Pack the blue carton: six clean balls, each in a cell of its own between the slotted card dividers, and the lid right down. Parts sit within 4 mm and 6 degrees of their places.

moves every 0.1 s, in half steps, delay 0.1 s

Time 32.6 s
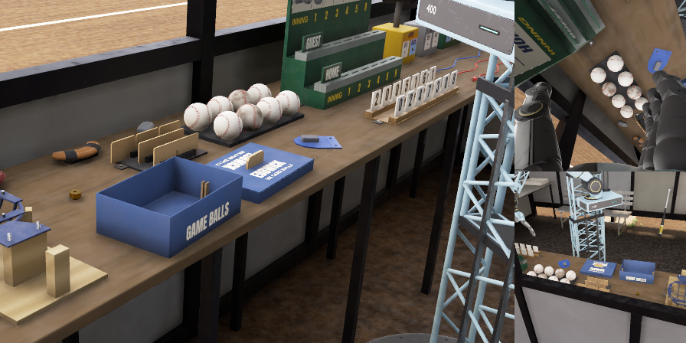C521 R534570771500600500530500404152t500408676i530590678m500590678r470590678e605434709

hold
R495502492500498500500t500503500i500497500m500497500r500497500
R484508479500496500500t500507500i500493500m500493500r500493500
R466518460500492500500t500510500i500490500m500490500r500490500
R450528442500488500500t500510499i500490499m500490499r500490499
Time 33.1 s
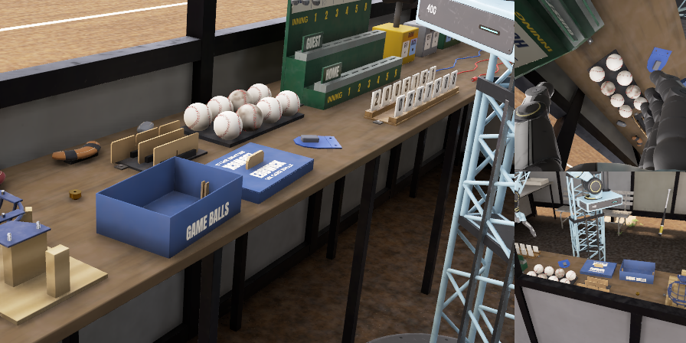C521 R531572767500600500532500405145t500415677i530583679m500583679r470583679e603434708

R438536428500486500500t500509499i500490499m500490499r500490499
R430538419500484500500t500507500i500490500m500490500r500490500
R428540416500484500500t500507500i500490500m500490500r500490500
R430540415500484500500t500507500i500489500m500489500r500489500e457518500
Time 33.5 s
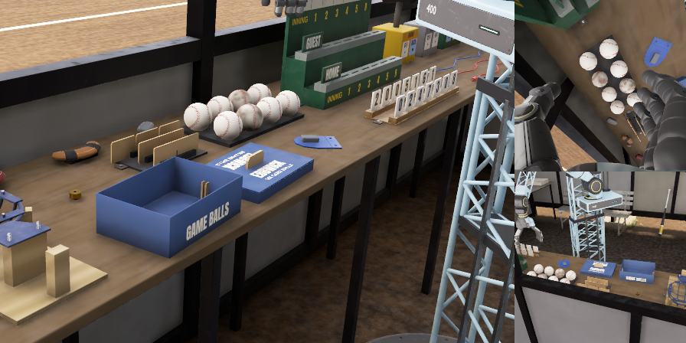C521 R518579751500600500542500409122t500424676i530570678m500570678r470570678e594435707

R431540416500484500500t500507500i500489500m500489500r500489500e461524506
R432538418500484500500t500508499i500489500m500489500r500489500e456524502
R429538417500482500500t500508499i500489500m500489500r500489500
R430540415500482500500t500509500i500489500m500489500r500489500
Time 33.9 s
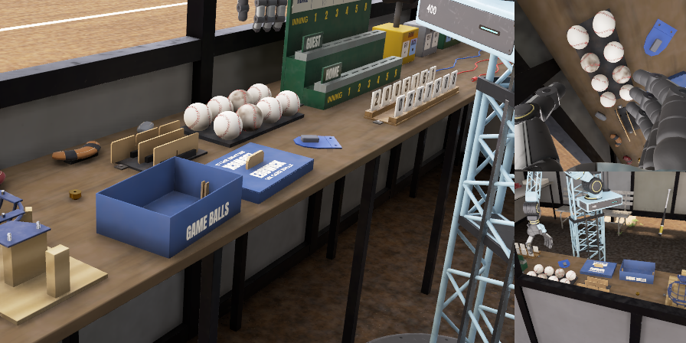C521 R504588734500600500552500415099t500433676i530556678m500556678r470556678e584440707

R430540415501484502500t500509500i500489500m500489500r500489500
R431540416498484501500t500510500i500489500m500489500r500489500
R429538417498484501500t500511500i500488500m500488500r500488500
R429540417500484500500t500510500i500488500m500488500r500488500
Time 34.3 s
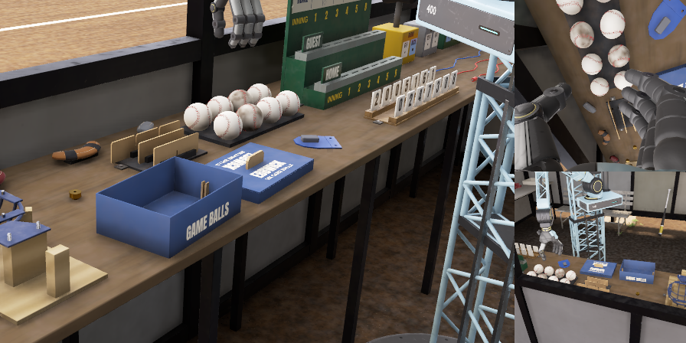C521 R489596717500600499562499422076t500444676i530543678m500543678r470543678e571445704

R431540416501484502500t500510500i500495500m500495500r500495500
R430540415501482502500t500511500i500495500m500495500r500495500
R429538417501482502500t500511500i500496500m500496500r500496500
R429540417500484500500t500512500
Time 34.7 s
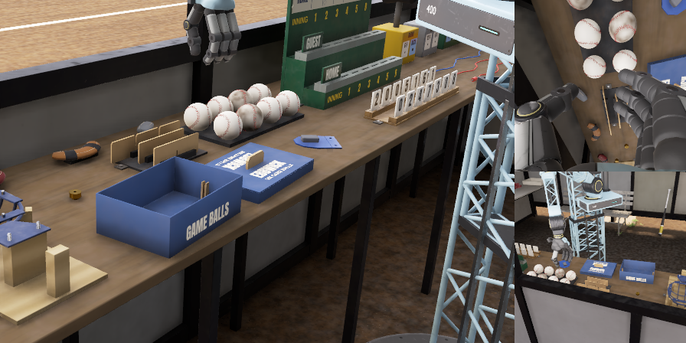C521 R474605698500600500572500431054t500457676i530534678m500534678r470534678e557452699

R430540415500484500500t500503500
R430540415500484500500t500510498i500494499m500494499r500494499
R433536420501484502500t500502500i500499500m500500501r500500501
R437534426499486503500t500503500i500499500m500499500r500499500
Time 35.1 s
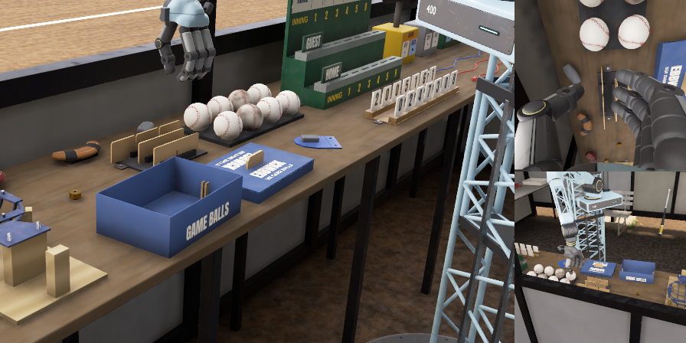C521 R461612684501600500578499438043t500464675i530530678m500531678r470531678e543461692

R450528442499488503500i500503500m500502500r500502500
R465520458500492500500i500502500
R482510476500494500500
Rm500501500r500501500
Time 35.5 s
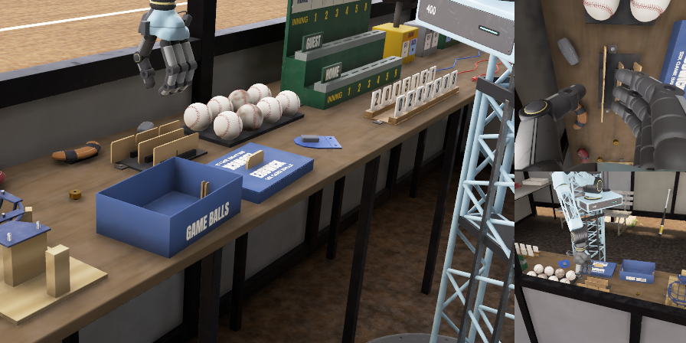C521 R453616674501600500582500443045t500464676i530533678m500532678r470532678e536467688

hold
hold
hold
R498514494499500498500t500502500i500499500m500498500r500498500
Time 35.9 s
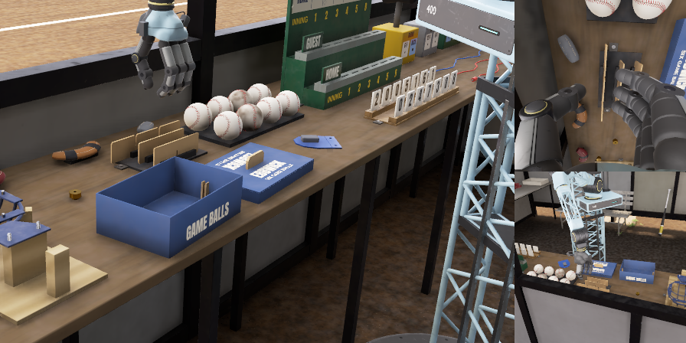C521 R453616674500600500583500444045t500465676i530533678m500533678r470533678e536467688

R498528489498500497500t500505500i500495500m500495500r500495500
R497540485497500495500t500508500i500492500m500491500r500491500
R496540486497500495500t500511500i500489500m500489500r500489500
R498540487497500495500t500512500i500489500m500489500r500489500
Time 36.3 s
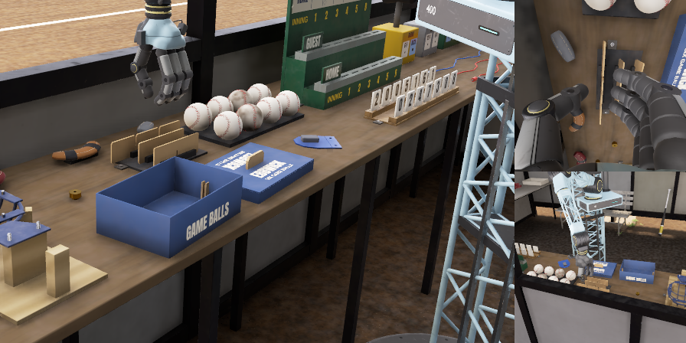C521 R453623672503600498582496444030t500472676i530525678m500525678r470525678e533473688

R498540487498498497500t500502500i500499500m500499500r500499500
R497542485498498497500t500508498i500496499m500496499r500496499
R497540485497498495500t500502500i500498500m500498500r500498500
R497542485497500495500t500501500i500499500m500499500r500499500
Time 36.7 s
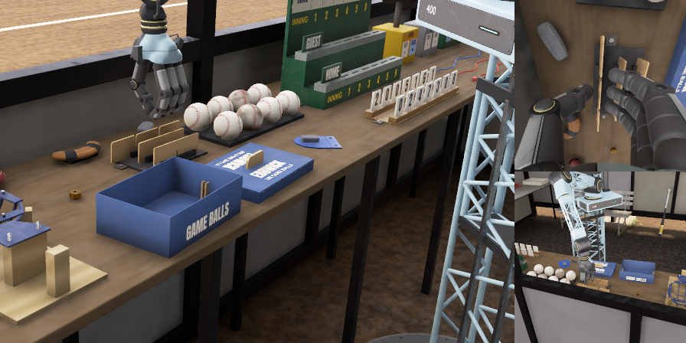C521 R453631669507600496583492445016t500479675i530519677m500519678r470519678e529481688

R497542488498500497500t500507498i500497499m500496499r500496499
R499544491t500500501i500500501m500499500r500499500
R499542496499500498500t500503501i500497501m500497501r500497501
R502538499t500502502i500497501m500497501r500497501
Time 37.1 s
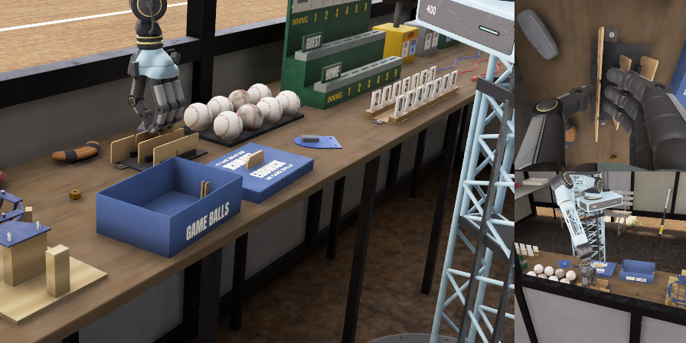C521 R452640667509599495583489445013t500481675i530518678m500517678r470517678e526489688

R500532500t500504500i500495500m500495500r500495500
R500520500t500505500i500494500m500494500r500494500
Rt500506500i500494500m500495500r500495500
Rt500505500i500494500m500495500r500495500
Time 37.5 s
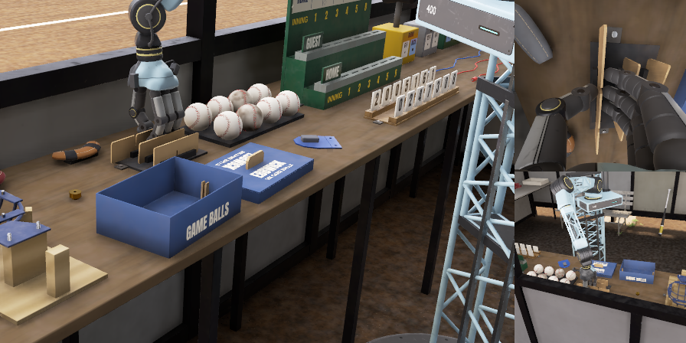C521 R452645667509599494583489445002t500486676i530512679m500511678r470511678e525493688

Rt500502500i500495500m500495500r500495500
Rt500507497i500496498m500496498r500496498
Rt500514493i500494496m500493496r500493496
Rt500519490i500492495m500491495r500491495
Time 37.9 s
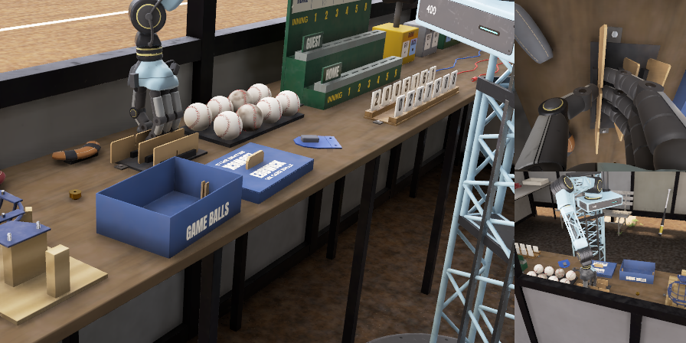C521 R452645667509599494583489445000t500487676i530509678m500509678r470509678e525493688

hold
Rt500518491i500491496m500490496
hold
Rr500491496
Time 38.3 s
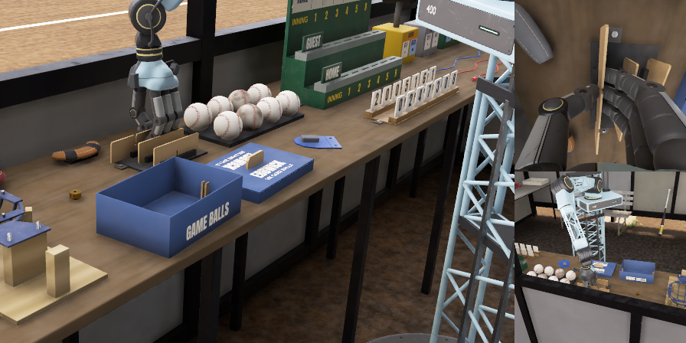C521 R452645667509599494583489445000t500488675i530509677m500509678r470509678e525493688

hold
hold
hold
hold
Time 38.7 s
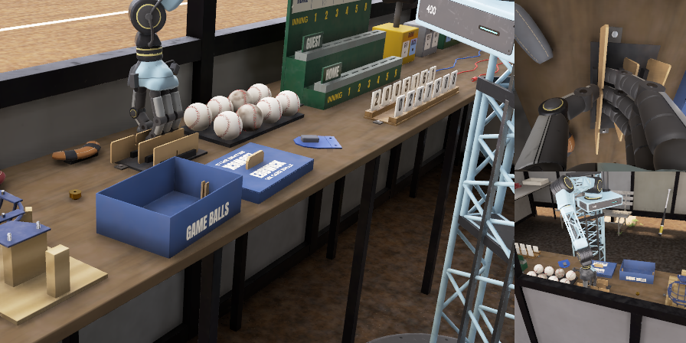C521 R452645667509599494583489445000t500488675i530509677m500509678r470509678e525493688

R502484499
R502466499e507472500
R500442500e509454496
R501426497
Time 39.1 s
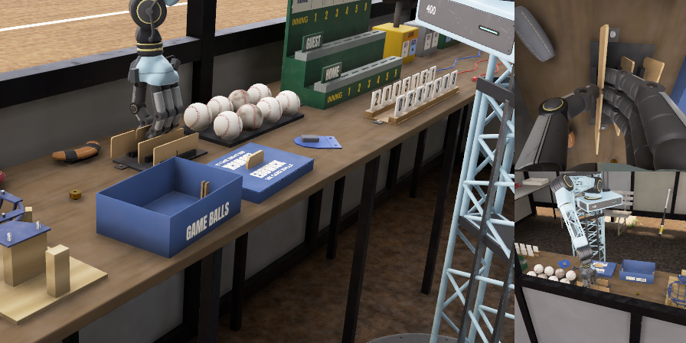C521 R452639667509599494583489445000t500488675i530509677m500509678r470509678e526488688

R501410490
R507406474
R516430444500498500500
R522464414
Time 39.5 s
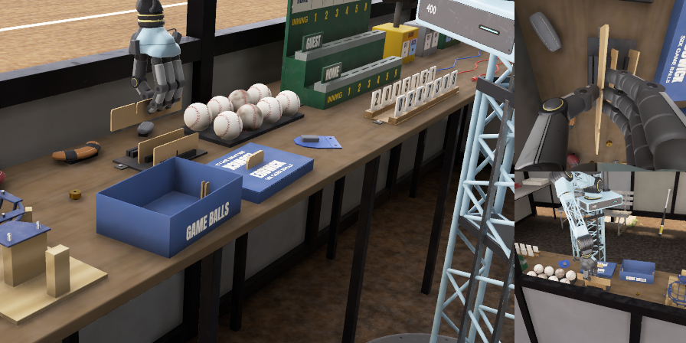C521 R454622662508600495583490445000t500488675i530509677m500509678r470509678e530474685

R526490394500496500500
R527496391
R530500392
R528498390500498500500
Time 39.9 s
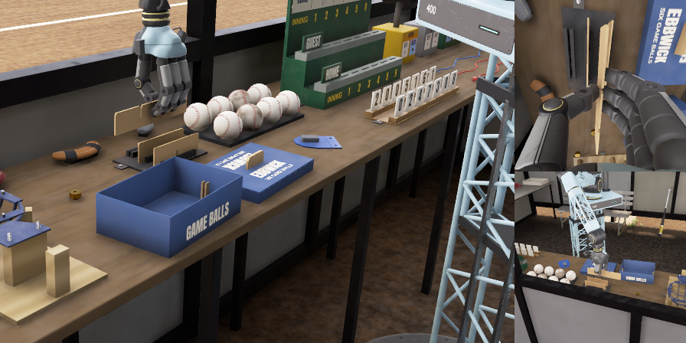C521 R459620640508600495584491446000t500488675i530509677m500509678r470509678e527467675

R528500390500496500500
R528500390
R528500393498496501500
R528500393
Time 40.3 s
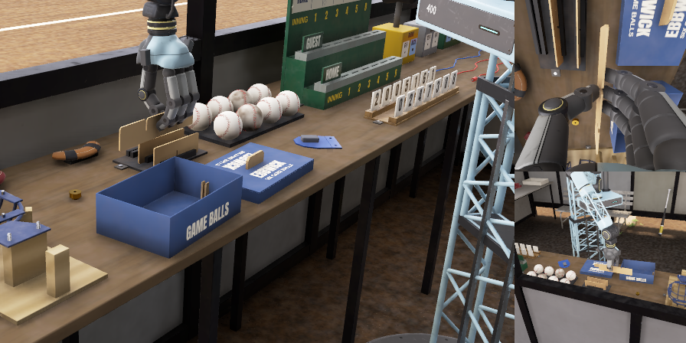C521 R465620618508600495585491448000t500488675i530509677m500509678r470509678e523463663

R530500392500498500500
R528498390500498500500e481484419
R528498390500496500500e482486418
R528498393e486490423
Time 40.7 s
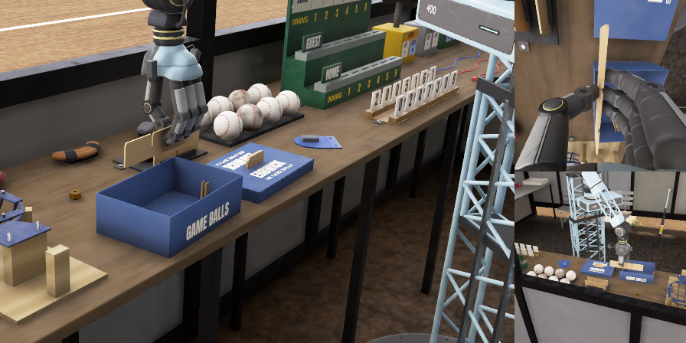C521 R472620593508600496586491450000t500488675i530509677m500509678r470509678e519460647

R526500401500498500500e488494431
R524500413500498500500e491494439
R518500433e492498455
R510500457498498501500e496500472
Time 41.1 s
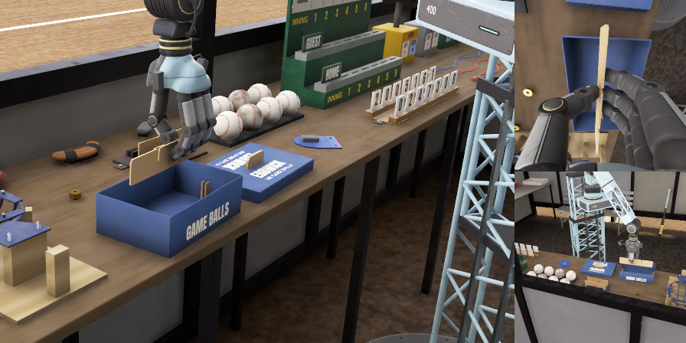C521 R476620577507600496587492451000t500488675i530509677m500509678r470509678e517459634

R504500481e498500487
Re499500498
hold
hold
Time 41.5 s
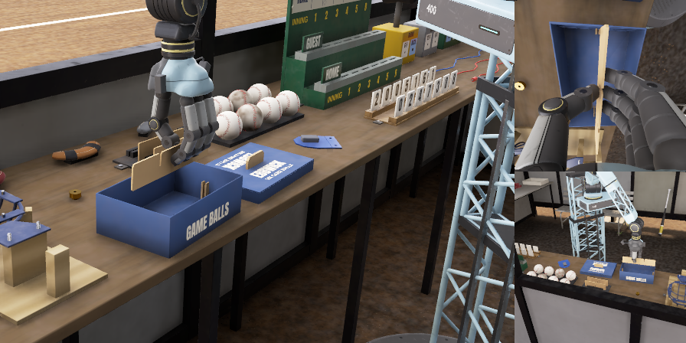C521 R476620576507600496587492452000t500488675i530509677m500509678r470509678e516459633

R500500500
hold
hold
hold
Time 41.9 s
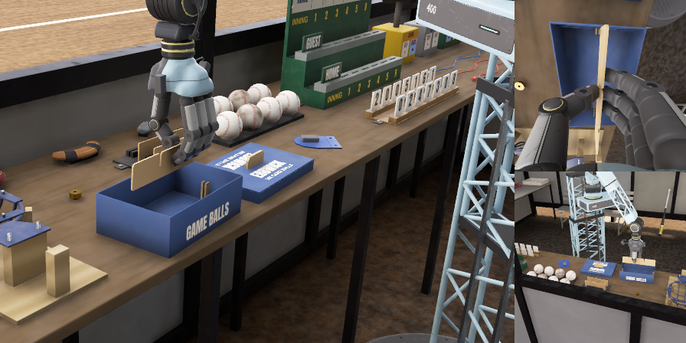C521 R477620576507600496587492452000t500488675i530509677m500509678r470509678e516459633

hold
Ri500492497
hold
hold
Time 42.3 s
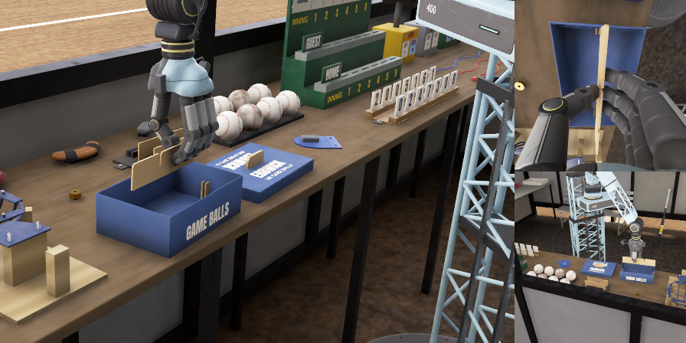C521 R476620576507600496587492452000t500488675i530510678m500509678r470509678e516459633

hold
hold
hold
hold
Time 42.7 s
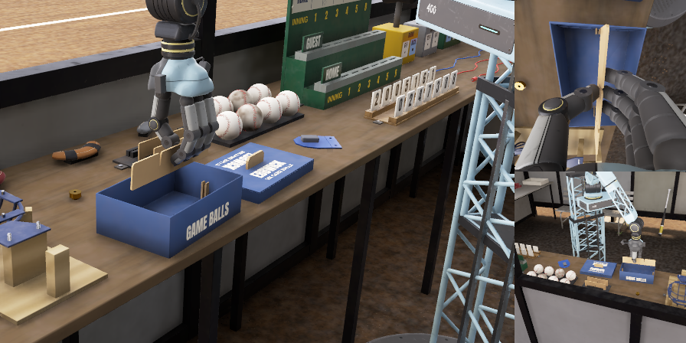C521 R476620576507600496587492452000t500488675i530510678m500509678r470509678e516459633

hold
hold
hold
hold
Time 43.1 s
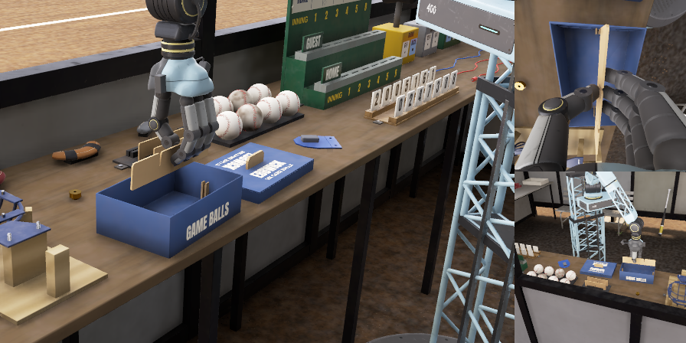C521 R476620576507600496587492452000t500488675i530510678m500509678r470509678e516459633

R501514502501498497500
R502528503498498494500
R502540503
R499540503498498497500
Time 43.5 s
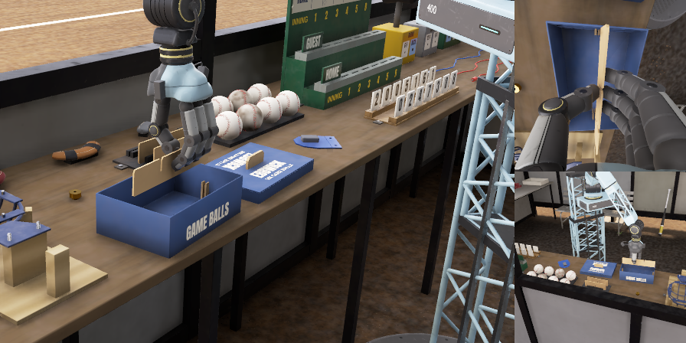C521 R477625576510599495587489452000t500488675i530510678m500509678r470509678e514464634

R500540500
R500542500
R501546502
R500548500
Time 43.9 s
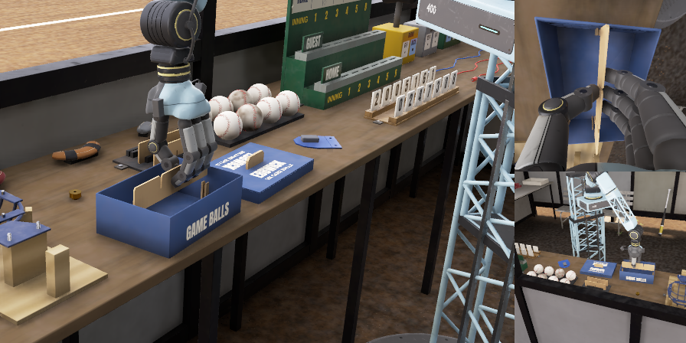C521 R477634577511599495588488453000t500488675i530510678m500509678r470509678e511471634

R502550499
R500550500
R500544500
R500532500
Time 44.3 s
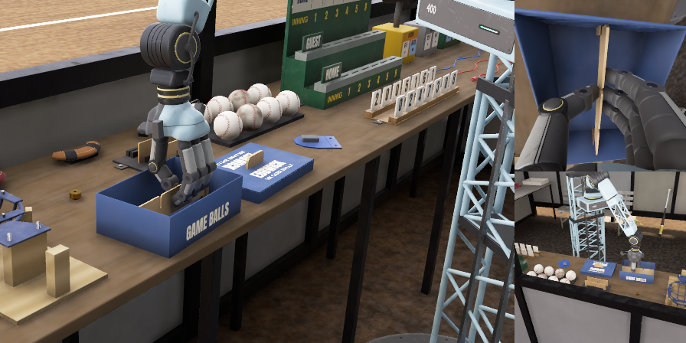C521 R477644576511599495588488453000t500488675i530510678m500509678r470509678e508478632

R502518499
hold
hold
hold
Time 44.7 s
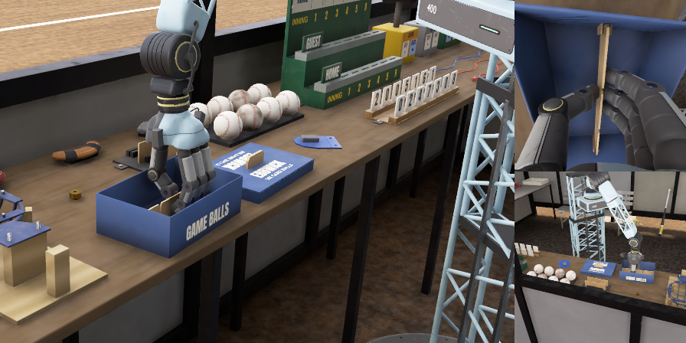C521 R477646576511599495588488453000t500489675i530510678m500509678r470509677e507480631

Rt500514494i500494498m500492497r500493497
Rt500505498i500498499m500497499r500498499
Rt500499500i500501500m500501500r500501500
hold
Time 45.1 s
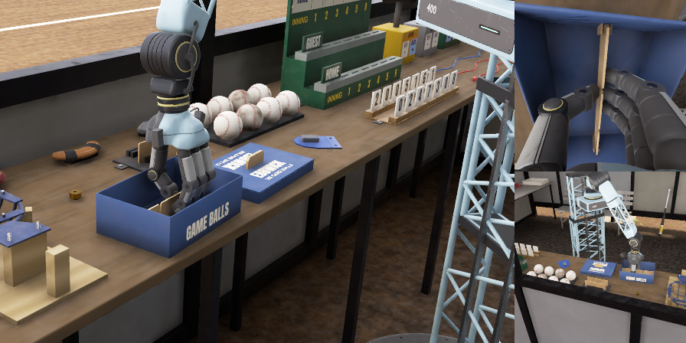C521 R477646576510599495588488453000t500488675i530511678m500510678r470510678e507480631

Rt500499500i500501500m500501500r500501500
R500502500t500499500i500501500
Rt500497500i500503500m500503500r500503500
Rt500494500i500505500m500506500r500506500
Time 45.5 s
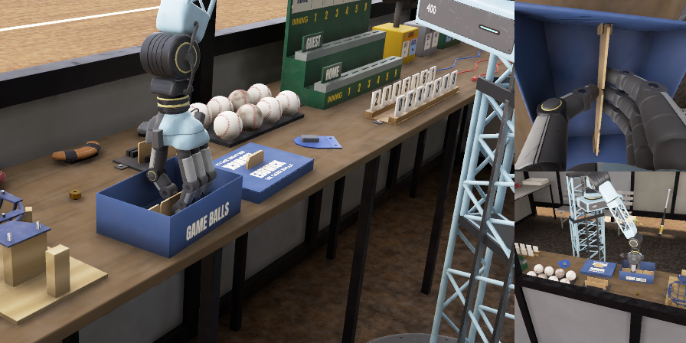C521 R477646576511599495588488453003t500486676i530512678m500512678r470511678e507480631

Rt500494500i500505500r500506500
Rt500496500m500504500
hold
hold
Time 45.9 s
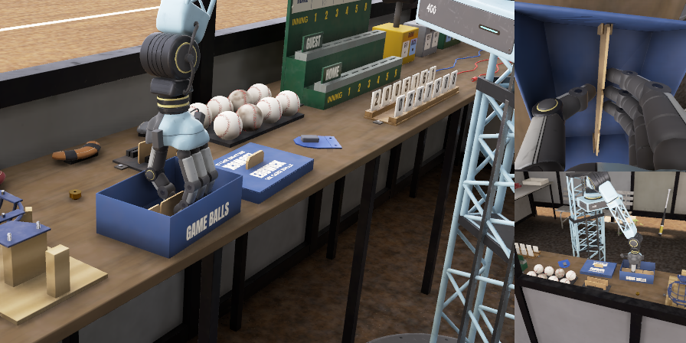C521 R477646576511599495588488453013t500480676i530517678m500517678r470517678e507480631

hold
hold
hold
hold
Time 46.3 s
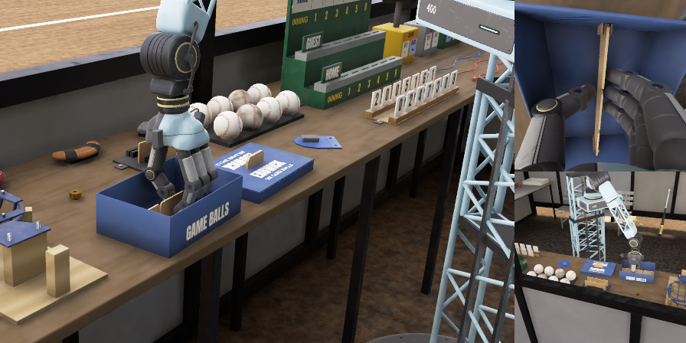C521 R477646576511599495588488453014t500480676i530517678m500517678r470517678e507480631

hold
hold
R500482500
R500462500
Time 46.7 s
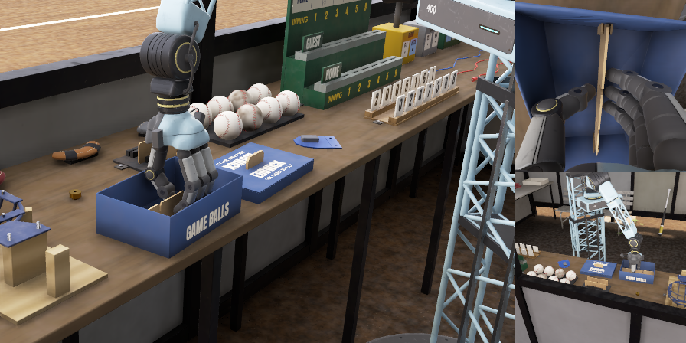C521 R477645576511599495588488453014t500480676i530517678m500517678r470517678e508479631

R500432500
R501414504
R498402518500502500500
R496408538501502502500
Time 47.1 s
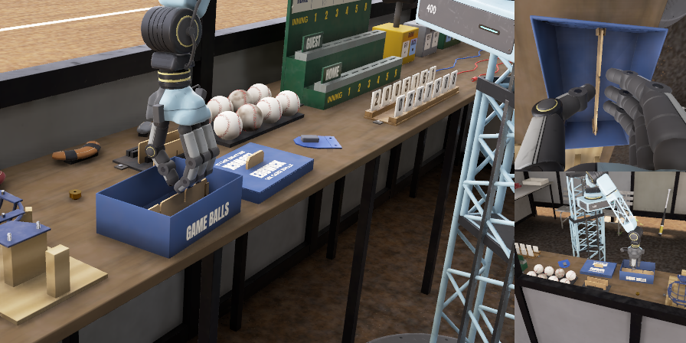C521 R477629577510599495588489453014t500480676i530517678m500517678r470517678e513467635

R494438571501502502500
R492472596501504502500
R491494614504506502500
R489498618502506503500
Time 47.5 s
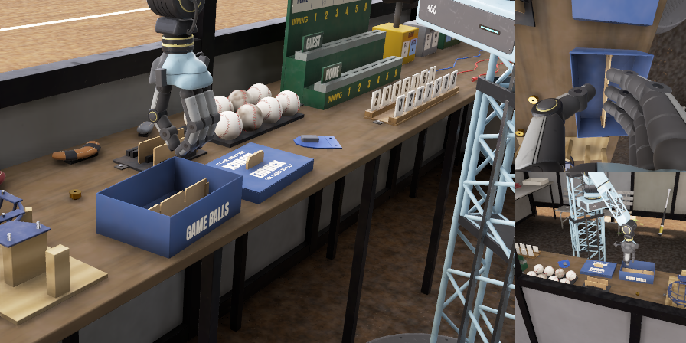C521 R475621595508600496586491450014t500480676i530517678m500517678r470517678e519459647

R489498615503504505500
R490500616503504505500
R489500615503504505500
R489500615502506503500
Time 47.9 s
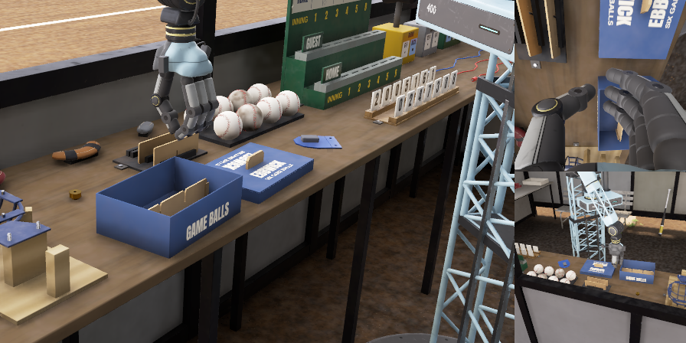C521 R472621621504600497585495447014t500480676i530517678m500517678r470517678e524457659

R489500615502506503500
R491500614505504504500
R491500606505504504500
R492498594503504505500
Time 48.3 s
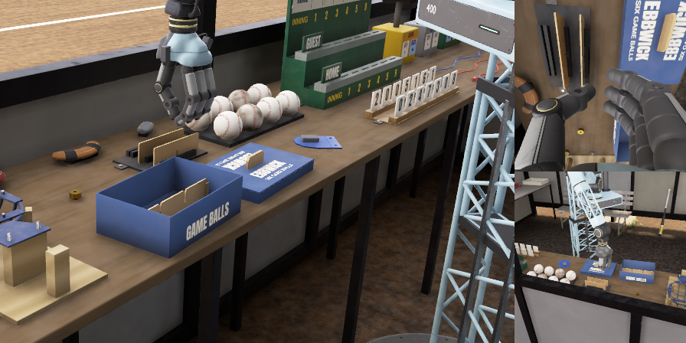C521 R470621641502600499583498445014t500480676i530517678m500517678r470517678e530457671

R494500571
R495500547501502502500
R497500521
hold
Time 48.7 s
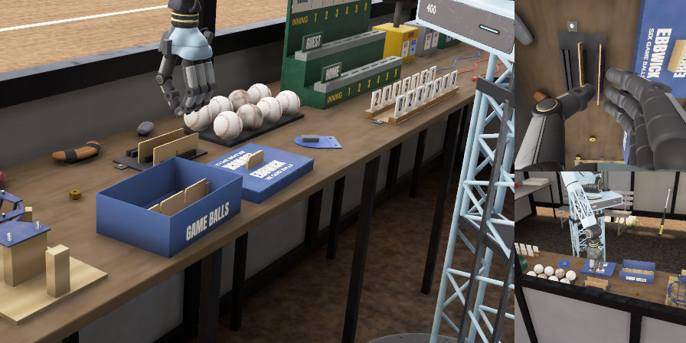C521 R469621652500600500583500444014t500480676i530517678m500517678r470517678e533458677

hold
hold
R499512498
R500526500
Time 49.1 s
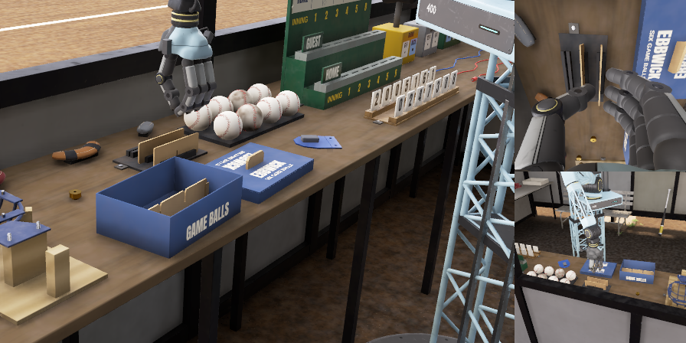C521 R469622652500600500583500444014t500480676i530517678m500517678r470517678e533458677

R502546499
R500558500500498500500
R503558501
R501548502
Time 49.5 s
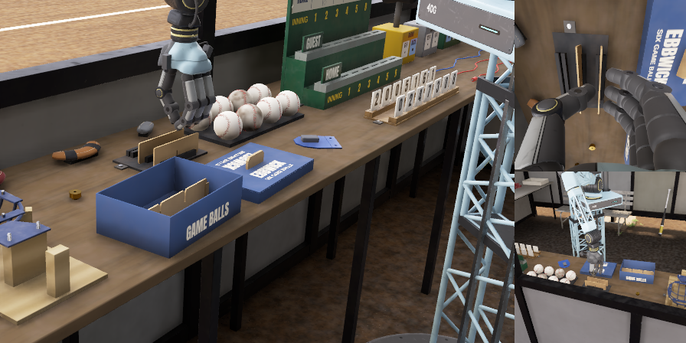C521 R469632652501600500583499444014t500480676i530517678m500517678r470517678e528466677

R502538499
R502536499t500501500i500499500m500498500r500499500
R500532500t500504500i500495500m500495500r500496500
R500524500
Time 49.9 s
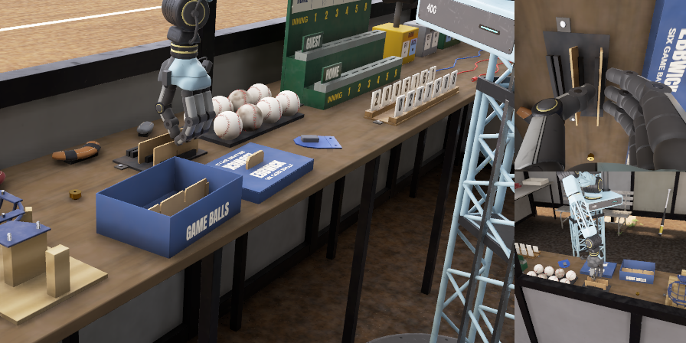C521 R469640652500600500583499444009t500482676i530515678m500514678r470515678e525471676

R500514500t500504500i500495500m500495500r500495500
Rt500504500i500495500m500495500r500495500
R500500500t500504500i500495500m500495500r500495500
Rt500504500i500495500m500495500r500495500
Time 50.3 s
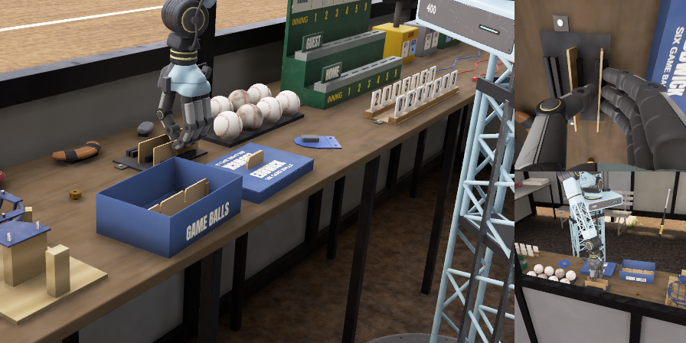C521 R469641652500600500583500444001t500486676i530510678m500510678r470510678e524473676

Rt500503499i500499499m500498499r500499499
Rt500510496i500496498m500495498r500496498
Rt500516492i500492496m500492496r500493496
Rt500518491i500491496m500491495r500492496
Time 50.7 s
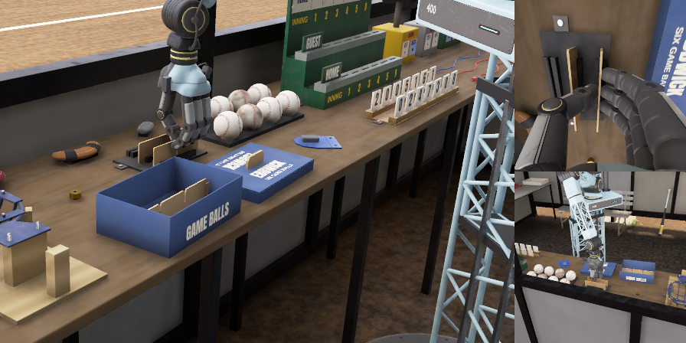C521 R469641652500600500583500444000t500487675i530509678m500509678r470509678e524473676

Ri500490495m500489495r500490496
Ri500490496
Rr500491497
R500490500
R500476500
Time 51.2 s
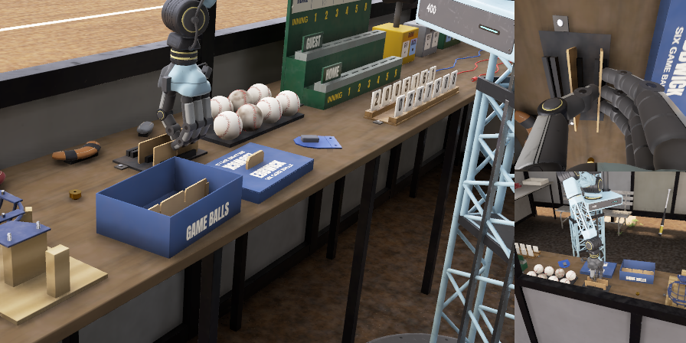C521 R469641652500600500583499444000t500488675i530509678m500509678r470509678e525472676

R500452500
R500428500
R499412491500494500500e533434495
R501410476500486500500e531436489
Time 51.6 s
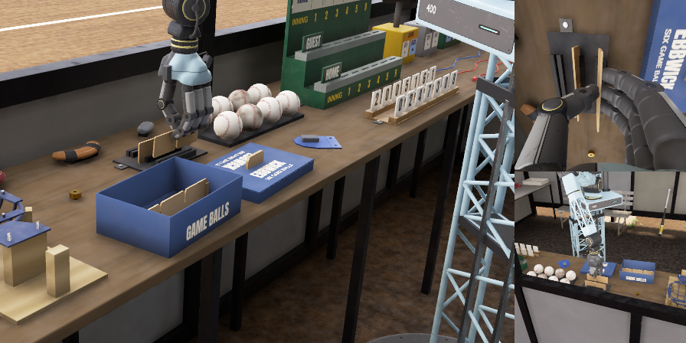C521 R469630652500600500583500444000t500488675i530508678m500509678r470509678e530462676

R497430452502476499500e520454482
R496464436502468499500e500482478
R495492427501462497500e484500472
R496500424501460497500e477508469
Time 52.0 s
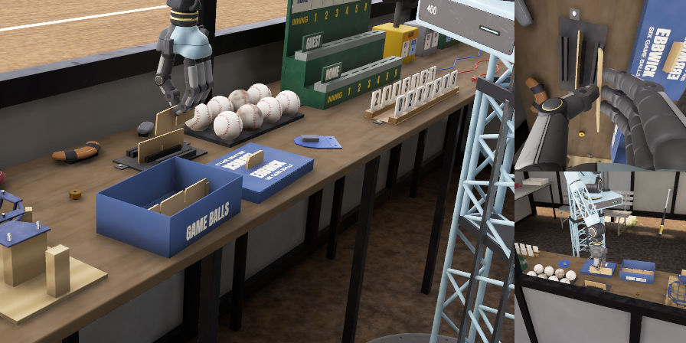C521 R469618642500600501592500460000t500488675i530508678m500509678r470509678e531457671

R496500424501460497500
R497500426502460499500
R497502426502460499500
R496500424502460499500
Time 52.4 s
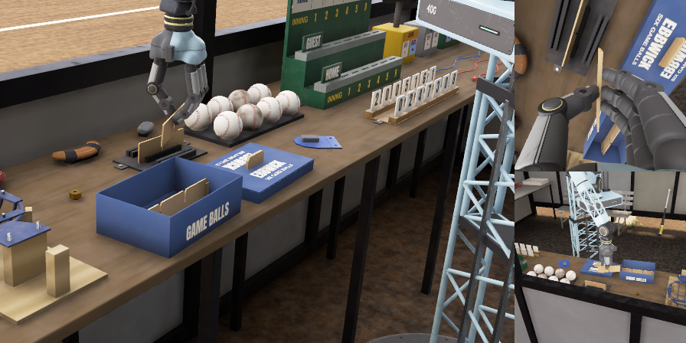C521 R468618627501600502599499488000t500488675i530508678m500509678r470509678e526458665

R496500424501460497500
R497498426501460497500
R497500426501460497500
R497500426501460497500
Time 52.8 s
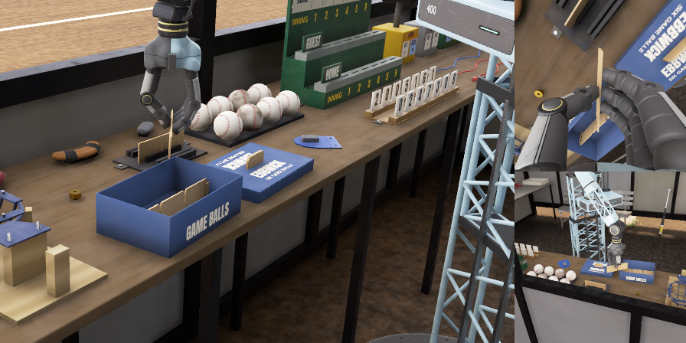C521 R468618612502600503599498516000t500488675i530508678m500509678r470509678e522461659

R496500424499460498500
R497500426499460498500
R497500426501460497500
R497500426501460497500
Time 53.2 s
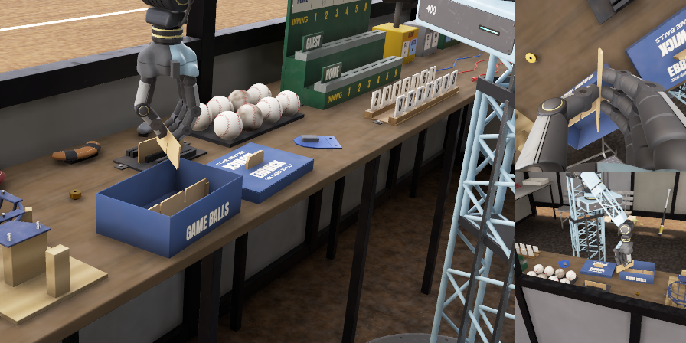C521 R467618597503600504590496543000t500488675i530508678m500509678r470509678e518465652

R496500424501460497500
R497500426501462497500
R496500424501462497500
R496500424499460498500
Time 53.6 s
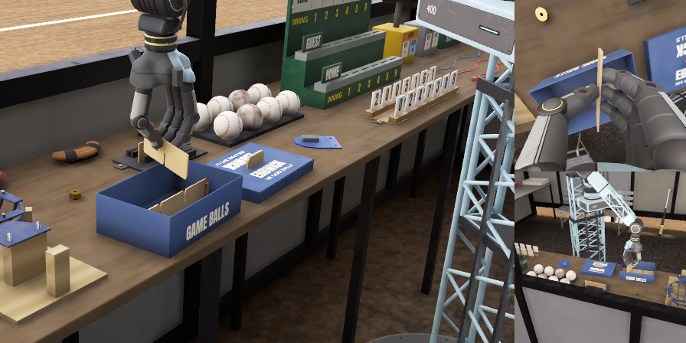C521 R466618582503600506575494566000t500488675i530508678m500509678r470509678e513470644

R498500427499460498500
R497500433501464497500
R497500445501472497500
R499500458499480498500
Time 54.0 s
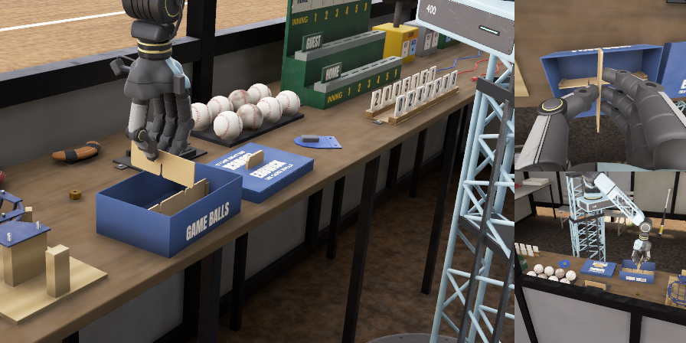C521 R465618568504600507555492583000t500488675i530508678m500509678r470509678e510475637

R498500479500488500500
R500500493
hold
hold
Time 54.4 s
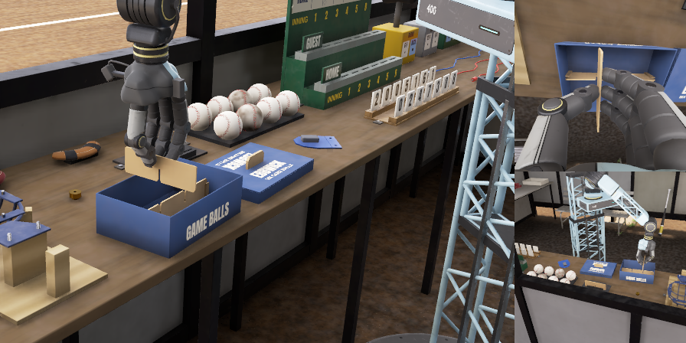C521 R465619563504600507548492587000t500488675i530508678m500509678r470509678e509476635

Rr500490496
hold
R501514502499500498500
R501530502
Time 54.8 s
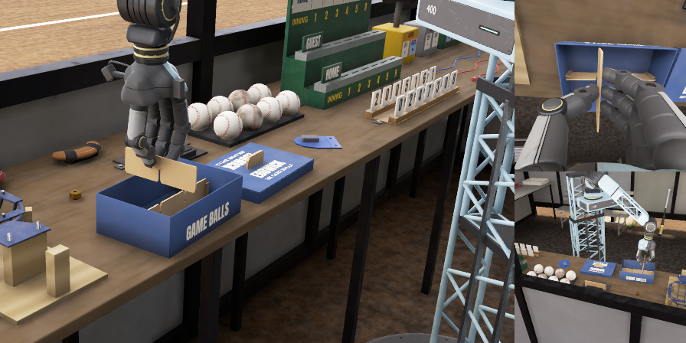C521 R465619563504600507548492587000t500488675i530508678m500509678r470509678e509477635

R501542502
R502546499499500498500
R502548499
R500552500
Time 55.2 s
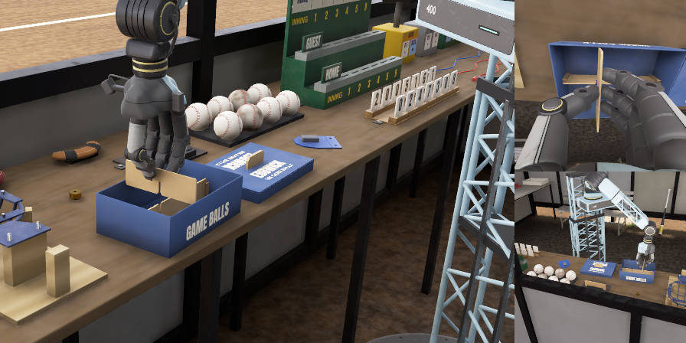C521 R466627563505600506548492587000t500488675i530508678m500509678r470509678e507484634

R498554501
R501556502
R500550500
R502540499
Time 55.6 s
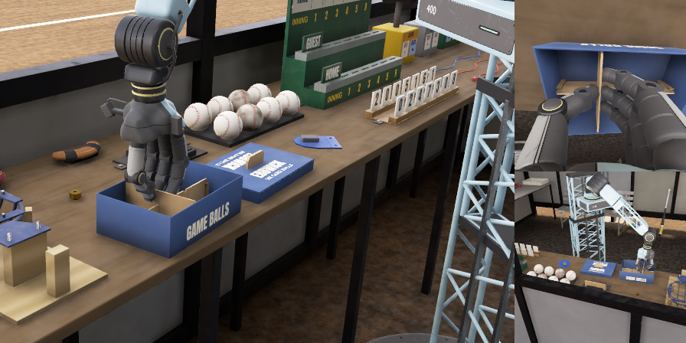C521 R466639564506600506548492587000t500488675i530508678m500509678r470509678e505491632

R500522500501500502500
hold
hold
hold
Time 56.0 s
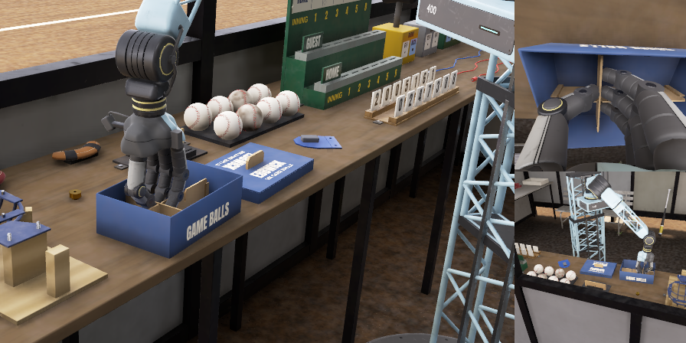C521 R466642563505600507548492587000t500488675i530508678m500509678r470509678e504493631

Rt500508496i500495498m500495498r500495498
Rt500499500i500499500m500499500r500499500
Ri500501500m500501500r500501500
hold
Rt500500499i500501500m500501500r500501500
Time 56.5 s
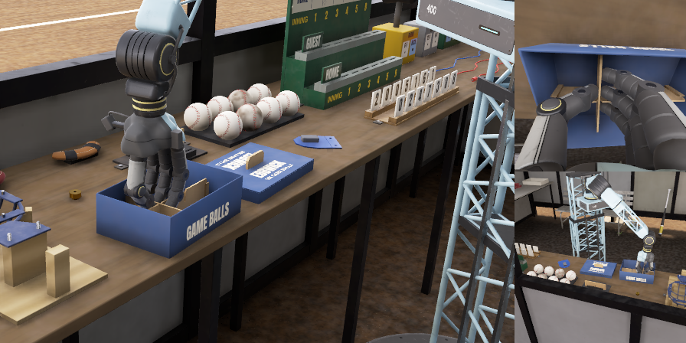C521 R466642563505600507548492587000t500486675i530509678m500510678r470510678e504493631

Rt500499500i500501500m500501500r500501500
Rt500495500i500506500m500506500r500506500
Rt500493501i500508500m500508500r500508500
Ri500506500m500506500r500506500
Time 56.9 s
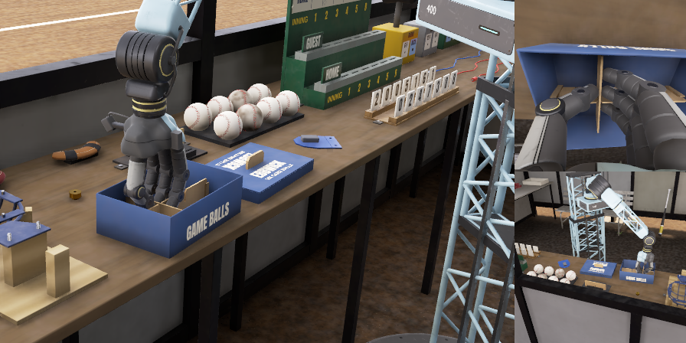C521 R466642564505600507548492587006t500484675i530513678m500513678r470513678e504493631

Rt500498501
hold
hold
hold
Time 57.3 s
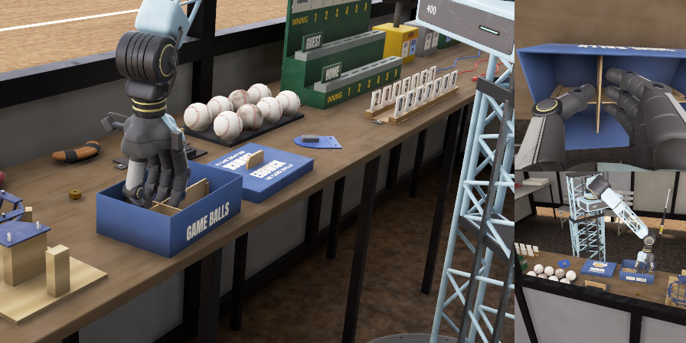C521 R466642564505600507548492587014t500480676i530517678m500517678r470518678e504493631

hold
hold
hold
R500482500
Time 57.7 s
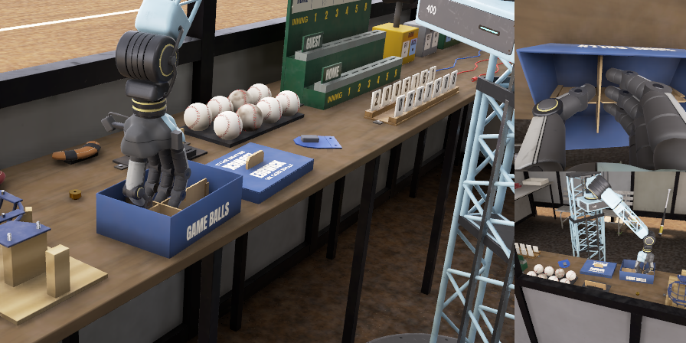C521 R466642564505600507548492587014t500480676i530517678m500517678r470518678e504493631

R500462500
R500432500
R501412502
R498400516499494498500
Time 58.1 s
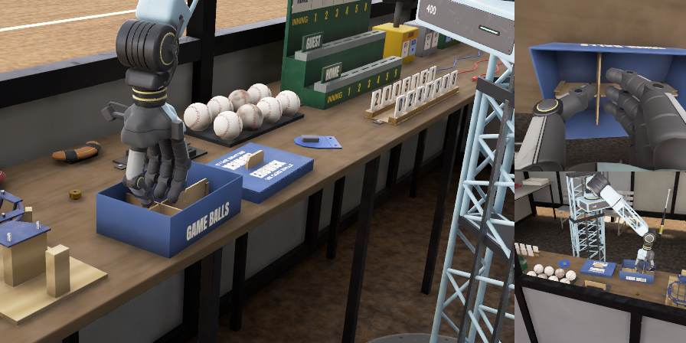C521 R465633564505600507548492587014t500480676i530517678m500517678r470518678e507484634

R498408533499484498500
R494440557499474498500
R493476574498466497500
R492500582496462498500
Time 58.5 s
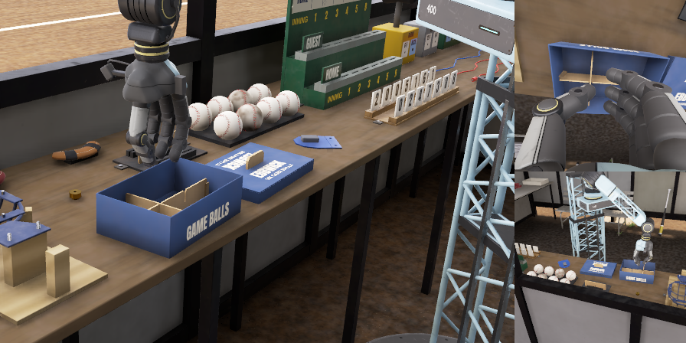C521 R465617571504600506537493593014t500480676i530517678m500517678r470518678e511476644

R491506585496460498500
R491504585496460498500
R492504582496460498500
R492504582497460499500
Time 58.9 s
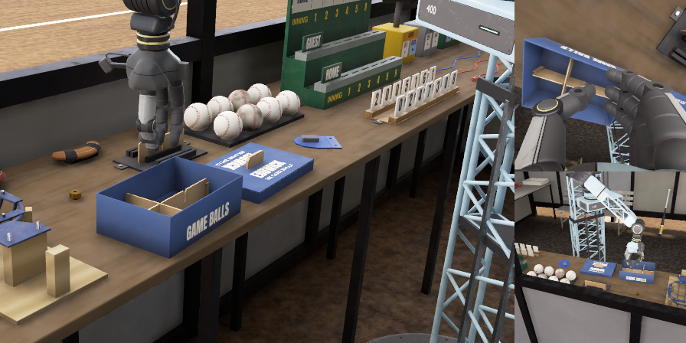C521 R463618588504600505510495599014t500480676i530517678m500517678r470518678e515477659

R493504584497462499500
R493502584497462499500
R491504585497460499500
R492504582498460501500
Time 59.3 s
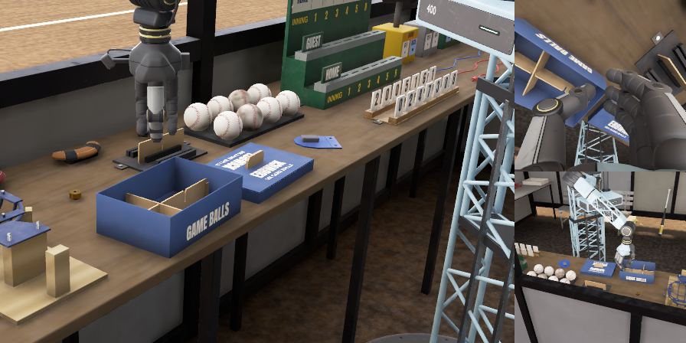C521 R461619605503600503482497598014t500480676i530517678m500517678r470518678e520479673

R492502582498462501500
R492502582497462499500
R492504582497460499500
R492504582497460499500
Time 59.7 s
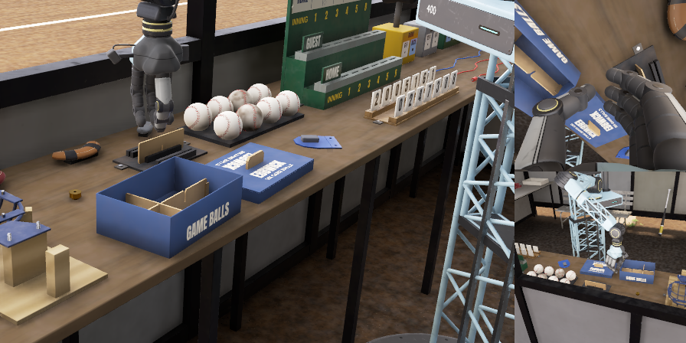C521 R459619622502600502456499590014t500480676i530517678m500517678r470518678e527481685

R492502582498460501500
R492502582498462501500
R492504582498462501500
R493504577498464501500
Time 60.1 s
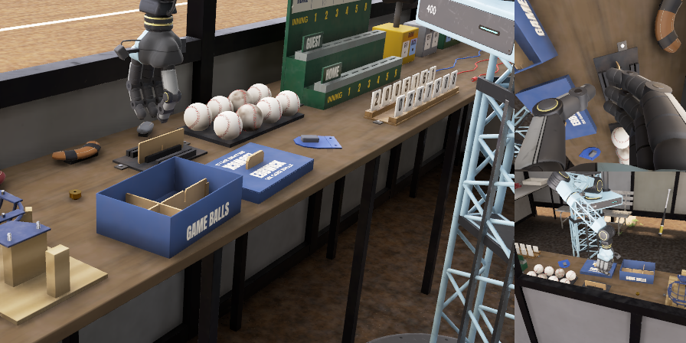C521 R457620638501600501433500574014t500480676i530517678m500517678r470518678e533484695

R495502568498466501500
R495502551498474501500
R496500534500484500500
R498500516
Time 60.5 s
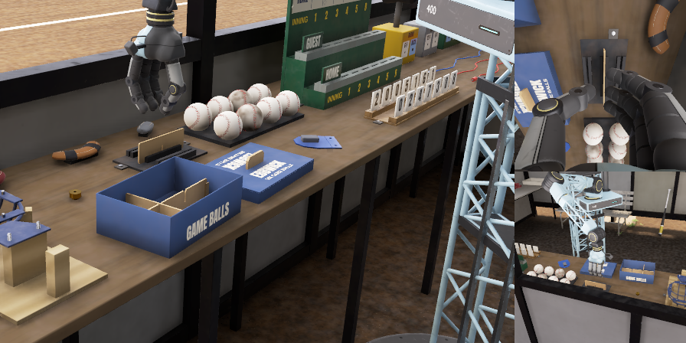C521 R456620651500600500418501558014t500480676i530517678m500517678r470518678e538487702

R501500504501498502500
hold
hold
R499500498
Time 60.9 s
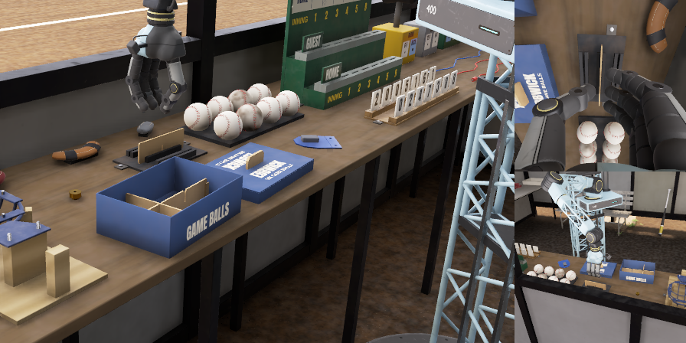C521 R456620652500600500418500557014t500480676i530517678m500517678r470518678e539487702

hold
hold
R499498498
hold
hold
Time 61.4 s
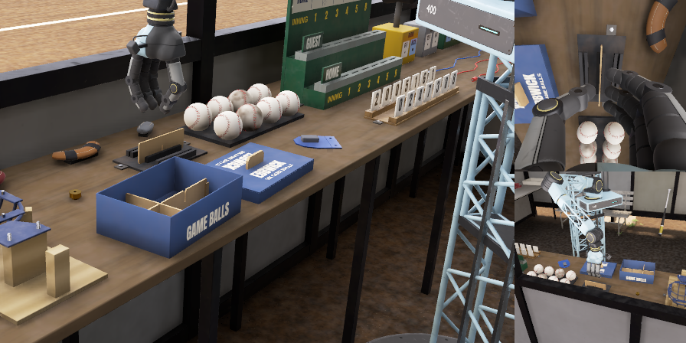C521 R456620652500600500418500557014t500480676i530517678m500517678r470518678e538487702

hold
R502514499r500499500
R502528499
R500548500500498500500
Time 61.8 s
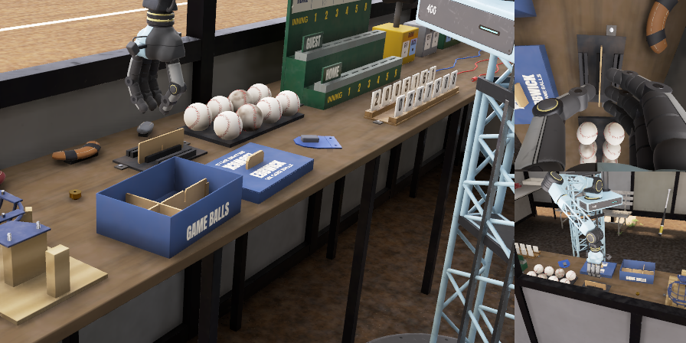C521 R456623652500600500418500557014t500480676i530517678m500517678r470517678e538489702

R498556501
R500556500500498500500
R500548500
R500540500
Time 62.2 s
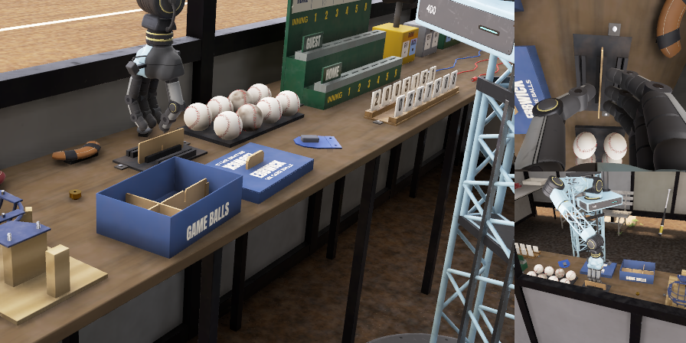C521 R455634652500600500417500556014t500480676i530517678m500518678r470517678e535496701

R502536499t500502500i500499500m500498500r500498500
R500530500t500506500i500496500m500495500r500495500
R500524500
R500516500t500506500i500495500m500495500r500495500
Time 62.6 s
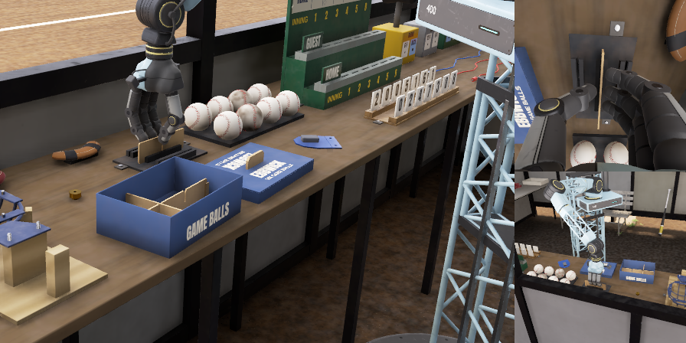C521 R456641652500600500417500556005t500485676i530514678m500513678r470513678e533500701

Rt500506500i500495500m500495500r500495500
Rt500506500i500495500m500495500r500495500
Rt500501500i500495500m500498500r500500499
Rt500505498i500498499m500498499r500497499
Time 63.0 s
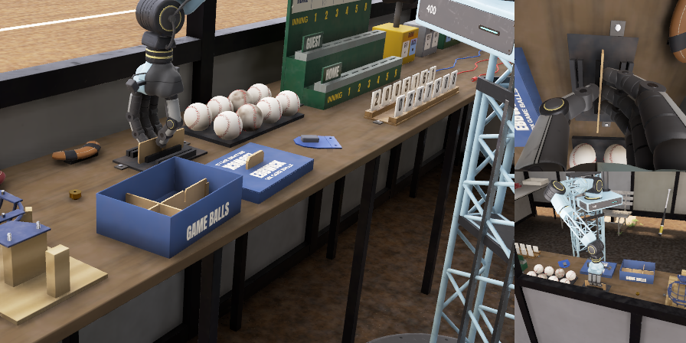C521 R456641652500600500417500556000t500487677i530511679m500511679r470511679e533501700

Rt500512494i500495497m500494497r500494497
Rt500519491i500493496m500491496r500490496
Rt500519490i500491496m500490496r500489496
hold
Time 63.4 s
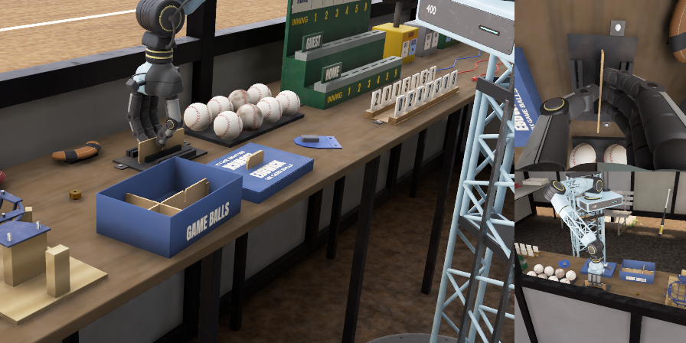C521 R456641652500600500417500556000t500489676i530510678m500510678r470510678e533501701

Rm500489496
Rr500489495
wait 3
R503498501
hold
hold
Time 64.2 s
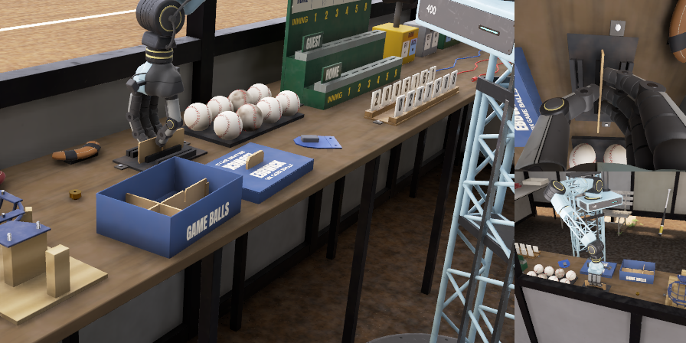C521 R456641652500600500417500556000t500489676i530510678m500510678r470510678e533500701

R500500500
hold
R500492500
R502476499
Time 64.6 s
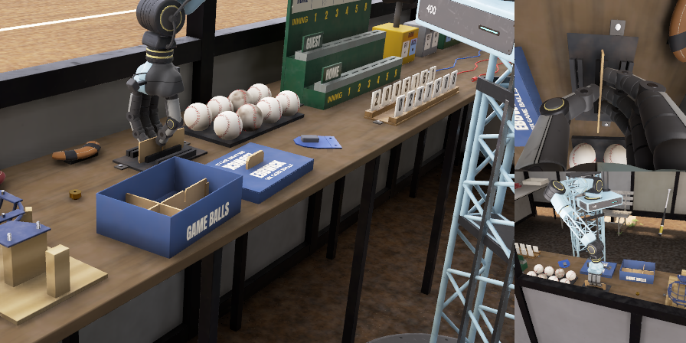C521 R456641652500600500417500556000t500489676i530510678m500510678r470510678e533500701

R502452499
R502430499
R502414492500504500500
R505410478501512497500
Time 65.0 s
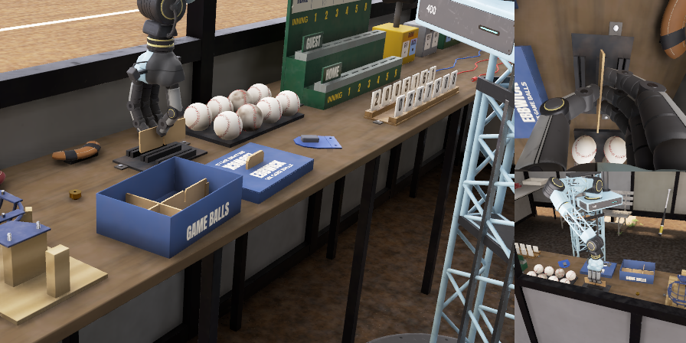C521 R456630652499600500417499556000t500489676i530510678m500510678r470510678e536491701

R508426461501522497500
R513460446502532499500
R516490437502538499500
R517500431502540499500
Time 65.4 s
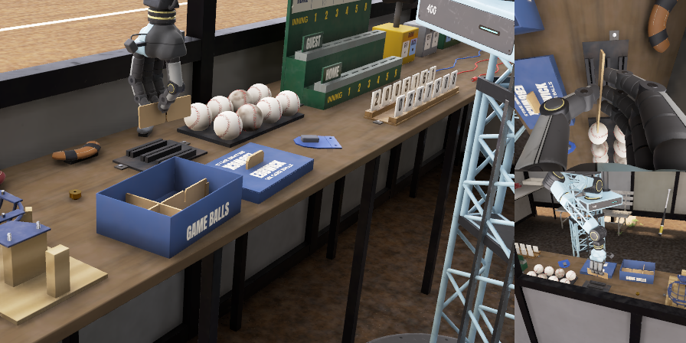C521 R458618643500600501428499569000t500489676i530510678m500510678r470510678e535482696

R517500434502540499500
R518498433502538499500
R518500433502538499500
R518500433502538499500e475488459
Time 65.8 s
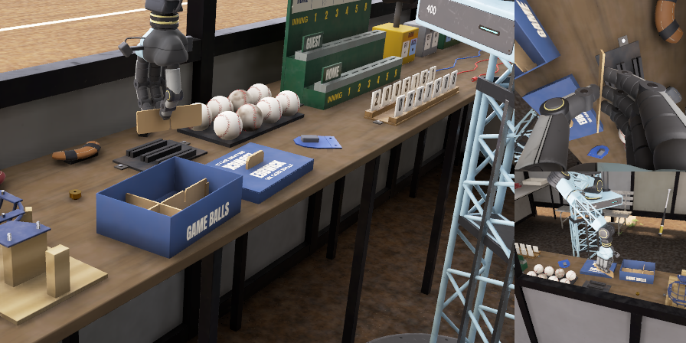C521 R462618630501600502449499586000t500489676i530510678m500510678r470510678e530478688

R517500434503540501500e477486458
R517500434503540501500
R517500434503540501500
R517500434503538501500
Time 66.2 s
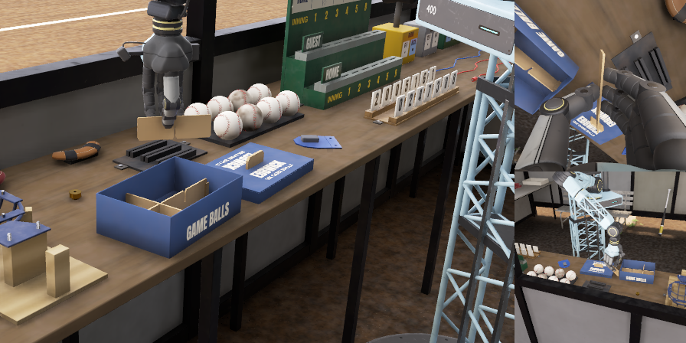C521 R465618617502600503475497597000t500489676i530510678m500510678r470510678e525475678

R517498434503538501500
R518498433503540501500
R518498433503540501500
R518500433503538501500
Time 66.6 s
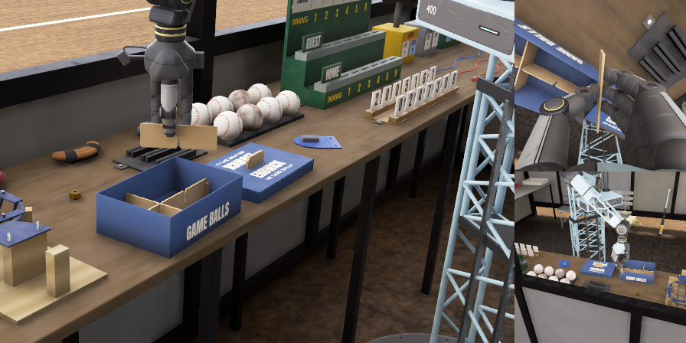C521 R469618602503600505506495600000t500489676i530510678m500510678r470510678e520472667

R517500434503538501500
R517500434501540502500
R516500437501538502500
R516498441503534501500
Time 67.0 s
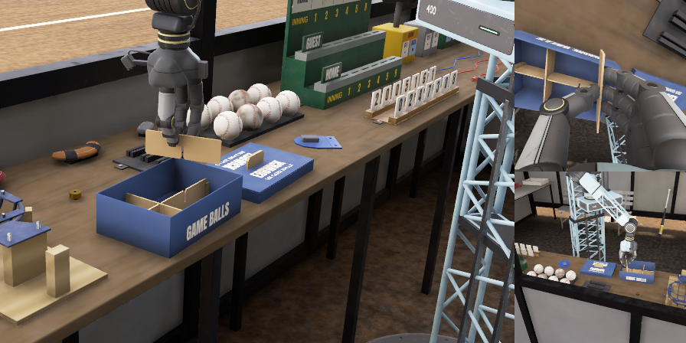C521 R473618588503600506533493594000t500489676i530510678m500510678r470510678e517470656

R511498452503528501500
R509500466501520502500
R504500481501512502500
R503500493i500490496m500489495r500490496
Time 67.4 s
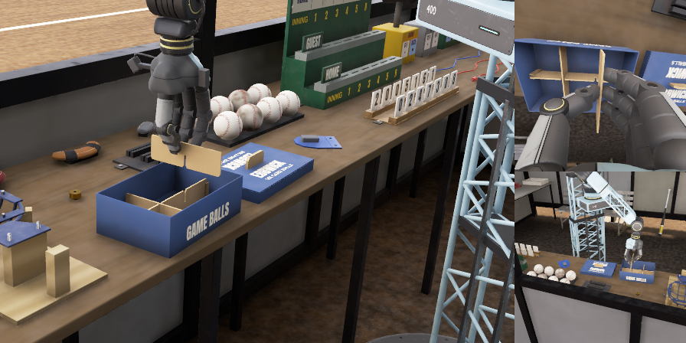C521 R475618581504600507547492588000t500489676i530510678m500510678r470510678e515469649

hold
hold
hold
R500514500499500498500
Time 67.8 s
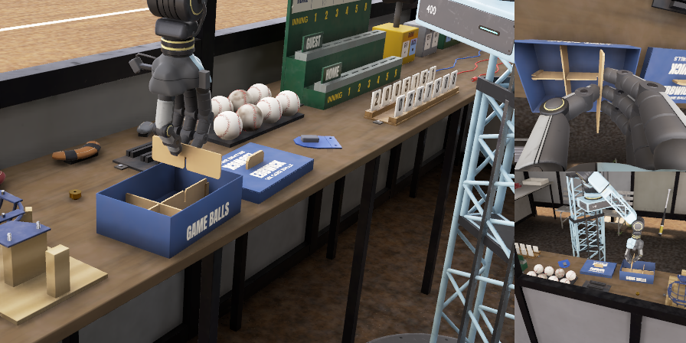C521 R475618581504600507548492588000t500489676i530510678m500510678r470510678e515469648

R500530500
R499544503
R500546500
R501548502
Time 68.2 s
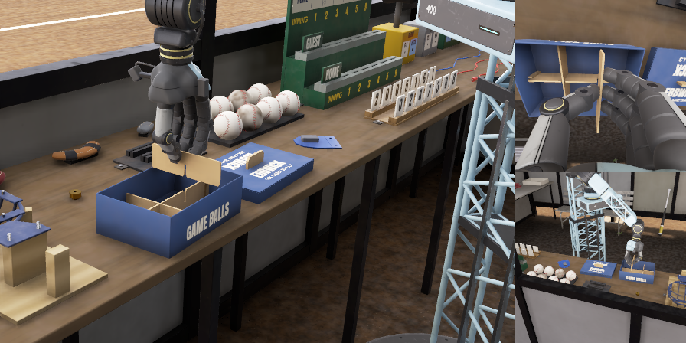C521 R474625581504600507547492588000t500489676i530510678m500510678r470510678e512475647

R500550500
R500554500
R502558499
R500550500
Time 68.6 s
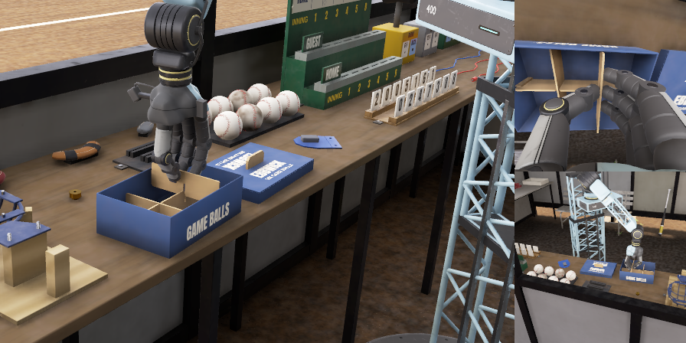C521 R475635581505600507548492588000t500489676i530510678m500510678r470510678e509483645

R500540500
R501522502
hold
hold
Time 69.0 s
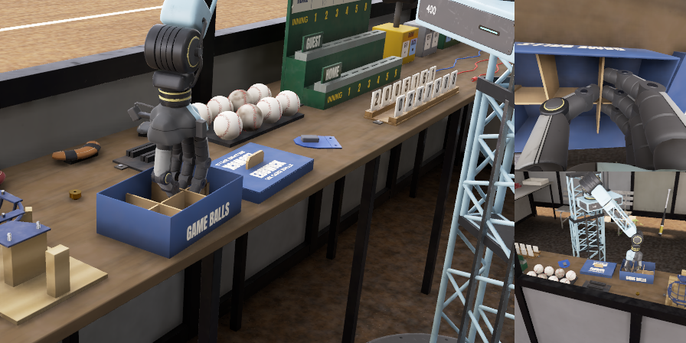C521 R475642581504600507548492588000t500489675i530510678m500510678r470510678e508486644

hold
Rt500509496i500495498m500494497r500495498
Rt500500499i500499500m500499500r500499500
Rt500499500i500501500m500501500r500501500
hold
Rt500500499i500501500m500501500r500501500
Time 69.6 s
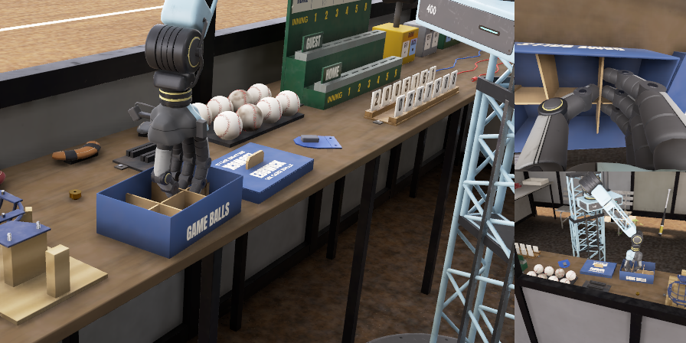C521 R475642581504600506548492588001t500487676i530512678m500511678r470511678e508486644

Rt500499500i500501500m500501500r500501500
Rt500495500i500505500m500505500r500505500
Rt500492500i500507500m500507500r500507500
Ri500505500m500505500r500505500
Rt500497500i500502500
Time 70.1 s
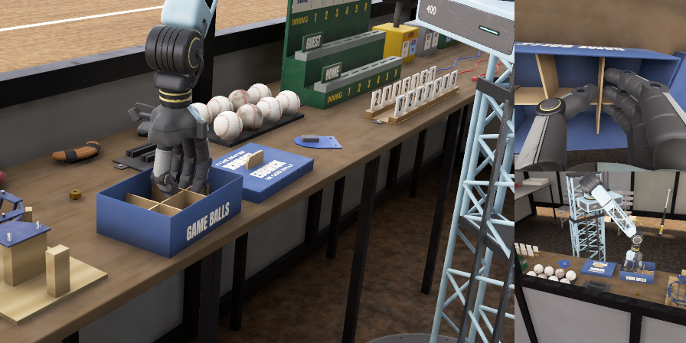C521 R475642581504600507548492588011t500482675i530517678m500516678r470516678e508486644

hold
hold
hold
hold
R500484500498500501500
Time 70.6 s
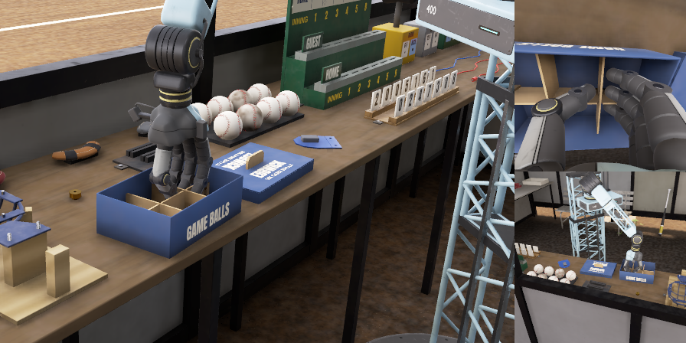C521 R475642581504600507548492588014t500480675i530518678m500518678r470517678e508486644

R500468500497500502500
R500442500495500503500
R501426502495500503500
R499416503493500504500
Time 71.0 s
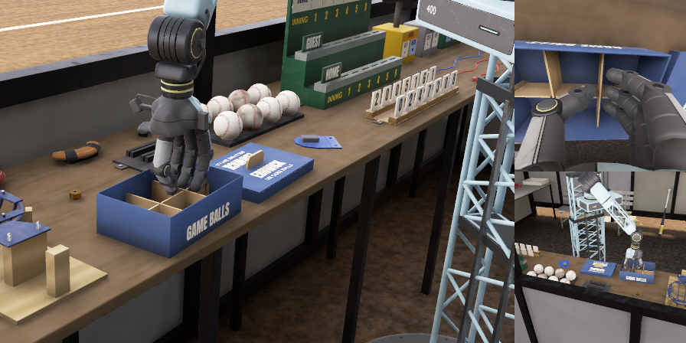C521 R475634581502600504548495588014t500480675i530518678m500518678r470517678e511478648

R500420500493500504500
R500440500
R500460500497500499500e514480522
R500482500
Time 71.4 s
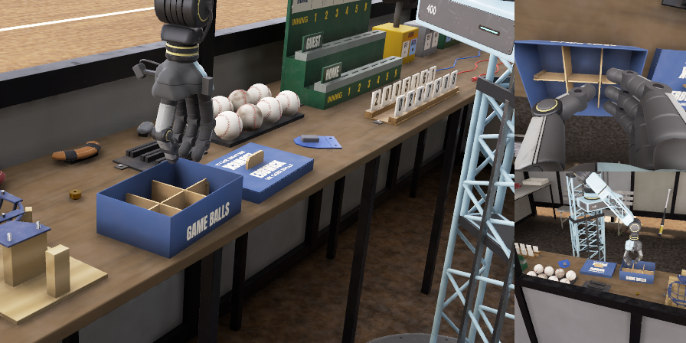C521 R475620581500600501548499588014t500480675i530518678m500518678r470517678e516469652

hold
hold
hold
hold
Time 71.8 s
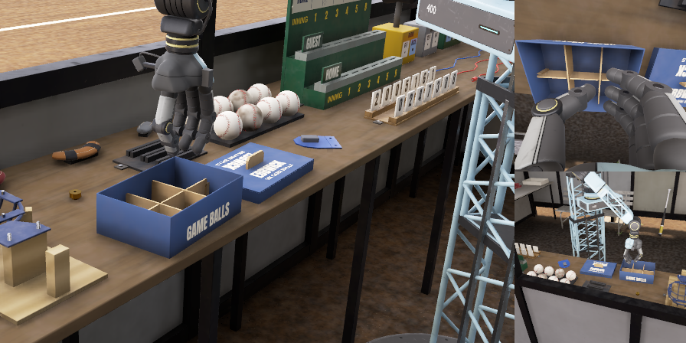C521 R475618581500600500548500588014t500480675i530518678m500518678r470517678e516469653

Rt500496502i500505502m500504501r500506502
Rt500479507i500522505m500521505r500524505
Rt500458508i500571500m500547506r500572499
Rt500439501i500583489m500560500r500582489
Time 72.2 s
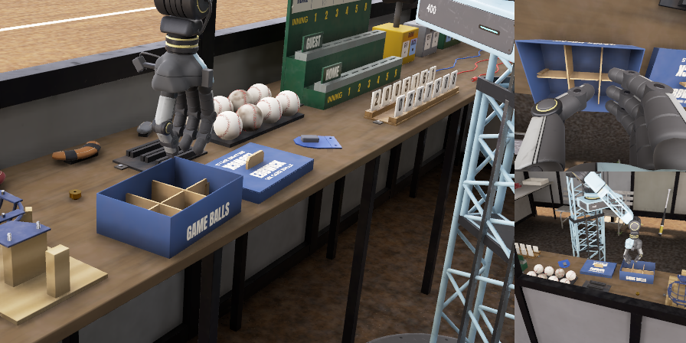C521 R475618581500600500548500588037t500470680i530532682m500530682r470533683e516469653

Rt500446494i500572478m500550494r500571479
Rt500465492i500543477m500530493r500542478
Rt500482494i500522485m500513496r500520486
Ri500511491r500510491
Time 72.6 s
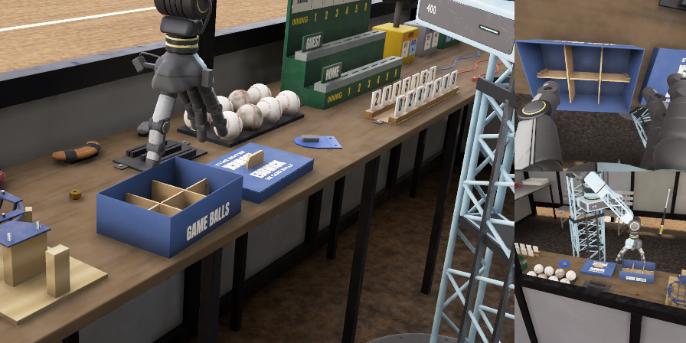C521 R475618581500600500548500588152t500412678i530620661m500589679r470618663e516469653

Rr500505496
R502500511500502500500t500502499m500497500r500506495
R506500527500506500500t500506500m500493500
R509500554500512500500t500509500m500491500
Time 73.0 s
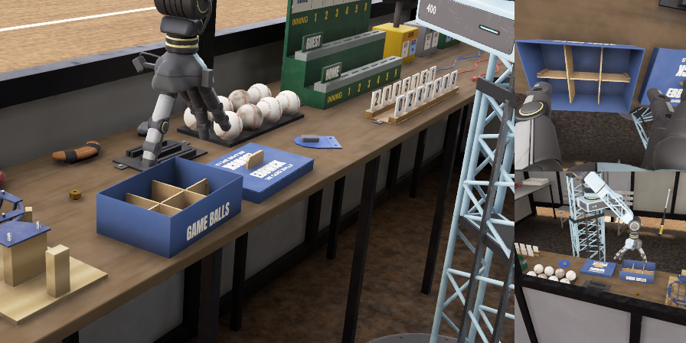C521 R475619582500600500549500587152t500410676i530624657m500588679r470623659e517468655

R515500581498518501500t500510499m500490499
R518500601498524501500t500509499m500490499
R521500613500526500500t500508499m500490499
R522502617502528499500t500507500m500490500
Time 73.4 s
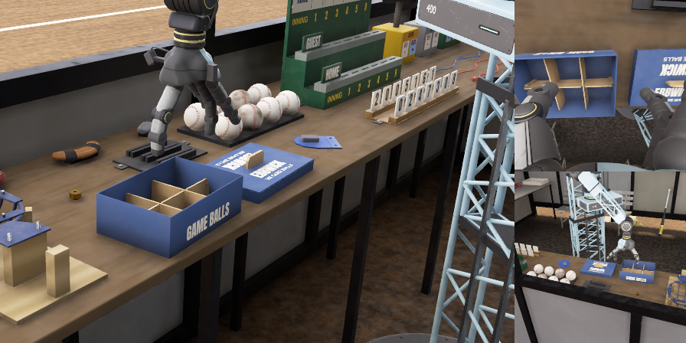C521 R478619599500600499560501580129t500422676i530625657m500574678r470624658e524464665

R522502617500528500500t500507500m500490500
R523502619500528500500t500507500m500489500
R523500619500526500500t500507500m500489500
R522500617502526499500t500508499m500489500
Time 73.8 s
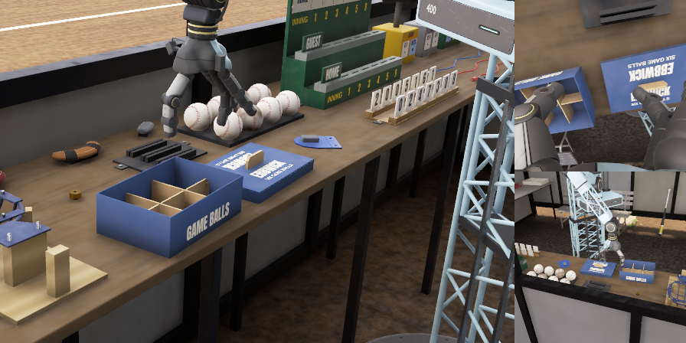C521 R482619623500600499574501567108t500430676i530625657m500561678r470624658e533459678

R522502617502528499500t500508499m500494500
R522502617502528499500t500509500m500495500
R522500617500528500500t500509500m500495500
R522500617500526500500t500509500
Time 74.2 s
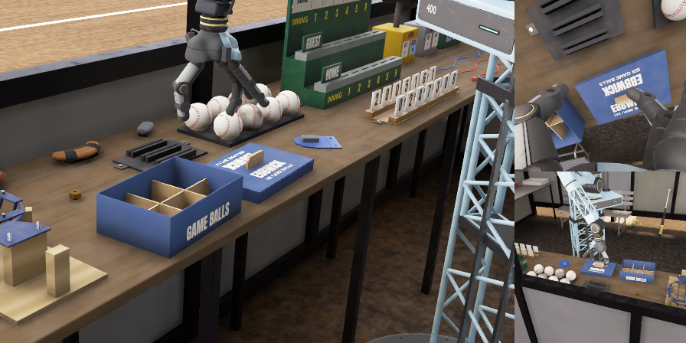C521 R487619649500600500587500549089t500440676i530625657m500552678r470624658e543457690

R522502617500526500500t500498500m500498500
R522502617500528500500t500503500i500497502m500490499r500499500
R522502617500528500500t500499500i500501500m500499500r500501499
R523502614502526499500t500504500
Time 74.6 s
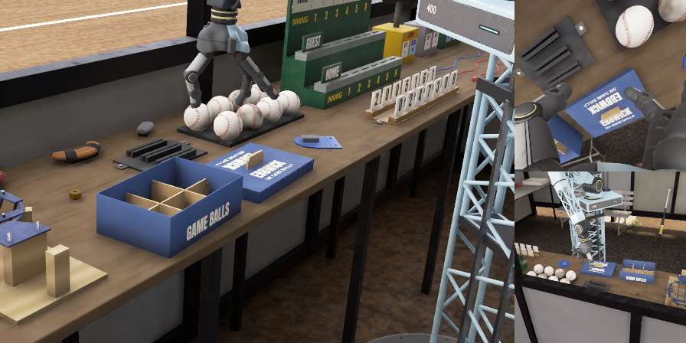C521 R491620670500600499594500534080t500442676i530623658m500546677r470622660e554457701

R521502606502524499500t500505500m500504501
R516500586500520500500
R512500562500516500500t500504500i500498502m500494500r500501499
R507500536i500499501m500501500r500502498
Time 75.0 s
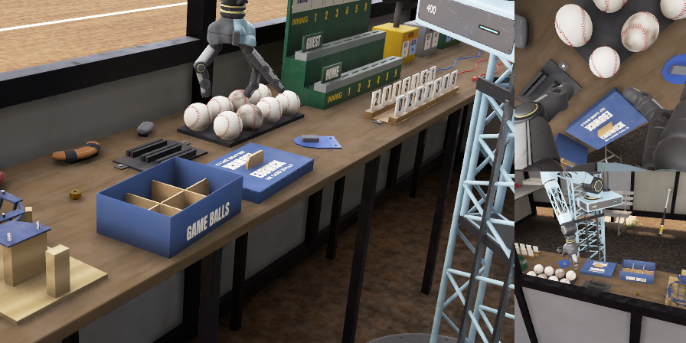C521 R495620691500600499598500517078t500447676i530625657m500548678r470623659e562458708

R503500515503504501500
Rr500503497
hold
Rr500504497
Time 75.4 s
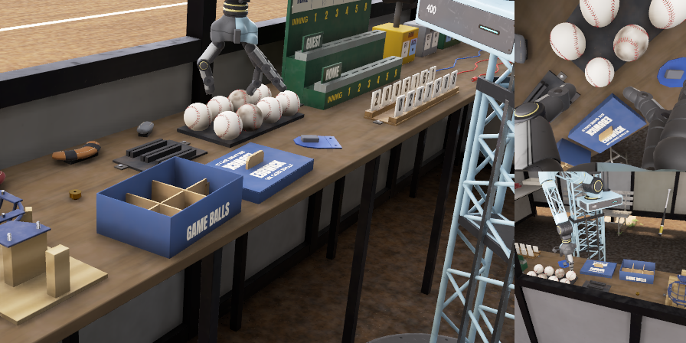C521 R495620693500600500599500516078t500448676i530624657m500549678r470622659e563458708

R498502501
R498516501r500502498
R498532501
R500552500
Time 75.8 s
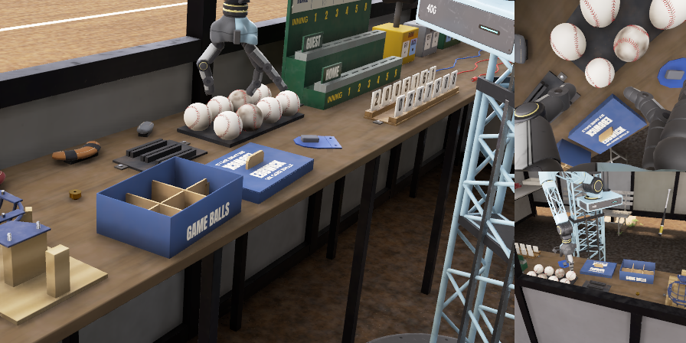C521 R495622693500600500599500516078t500448676i530624657m500549678r470625657e561460709

R497564499
R497564499
R497556499t500502500m500498500
R502544499t500505500m500495500
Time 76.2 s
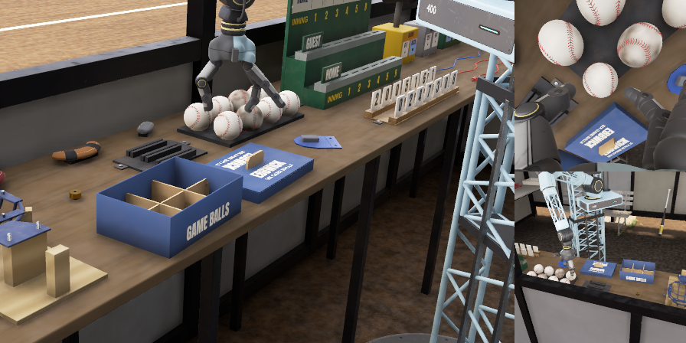C521 R494634693500600500599500516078t500448676i530624657m500549678r470625657e556469710

R502534499
R500520500t500505500m500495500
Rt500505500m500495500
Rt500505500m500495500
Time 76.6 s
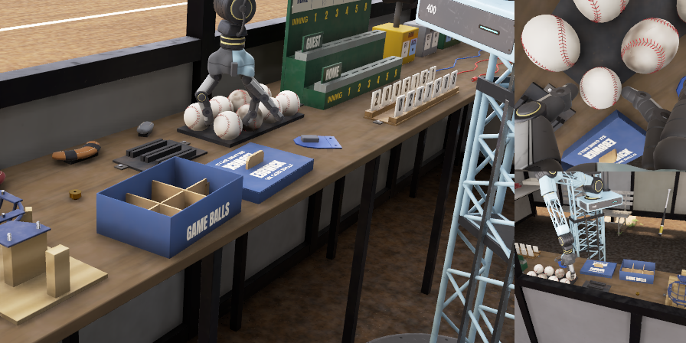C521 R494640693500600500599500516069t500453676i530624657m500545678r470625657e553473710

Ri500499500m500493499r500499501
Rt500514497i500496504m500478495r500494505
Rt500523495i500493506m500464490r500493506
Rt500525494i500492506m500463489r500492506
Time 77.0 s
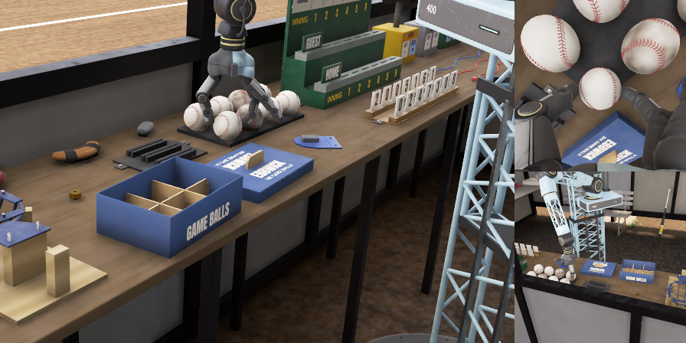C521 R494640693500600500599500516064t500455676i530622659m500542678r470622660e553472709

Ri500492506r500492506
Rt500523495i500492506m500466491r500492506
R500490500t500521496i500492505m500469492r500492505
R500474500t500520496i500492505m500471493r500492505
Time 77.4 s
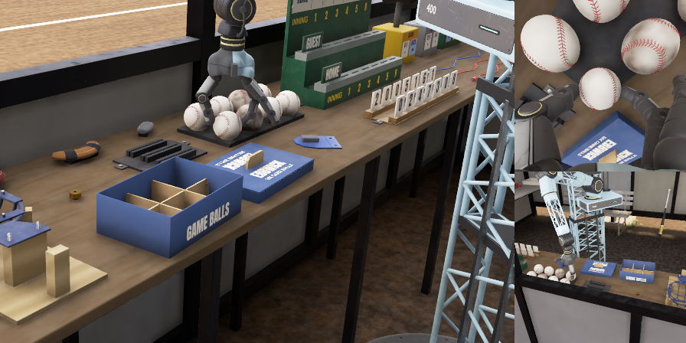C521 R494640693500600500599500516063t500455676i530612667m500542678r470612667e553472709

R500448500t500519496i500492505r500492505
R502422499i500492505m500472493r500492505
R497408488500498500500i500492505r500492505
R491408465499494498500t500518497i500495503r500494503
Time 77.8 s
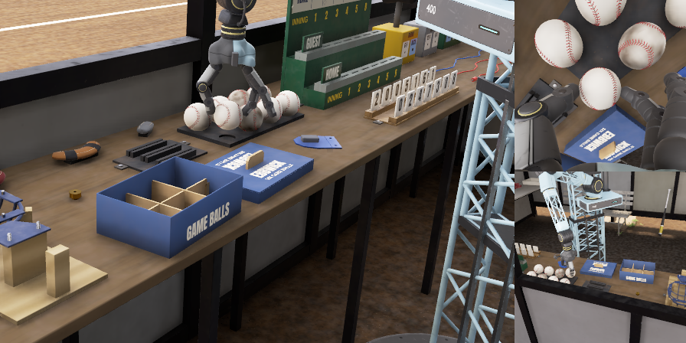C521 R494629693500600500599500516064t500455676i530602673m500542678r470602673e559462708

R483432437501490497500
R477464410501484497500
R470490393501482497500m500473494r500497501
R470498388501480497500
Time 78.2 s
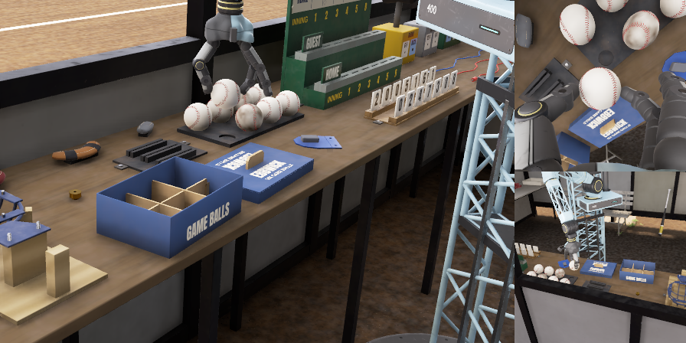C521 R491617680501600501597499524064t500455676i530598675m500542678r470597675e555455700

R470500388503482498500
R472500389503482498500
R471500387501482497500
R471498390501480497500
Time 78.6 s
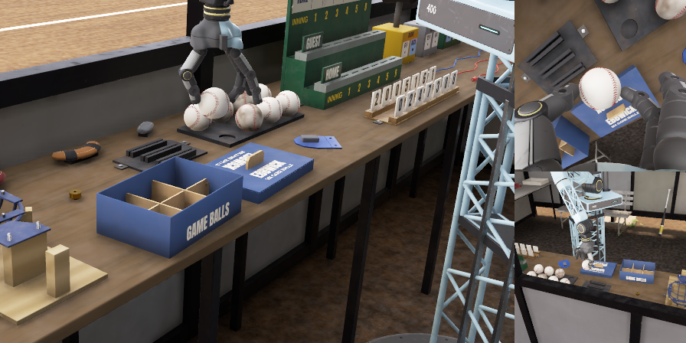C521 R485617657502600503593497536064t500455676i530598675m500542678r470595676e543456689

R472498392501480497500
R471498387501482497500e450518446
R471500387501482497500e450522446
R471500390502482499500e452520441
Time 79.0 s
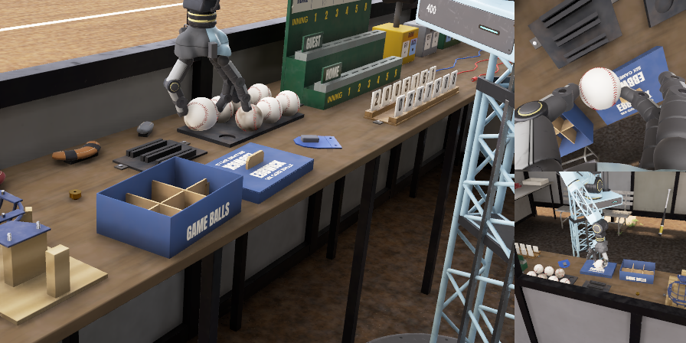C521 R480617635504600504587494548064t500455676i530598675m500542678r470595676e533459678

R471498390502482499500
R471498387501482497500
R472498389501480497500
R471500390501480497500
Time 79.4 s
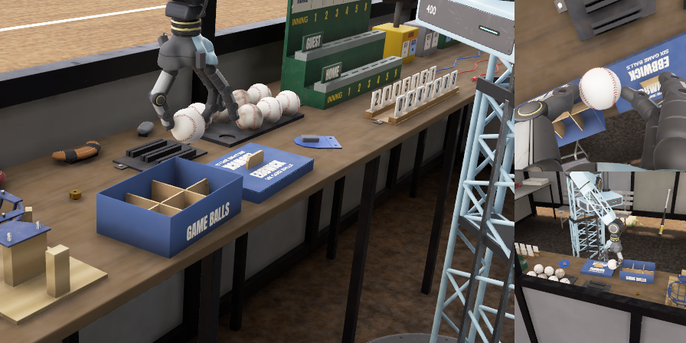C521 R474617612505600506580492559064t500455676i530598675m500542678r470595676e523464665

R471500390501482497500
R471498390501482497500
R473498393501482497500
R476500401500484500500
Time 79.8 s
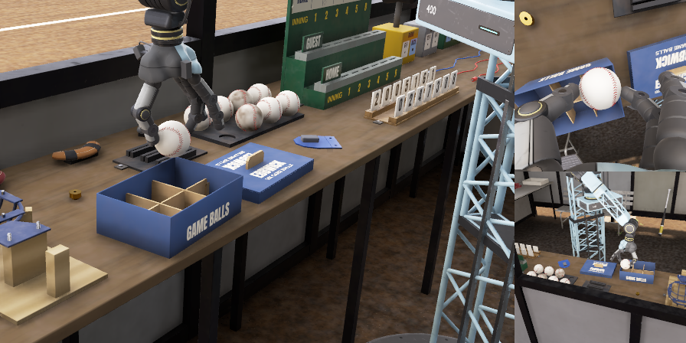C521 R468617590507599507571490569064t500455676i530598675m500542678r470595676e515471651

R481500419500488500500
R484498443500490500500
R491498468
hold
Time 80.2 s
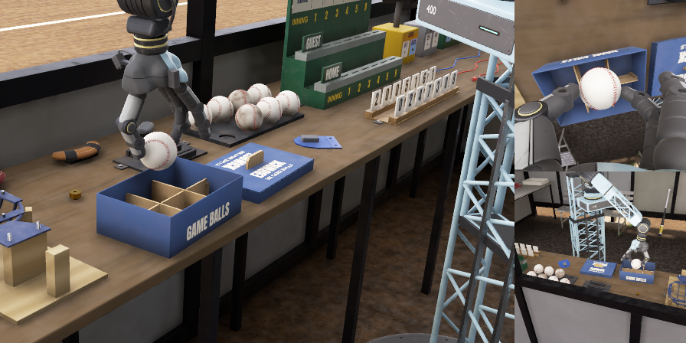C521 R464617575507599509565489575064t500455676i530598675m500542678r470595676e511475642

hold
hold
hold
R500514500
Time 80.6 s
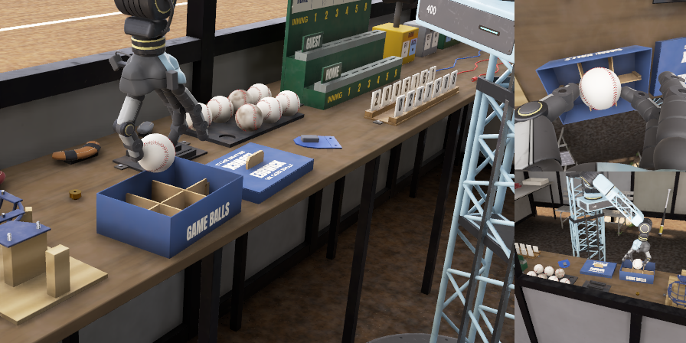C521 R464617575507599508565489575064t500455676i530598675m500542678r470595676e511475642

R501530502
R503544501
R503550501
R503552501
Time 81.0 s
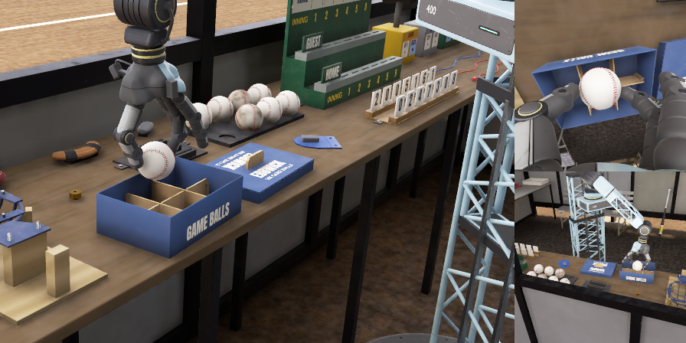C521 R464624575507599508565489575064t500455676i530598675m500542678r470595676e509480641

R498552501500500500500t500514498m500480496
R500544500t500505499m500493499
R500534500t500499500m500501500
R502518499
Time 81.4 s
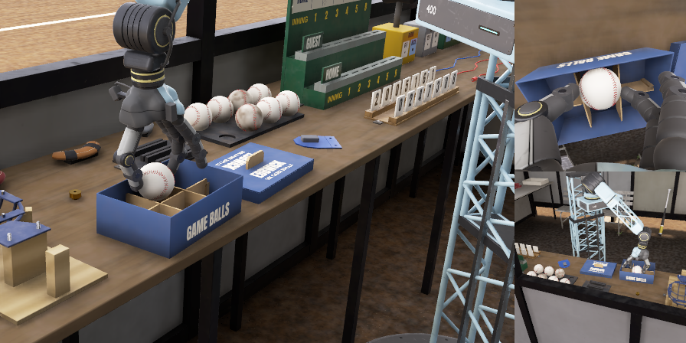C521 R464634575507599508565489575065t500455676i530598675m500543678r470595676e507486639

Rt500499500
Rt500497500i500507496m500502500r500509496
Ri500515491m500503500r500519490
Ri500515490r500519489
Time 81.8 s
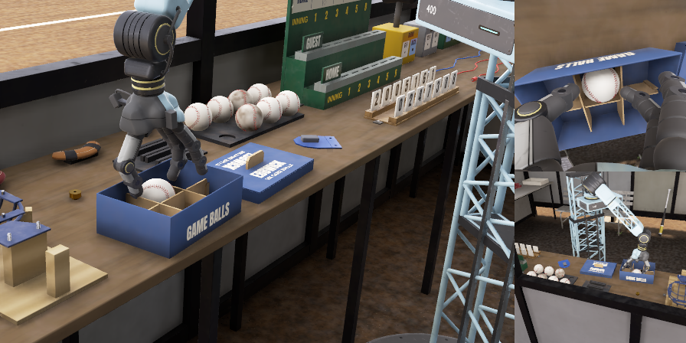C521 R465635575507599508565489575069t500453676i530605672m500545678r470604672e507487639

Ri500514490r500514491
Ri500512490r500509493
Ri500510492r500507494
Rr500505496
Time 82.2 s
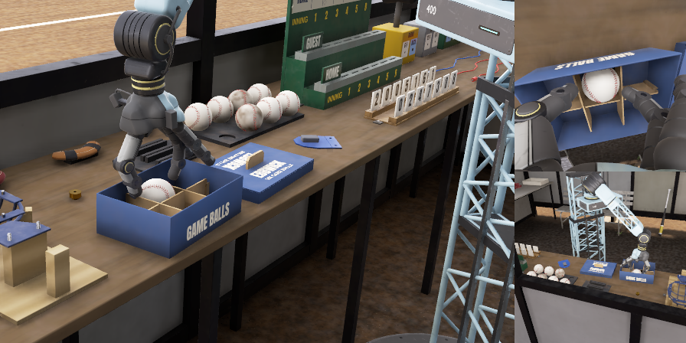C521 R464635575507599508565489575071t500452676i530620661m500546678r470618663e507487639

R500490500r500505496
R500472500i500501499r500505496
R501446502r500504496
R501420502
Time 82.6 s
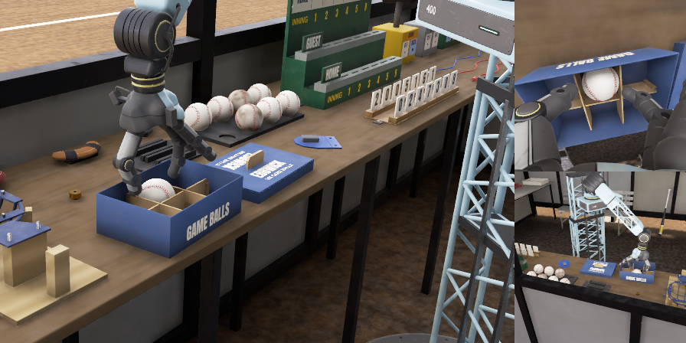C521 R464632575507599508565489575071t500452676i530624657m500546678r470622659e508483640

R502412521499494498500t500497500m500503500r500503497
R505424554499488498500r500505496
R508454593497482499500t500497500
R510480613497478499500r500503497
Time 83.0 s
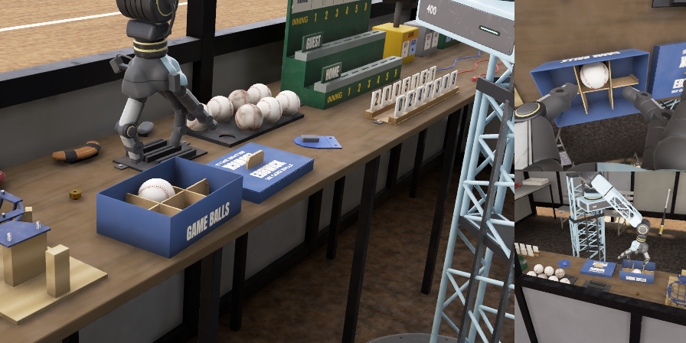C521 R465616582506599508561490579075t500450676i530624657m500548678r470623658e514472650

R511500619496476498500m500501500
R510506618496476498500
R510508618497476499500
R509506619497476499500
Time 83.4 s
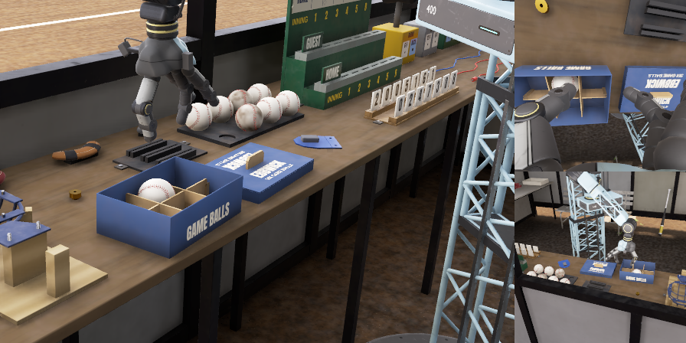C521 R467616605506600506547492588077t500449676i530624657m500549678r470625657e522470668

R510506618497476499500
R510504620497478499500
R511504619498476501500
R511504619497476502500
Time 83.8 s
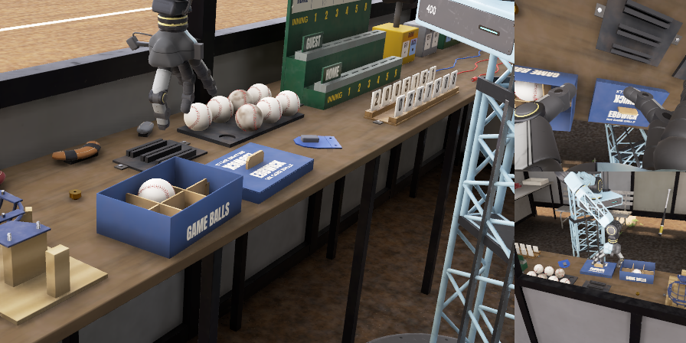C521 R468617629504600505531494595077t500449676i530624657m500549678r470625657e531470685

R510506618496476501500
R509506619497476499500
R509506619498476501500
R510504618498476501500
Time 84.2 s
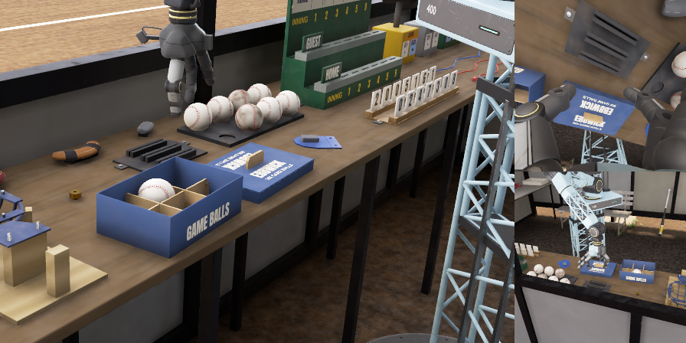C521 R470618653503600503514496599077t500449676i530624657m500549678r470625657e543472699

R511504619498478501500
R510506620498478501500
R510508618498476501500
R510506618498476501500
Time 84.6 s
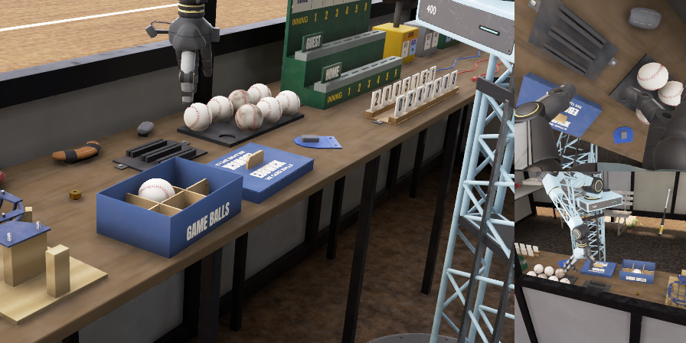C521 R472619677502600502498498600077t500449676i530624657m500549678r470625657e554476712

R510504613498476501500
R508504607497478502500
R507504587499482503500
R507502562499488503500
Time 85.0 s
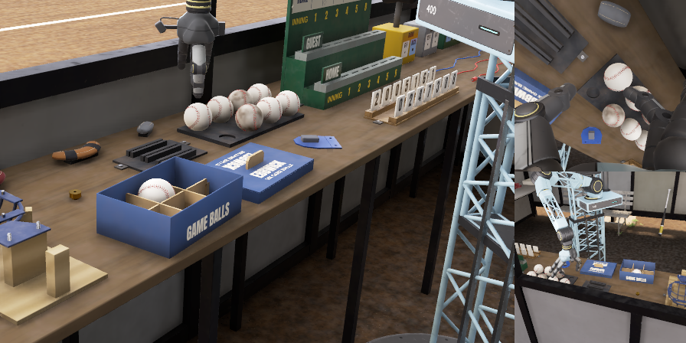C521 R474620700501600500481500598077t500449676i530624657m500549678r470625657e565481721

R503500534
R501500516500498500500
R499500503
hold
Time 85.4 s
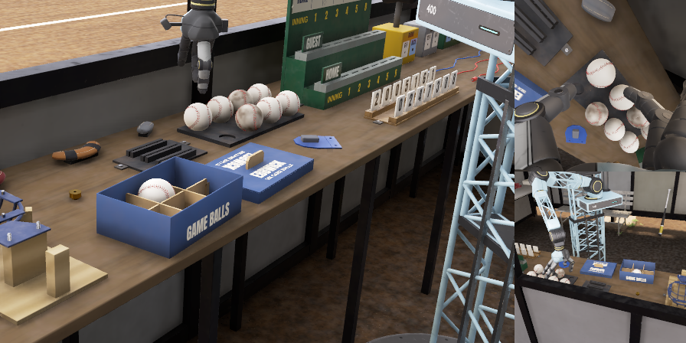C521 R474620707500600499477501597077t500449676i530624657m500549678r470625657e567483723

hold
R499514498
R499532498
R500554500
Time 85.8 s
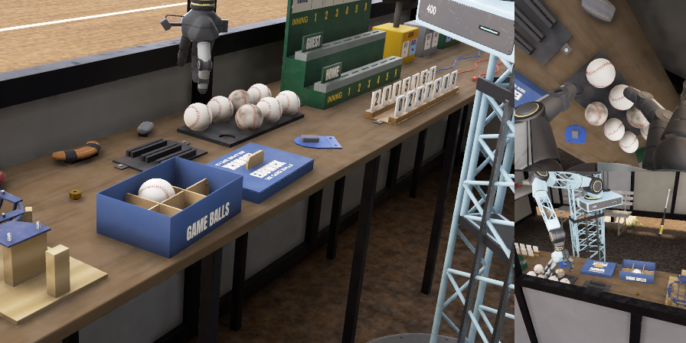C521 R474622706500600500477500597077t500449676i530624657m500549678r470625657e566484723

R502564499
R502564499
R500556500t500502500m500498500
R501544502t500505500m500495500
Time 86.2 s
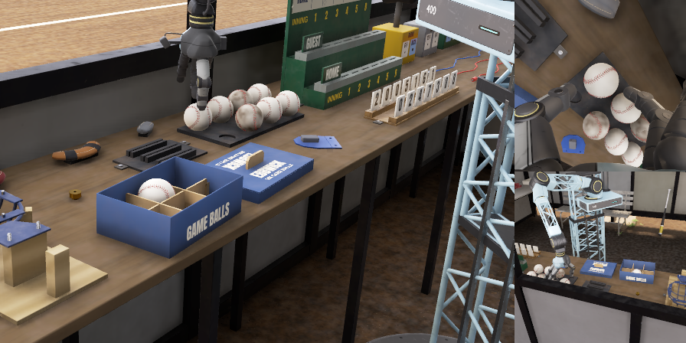C521 R474634706500600499477501597077t500449676i530624657m500549678r470625657e562493723

R502534499
R499518498t500505500m500495500
Rt500505500m500495500
Rt500505500m500501500
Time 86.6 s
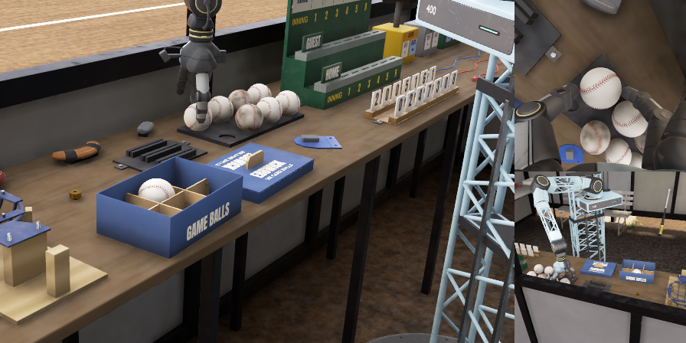C521 R474640706500600499477501597068t500453676i530624657m500544678r470625657e561496723

Rm500493499r500499501
Rt500513498i500494505m500477496r500494505
Rt500522495i500493506m500463490r500493506
Rt500525494i500492506m500462489r500492506
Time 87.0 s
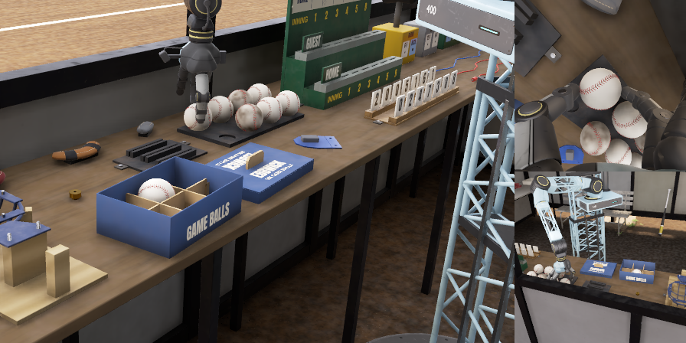C521 R474640706500600500477500597064t500455676i530622659m500542678r470622659e561496723

Ri500492506m500464489r500492506
Rt500522495i500492506m500468491r500492506
R500490500t500519496i500492505m500471493r500492505
R500472500i500492505m500473493r500492505
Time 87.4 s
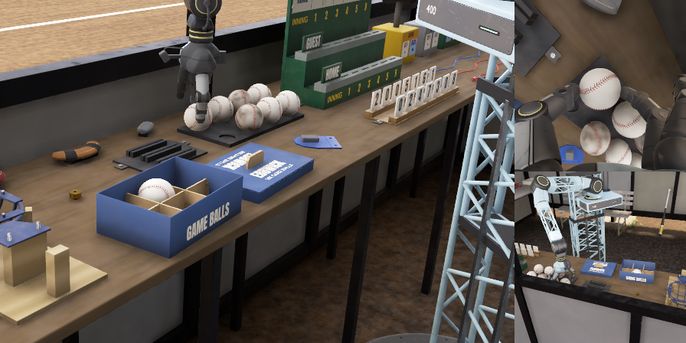C521 R474640706500600500477500597063t500456676i530612667m500542678r470612667e561496723

R500446500t500518497i500492505m500474494r500492505
R502418499t500517497i500492505r500492505
R501404483500502500500i500492504r500492505
R502408456502504499500i500493504m500475494r500493504
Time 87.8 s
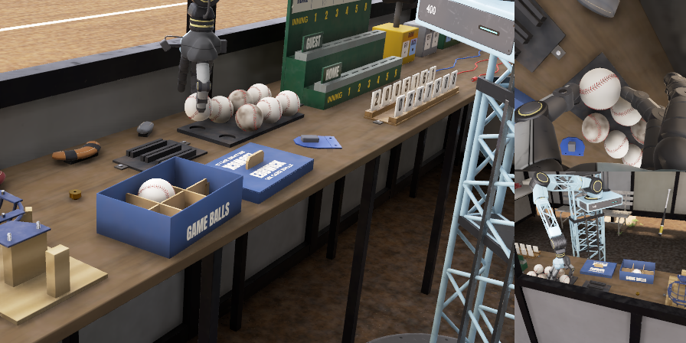C521 R474628706500600500477500597063t500456676i530602673m500542678r470602673e565485723

R503436421502508499500i500494503
R504468397502510499500r500498501
R505492384502512499500
R505500380503512498500e451478458
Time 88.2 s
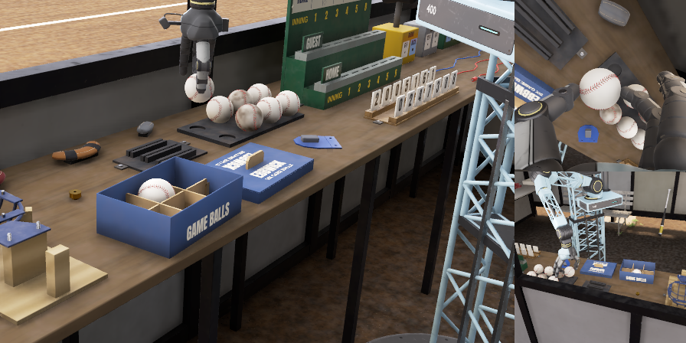C521 R475617690500600501483499599063t500456676i530595676m500542678r470597676e560474716

R505500380503512498500e449480455
R506500379502512499500
R507500380502512499500
R506498381502512499500
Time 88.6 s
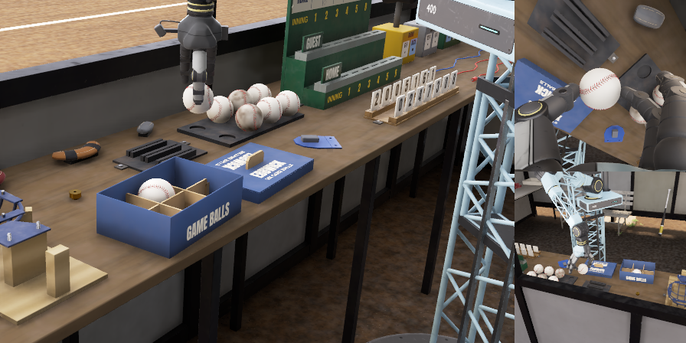C521 R477617666501600503492497600063t500456676i530595676m500542678r470597676e549470705

R506496381502512499500
R505498380502512499500
R505500380502512499500
R506500381503512501500
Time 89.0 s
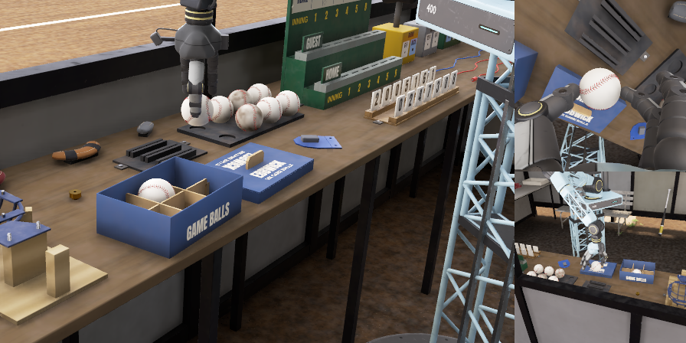C521 R478617639502600505502495600063t500456676i530595676m500542678r470597676e538468692

R506498381503512501500
R507498380503512501500
R505498380500512500500e452506426
R506500381500512500500e453510425
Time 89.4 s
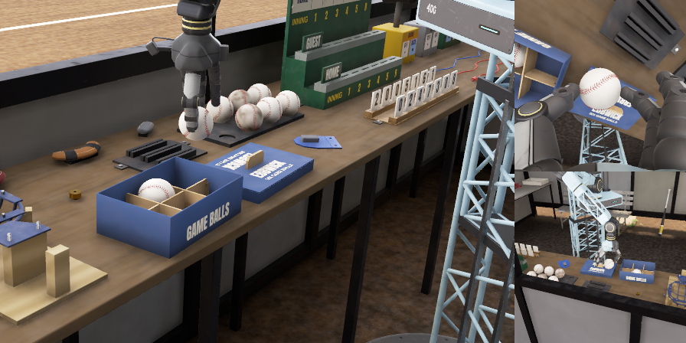C521 R479617618502600507509493599063t500456676i530595676m500542678r470597676e527467676

R506498381503512501500e454512423
R506498381503512501500e456510414
R505498380503512501500e459510412
R506498381503512501500e462512413
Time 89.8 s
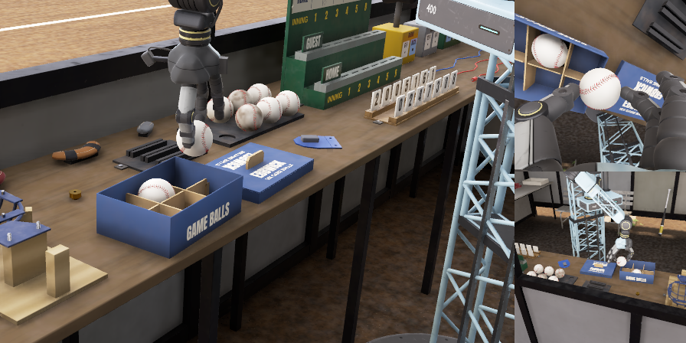C521 R481617591503600509519491598063t500456676i530595676m500542678r470597676e518469659

R505498384503512501500
R505500391501510502500
R504500411501508502500
R504498437500506500500
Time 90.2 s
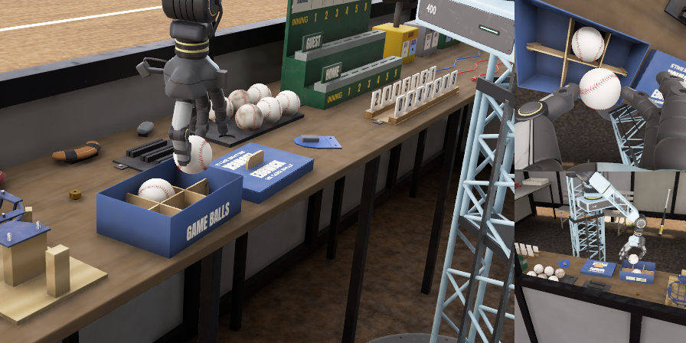C521 R482617571503599510526489596063t500456676i530595676m500542678r470597676e512472643

R503498465500504500500
hold
hold
hold
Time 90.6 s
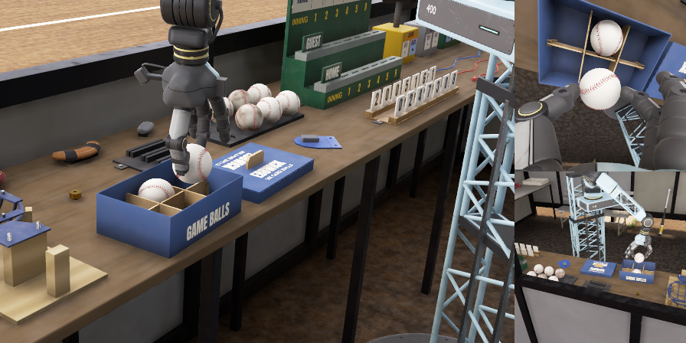C521 R482617565503599511528489595063t500456676i530595676m500542678r470597676e511472639

hold
R500514500
R498530501
R499544503
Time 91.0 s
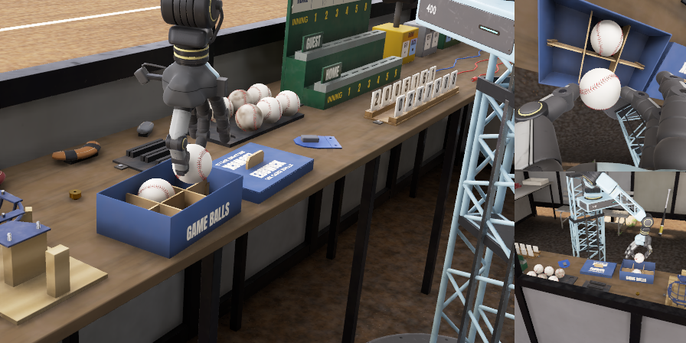C521 R482619565503599511528489595063t500456676i530595676m500542678r470597676e510474639

R498548501
R500552500
R500552500t500513498m500481496
R500544500t500504499m500493499
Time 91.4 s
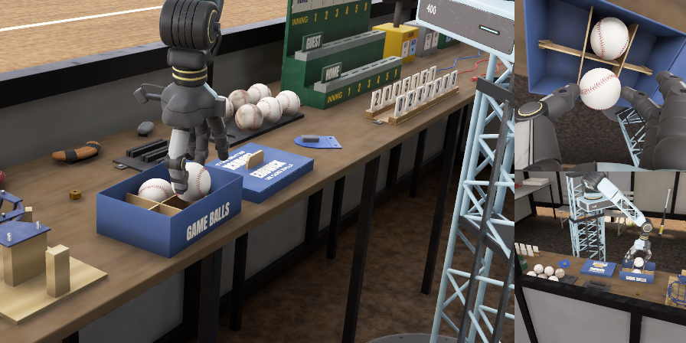C521 R482631565503599511528489595063t500456676i530595676m500542678r470597676e508482636

R501534502t500499500m500501500
R500516500
Rt500499500
Rt500497500i500511494m500503500r500510494
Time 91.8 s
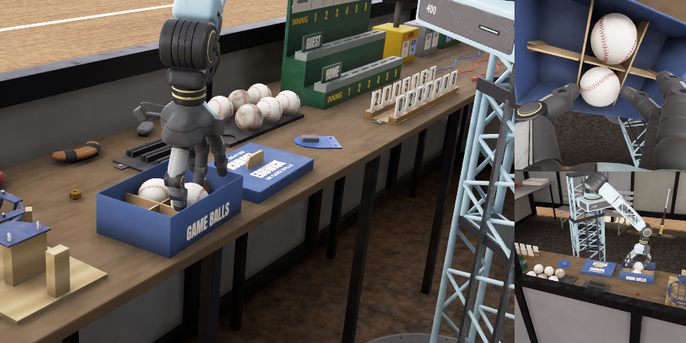C521 R482635565503599511528489595065t500455676i530595676m500543678r470597676e507485636

Ri500517491r500516490
Ri500522486m500503500r500520487
Ri500516489r500516489
Ri500512490r500512491
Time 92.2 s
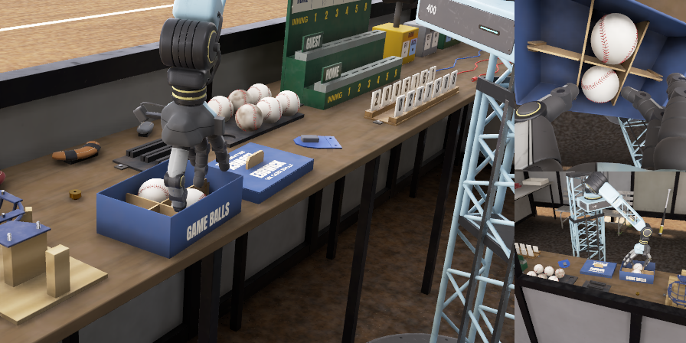C521 R482635565503599511528489595070t500452676i530614666m500546678r470615665e507485636

Ri500507494
Ri500505496r500504497
R500492500r500502498
R500476500
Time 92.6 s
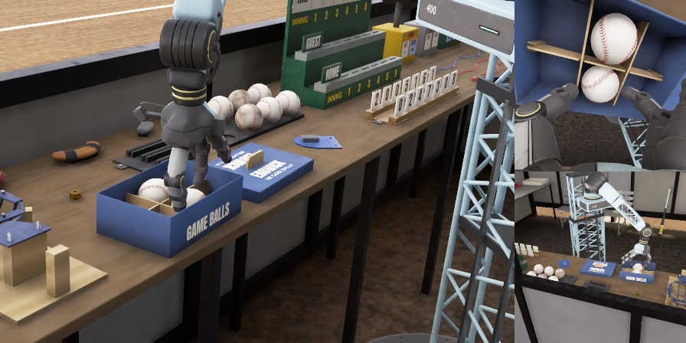C521 R482635565503599511528489595071t500452676i530625657m500546678r470624657e507484636

R500450500r500502498
R500422500
R502412518t500496500m500503500
R503422548499496498500
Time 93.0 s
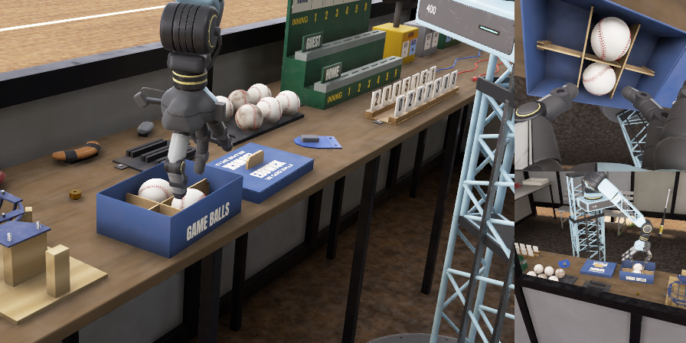C521 R482623565503599510528489595071t500452676i530625657m500546678r470623659e510474639

R503448582499492498500
R502478604499490498500e535474590
R504498612499490498500m500501500
R505504617496488498500
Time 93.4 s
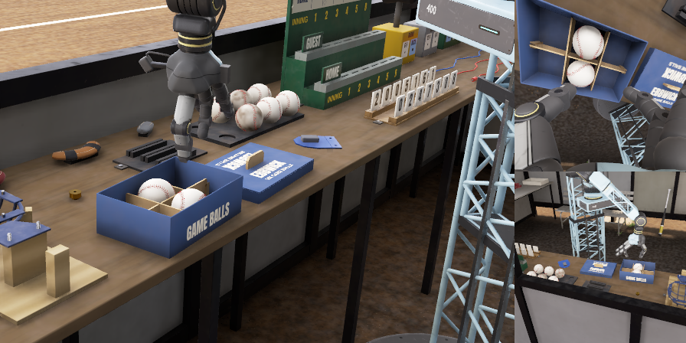C521 R482615582502599510523490597077t500449676i530625657m500549678r470623659e518468655

R505504617497488499500
R506504615497488499500
R505504614499490498500
R504504615499490498500
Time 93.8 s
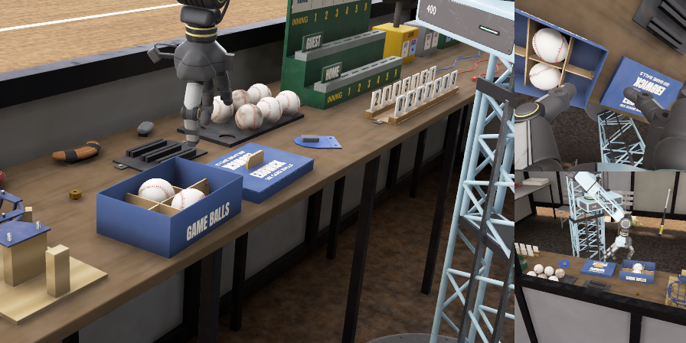C521 R483615605502600508514492599077t500448676i530625657m500549678r470623659e526465672

R505504617497488499500
R505504617497488499500
R505504614498488501500e552504576
R505504614500490500500
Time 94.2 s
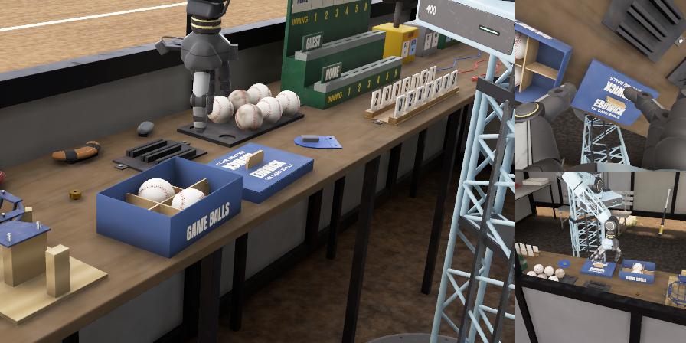C521 R484616628502600506506494600077t500448676i530625657m500549678r470623659e537464688

R505504614498490501500
R505504617497488499500
R504504615497488499500
R504504615498488501500
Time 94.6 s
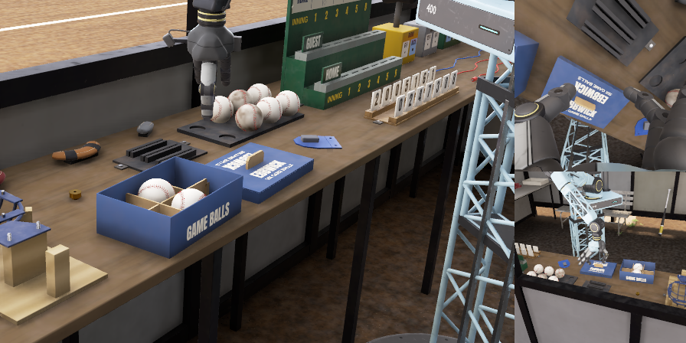C521 R485617651502600504498496600078t500448676i530625657m500549678r470623659e548466701

R505506614498490501500
R505504614500490500500
R504504615500488500500
R503504613498488501500
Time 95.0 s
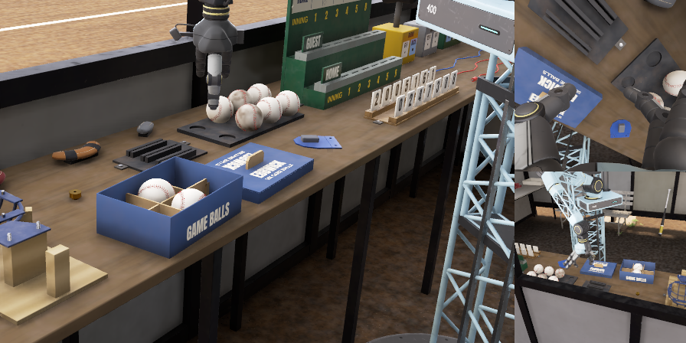C521 R486618675501600503490497599078t500448676i530625657m500549678r470623659e559468712

R505504614497488499500e561528553
R506504615497490499500
R505504617498490501500
R504504615498488501500
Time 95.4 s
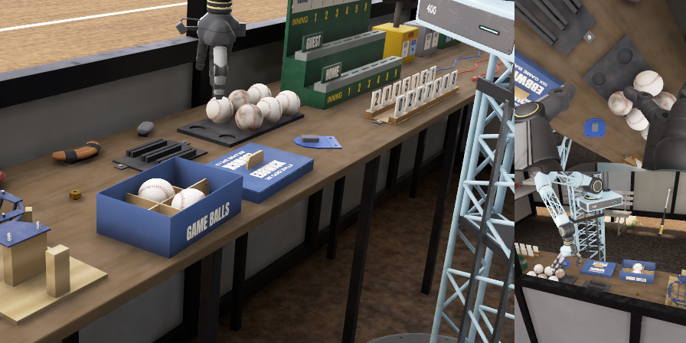C521 R486619698501600501482499598078t500448676i530625657m500549678r470623659e571474722

R505504609500488500500
R504504600500490500500
R503502582499492503500
R502500558499494503500
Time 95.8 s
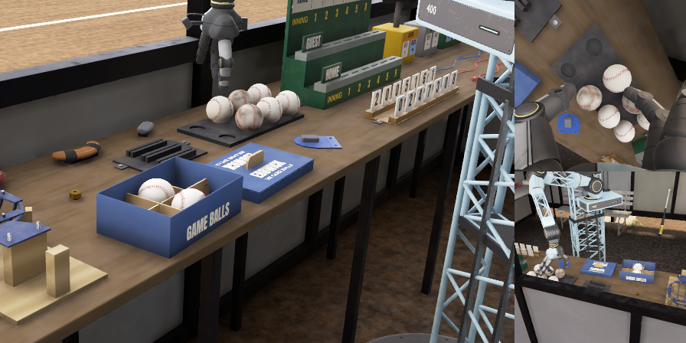C521 R487620719501600500474500597078t500448676i530625657m500549678r470623659e579481728

R503502534
hold
hold
R500498500
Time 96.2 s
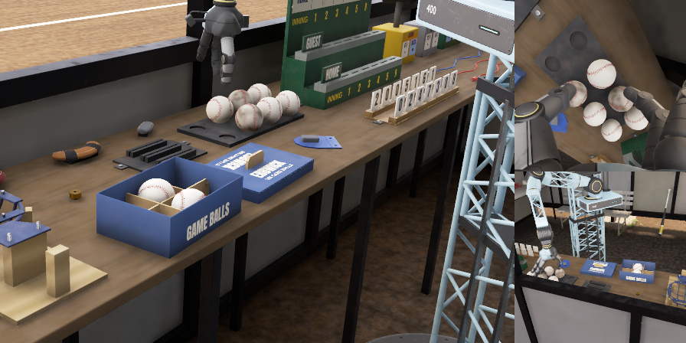C521 R487620726500600499472500596078t500448676i530625657m500549678r470623659e581482729

R500498500
R500502500
R500514500
R501532502
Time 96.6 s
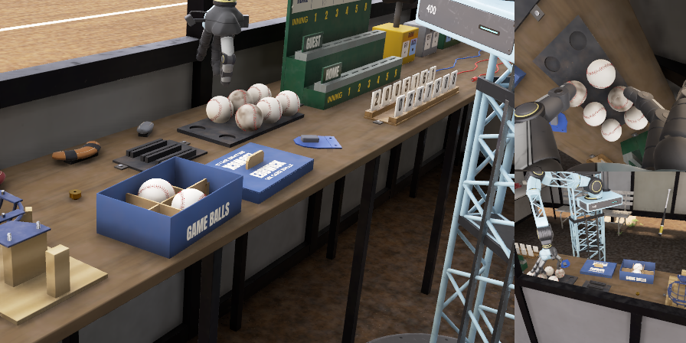C521 R487620726500600500472500596078t500448676i530625657m500549678r470623659e580482729

R501552502
R501564502
R501564502
R501556502t500502500m500498500r500502498
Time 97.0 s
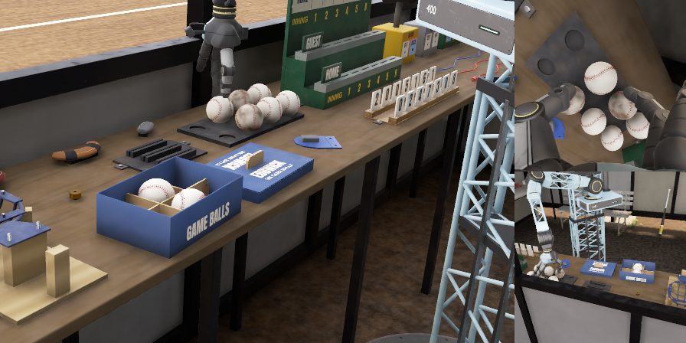C521 R487631726500600500472500596078t500448676i530625657m500549678r470623659e577490730

R501544502t500505500m500495500
R500534500
R500518500t500505500m500495500r500502498
Rt500505500m500495500
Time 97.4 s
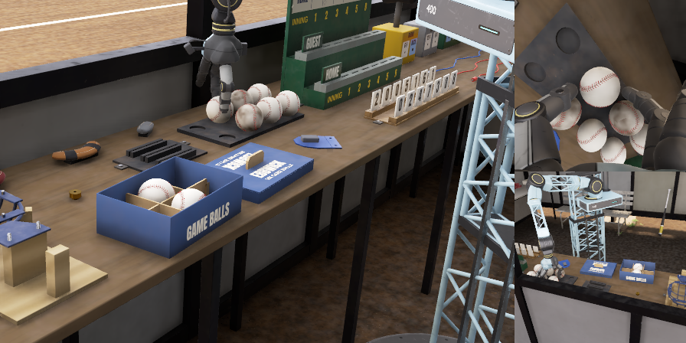C521 R487640726500600500472500596069t500453676i530625657m500545678r470622659e576495731

Rt500505500m500495500
Rm500493499
Rt500514498i500496503m500478496r500499500
Rt500523495i500493506m500465490r500496504
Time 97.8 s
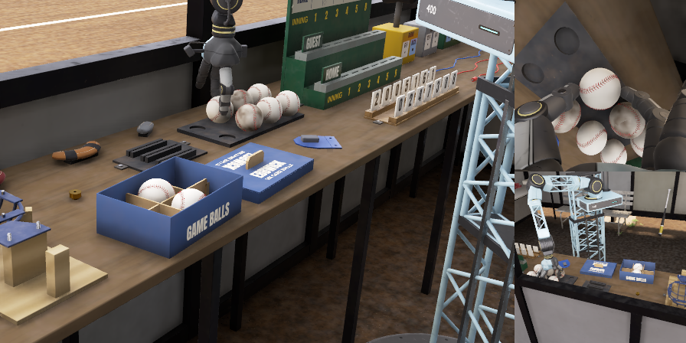C521 R487640726500600500472500596064t500455676i530623658m500542678r470621661e576495731

Rt500524494i500493506m500464489r500493506
Ri500492506m500466490r500493505
Rt500521496i500492506m500469492r500493505
R502490499t500519496i500492506m500472493r500493504
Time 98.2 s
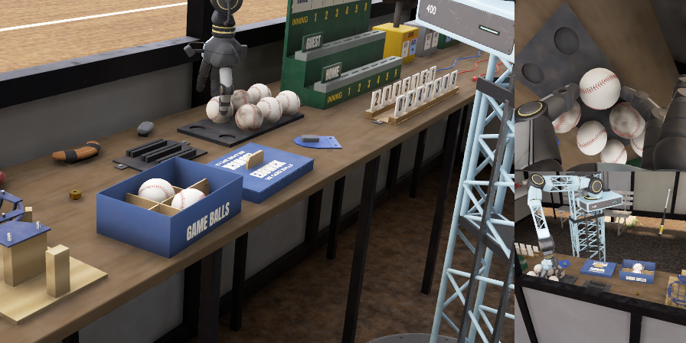C521 R487640726500600500472500596062t500456676i530614666m500541678r470612667e576495731

R502474499t500518497i500492505m500474494r500493504
R500448500t500517497m500475494r500493504
R500422500t500516497r500492504
R497408485i500495503m500476494r500493504
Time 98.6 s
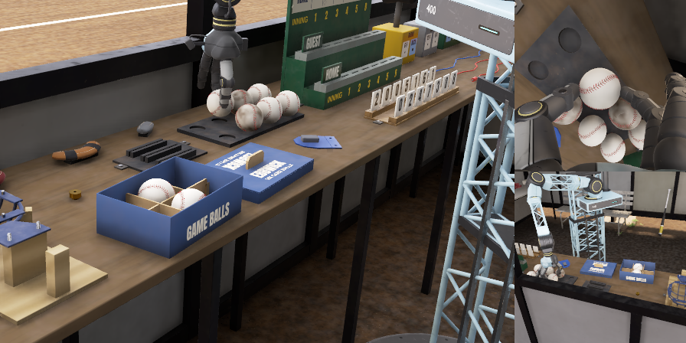C521 R487631726500600500472500596063t500456676i530605671m500542678r470603673e578489730

R496410462502500499500i500494503r500494503
R493432428504500499500i500494503r500495502
R490464404506500501500
R489490388506500501500i500496502r500497501
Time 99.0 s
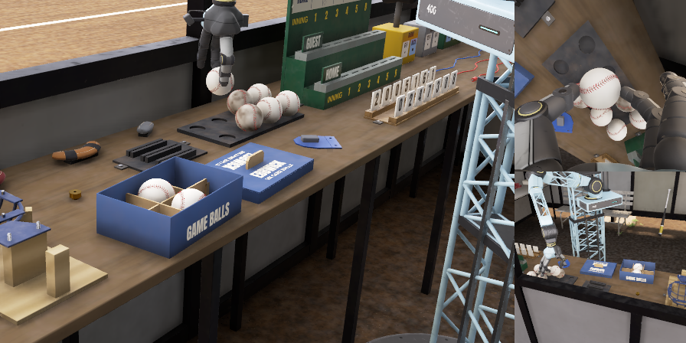C521 R486617714499600503472497596063t500456676i530599674m500542678r470596676e577475725

R489500385506500501500
R488500383
R490500382506500501500
R489498385506500501500
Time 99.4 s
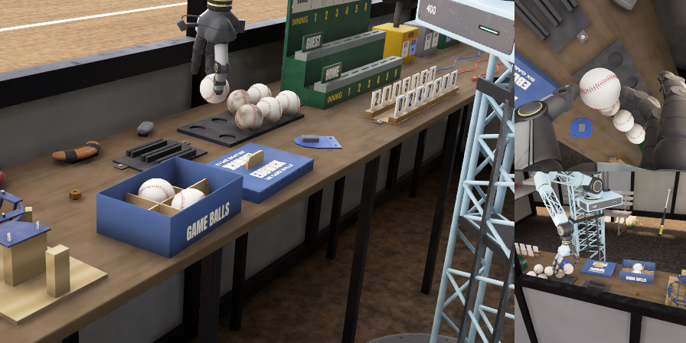C521 R484617691498600507473493596063t500456676i530596676m500542678r470595676e565469716

R489498385506498501500e438484450
R488498383506500501500e438492450
R489498385506500501500
R488498383506500501500
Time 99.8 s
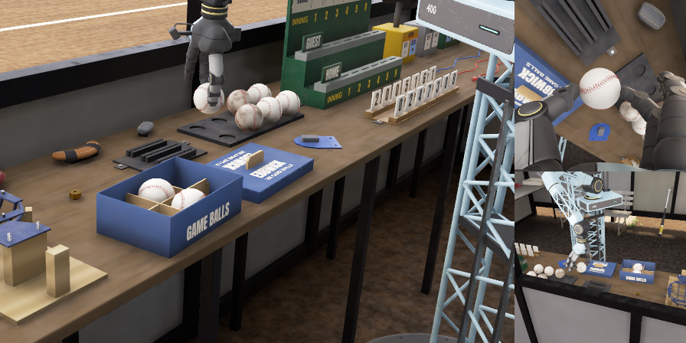C521 R482617668497599511473488595063t500456676i530596676m500542678r470595676e552466705

R488498383506498501500
R488500383504500502500
R489500385504500502500
R489500385506500501500e439508432
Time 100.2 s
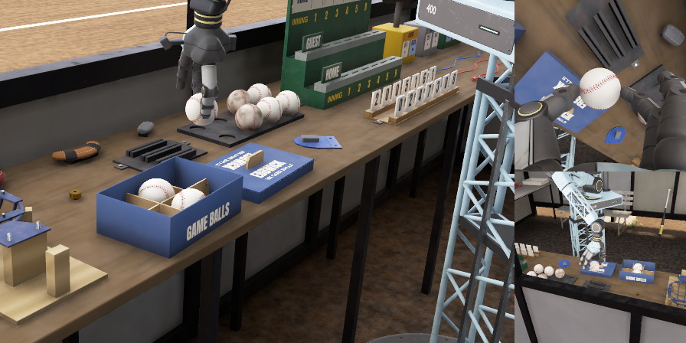C521 R480617644496599515473485595063t500456676i530596676m500542678r470595676e539465691

R491498384506498501500e440510427
R490500382506500501500e441512424
R489498385507500503500e442510416
R489498385507500503500e444514415
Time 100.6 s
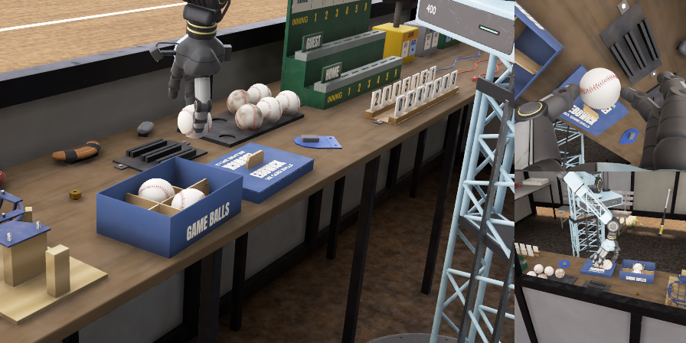C521 R478617621495598519473480594063t500456676i530596676m500542678r470594676e527468676

R487498386507500503500e448516414
R490500390506500501500
R490500397504498502500
R492498415504498502500
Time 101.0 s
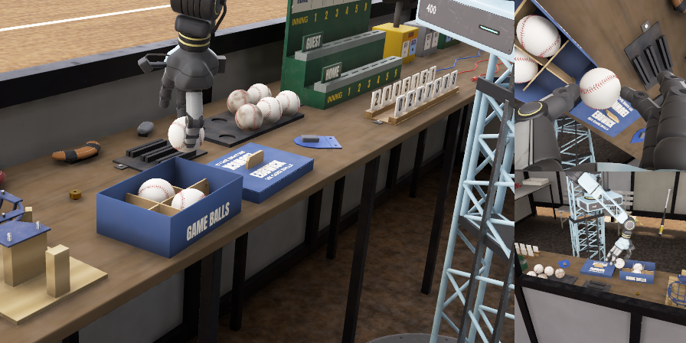C521 R475617599493597523473476593063t500456676i530596676m500542678r470594676e517471659

R495498441
R497498466
hold
R501498497
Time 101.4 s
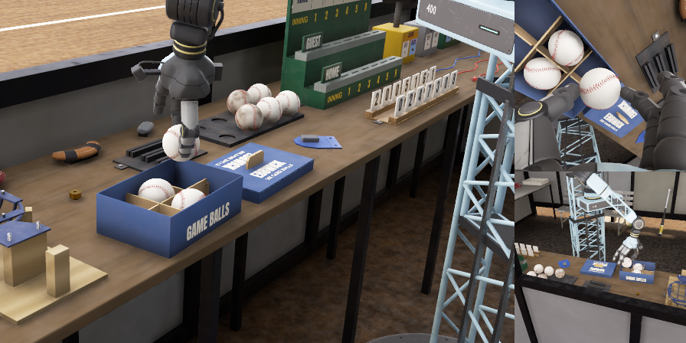C521 R475617591493597525473474593063t500456676i530596676m500542678r470594676e514472652

hold
hold
R500512500
R500526500
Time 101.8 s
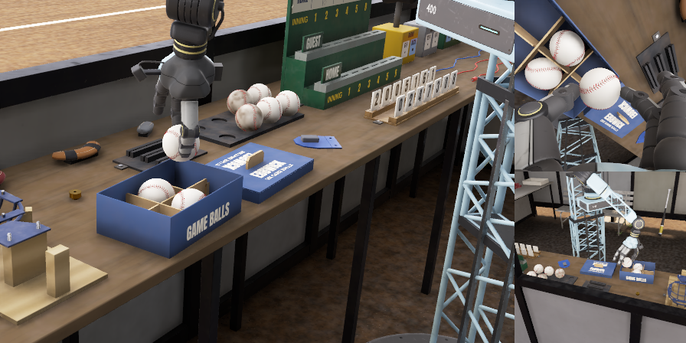C521 R475618590492597524473474593063t500456676i530596676m500542678r470594676e514472652

R500542500
R498546501
R499548503
R501546502t500512498i500499500m500482496e487536494
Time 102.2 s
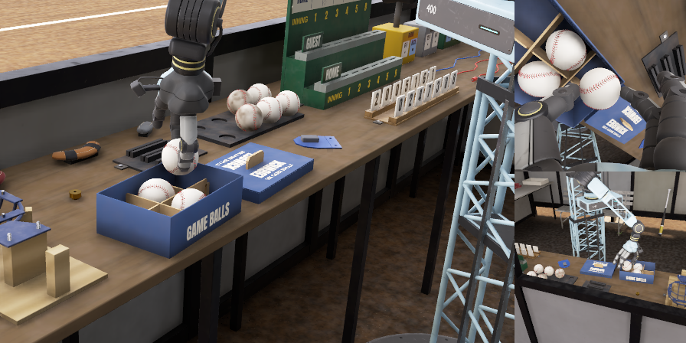C521 R475627591493597524473475593063t500456676i530596676m500542678r470594676e511479650

R503540501t500504499m500494499e489534498
R502530499t500499500i500501500m500500501
R500514500i500501500m500501500
R500504500t500499500
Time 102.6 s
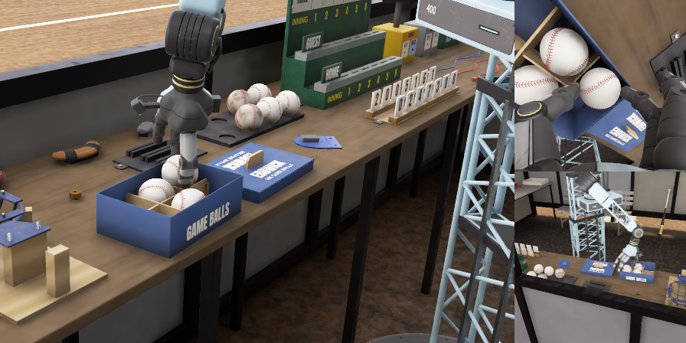C521 R475633591493597524473474593065t500455675i530597676m500543678r470594676e510484650

Rt500496500i500511494m500504499r500513494
Rt500497500i500516490m500504500r500520489
Ri500516490r500519489
Ri500515489r500514490
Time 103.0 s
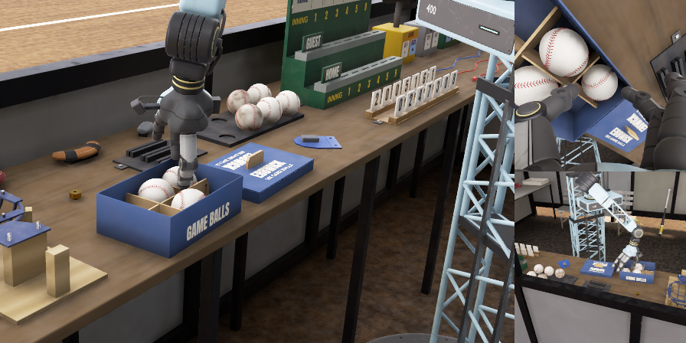C521 R475634591493597524473475593071t500452675i530610668m500546678r470612667e510484650

Ri500512491r500510492
Ri500509493r500507494
hold
hold
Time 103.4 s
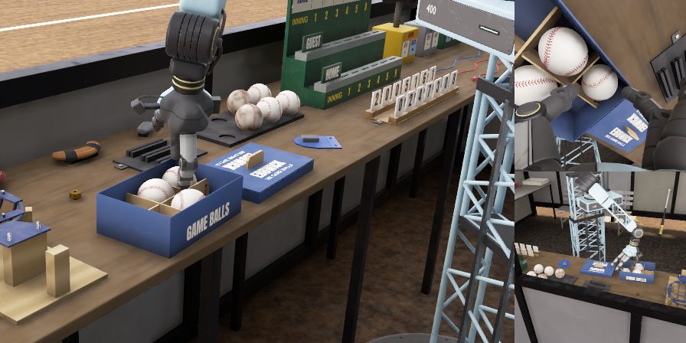C521 R475633591493597524473475593071t500452675i530623659m500546678r470622659e510484650

hold
hold
hold
hold
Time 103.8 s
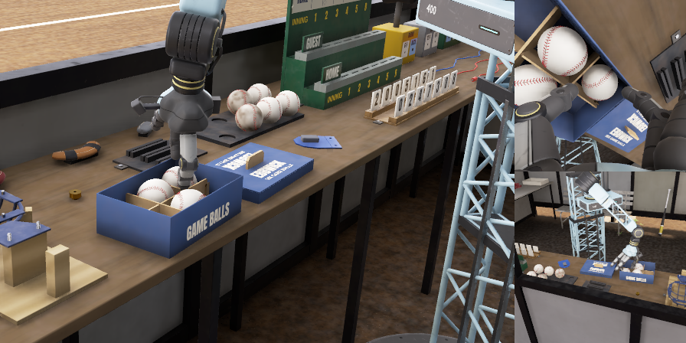C521 R475633591493597524473475593071t500452675i530623658m500546678r470622659e510484650

hold
hold
hold
hold
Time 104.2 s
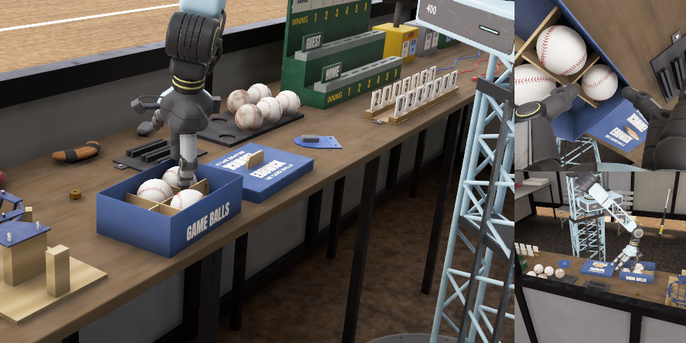C521 R475633591493597524473475593071t500452675i530623658m500546678r470622659e510484650

hold
hold
hold
hold
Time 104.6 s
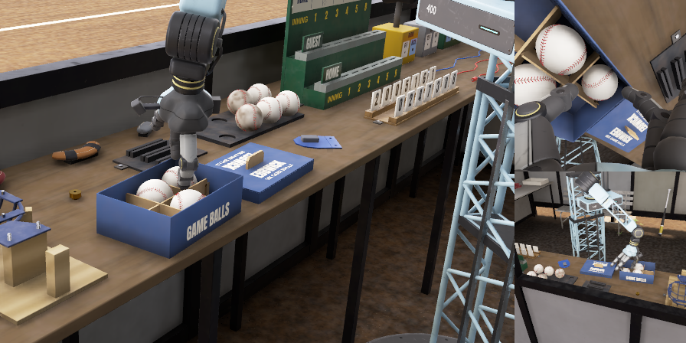C521 R475633591493597524473475593071t500452675i530623658m500546678r470622659e510484650

R500482500
R500462500
R499432503r500501499
R503416512t500498500i500501499m500501500r500502498
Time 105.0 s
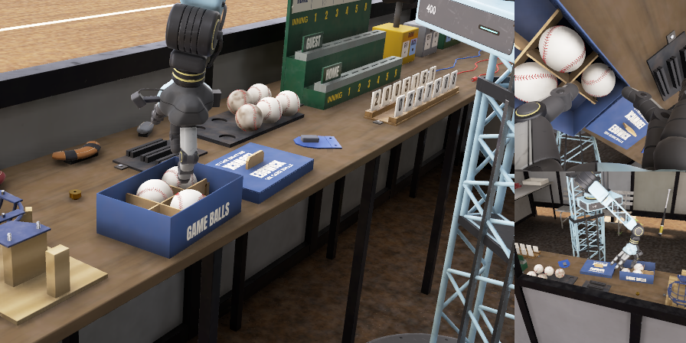C521 R475627591492597524473475593071t500452675i530623658m500546678r470623659e512479651

R511426546499500498500t500496500m500503500e539440549
R519452581498500497500i500501499e546452573
R525480608496500498500i500501499e549466590
R525494615496498498500
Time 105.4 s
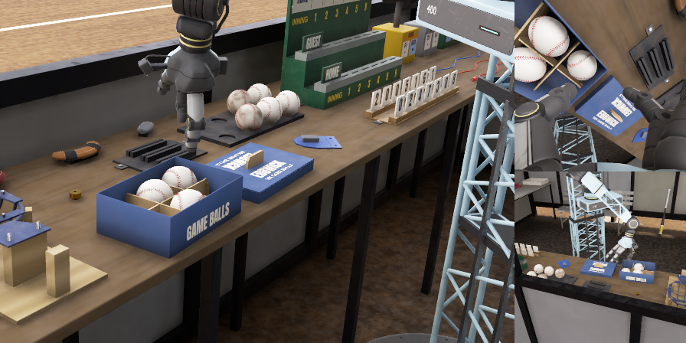C521 R478615604493597523472476593077t500449675i530624657m500549678r470624657e520468663

R528502616496498498500
R525504615495498496500
R528504616
R528504616496500498500e560488580
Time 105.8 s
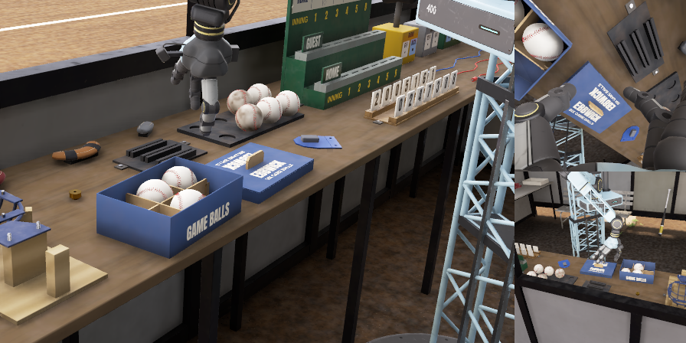C521 R483616628494598520470480593077t500448675i530625657m500549678r470624657e531464679

R527502614494500499500e564490580
R527502614494498499500e567492576
R527502614496498498500e567490569
R527504614496498498500
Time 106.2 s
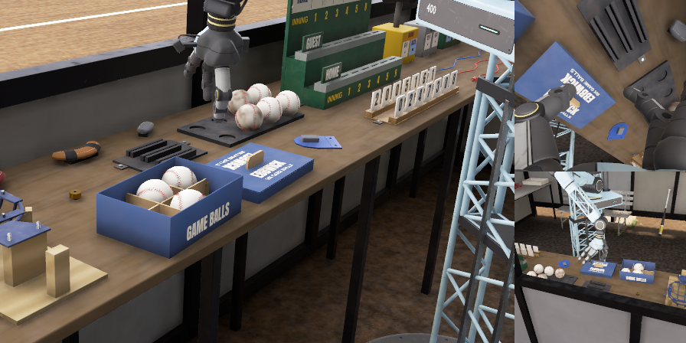C521 R488617651495599516469483594077t500448675i530625657m500549678r470624657e545461695

R525504615496500498500
R525502615496500498500
R527502614496498498500
R527502614494498499500e573504557
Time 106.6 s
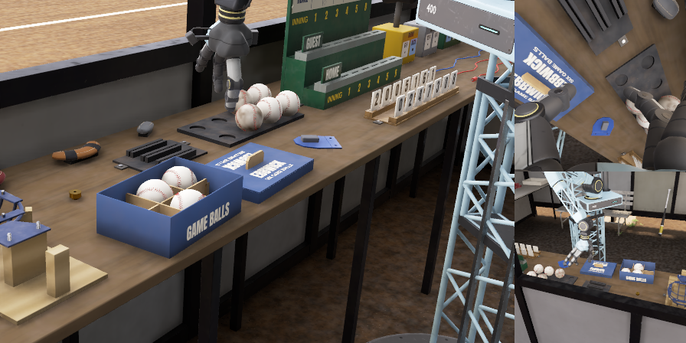C521 R493617674496599513468487594077t500448675i530625657m500549678r470624657e558460706

R528502616e575510556
R527502614496500498500
R526504612496498498500
R526504612494498499500
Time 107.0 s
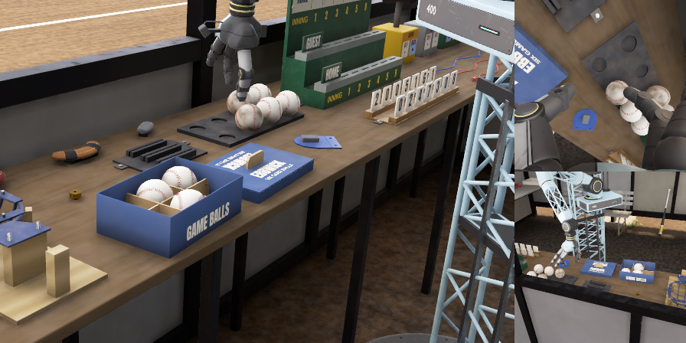C521 R499618697498600510467490594077t500448675i530625657m500549678r470624657e573463717

R528504616
R528502616497498499500
R527502614496498498500
R526504612496498498500
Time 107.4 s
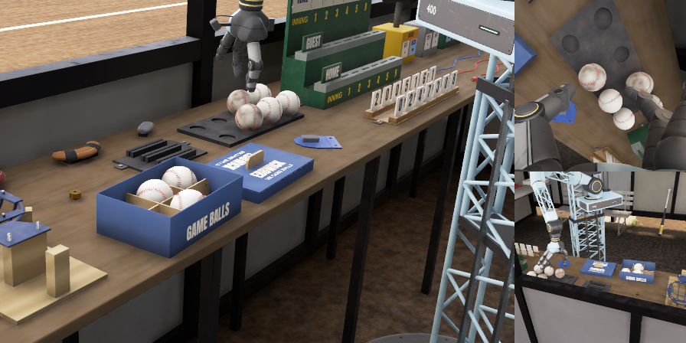C521 R504618720498600506465494594077t500448675i530625657m500549678r470624657e586467726

R527504614496500498500
R524502613497498499500
R526502612496498501500
R526502612496498501500
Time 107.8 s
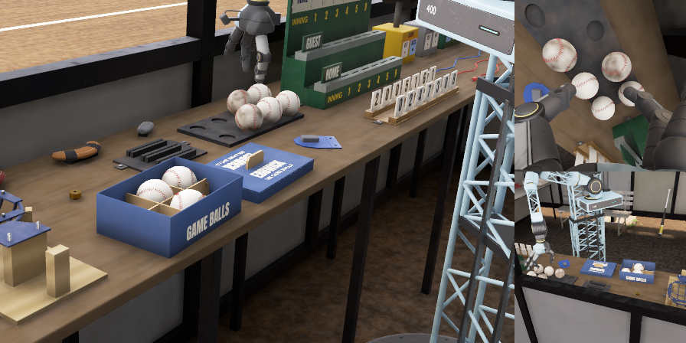C521 R509619743499600503464497593077t500448675i530625657m500549678r470624657e597475732

R527504607496500498500
R521502594
R516502571499500498500
R511502546
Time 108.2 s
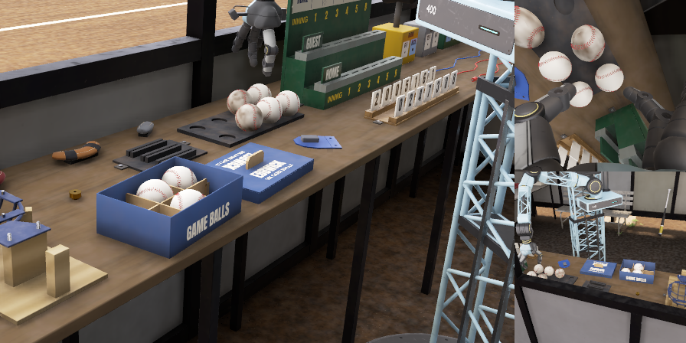C521 R513620762500600500464500593077t500448675i530625657m500549678r470624657e604483736

R505500523
hold
hold
R502500499
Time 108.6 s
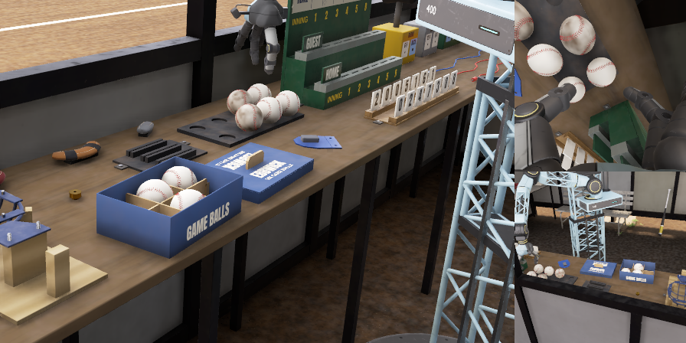C521 R514620765500600500464500593077t500448675i530625657m500549678r470624657e604484737

hold
hold
R497514499
R497532499
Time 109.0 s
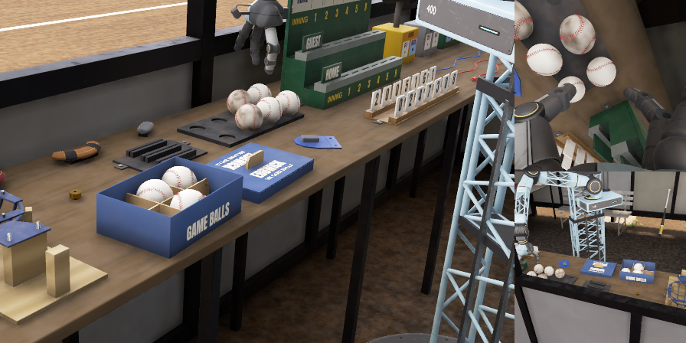C521 R514621765500600500464500593077t500448675i530625657m500549678r470624657e604484737

R496556501
R497564502
R498564501
R500556500t500502500m500498500
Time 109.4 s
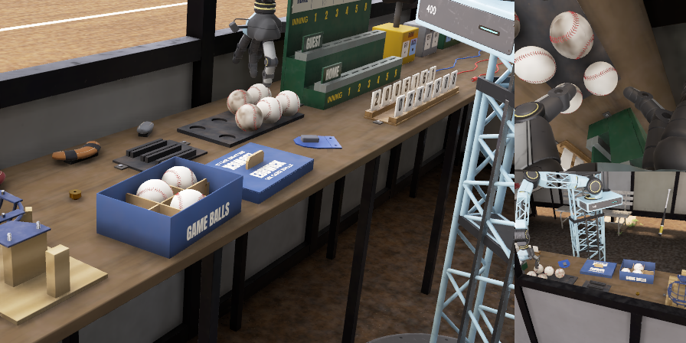C521 R514633765501600500464500593077t500448675i530625657m500549678r470624657e601493738

R500546500t500505500m500495500
R500534500
R499520498t500505500m500495500
Rt500505500m500495500
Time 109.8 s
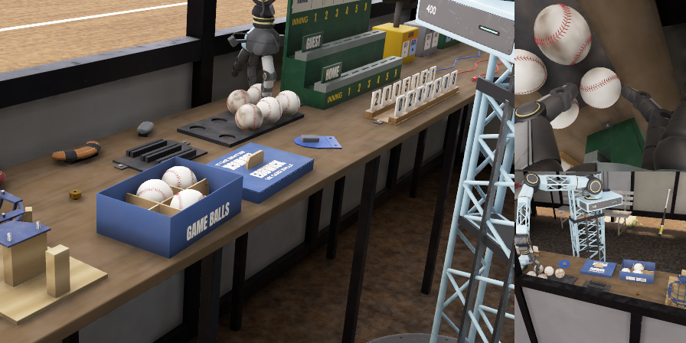C521 R513640765500600500464500593069t500453675i530625657m500545678r470624657e599498739

Rt500500501m500500499
Rt500509499i500497503m500486497r500497503
Rt500518497i500493506m500471493r500494505
Rt500527494i500493506m500461489r500493506
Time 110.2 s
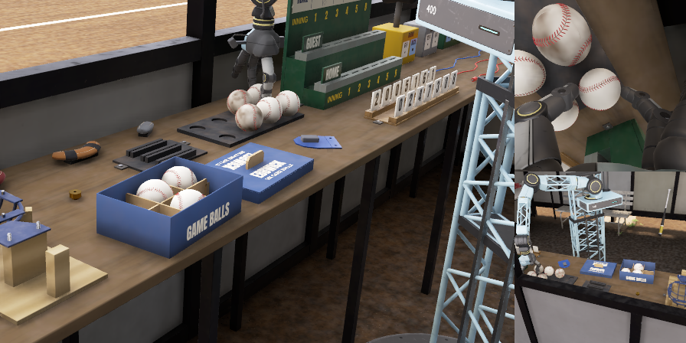C521 R513640765500600500464500593064t500454676i530622659m500542677r470622659e599498739

Rt500525494i500492506m500464490r500492506
Rt500526494i500492506r500492506
Rt500523495i500492506m500468492r500492506
R500488500t500521496i500492505m500470493r500492505
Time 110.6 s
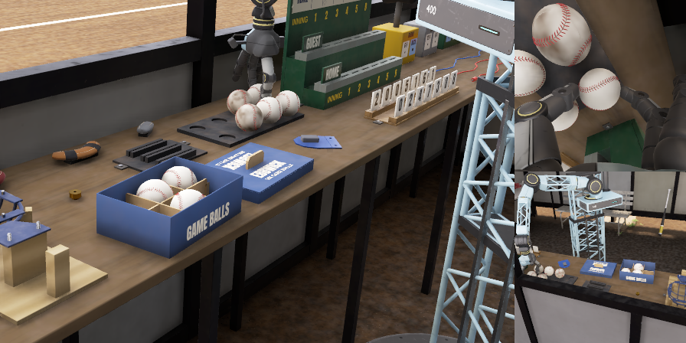C521 R513640765500600500464500593063t500455676i530612667m500541677r470612667e599498739

R500472500i500492505m500471493r500492505
R500444500t500520496i500492505m500472493r500492505
R502416499t500519496i500492505r500492505
R496404483498496501500i500493504m500473494r500492504
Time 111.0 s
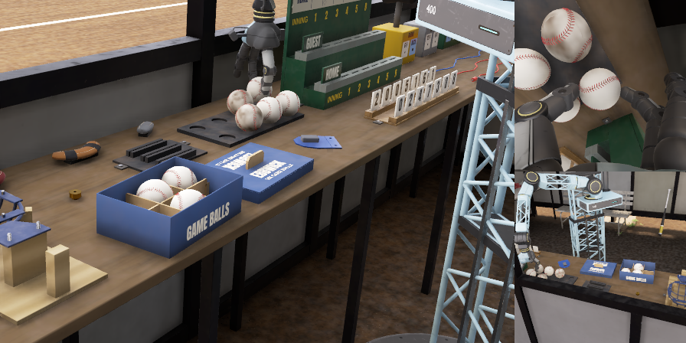C521 R513630765500600500464500593063t500455676i530603673m500542678r470603673e602491738

R488410456498490501500i500496502r500495502
R478438423499484503500t500518497r500496501
R473468401499480503500i500499500r500497501
R471492387498478504500
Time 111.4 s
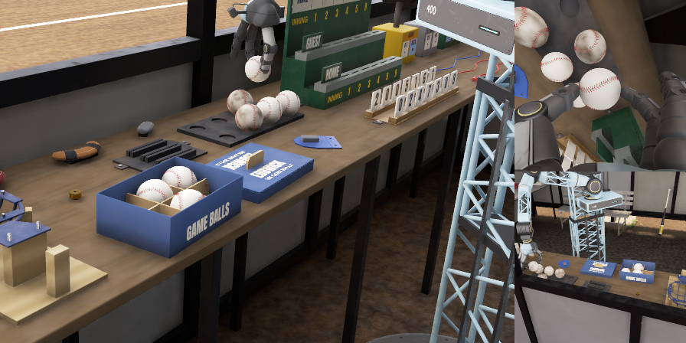C521 R510617752498600500455499589064t500455676i530598675m500542678r470596675e603479735

R469500384498476504500i500498501m500474494
R467500385498476504500i500497501
R468498382498476504500
R469500384498476504500
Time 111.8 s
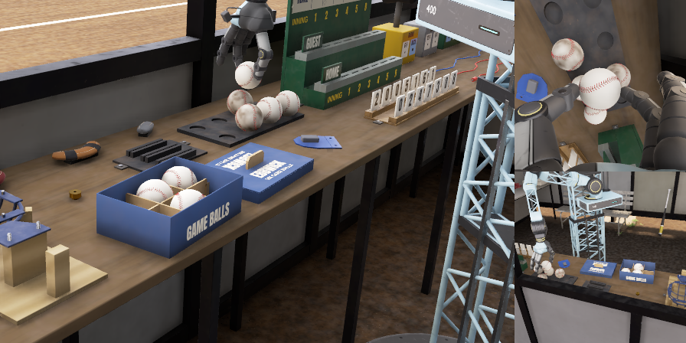C521 R504617729495600499441498580064t500455676i530595676m500542678r470595676e597475732

R469498384499476503500
R467498385499478503500
R467498385499478506500
R469500384499476506500
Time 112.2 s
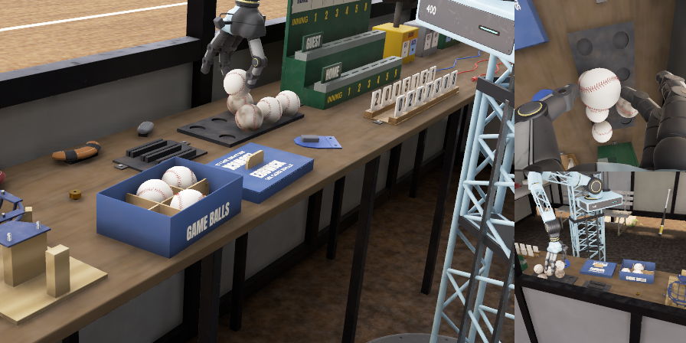C521 R497617705493600498428496570064t500455676i530595676m500542678r470595676e587472728

R470500386501476504500
R469498384501476504500
R467498385501478504500
R469498384499476506500
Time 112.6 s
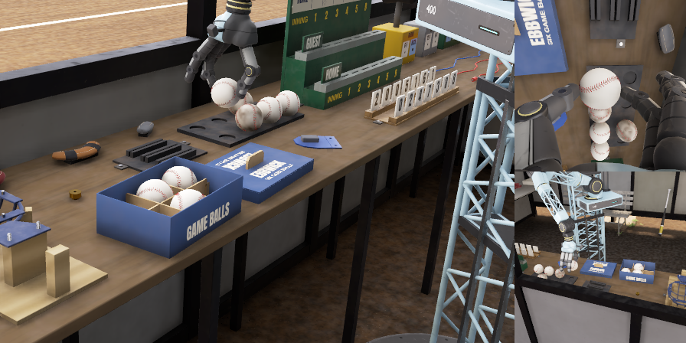C521 R491617682490599498418493557064t500455676i530595676m500542678r470595676e575471722

R469500387501476504500
R469500384501476504500e435508466
R467498385501478504500e434506462
R470498386501478504500e432510458
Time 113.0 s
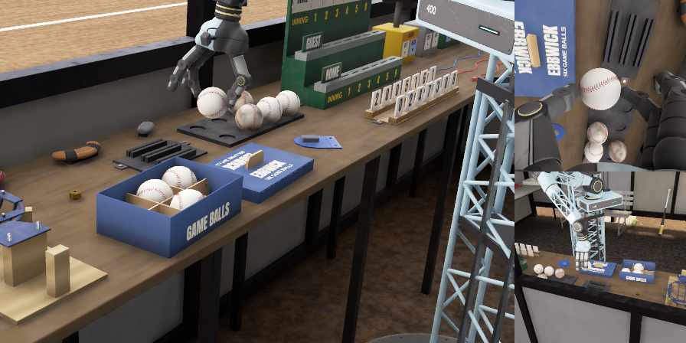C521 R485617659487599496410490542064t500455676i530595676m500542678r470595676e561471715

R469498384502476506500e430510452
R469500384502476506500e431512450
R469500384502476506500e430512445
R469498387502478506500e431514442
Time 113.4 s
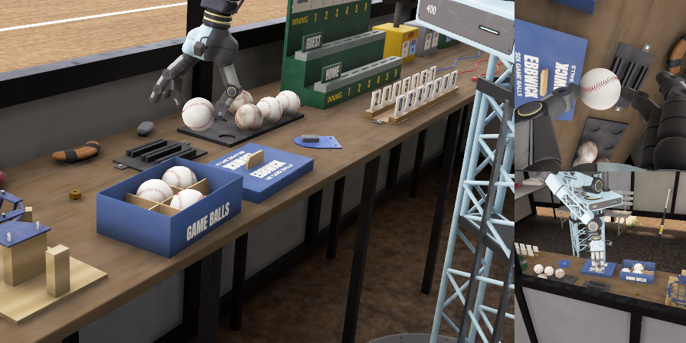C521 R478617635484599495405486527064t500455676i530595676m500542678r470595676e547473704

R467498385502478506500e432516440
R469498384503478505500e434516436
R469498384503476505500
R469498384502476506500
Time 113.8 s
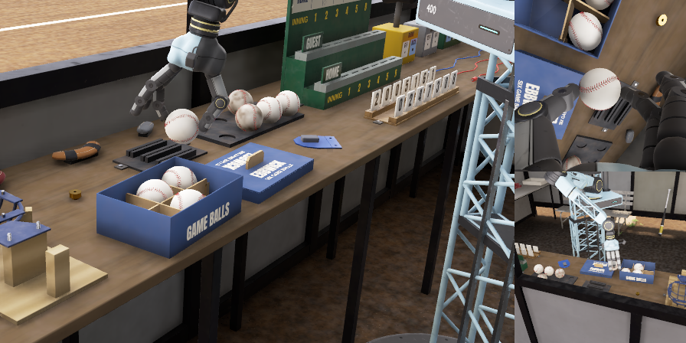C521 R472617612482598495402483511064t500455676i530595676m500542678r470595676e533476691

R467498385502476506500
R470498386503476505500e442520423
R469498384504478507500e445520419
R470500386504478507500e449522419
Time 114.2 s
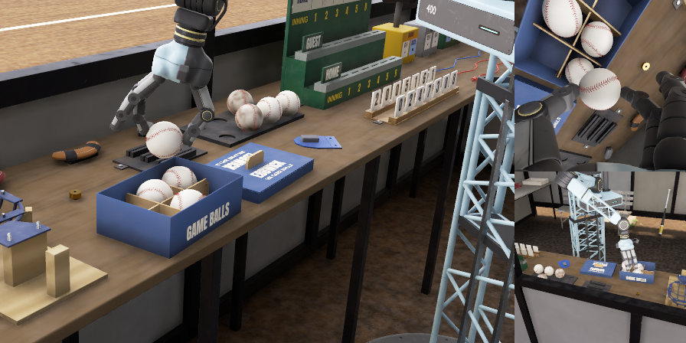C521 R466617589479598494402479494064t500455676i530595676m500542678r470595676e521480676

R469500384503478508500e452520416
R470498388502478506500e458520418
R472496396502478506500e464518423
R477498414503482505500e472518435
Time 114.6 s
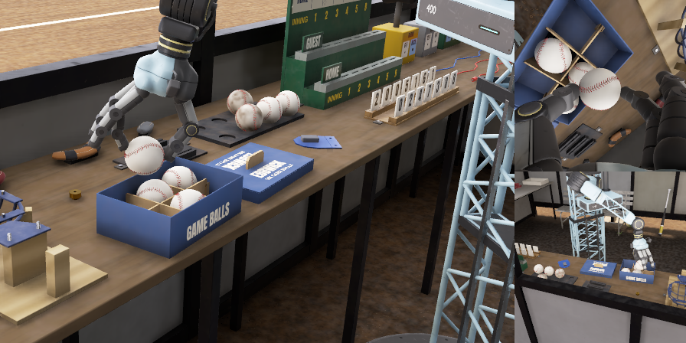C521 R460617566477597493405476479064t500455676i530595676m500542678r470595676e513484659

R484498439502488503500
R490498466502494503500
R497498488499498503500
hold
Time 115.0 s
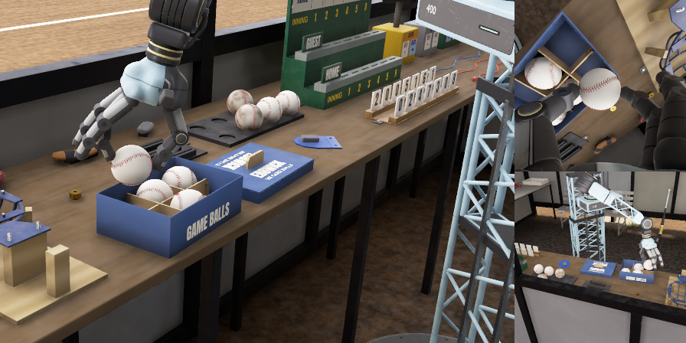C521 R457617557475597493407474473064t500455676i530595676m500542678r470595676e510486652

hold
hold
R500512500
R499526503
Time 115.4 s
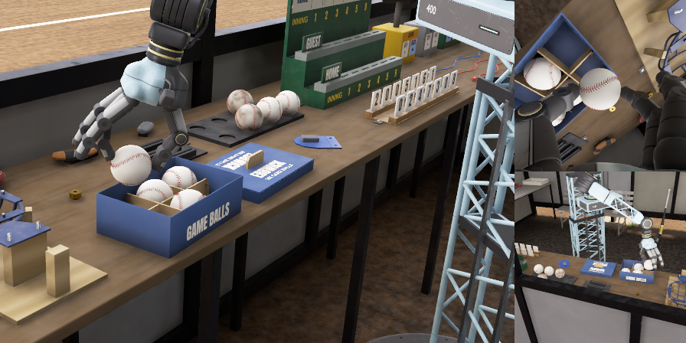C521 R457619557475597493407474473064t500455676i530595676m500542678r470595676e510486652

R499542503
R499548503
R501550502
R501548502t500513498m500480497e491534494
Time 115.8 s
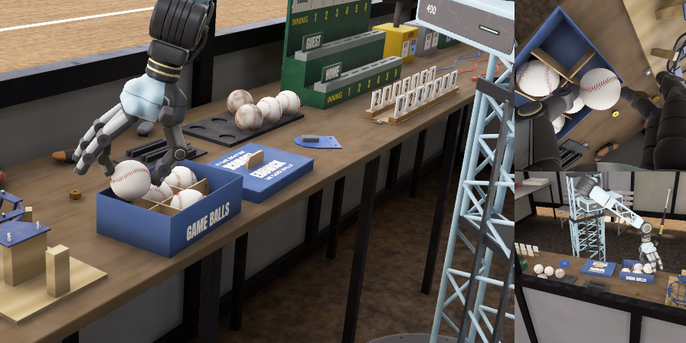C521 R457628558475597493407474473064t500455676i530595676m500542678r470595676e508492650

R502538499t500504499m500493499e492532496
R500528500t500499500m500500499
R500514500m500500499
R501506502t500499500m500501500
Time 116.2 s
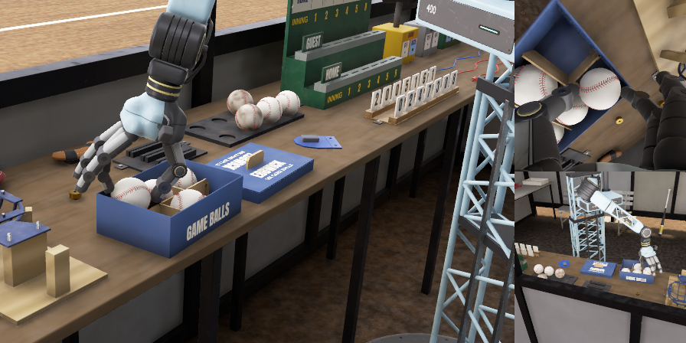C521 R457633558475597493407474473065t500454675i530595676m500542677r470595676e507497650

Ri500502499r500502499
Rt500496500i500510495m500504500r500510495
Rm500503500
Rt500495500
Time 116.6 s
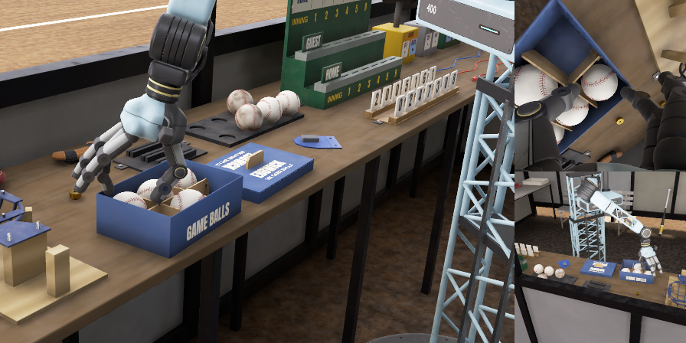C521 R457633558475597493407474473070t500453675i530603672m500546678r470604672e507497650

hold
Rt500496501
Rt500496501
hold
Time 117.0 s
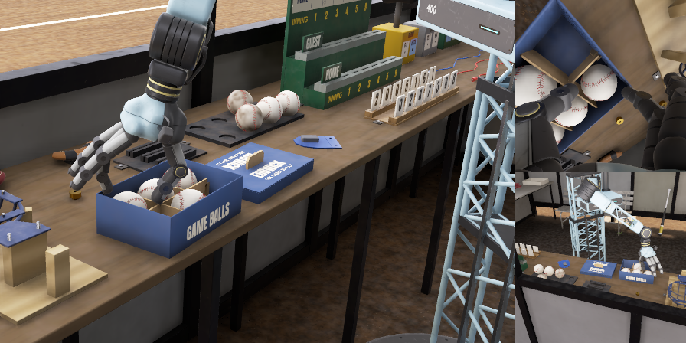C521 R457633558475597493407474473071t500452676i530604671m500546678r470605671e507497650

hold
hold
Rt500496500
hold
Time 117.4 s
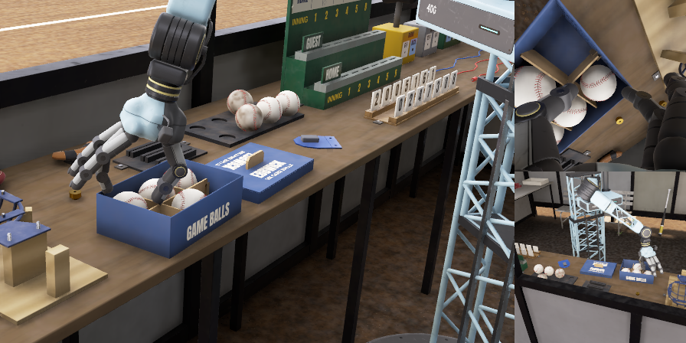C521 R457633558475597493407474473071t500452676i530604671m500546678r470605671e507497650

hold
Rt500496501
R502492499500500500500
R502476499
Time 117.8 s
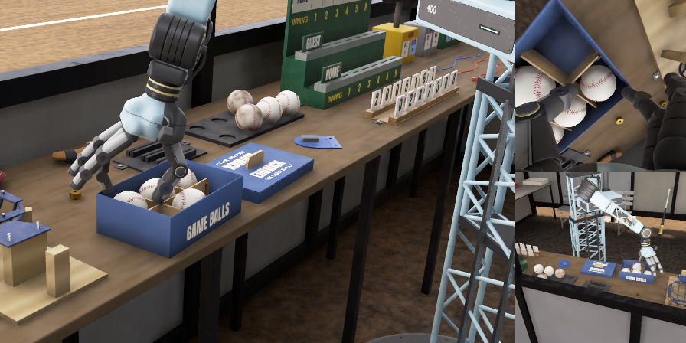C521 R457633558475597493407474473074t500449676i530604671m500546678r470605671e507496650

R501448502t500499500i500504498r500504498
R503418508500502500500t500502499i500512492r500512493e518444520
R511416531499506498500t500500499i500515490m500503500r500514491e526440540
R526438565498512497500i500513490r500512491e536448565
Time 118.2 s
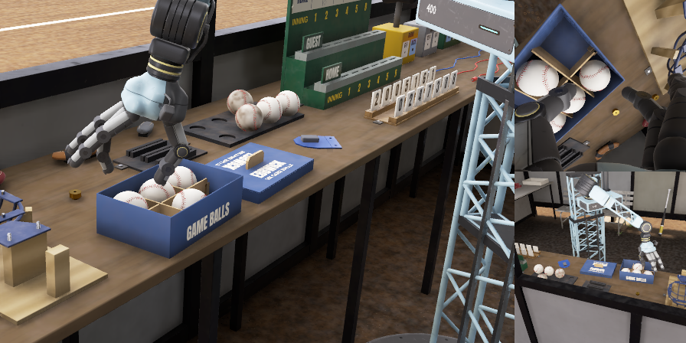C521 R458619560475597493407474475074t500449676i530615665m500547678r470616665e510487654

R537470596497518495500t500499500i500509493r500507494
R543490608496520493500r500505495
R545500612496522493500i500503497r500504496
R545504612497522492500r500505496e549480585
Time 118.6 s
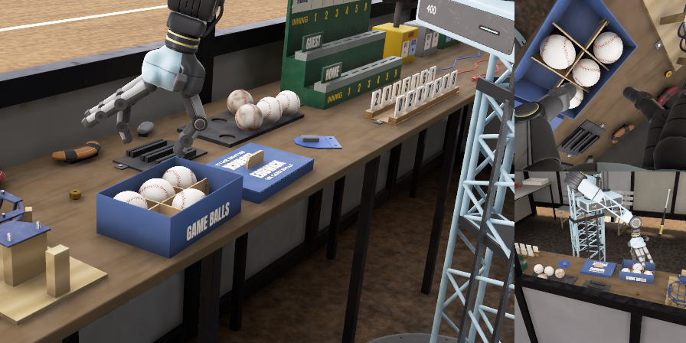C521 R466616580477597493403477488077t500448676i530624658m500549678r470620661e519479670

R545504612497522492500i500501499e552484583
R545504612497522492500i500503497e555484581
R545502612498522494500i500503497r500501499e559478576
R545502612498520494500i500505496e562478572
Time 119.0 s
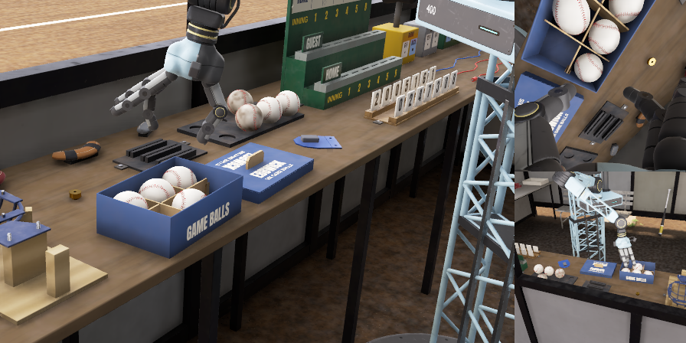C521 R475616603480598494402481504077t500448676i530621661m500549678r470625657e530475687

R545504612498520494500i500503497e564482573
R545504612498522494500i500504496e568484570
R545502612498522494500
R545502609498522494500i500501499
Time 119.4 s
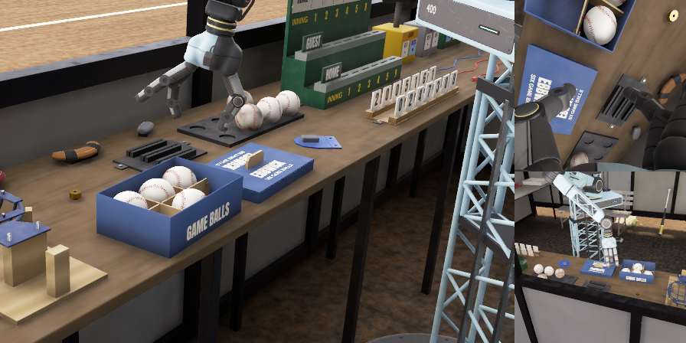C521 R484617626483598496403484519077t500448676i530624657m500549678r470625657e544472701

R544502610497522495500e574484559
R545504612498522494500e576488558
R545504612498522494500e577488552
R545502609498522494500e575486544
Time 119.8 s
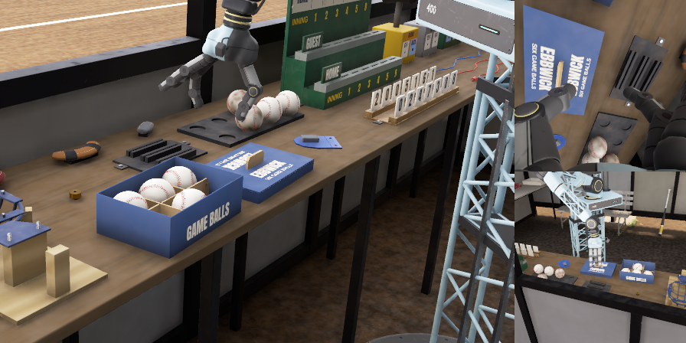C521 R494617651487599496407489535077t500448676i530625657m500549678r470625657e559469712

R545502609498522494500e575486542
R545502612498522494500e576488539
R545504612499522496500e575492534
R544502610499522496500e574494533
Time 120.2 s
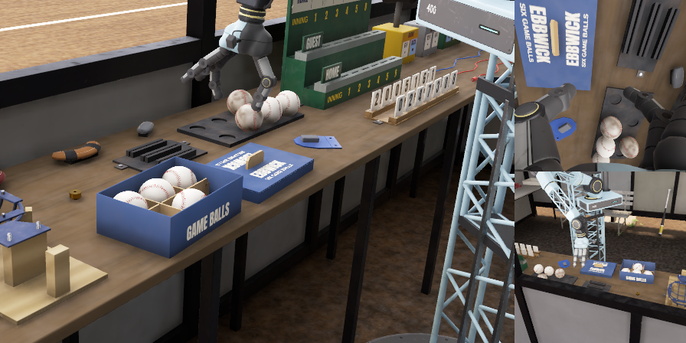C521 R502618671489599496413492548077t500448676i530625657m500549678r470625657e575466720

R544502610501522494500e572496529
R545502612501522494500
R544504610499522496500
R544502610499522496500
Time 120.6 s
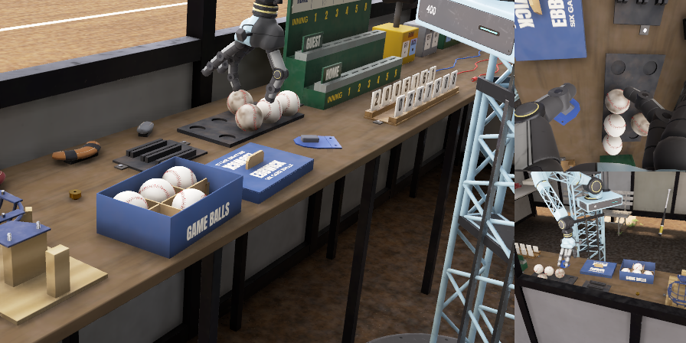C521 R511618693492600498421495561077t500448676i530625657m500549678r470625657e590466726

R544502610499522496500
R545502612501522494500
R546504611501522494500
R545504609501522494500
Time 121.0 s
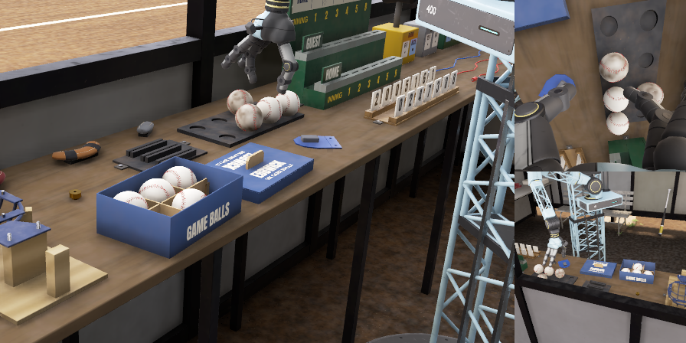C521 R520619716495600498431498572077t500448676i530625657m500549678r470625657e603467730

R544502610501522494500e531494504
R542502611502522496500e510478493
R540500608502520496500e503478491
R540502601502520496500e516498502
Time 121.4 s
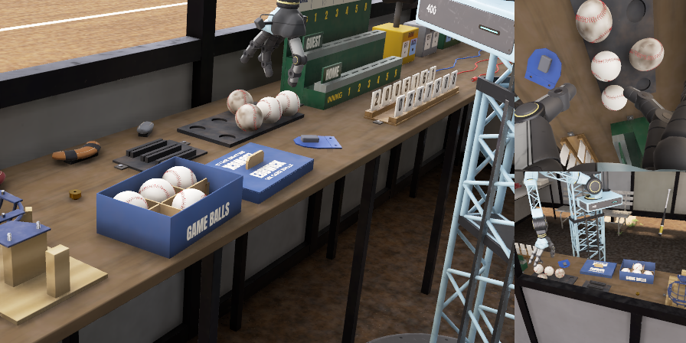C521 R528620738498600499443500582077t500448676i530625657m500549678r470625657e607465730

R536500584502516496500e514502503
R525500560503512498500e498494497
R512500533502506499500e485488491
Re488490493
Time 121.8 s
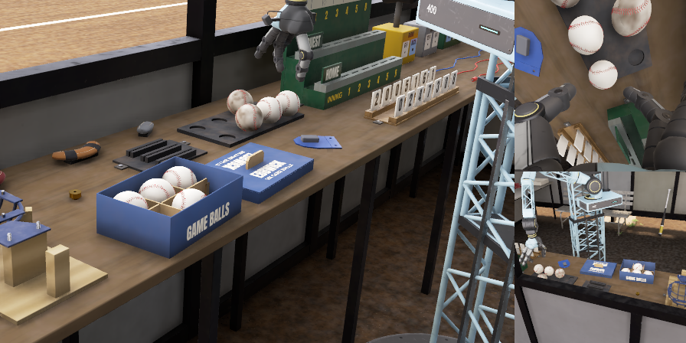C521 R534620751500600499450500587077t500448676i530625657m500549678r470625657e609465730

R502498503
hold
hold
hold
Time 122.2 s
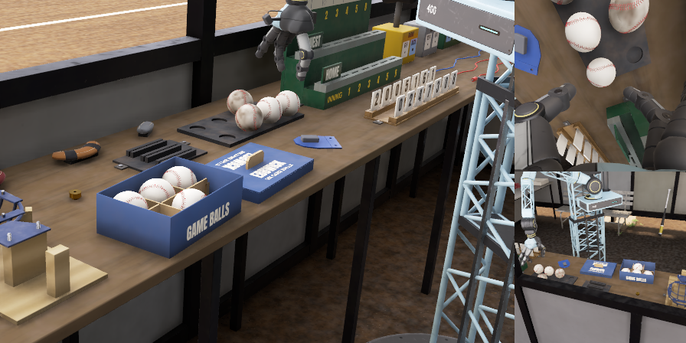C521 R534620752500600500450500587077t500448676i530625657m500549678r470625657e608464730

R500500500
R500508500
R498524501
R498544501
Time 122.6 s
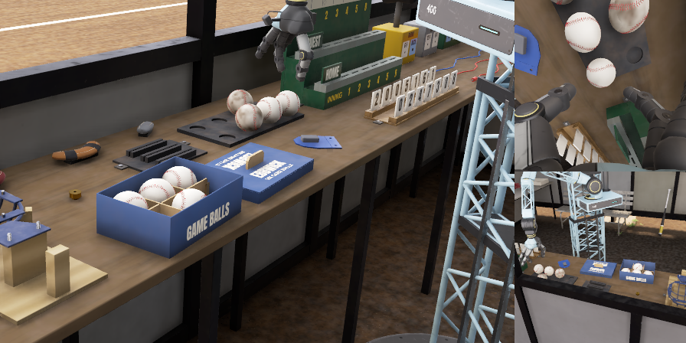C521 R534622752500600500450500587077t500448676i530625657m500549678r470625657e607466731

R498560501
R499566498
R498560501
R500550500t500504500m500496500
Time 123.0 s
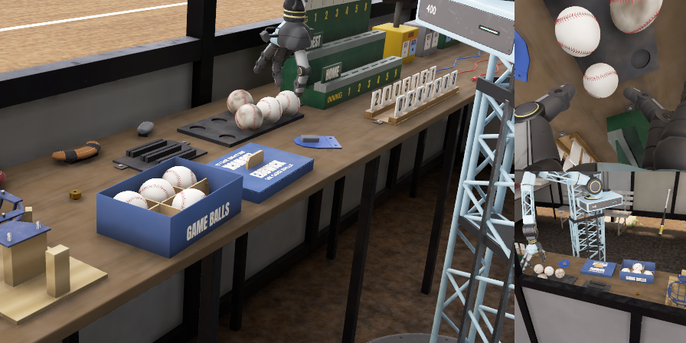C521 R533634752500600499450501587077t500448676i530625657m500549678r470625657e604475734

R500542500t500505500m500495500
R500528500t500505500m500495500
Rt500505500m500495500
R502502499t500505500m500495500
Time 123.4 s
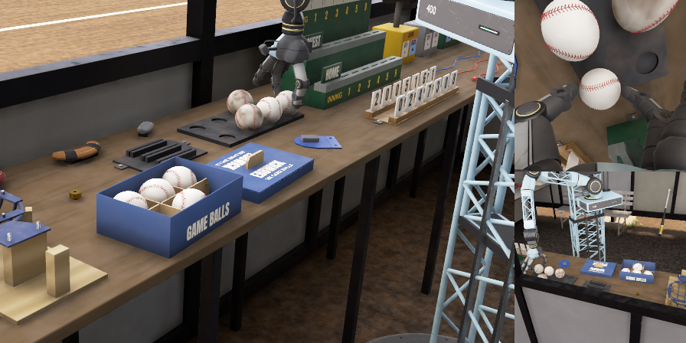C521 R533640752500600500450500587068t500453676i530625657m500544678r470625657e602479735

Ri500499501m500494500
Rt500513498i500494505m500479496r500496504
Rt500523495i500493506m500465490r500493506
Rt500525494i500492506m500463488r500493506
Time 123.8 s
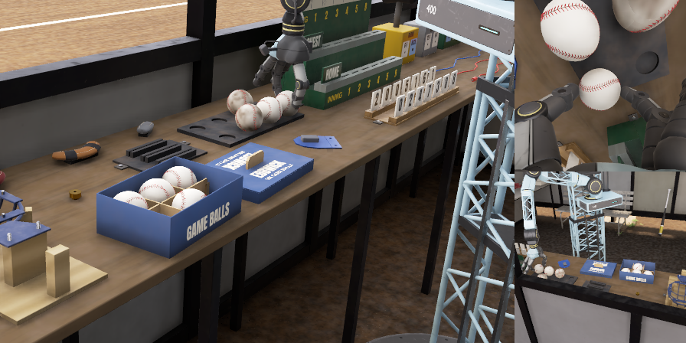C521 R533640752500600500450500587064t500455676i530620661m500542678r470621660e602479735

Rt500525494i500492506m500464489r500492506
Rt500523495i500492506m500467491r500492506
R500496500t500521496i500492505m500470492r500492506
R500482500t500520496i500492505m500471493r500492505
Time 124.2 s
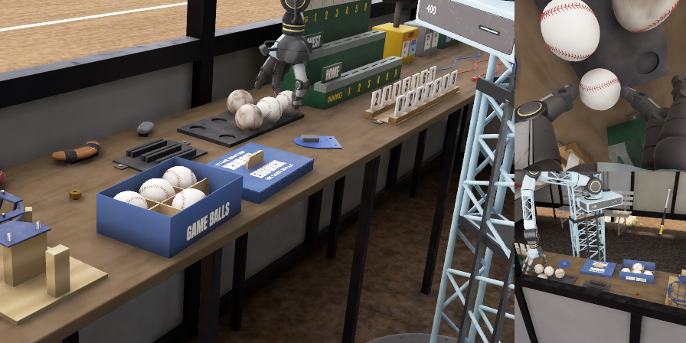C521 R533640752500600500450500587063t500455675i530611668m500542678r470612667e602479735

R500462500t500519496i500492505m500472493r500492505
R500432500t500519497i500492505
R498410494500502500500t500518497i500492504m500473494r500494503e518432476
R491404472502508499500i500493504
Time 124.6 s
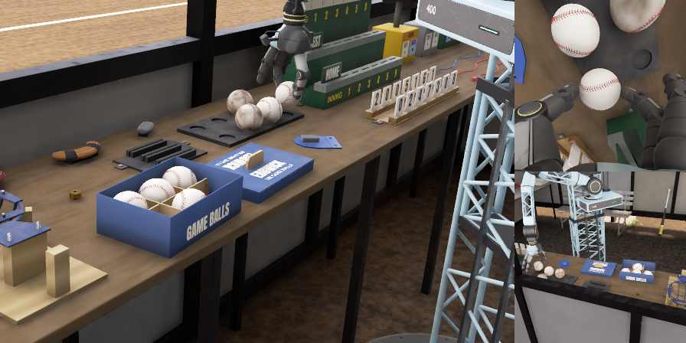C521 R533629752500600500451500587064t500455676i530601673m500542678r470604672e605470732

R485416445501516497500i500494503r500495502
R477448414499526496500r500495502
R472478396501532494500r500495502
R469498387501534494500
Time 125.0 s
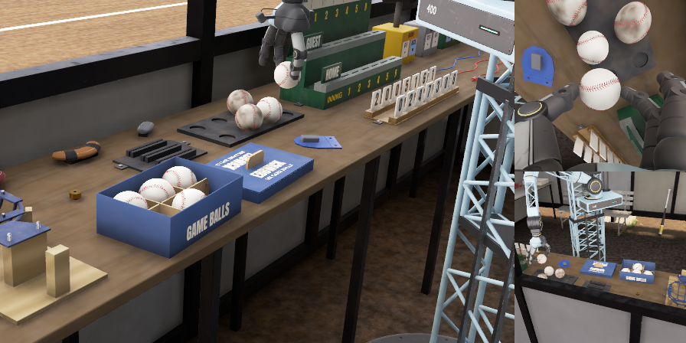C521 R530617737502600501466500594064t500455676i530595676m500542678r470597675e598456723

R467500385501534494500
R469498387502534496500
R471498387504534495500e408468436
R469498387504534495500e407470432
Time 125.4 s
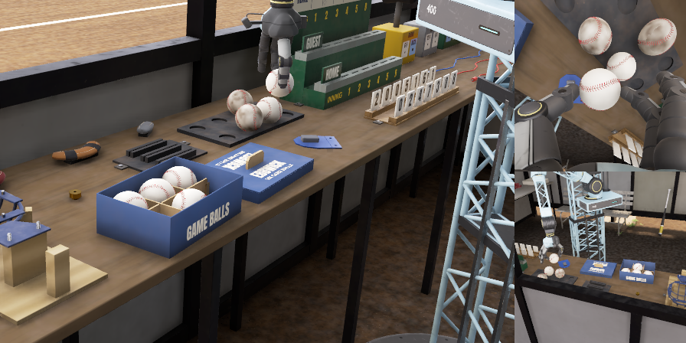C521 R524617714505600502489498599064t500455676i530595676m500542678r470595676e580449712

R469500384502534496500e412476431
R470498386502534496500
R471498387504534495500
R469498387504534495500
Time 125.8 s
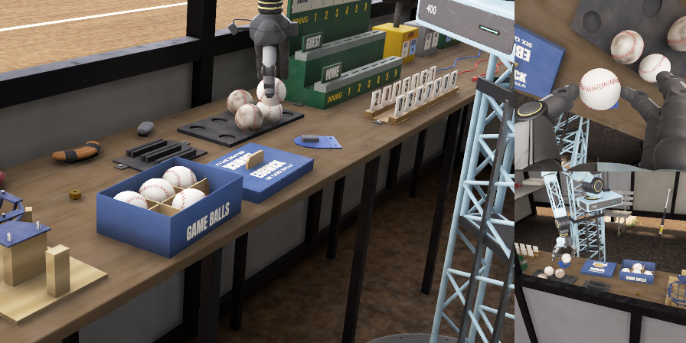C521 R518617691509600503513496599064t500455676i530595676m500542678r470595676e563444698

R467500385505534497500
R470500386505534497500
R470498386505534497500
R470498386505534497500e437496415
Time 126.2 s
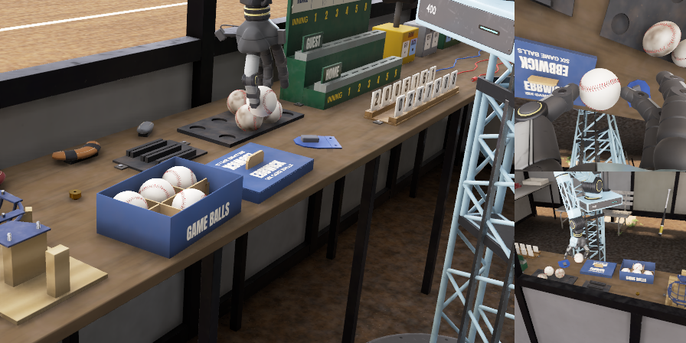C521 R512617668512599504537492593064t500455676i530595676m500542678r470595676e548443682

R469498387505534497500e439498411
R469500387505534497500
R470498386505534497500
R470498386508534497500
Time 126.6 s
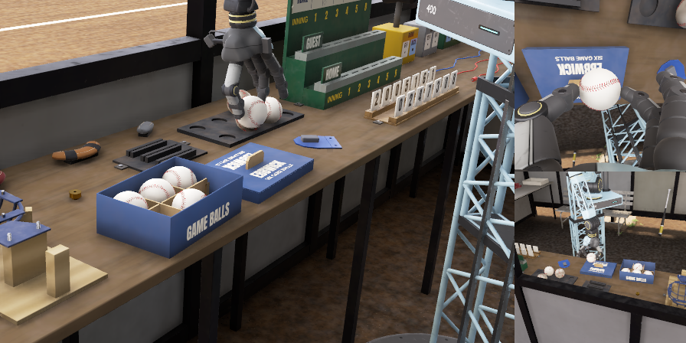C521 R506617645516599505558487581064t500455676i530595676m500542678r470595676e537443664

R469498387508534497500
R469500384508532497500
R469500387505534497500e464512416
R471500387505534497500e466514415
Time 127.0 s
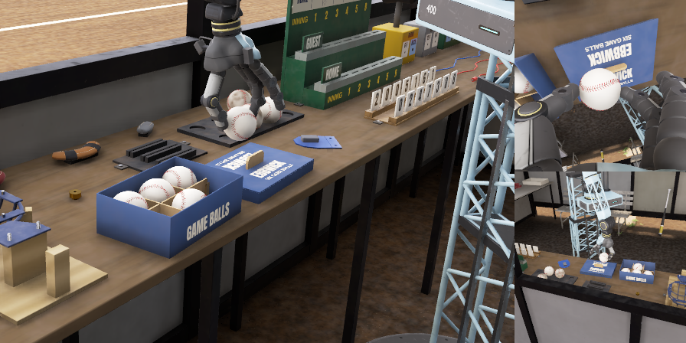C521 R500617622519598506575481564064t500455676i530595676m500542678r470595676e528445646

R470500386506532498500e469520432
R470500386509532499500e471526445
R470500388509532499500e470534455
R471498394508532497500e473534458
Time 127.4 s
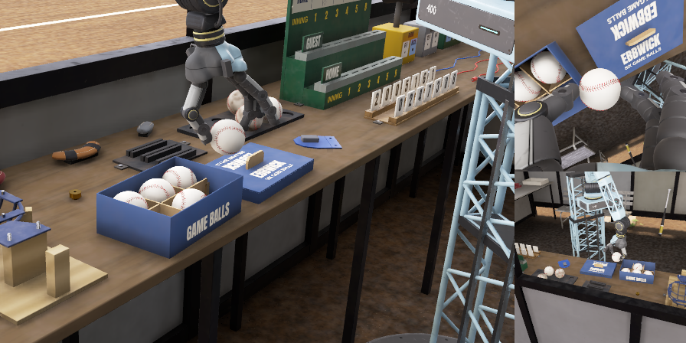C521 R494617599522597507587477543064t500455676i530595676m500542678r470595676e522450633

R473498405506528498500e477528458
R482500428504520499500e482524473
R488500453503514501500e487522492
R496500479e492516505
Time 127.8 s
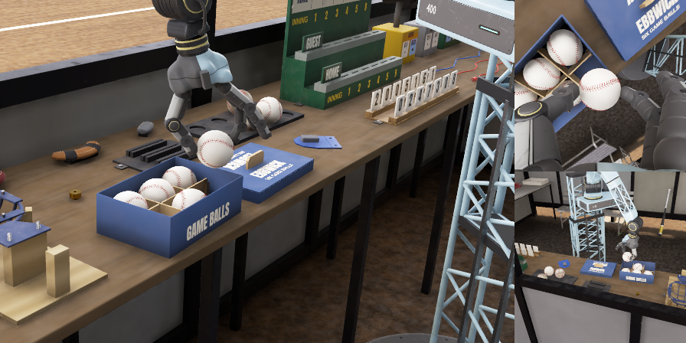C521 R490617583525597508592474528064t500455676i530595676m500542678r470595676e518455627

hold
hold
hold
hold
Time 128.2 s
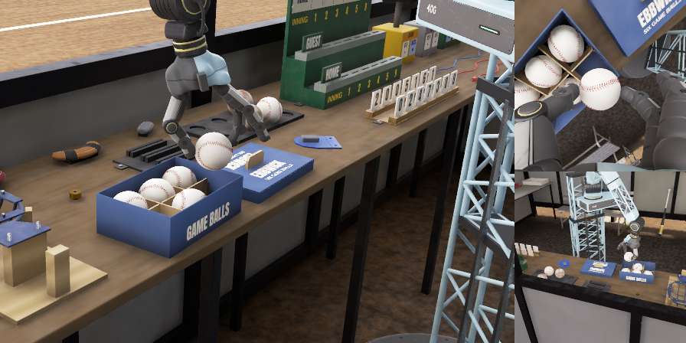C521 R490617582525597507593474527064t500455676i530595676m500542678r470595676e518456628

R499512503500500500500
R501526504
R502542506
R501548504
R501548502
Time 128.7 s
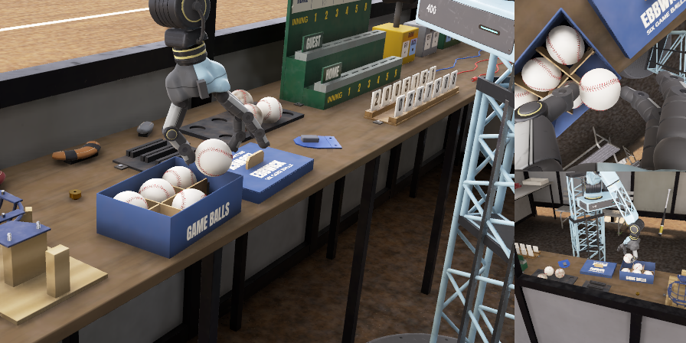C521 R490623583525597507593474527064t500455676i530595676m500542678r470595676e515461627

R500548500t500513498m500480496
R500540500t500504499m500493499
R503530501t500499500m500501500
R500514500
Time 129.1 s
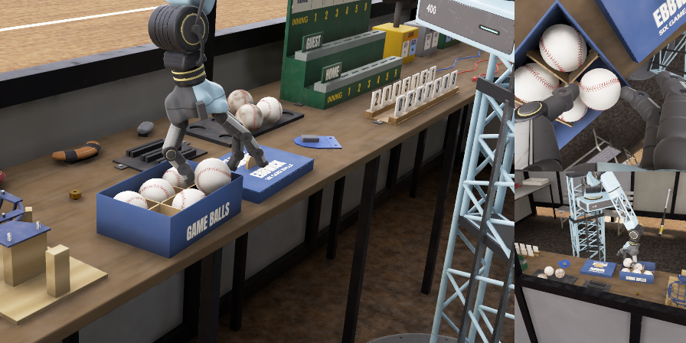C521 R490633583525597507593474527065t500454676i530595676m500543678r470595676e512468626

hold
R500500500t500497500i500510495m500503500r500510495
Ri500517491m500504500r500519489
Ri500522486m500503500r500520488
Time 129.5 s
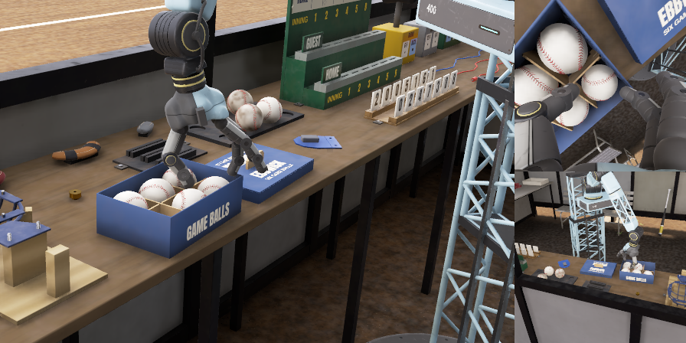C521 R490634583525597507593474527068t500453675i530600674m500544678r470601673e511468626

Ri500514490r500514491
Ri500508494r500507495
hold
hold
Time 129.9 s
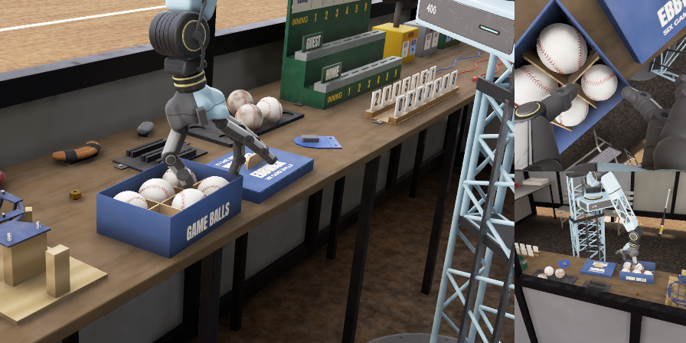C521 R490634583525597507593474527071t500452675i530618662m500546678r470618663e511468626

R500484500
R500464500t500499501
R499434503i500502498r500503498
R503418512t500499500i500504497m500502500r500504497
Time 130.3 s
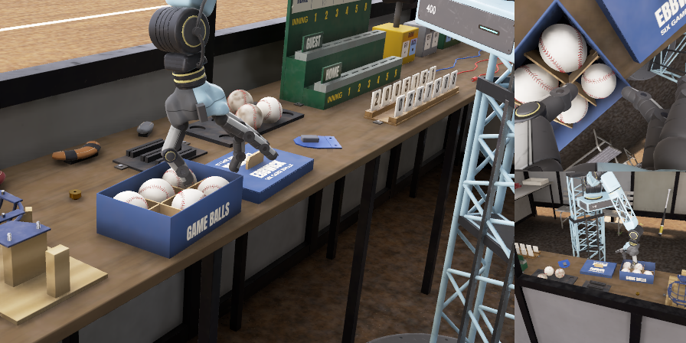C521 R490629583524597507593475527072t500451676i530619662m500546678r470619662e514463627

R509426542t500498500i500504496m500503500r500504497e541432533
R517448577499502503500i500503497m500503500r500502498e541440547
R522476603498502504500t500498500i500502498r500502498e537456560
R524494613499502506500e531468566
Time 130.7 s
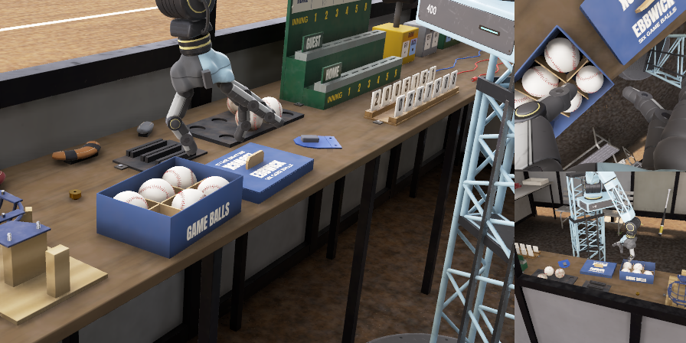C521 R493616593523597507593476526076t500449676i530623658m500549678r470623659e522451636

R525504615e528478565
R525504611501500504500r500501499
R523502612499500506500
R524502613499502506500
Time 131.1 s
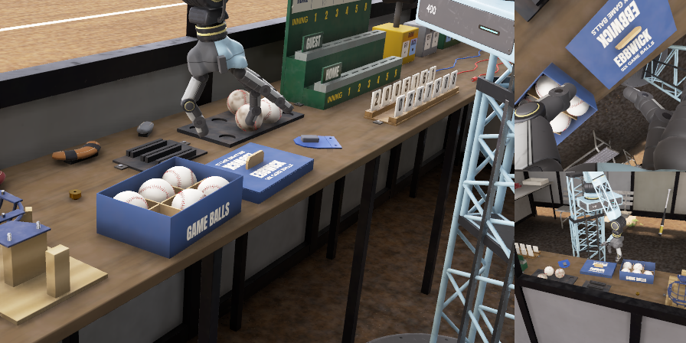C521 R497616616519598506594480526077t500449676i530624657m500549678r470624657e528446649

R524502613499502506500
R524504613499502506500
R523504612499502506500
R526504612501502504500
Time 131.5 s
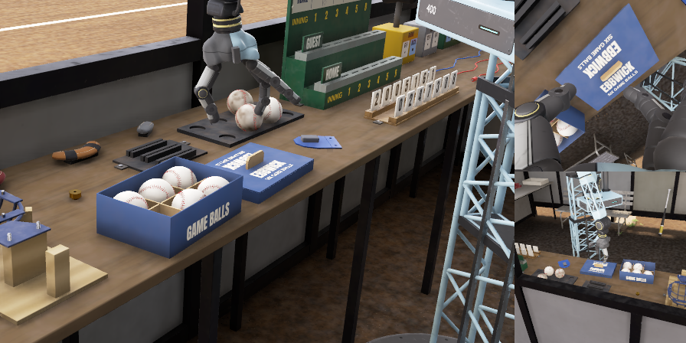C521 R502617639515599504595484525077t500449676i530624657m500549678r470625657e536444663

R524502613501502504500e538492559
R523502612499500506500e541494559
R523502612499500506500
R524504613499502506500
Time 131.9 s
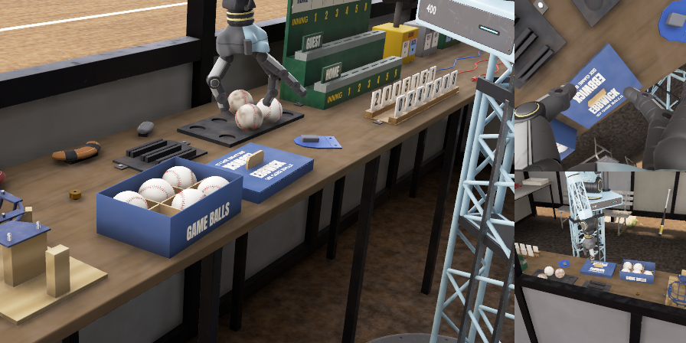C521 R506618662512599503596488525077t500449676i530624657m500549678r470625657e544443676

R524504613499502506500
R526504612499502506500
R526502612499502506500
R525502611501502504500
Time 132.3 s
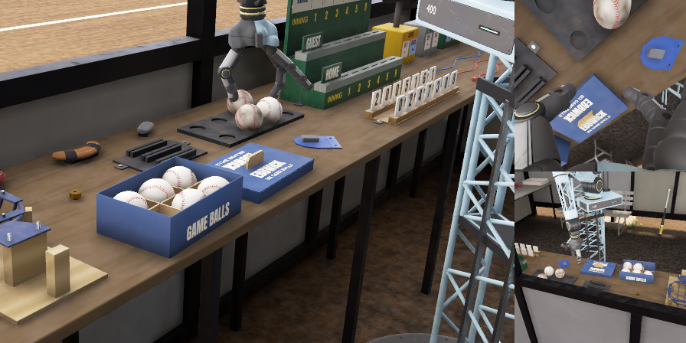C521 R511618685508600502597492524077t500449676i530624657m500549678r470625657e555445691

R523504612501502504500
R523504612500502507500
R524504613
R526502612499502506500e565520558
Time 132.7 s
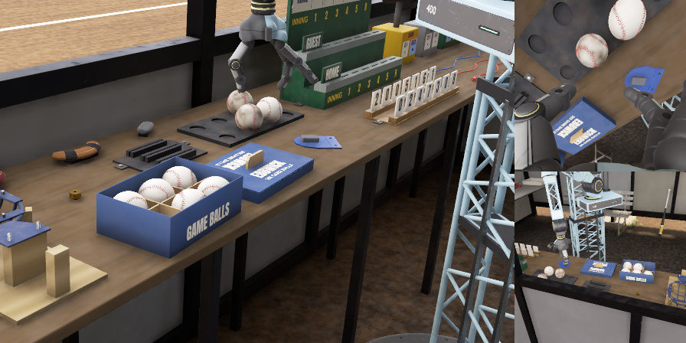C521 R515619707504600501597496523077t500449676i530624657m500549678r470625657e568448705

R522504603499500506500
R519502591499500506500
R516502568501502504500
R511502546
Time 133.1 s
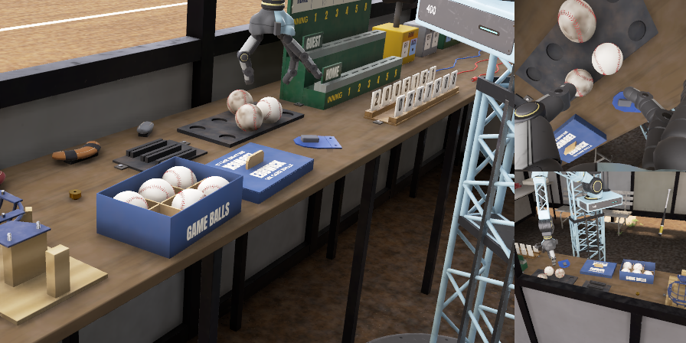C521 R520620727501600500597499523077t500449676i530624657m500549678r470625657e580453715

R503500522501500502500
hold
hold
hold
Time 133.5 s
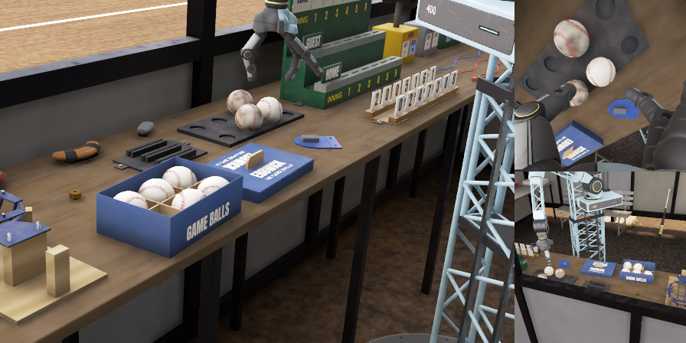C521 R520620732500600500597500522077t500449676i530624657m500549678r470625657e581454716

hold
R500516500
R500534500
R500554500
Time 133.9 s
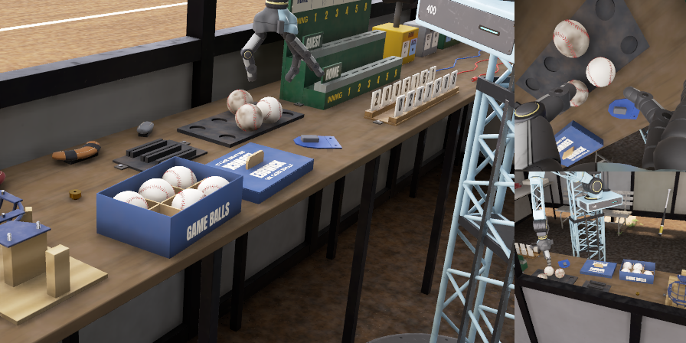C521 R521623732500600500597500522077t500449676i530624657m500549678r470625657e580456717

R499564503
R504564502
R503556501t500502500m500498500
R500544500t500505500m500495500
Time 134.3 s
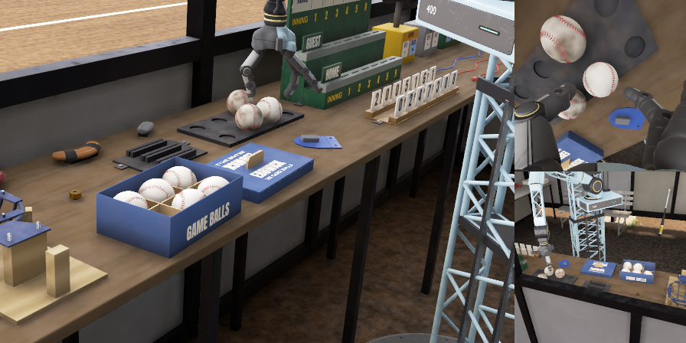C521 R521636732500600500597500522077t500449676i530624657m500549678r470625657e575465720

R500536500
R500520500t500505500m500495500
Rt500505500m500495500
Rt500501500m500499500
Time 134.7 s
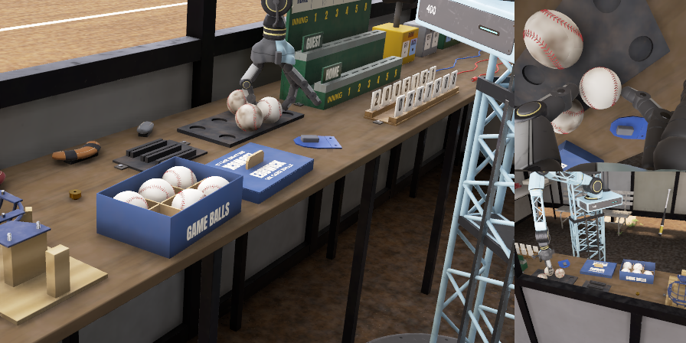C521 R520640732500600500597500522068t500453676i530624657m500544678r470625657e573468720

Rt500509499i500497503m500486498r500497503
Rt500519496i500493506m500471493r500493506
Rt500526494i500493506m500461488r500493506
Rt500524494i500492506m500464489r500492506
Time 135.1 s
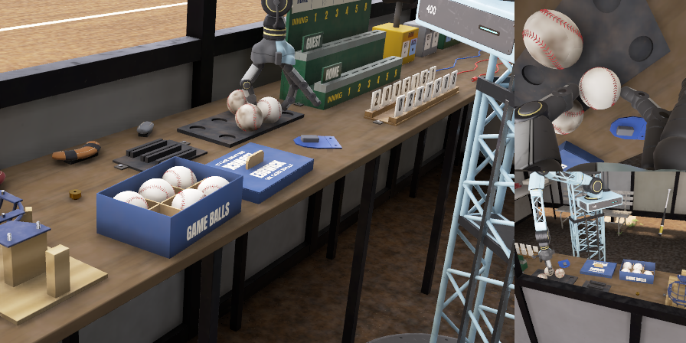C521 R521640732500600500597500522064t500455676i530620661m500542678r470620661e573468720

Rt500524495i500492506m500465490r500492506
Rt500522495i500492506m500468491r500492506
R500490500t500520496i500492505m500471493r500492505e499490496
R500472500t500519496i500492505m500472493r500492505e507478493
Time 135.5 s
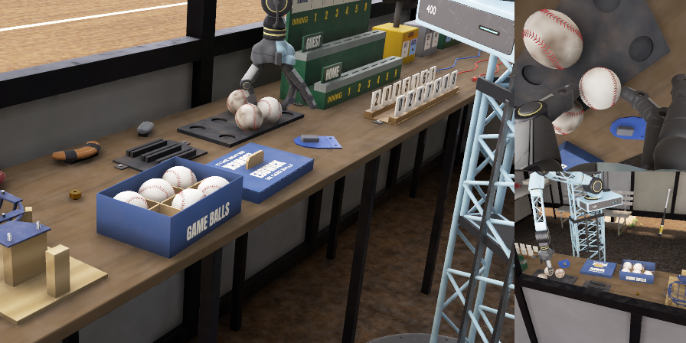C521 R521640732500600500597500522063t500455676i530611668m500542678r470611668e573468720

R499446498i500492505r500492505e522458490
R501416497t500518497i500492505m500473494r500492505e536440486
R497404485498504501500r500494503e534428475
R488408460497510499500i500497501e519428464
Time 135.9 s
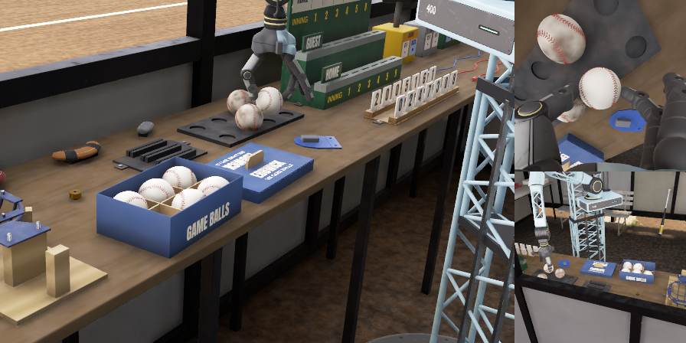C521 R520628732500600500598500522064t500455676i530601674m500542678r470601674e578457717

R479436428496516498500
R472466403496522498500i500499500r500497501
R470492388496526498500i500497501r500496501
R467498385496528498500i500496502r500496501
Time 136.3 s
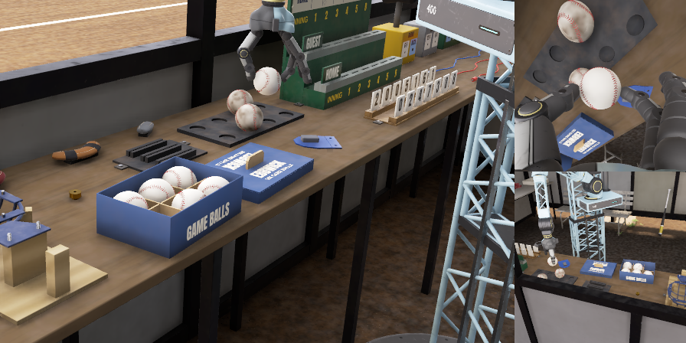C521 R517617717500600498600500509064t500455676i530599675m500542678r470597675e572447707

R467500385493528497500
R469498387494526499500
R470500386496526498500
R467498385495526496500
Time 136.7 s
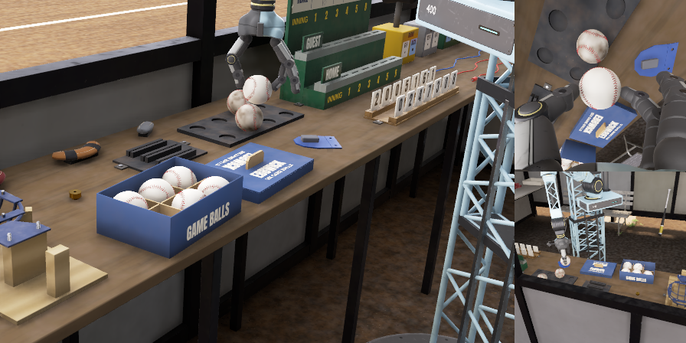C521 R510617694501600495600498490064t500455676i530595676m500542678r470594676e560444695

R468500382495526496500e451496451
R470498388495526496500
R470500386495526496500e455500453
R467498385495526496500e459504455
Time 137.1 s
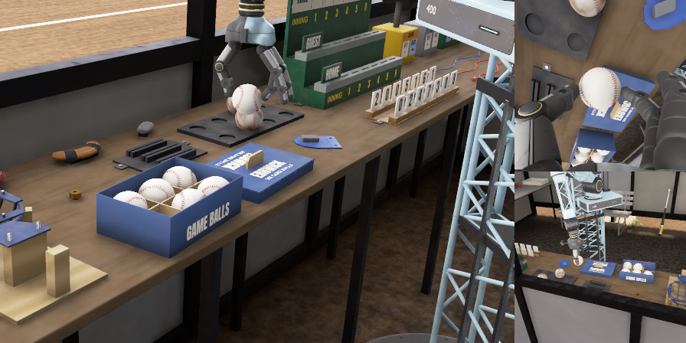C521 R504617671503600492596495472064t500455676i530595676m500542678r470594676e550443684

R467500385495526496500e458504454
R470500388496526498500e460508457
R470498386496526498500e461508456
R469498384495528496500e464512459
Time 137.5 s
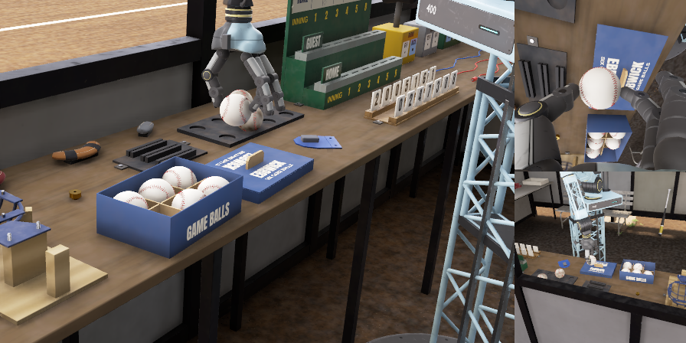C521 R497617644504599489588491452064t500455676i530595676m500542678r470594676e541445674

R467498385495528496500e462512453
R469500387495526496500e461516451
R469500387497526495500e462516453
R470500386496526493500e464522459
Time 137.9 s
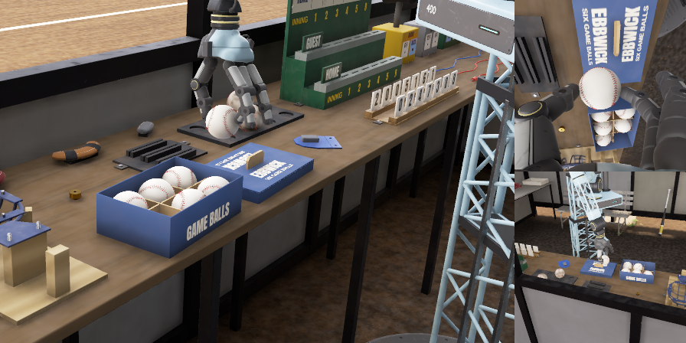C521 R492617624504599486578488439064t500455676i530595676m500542678r470594676e533447664

R469498387496526493500e465522458
R469498387495526496500e465520451
R470498386495526496500e465524454
R472500384497526495500e464526449
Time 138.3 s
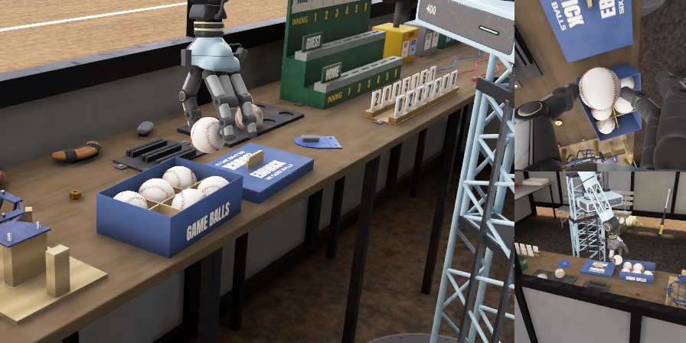C521 R486617601505598482564483425064t500455676i530595676m500542678r470594676e526452654

R469500387496526493500e466530453
R469498387496526493500e468530452
R470498386496526493500e470530448
R469498387497526495500e470534450
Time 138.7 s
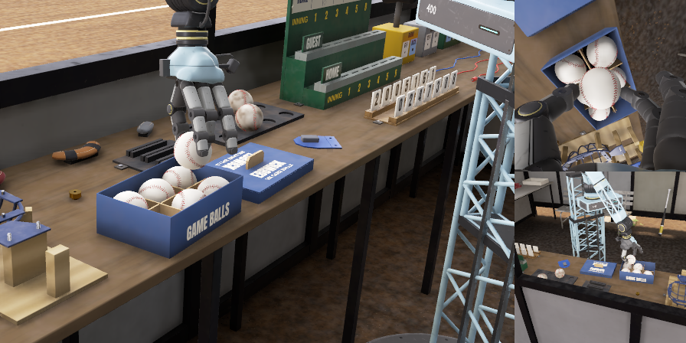C521 R480617577507598479548478415064t500455676i530595676m500542678r470594676e519458644

R470500388497526495500e471534449
R472498399497524495500e473536455
R478498416497518495500e479532468
R485498441498514497500e486524478
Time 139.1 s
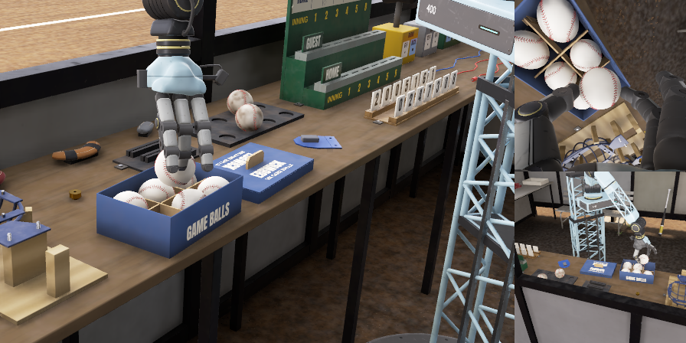C521 R474617556507597476532475409064t500455676i530595676m500542678r470594676e514465634

R491500465
hold
R499500498
hold
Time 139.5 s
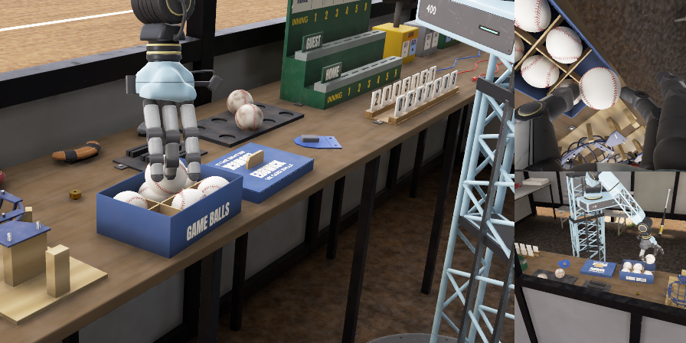C521 R472617549507597475527474407064t500455676i530595676m500542678r470594676e513466632

hold
R501512502
R501526502500502500500
R501540502
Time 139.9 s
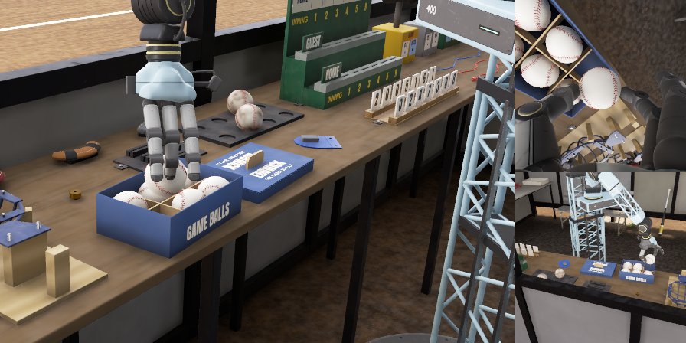C521 R472619550507597475527474407064t500455676i530595676m500542678r470594676e512468632

R498546501
R501548502
R501548502t500513498m500480496
R500540500t500504499m500493499
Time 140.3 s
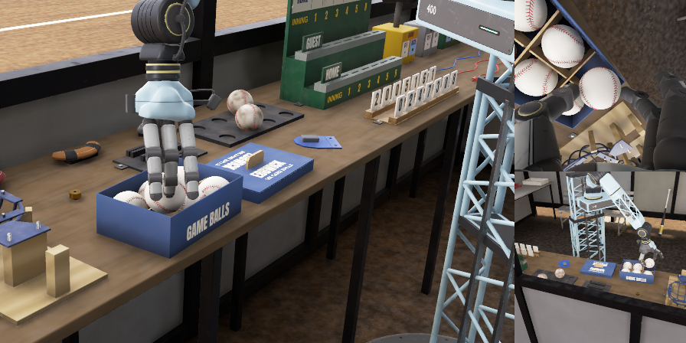C521 R472628550507597475527474407064t500455676i530595676m500542678r470594676e509475630

R500530500t500499500m500501500
R500514500
R501504502
Rt500497500i500510495m500503500r500510495
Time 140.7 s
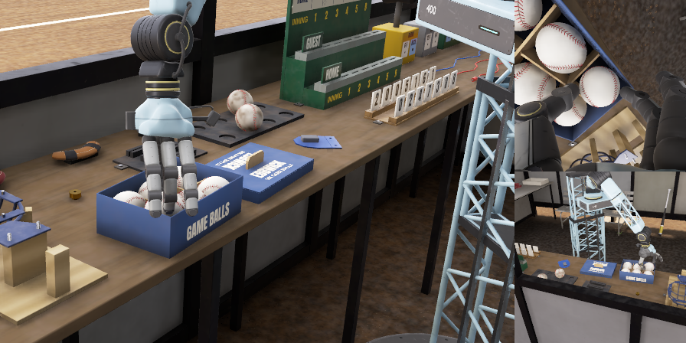C521 R472634550507597475527474407066t500454676i530595676m500543678r470594676e508478629

Ri500517491r500516491
Ri500517490m500503500r500516491
Rt500497500i500512492r500511494
Rr500507496
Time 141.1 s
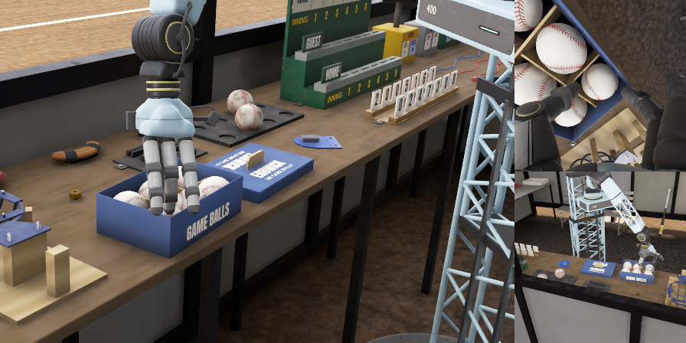C521 R472634550507597475527474407071t500452676i530613667m500546678r470611667e508478629

Rr500505497
hold
Ri500501499
Rt500498501
R500492500
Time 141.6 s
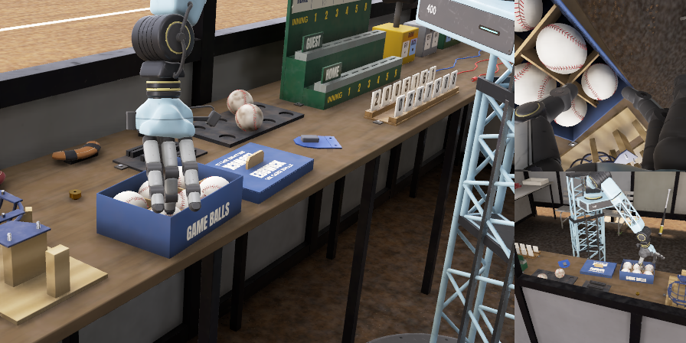C521 R472634550507597475527474407072t500451676i530616664m500546678r470616664e508478629

R500476500
R500448500t500501500i500502498r500502498
R501420504500498500500i500505496r500505496
R512418526501492502500t500503500i500508493m500497500r500508493
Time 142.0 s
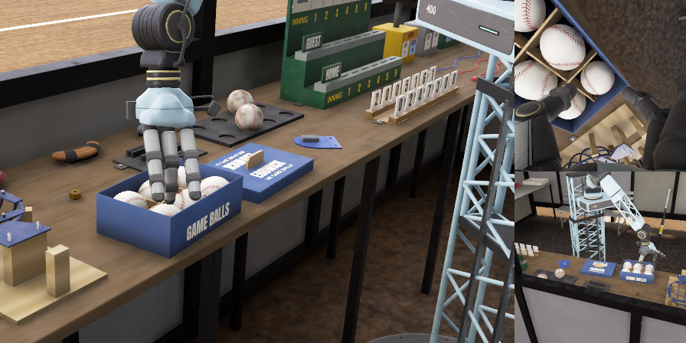C521 R472622550507597475528474407072t500451676i530619661m500546678r470619661e511471631

R528438558503486505500t500506500m500493500
R543466587506480506500t500509500m500490500
R547486601507476507500t500511500i500502499m500489500r500502499
R549498604507474507500t500512500m500488500
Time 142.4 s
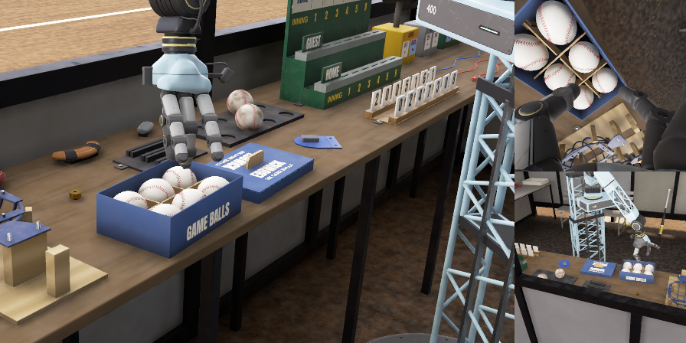C521 R479615565505598479540479411056t500458676i530625656m500537678r470625657e518459640

R550504606508472504500t500512500m500488500
R550502606508474504500t500512500m500488500
R550502606509474506500t500511500m500495500
R549502604509474506500t500506500m500495500
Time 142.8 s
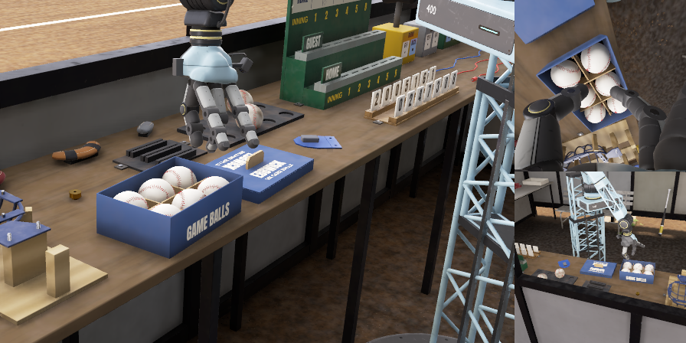C521 R489616587504599485557486419029t500472676i530625657m500524678r470625657e525452650

R549504604511474505500t500502499m500497499
R549504604509474503500t500506498i500497502m500489497r500498502
R549502604509474503500t500503499i500499500m500498499r500499500
R550502606509474503500t500506499i500499501m500495499r500498502
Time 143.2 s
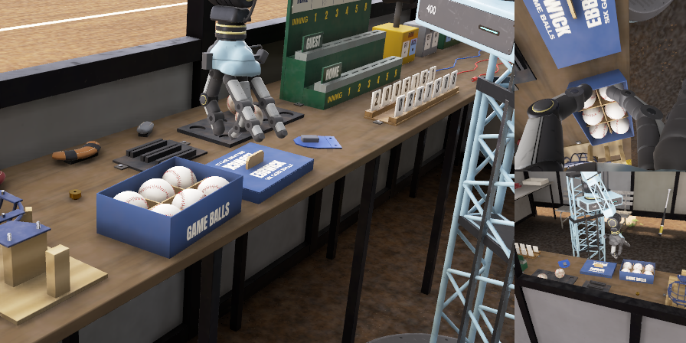C521 R501617611502600492573493432017t500477675i530623658m500518676r470622659e531446657

R549502604509474503500t500499501i500502498m500504502r500502498
R547502601509474503500
R544502593508476502500m500504501
R538502576508480502500i500503497
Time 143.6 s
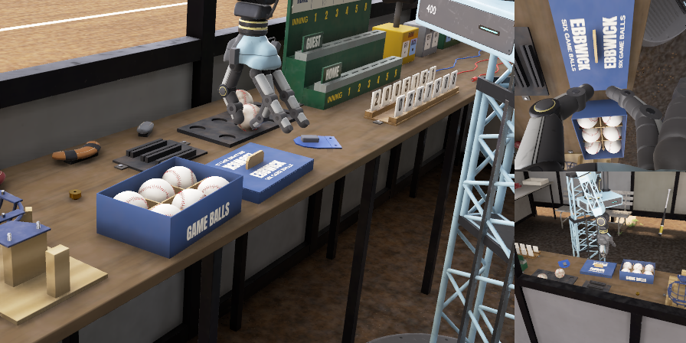C521 R509617628500600497583498444020t500477676i530620661m500520678r470622659e538440662

R526502555506486501500i500503497
R515500531504492499500i500503497
hold
Ri500503497
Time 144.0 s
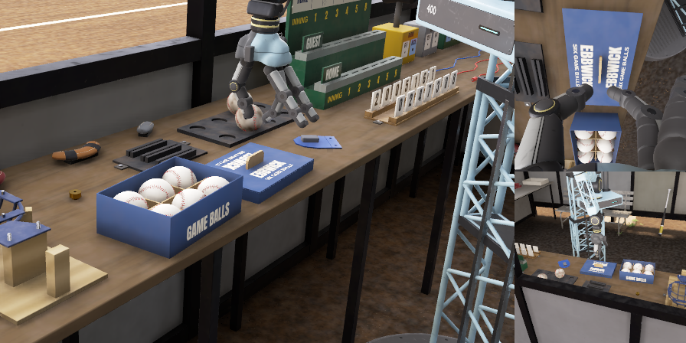C521 R513617636500600500587500450022t500476676i530618663m500521678r470622659e540439663

Ri500503497
Ri500503497
R500502500t500502500i500508493m500499500
R501516502t500503499m500497499r500502498
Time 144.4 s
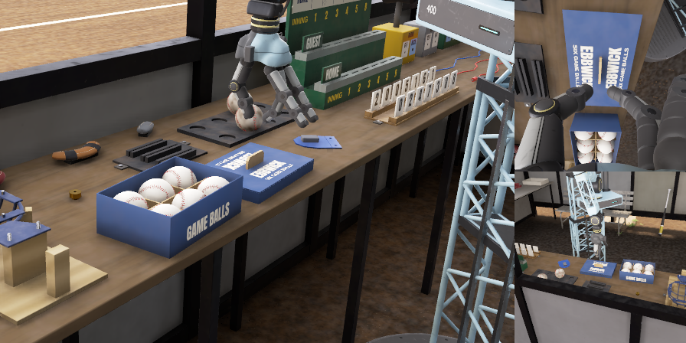C521 R512618636500600500587500450021t500477676i530616664m500521678r470622659e540439663

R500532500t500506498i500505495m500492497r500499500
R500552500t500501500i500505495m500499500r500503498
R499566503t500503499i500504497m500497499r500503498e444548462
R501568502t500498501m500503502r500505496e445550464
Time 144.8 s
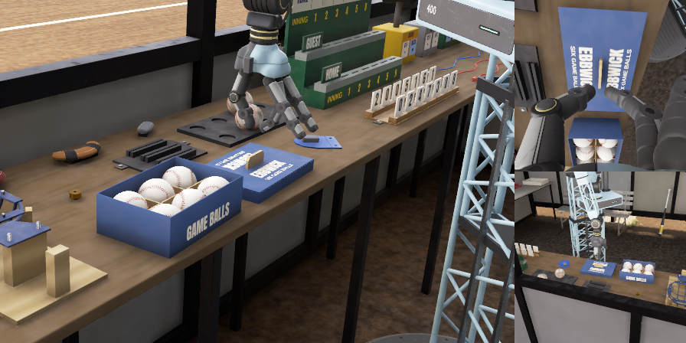C521 R513629637501600500587499450013t500480675i530621661m500517677r470622659e532446658

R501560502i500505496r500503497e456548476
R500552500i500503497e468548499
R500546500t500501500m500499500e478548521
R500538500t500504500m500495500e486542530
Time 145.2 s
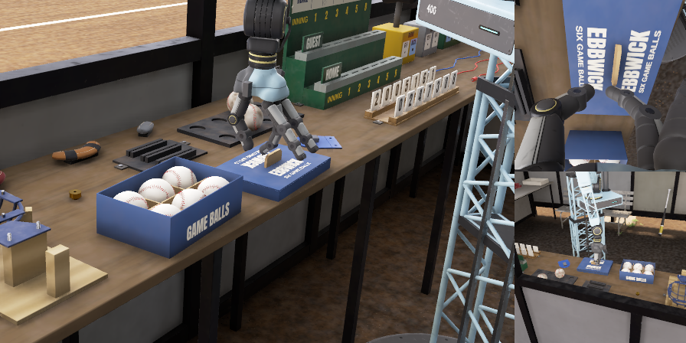C521 R513639636501600500587499450017t500479676i530622659m500519678r470624657e524456657

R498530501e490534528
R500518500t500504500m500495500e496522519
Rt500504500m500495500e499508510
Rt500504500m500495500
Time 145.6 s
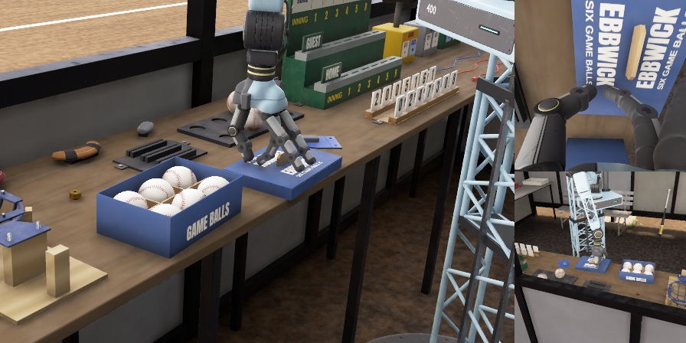C521 R513643636500600500587500450006t500483676i530621660m500513678r470624657e523461661

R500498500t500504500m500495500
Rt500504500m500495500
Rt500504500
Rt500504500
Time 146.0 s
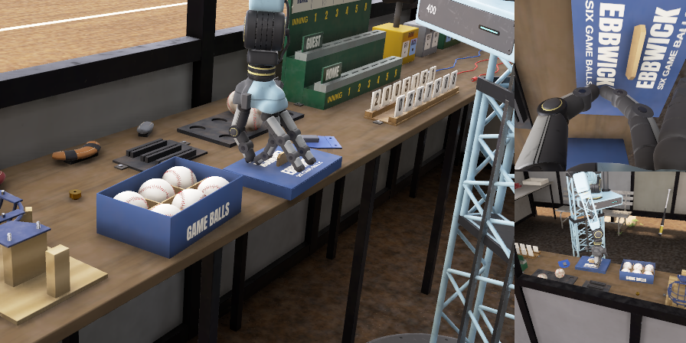C521 R513643636500600500587500450000t500488676i530621660m500508679r470624657e523461661

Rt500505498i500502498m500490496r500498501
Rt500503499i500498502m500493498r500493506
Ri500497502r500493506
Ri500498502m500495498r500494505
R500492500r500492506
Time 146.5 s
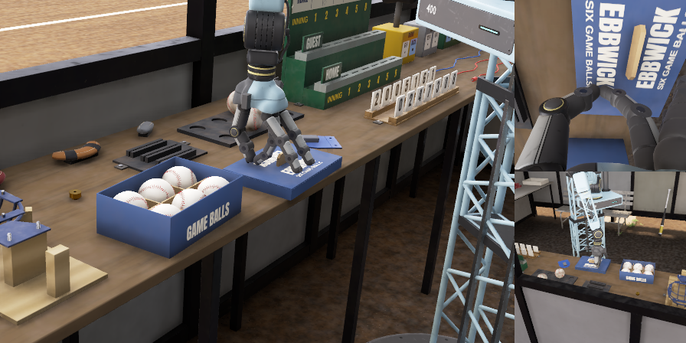C521 R513643636500600500587500450000t500488676i530618663m500507679r470618663e523461661

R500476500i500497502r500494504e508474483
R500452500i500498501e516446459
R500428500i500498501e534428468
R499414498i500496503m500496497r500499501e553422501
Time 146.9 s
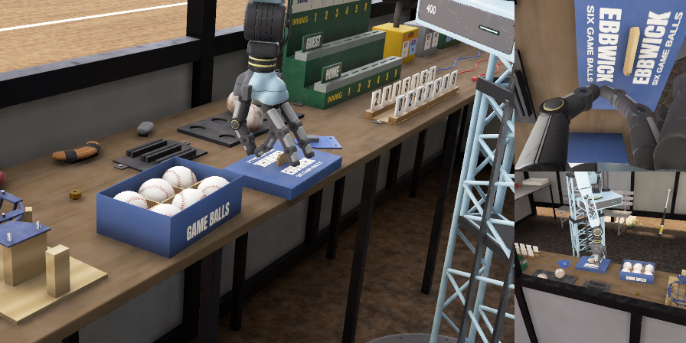C521 R512634636500600500587500450000t500488676i530615664m500507679r470611667e527451656

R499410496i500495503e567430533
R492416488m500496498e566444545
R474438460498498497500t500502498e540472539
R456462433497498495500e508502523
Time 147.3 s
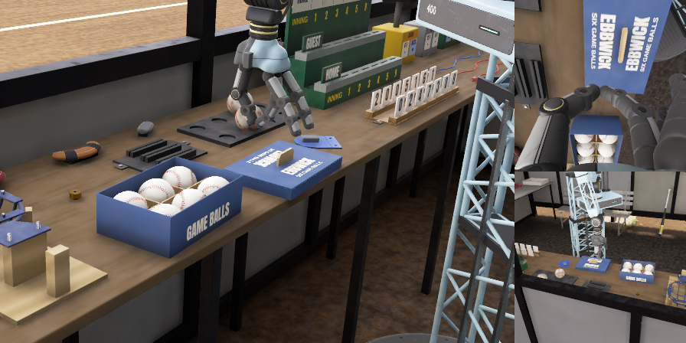C521 R510618633500600500587500450000t500488676i530610668m500508678r470611668e538440662

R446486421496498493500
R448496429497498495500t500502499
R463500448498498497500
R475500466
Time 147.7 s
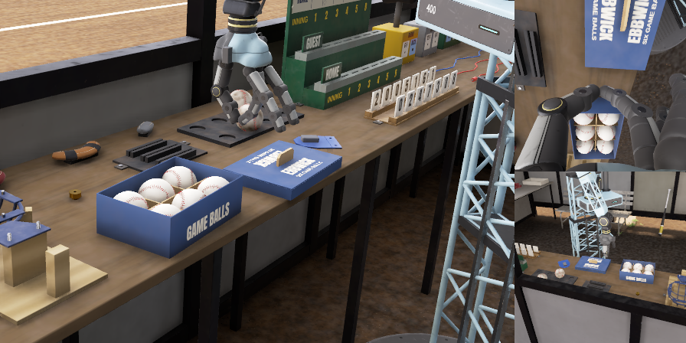C521 R501615619504600498587496452000t500488675i530610668m500508678r470611668e535444662

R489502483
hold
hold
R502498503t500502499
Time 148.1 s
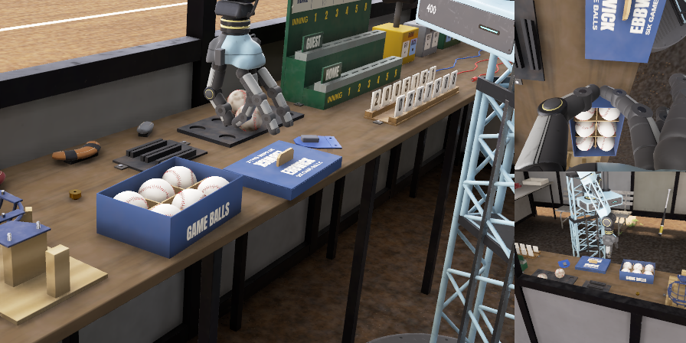C521 R499616617504600498587495452000t500488675i530610667m500508678r470611668e533445661

R513500513t500500499i500502499m500499499r500501499
R528502525t500494500i500507495m500506500r500507495
R553502544501502502500t500489500i500512491m500514500r500512491
R570504559t500488501i500511492m500515501r500512490
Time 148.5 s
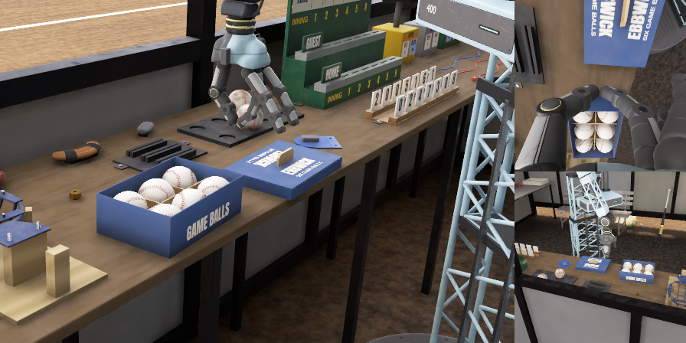C521 R505616622504600498587496451007t500483675i530617663m500513678r470617663e536443662

R584504569502504503500t500492501i500508494m500510501
R584506574502504503500m500504500
R574504562502502503500r500502499
R558504548e509480473
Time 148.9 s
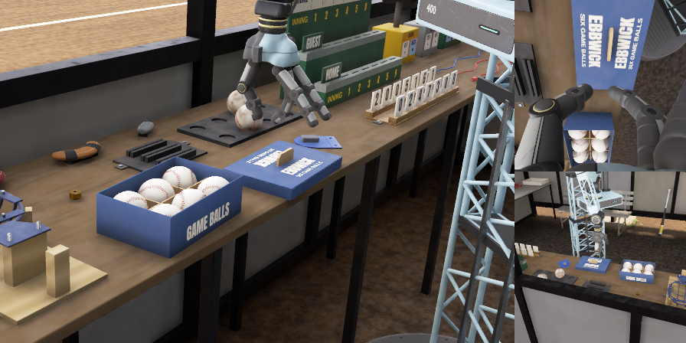C521 R521617636501600499586499450023t500476676i530625657m500522678r470625656e540436658

R548502540503502501500e509490496
R542504535t500501500m500499500e516500532
R534502530501502502500e518504546
R519502518e511504531
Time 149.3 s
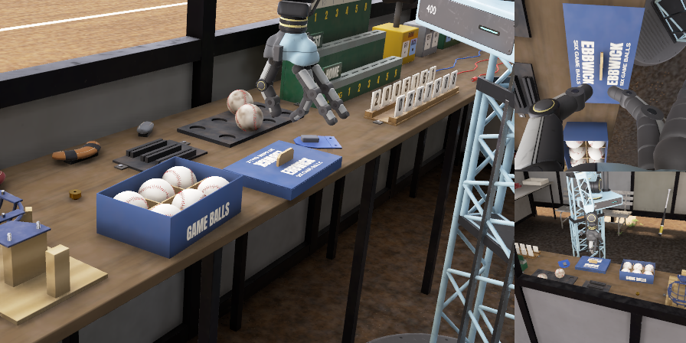C521 R529618643500600500586500449023t500476676i530625657m500522678r470625657e543435662

Re505502511
hold
hold
hold
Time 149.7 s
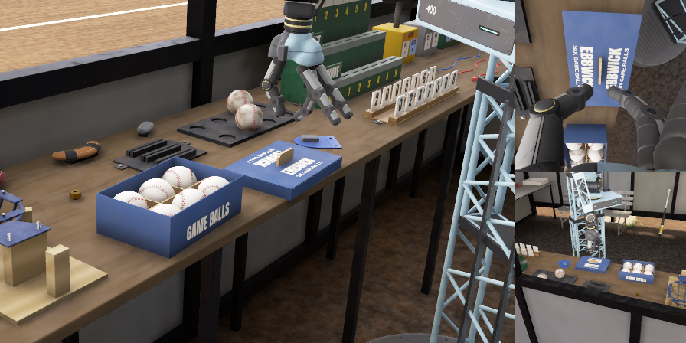C521 R530618644500600500586500449022t500476676i530625657m500522678r470625657e544435663

hold
R500514500t500501500m500498500
R500532500t500502499m500496499r500499501
R501554502500498500500t500506498i500497502m500492497r500497503
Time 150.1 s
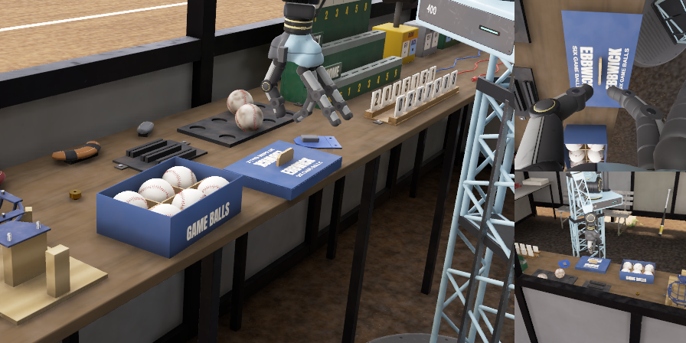C521 R530621644500600500586500449020t500477676i530625657m500520678r470625657e542438667

R500568500t500501500i500499500m500498500r500499500
R500568500i500501499m500502501r500501499
R500560500500500500500r500502498
R500552500
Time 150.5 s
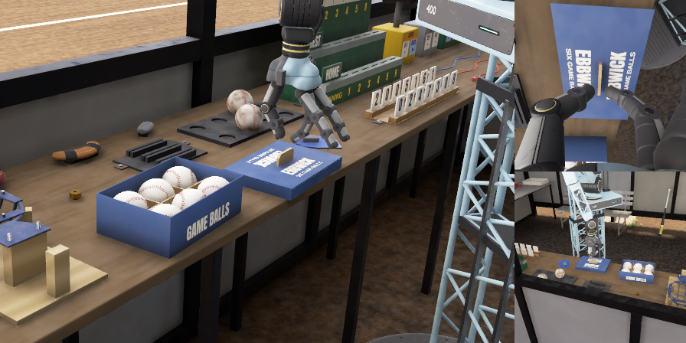C521 R530634644500600500586500449017t500479675i530625657m500518678r470625657e537454679

R500546500t500501500m500499500
R500540500t500504500m500495500
R500530500
R500518500t500504500m500495500
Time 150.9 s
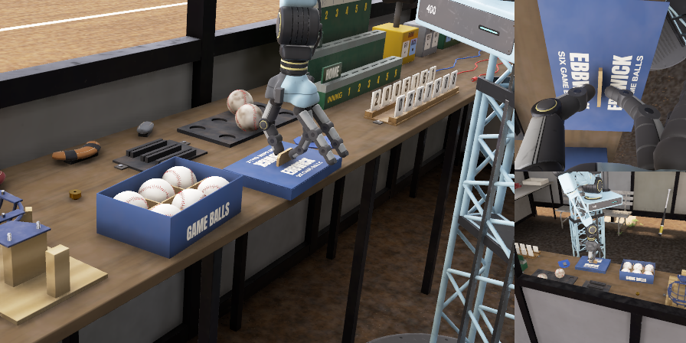C521 R530642644500600500586500449011t500481676i530625657m500515678r470625657e535464685

R500506500t500504500m500495500
Rt500504500m500495500
Rt500504500m500495500
Rt500499500m500499500
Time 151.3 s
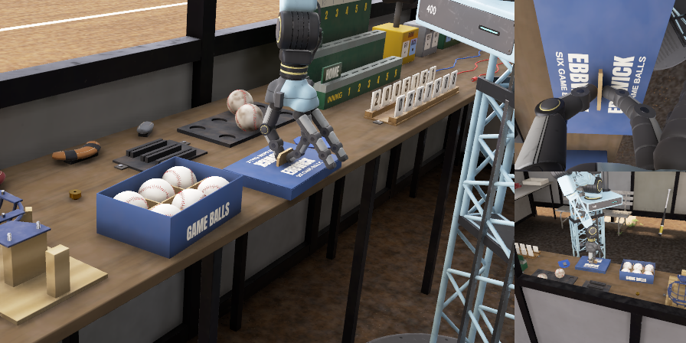C521 R530643644500600500586500449003t500485676i530625657m500511679r470625657e534465685

Rt500508496i500497503m500487493r500497503
Rt500517492i500493506m500474486r500493506
Rt500523488i500493506m500466479r500493506
Ri500492506m500467481r500492506
Ri500492506r500492506
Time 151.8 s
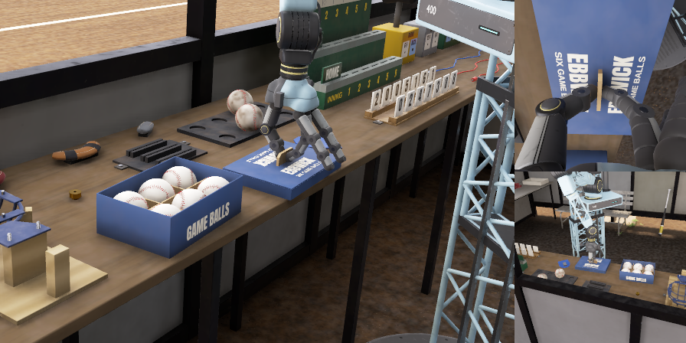C521 R530643644500600500586500449000t500486675i530618662m500509677r470618662e534465685

Ri500492506r500492506
R500490500i500492505r500492505
R500472500i500492505r500492505
R500448500i500493504r500492505
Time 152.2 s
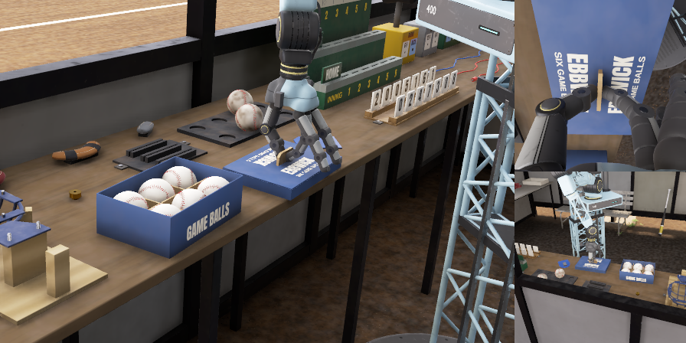C521 R530642644500600500586500449000t500486674i530608670m500509677r470608670e535463684

R500422500i500492504r500492504e531412460
R497406495e548402468
R489404490i500494503r500496502e554406469
R481414482i500494503r500495502e546416458
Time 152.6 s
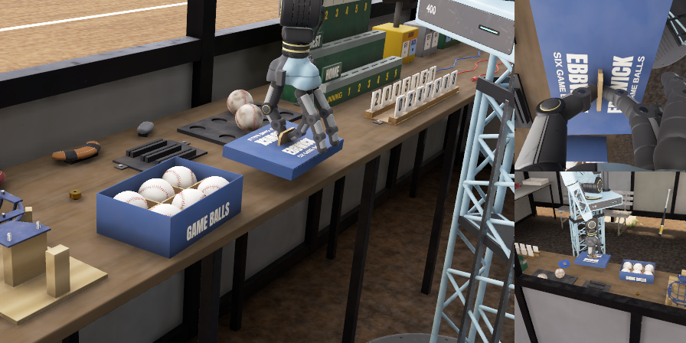C521 R529623643500600500586500449000t500486674i530599674m500509677r470599674e544444678

R453442461499498498500e518454462
R428472437498498497500e486496476
R412494424497498495500e465528487
R409500423497498495500e459538489
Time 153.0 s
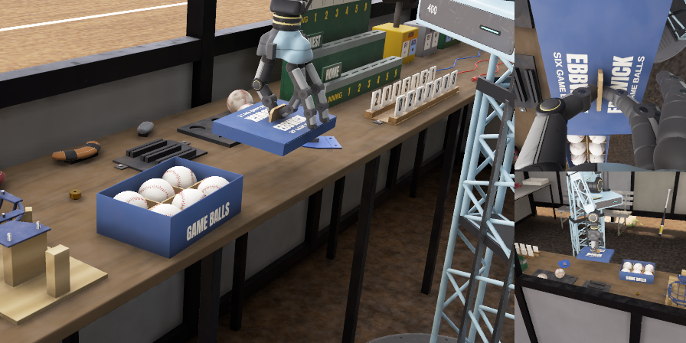C521 R517615633502600499587498450000t500486674i530595676m500509677r470595676e543440672

R416500426498498497500e458542491
R426500434499498498500
R444502451499498498500
R462500468
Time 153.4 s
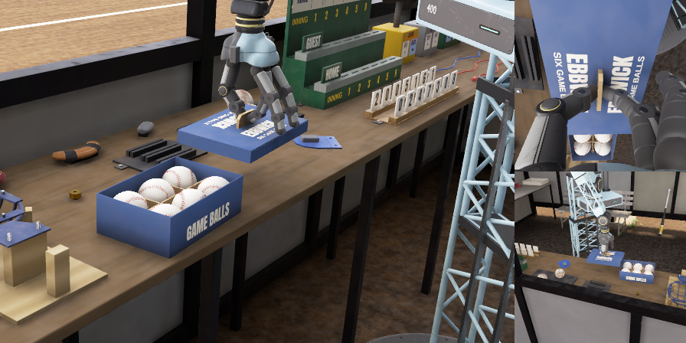C521 R503616620504600498587496451000t500486674i530595677m500509677r470595676e536448670

R482498483
R494500494498500501500
hold
hold
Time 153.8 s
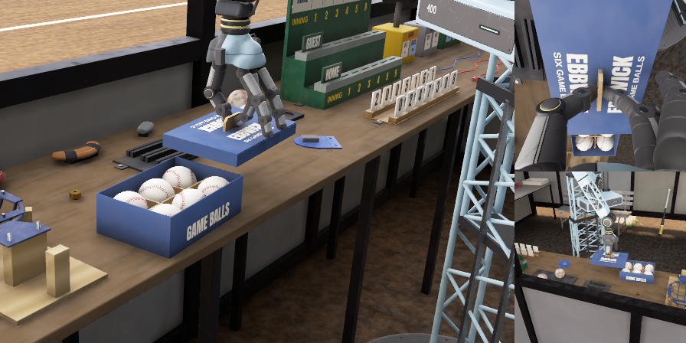C521 R499616617504600498588495452000t500486674i530595677m500509677r470595676e534449669

hold
R492498484
R480500465
R465502437
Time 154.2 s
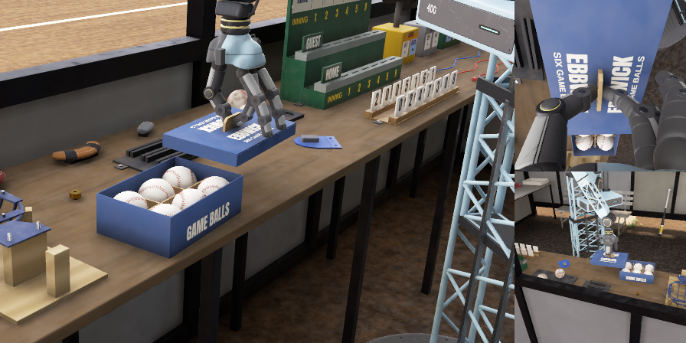C521 R498615615504600497588495452000t500486674i530595677m500509677r470595676e533450668

R457502416
R447500401
R444500396
R441502393
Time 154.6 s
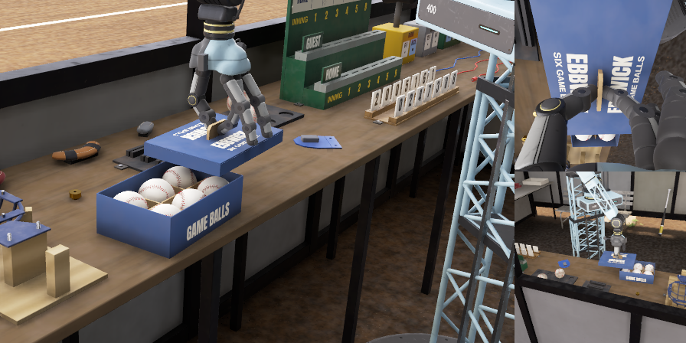C521 R489616598505600498587495452000t500486674i530595677m500509677r470595676e524456657

R442502394498502501500
R444502400
R451504410
R465518437
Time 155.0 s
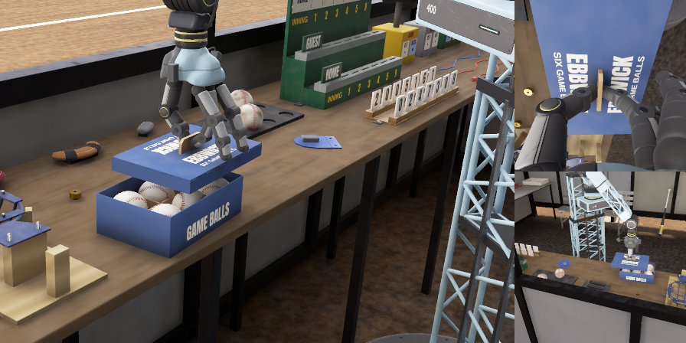C521 R478616578505600497587494451000t500486674i530595677m500509677r470595676e516463645

R481532464
R492536488
R498530497
R500526500
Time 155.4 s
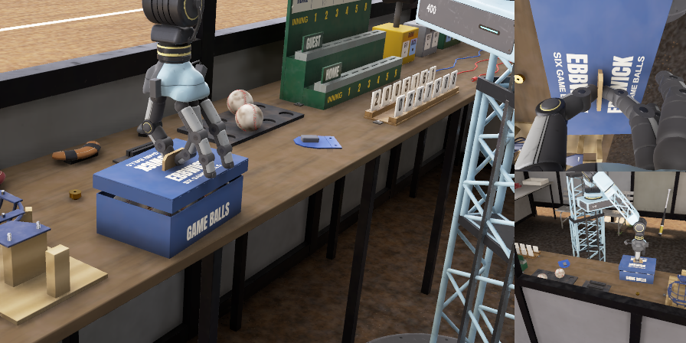C521 R474623571505600497587494451000t500486674i530595677m500509677r470595676e513469640

R501526502
R501528502
R500526500
R500516500
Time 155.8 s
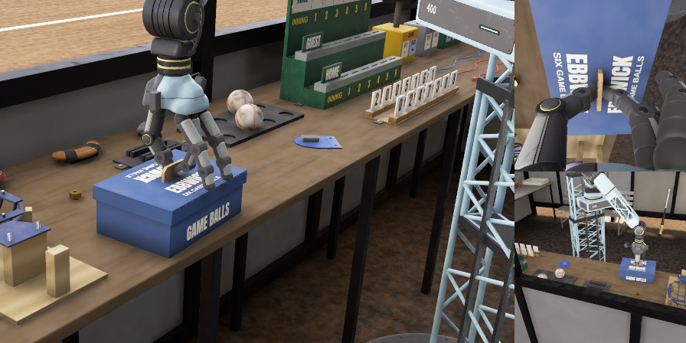C521 R474628571504600497587495451000t500486674i530595677m500509677r470595676e511473639

R500506500
hold
hold
Rt500511496m500482492
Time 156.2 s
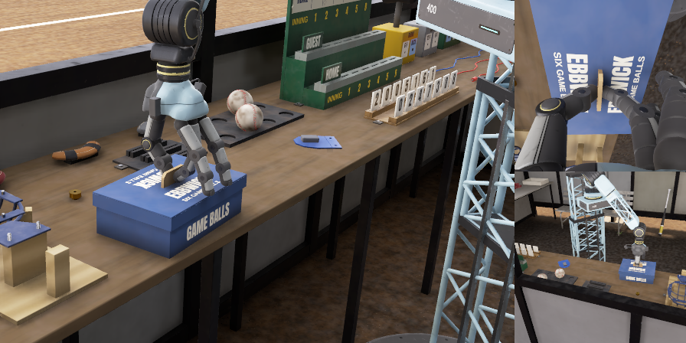C521 R474629571504600497587495451000t500487674i530595677m500509677r470595676e511473639

Rt500500501m500499500
Rt500499500m500501500
hold
Rt500499499m500500499
Rm500500499
Rt500496500m500503500
Rt500496500m500504500
Rt500495500m500503500
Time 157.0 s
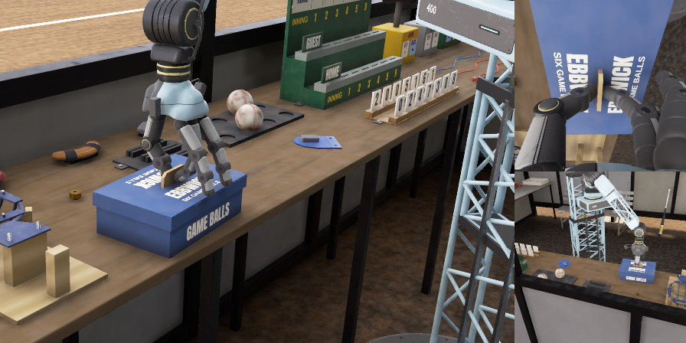C521 R474629571504600497587495451008t500482674i530595677m500514677r470595676e511473639

Rm500501500
R500494500t500494500i500510495m500505500r500510495
R500480500t500489501i500517491m500509501r500519489
R500458500t500488501i500523486m500512501r500520488
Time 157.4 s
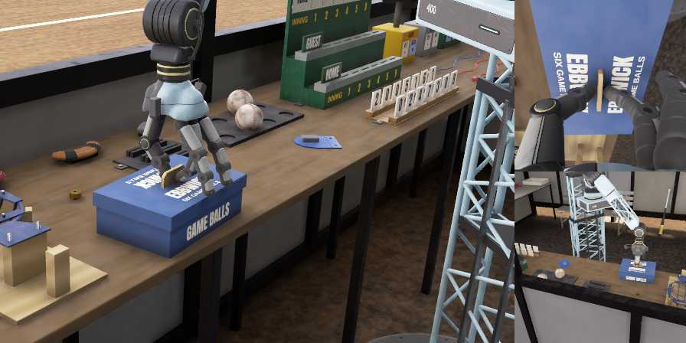C521 R474628571504600497587495451020t500476675i530604672m500519677r470604672e511472639

R500436500501500502500t500489501i500518487m500512501r500518488
R502418499502500503500t500489501i500510492m500512500r500511492e528444513
R502406499502500503500i500505496m500509500r500508494e534436511
R502406499504500502500t500496500e537436509
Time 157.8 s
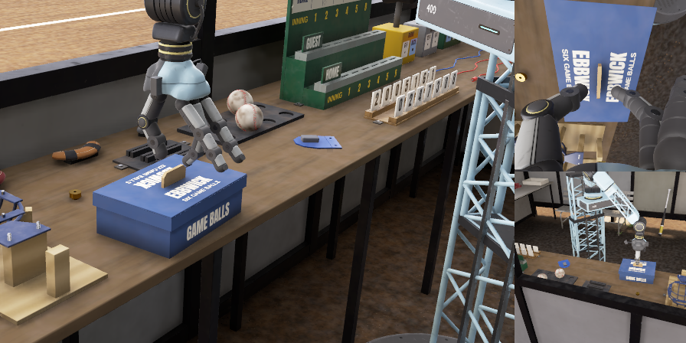C521 R474615571502600498587497451044t500465676i530617663m500532678r470621660e517461641

R500414500504500502500
R502434499504500502500i500505496r500501499
R500454500i500504496
R500472500
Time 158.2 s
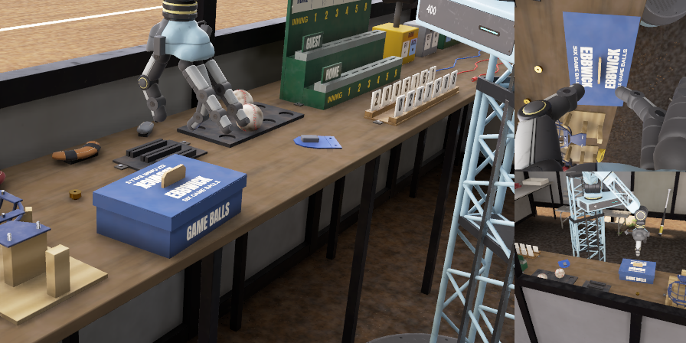C521 R474599571500600500587500451050t500462676i530623659m500535678r470624657e523451642

R498488501500500500500
hold
hold
hold
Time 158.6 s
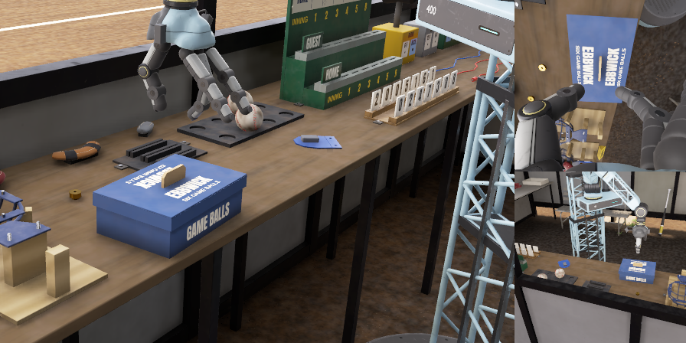C521 R474597571500600500587500451050t500462676i530625657m500535678r470625657e523451642

hold
hold
hold
hold
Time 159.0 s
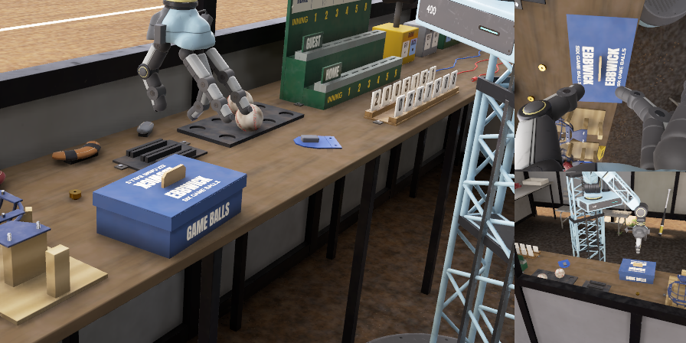C521 R474597571500600500587500451050t500462676i530625657m500535678r470625657e523451642

hold
hold
hold
hold
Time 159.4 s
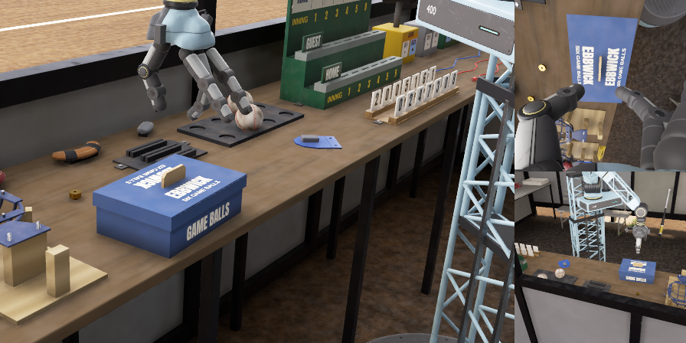C521 R474597571500600500587500451050t500462676i530625657m500535678r470625657e523451642

done
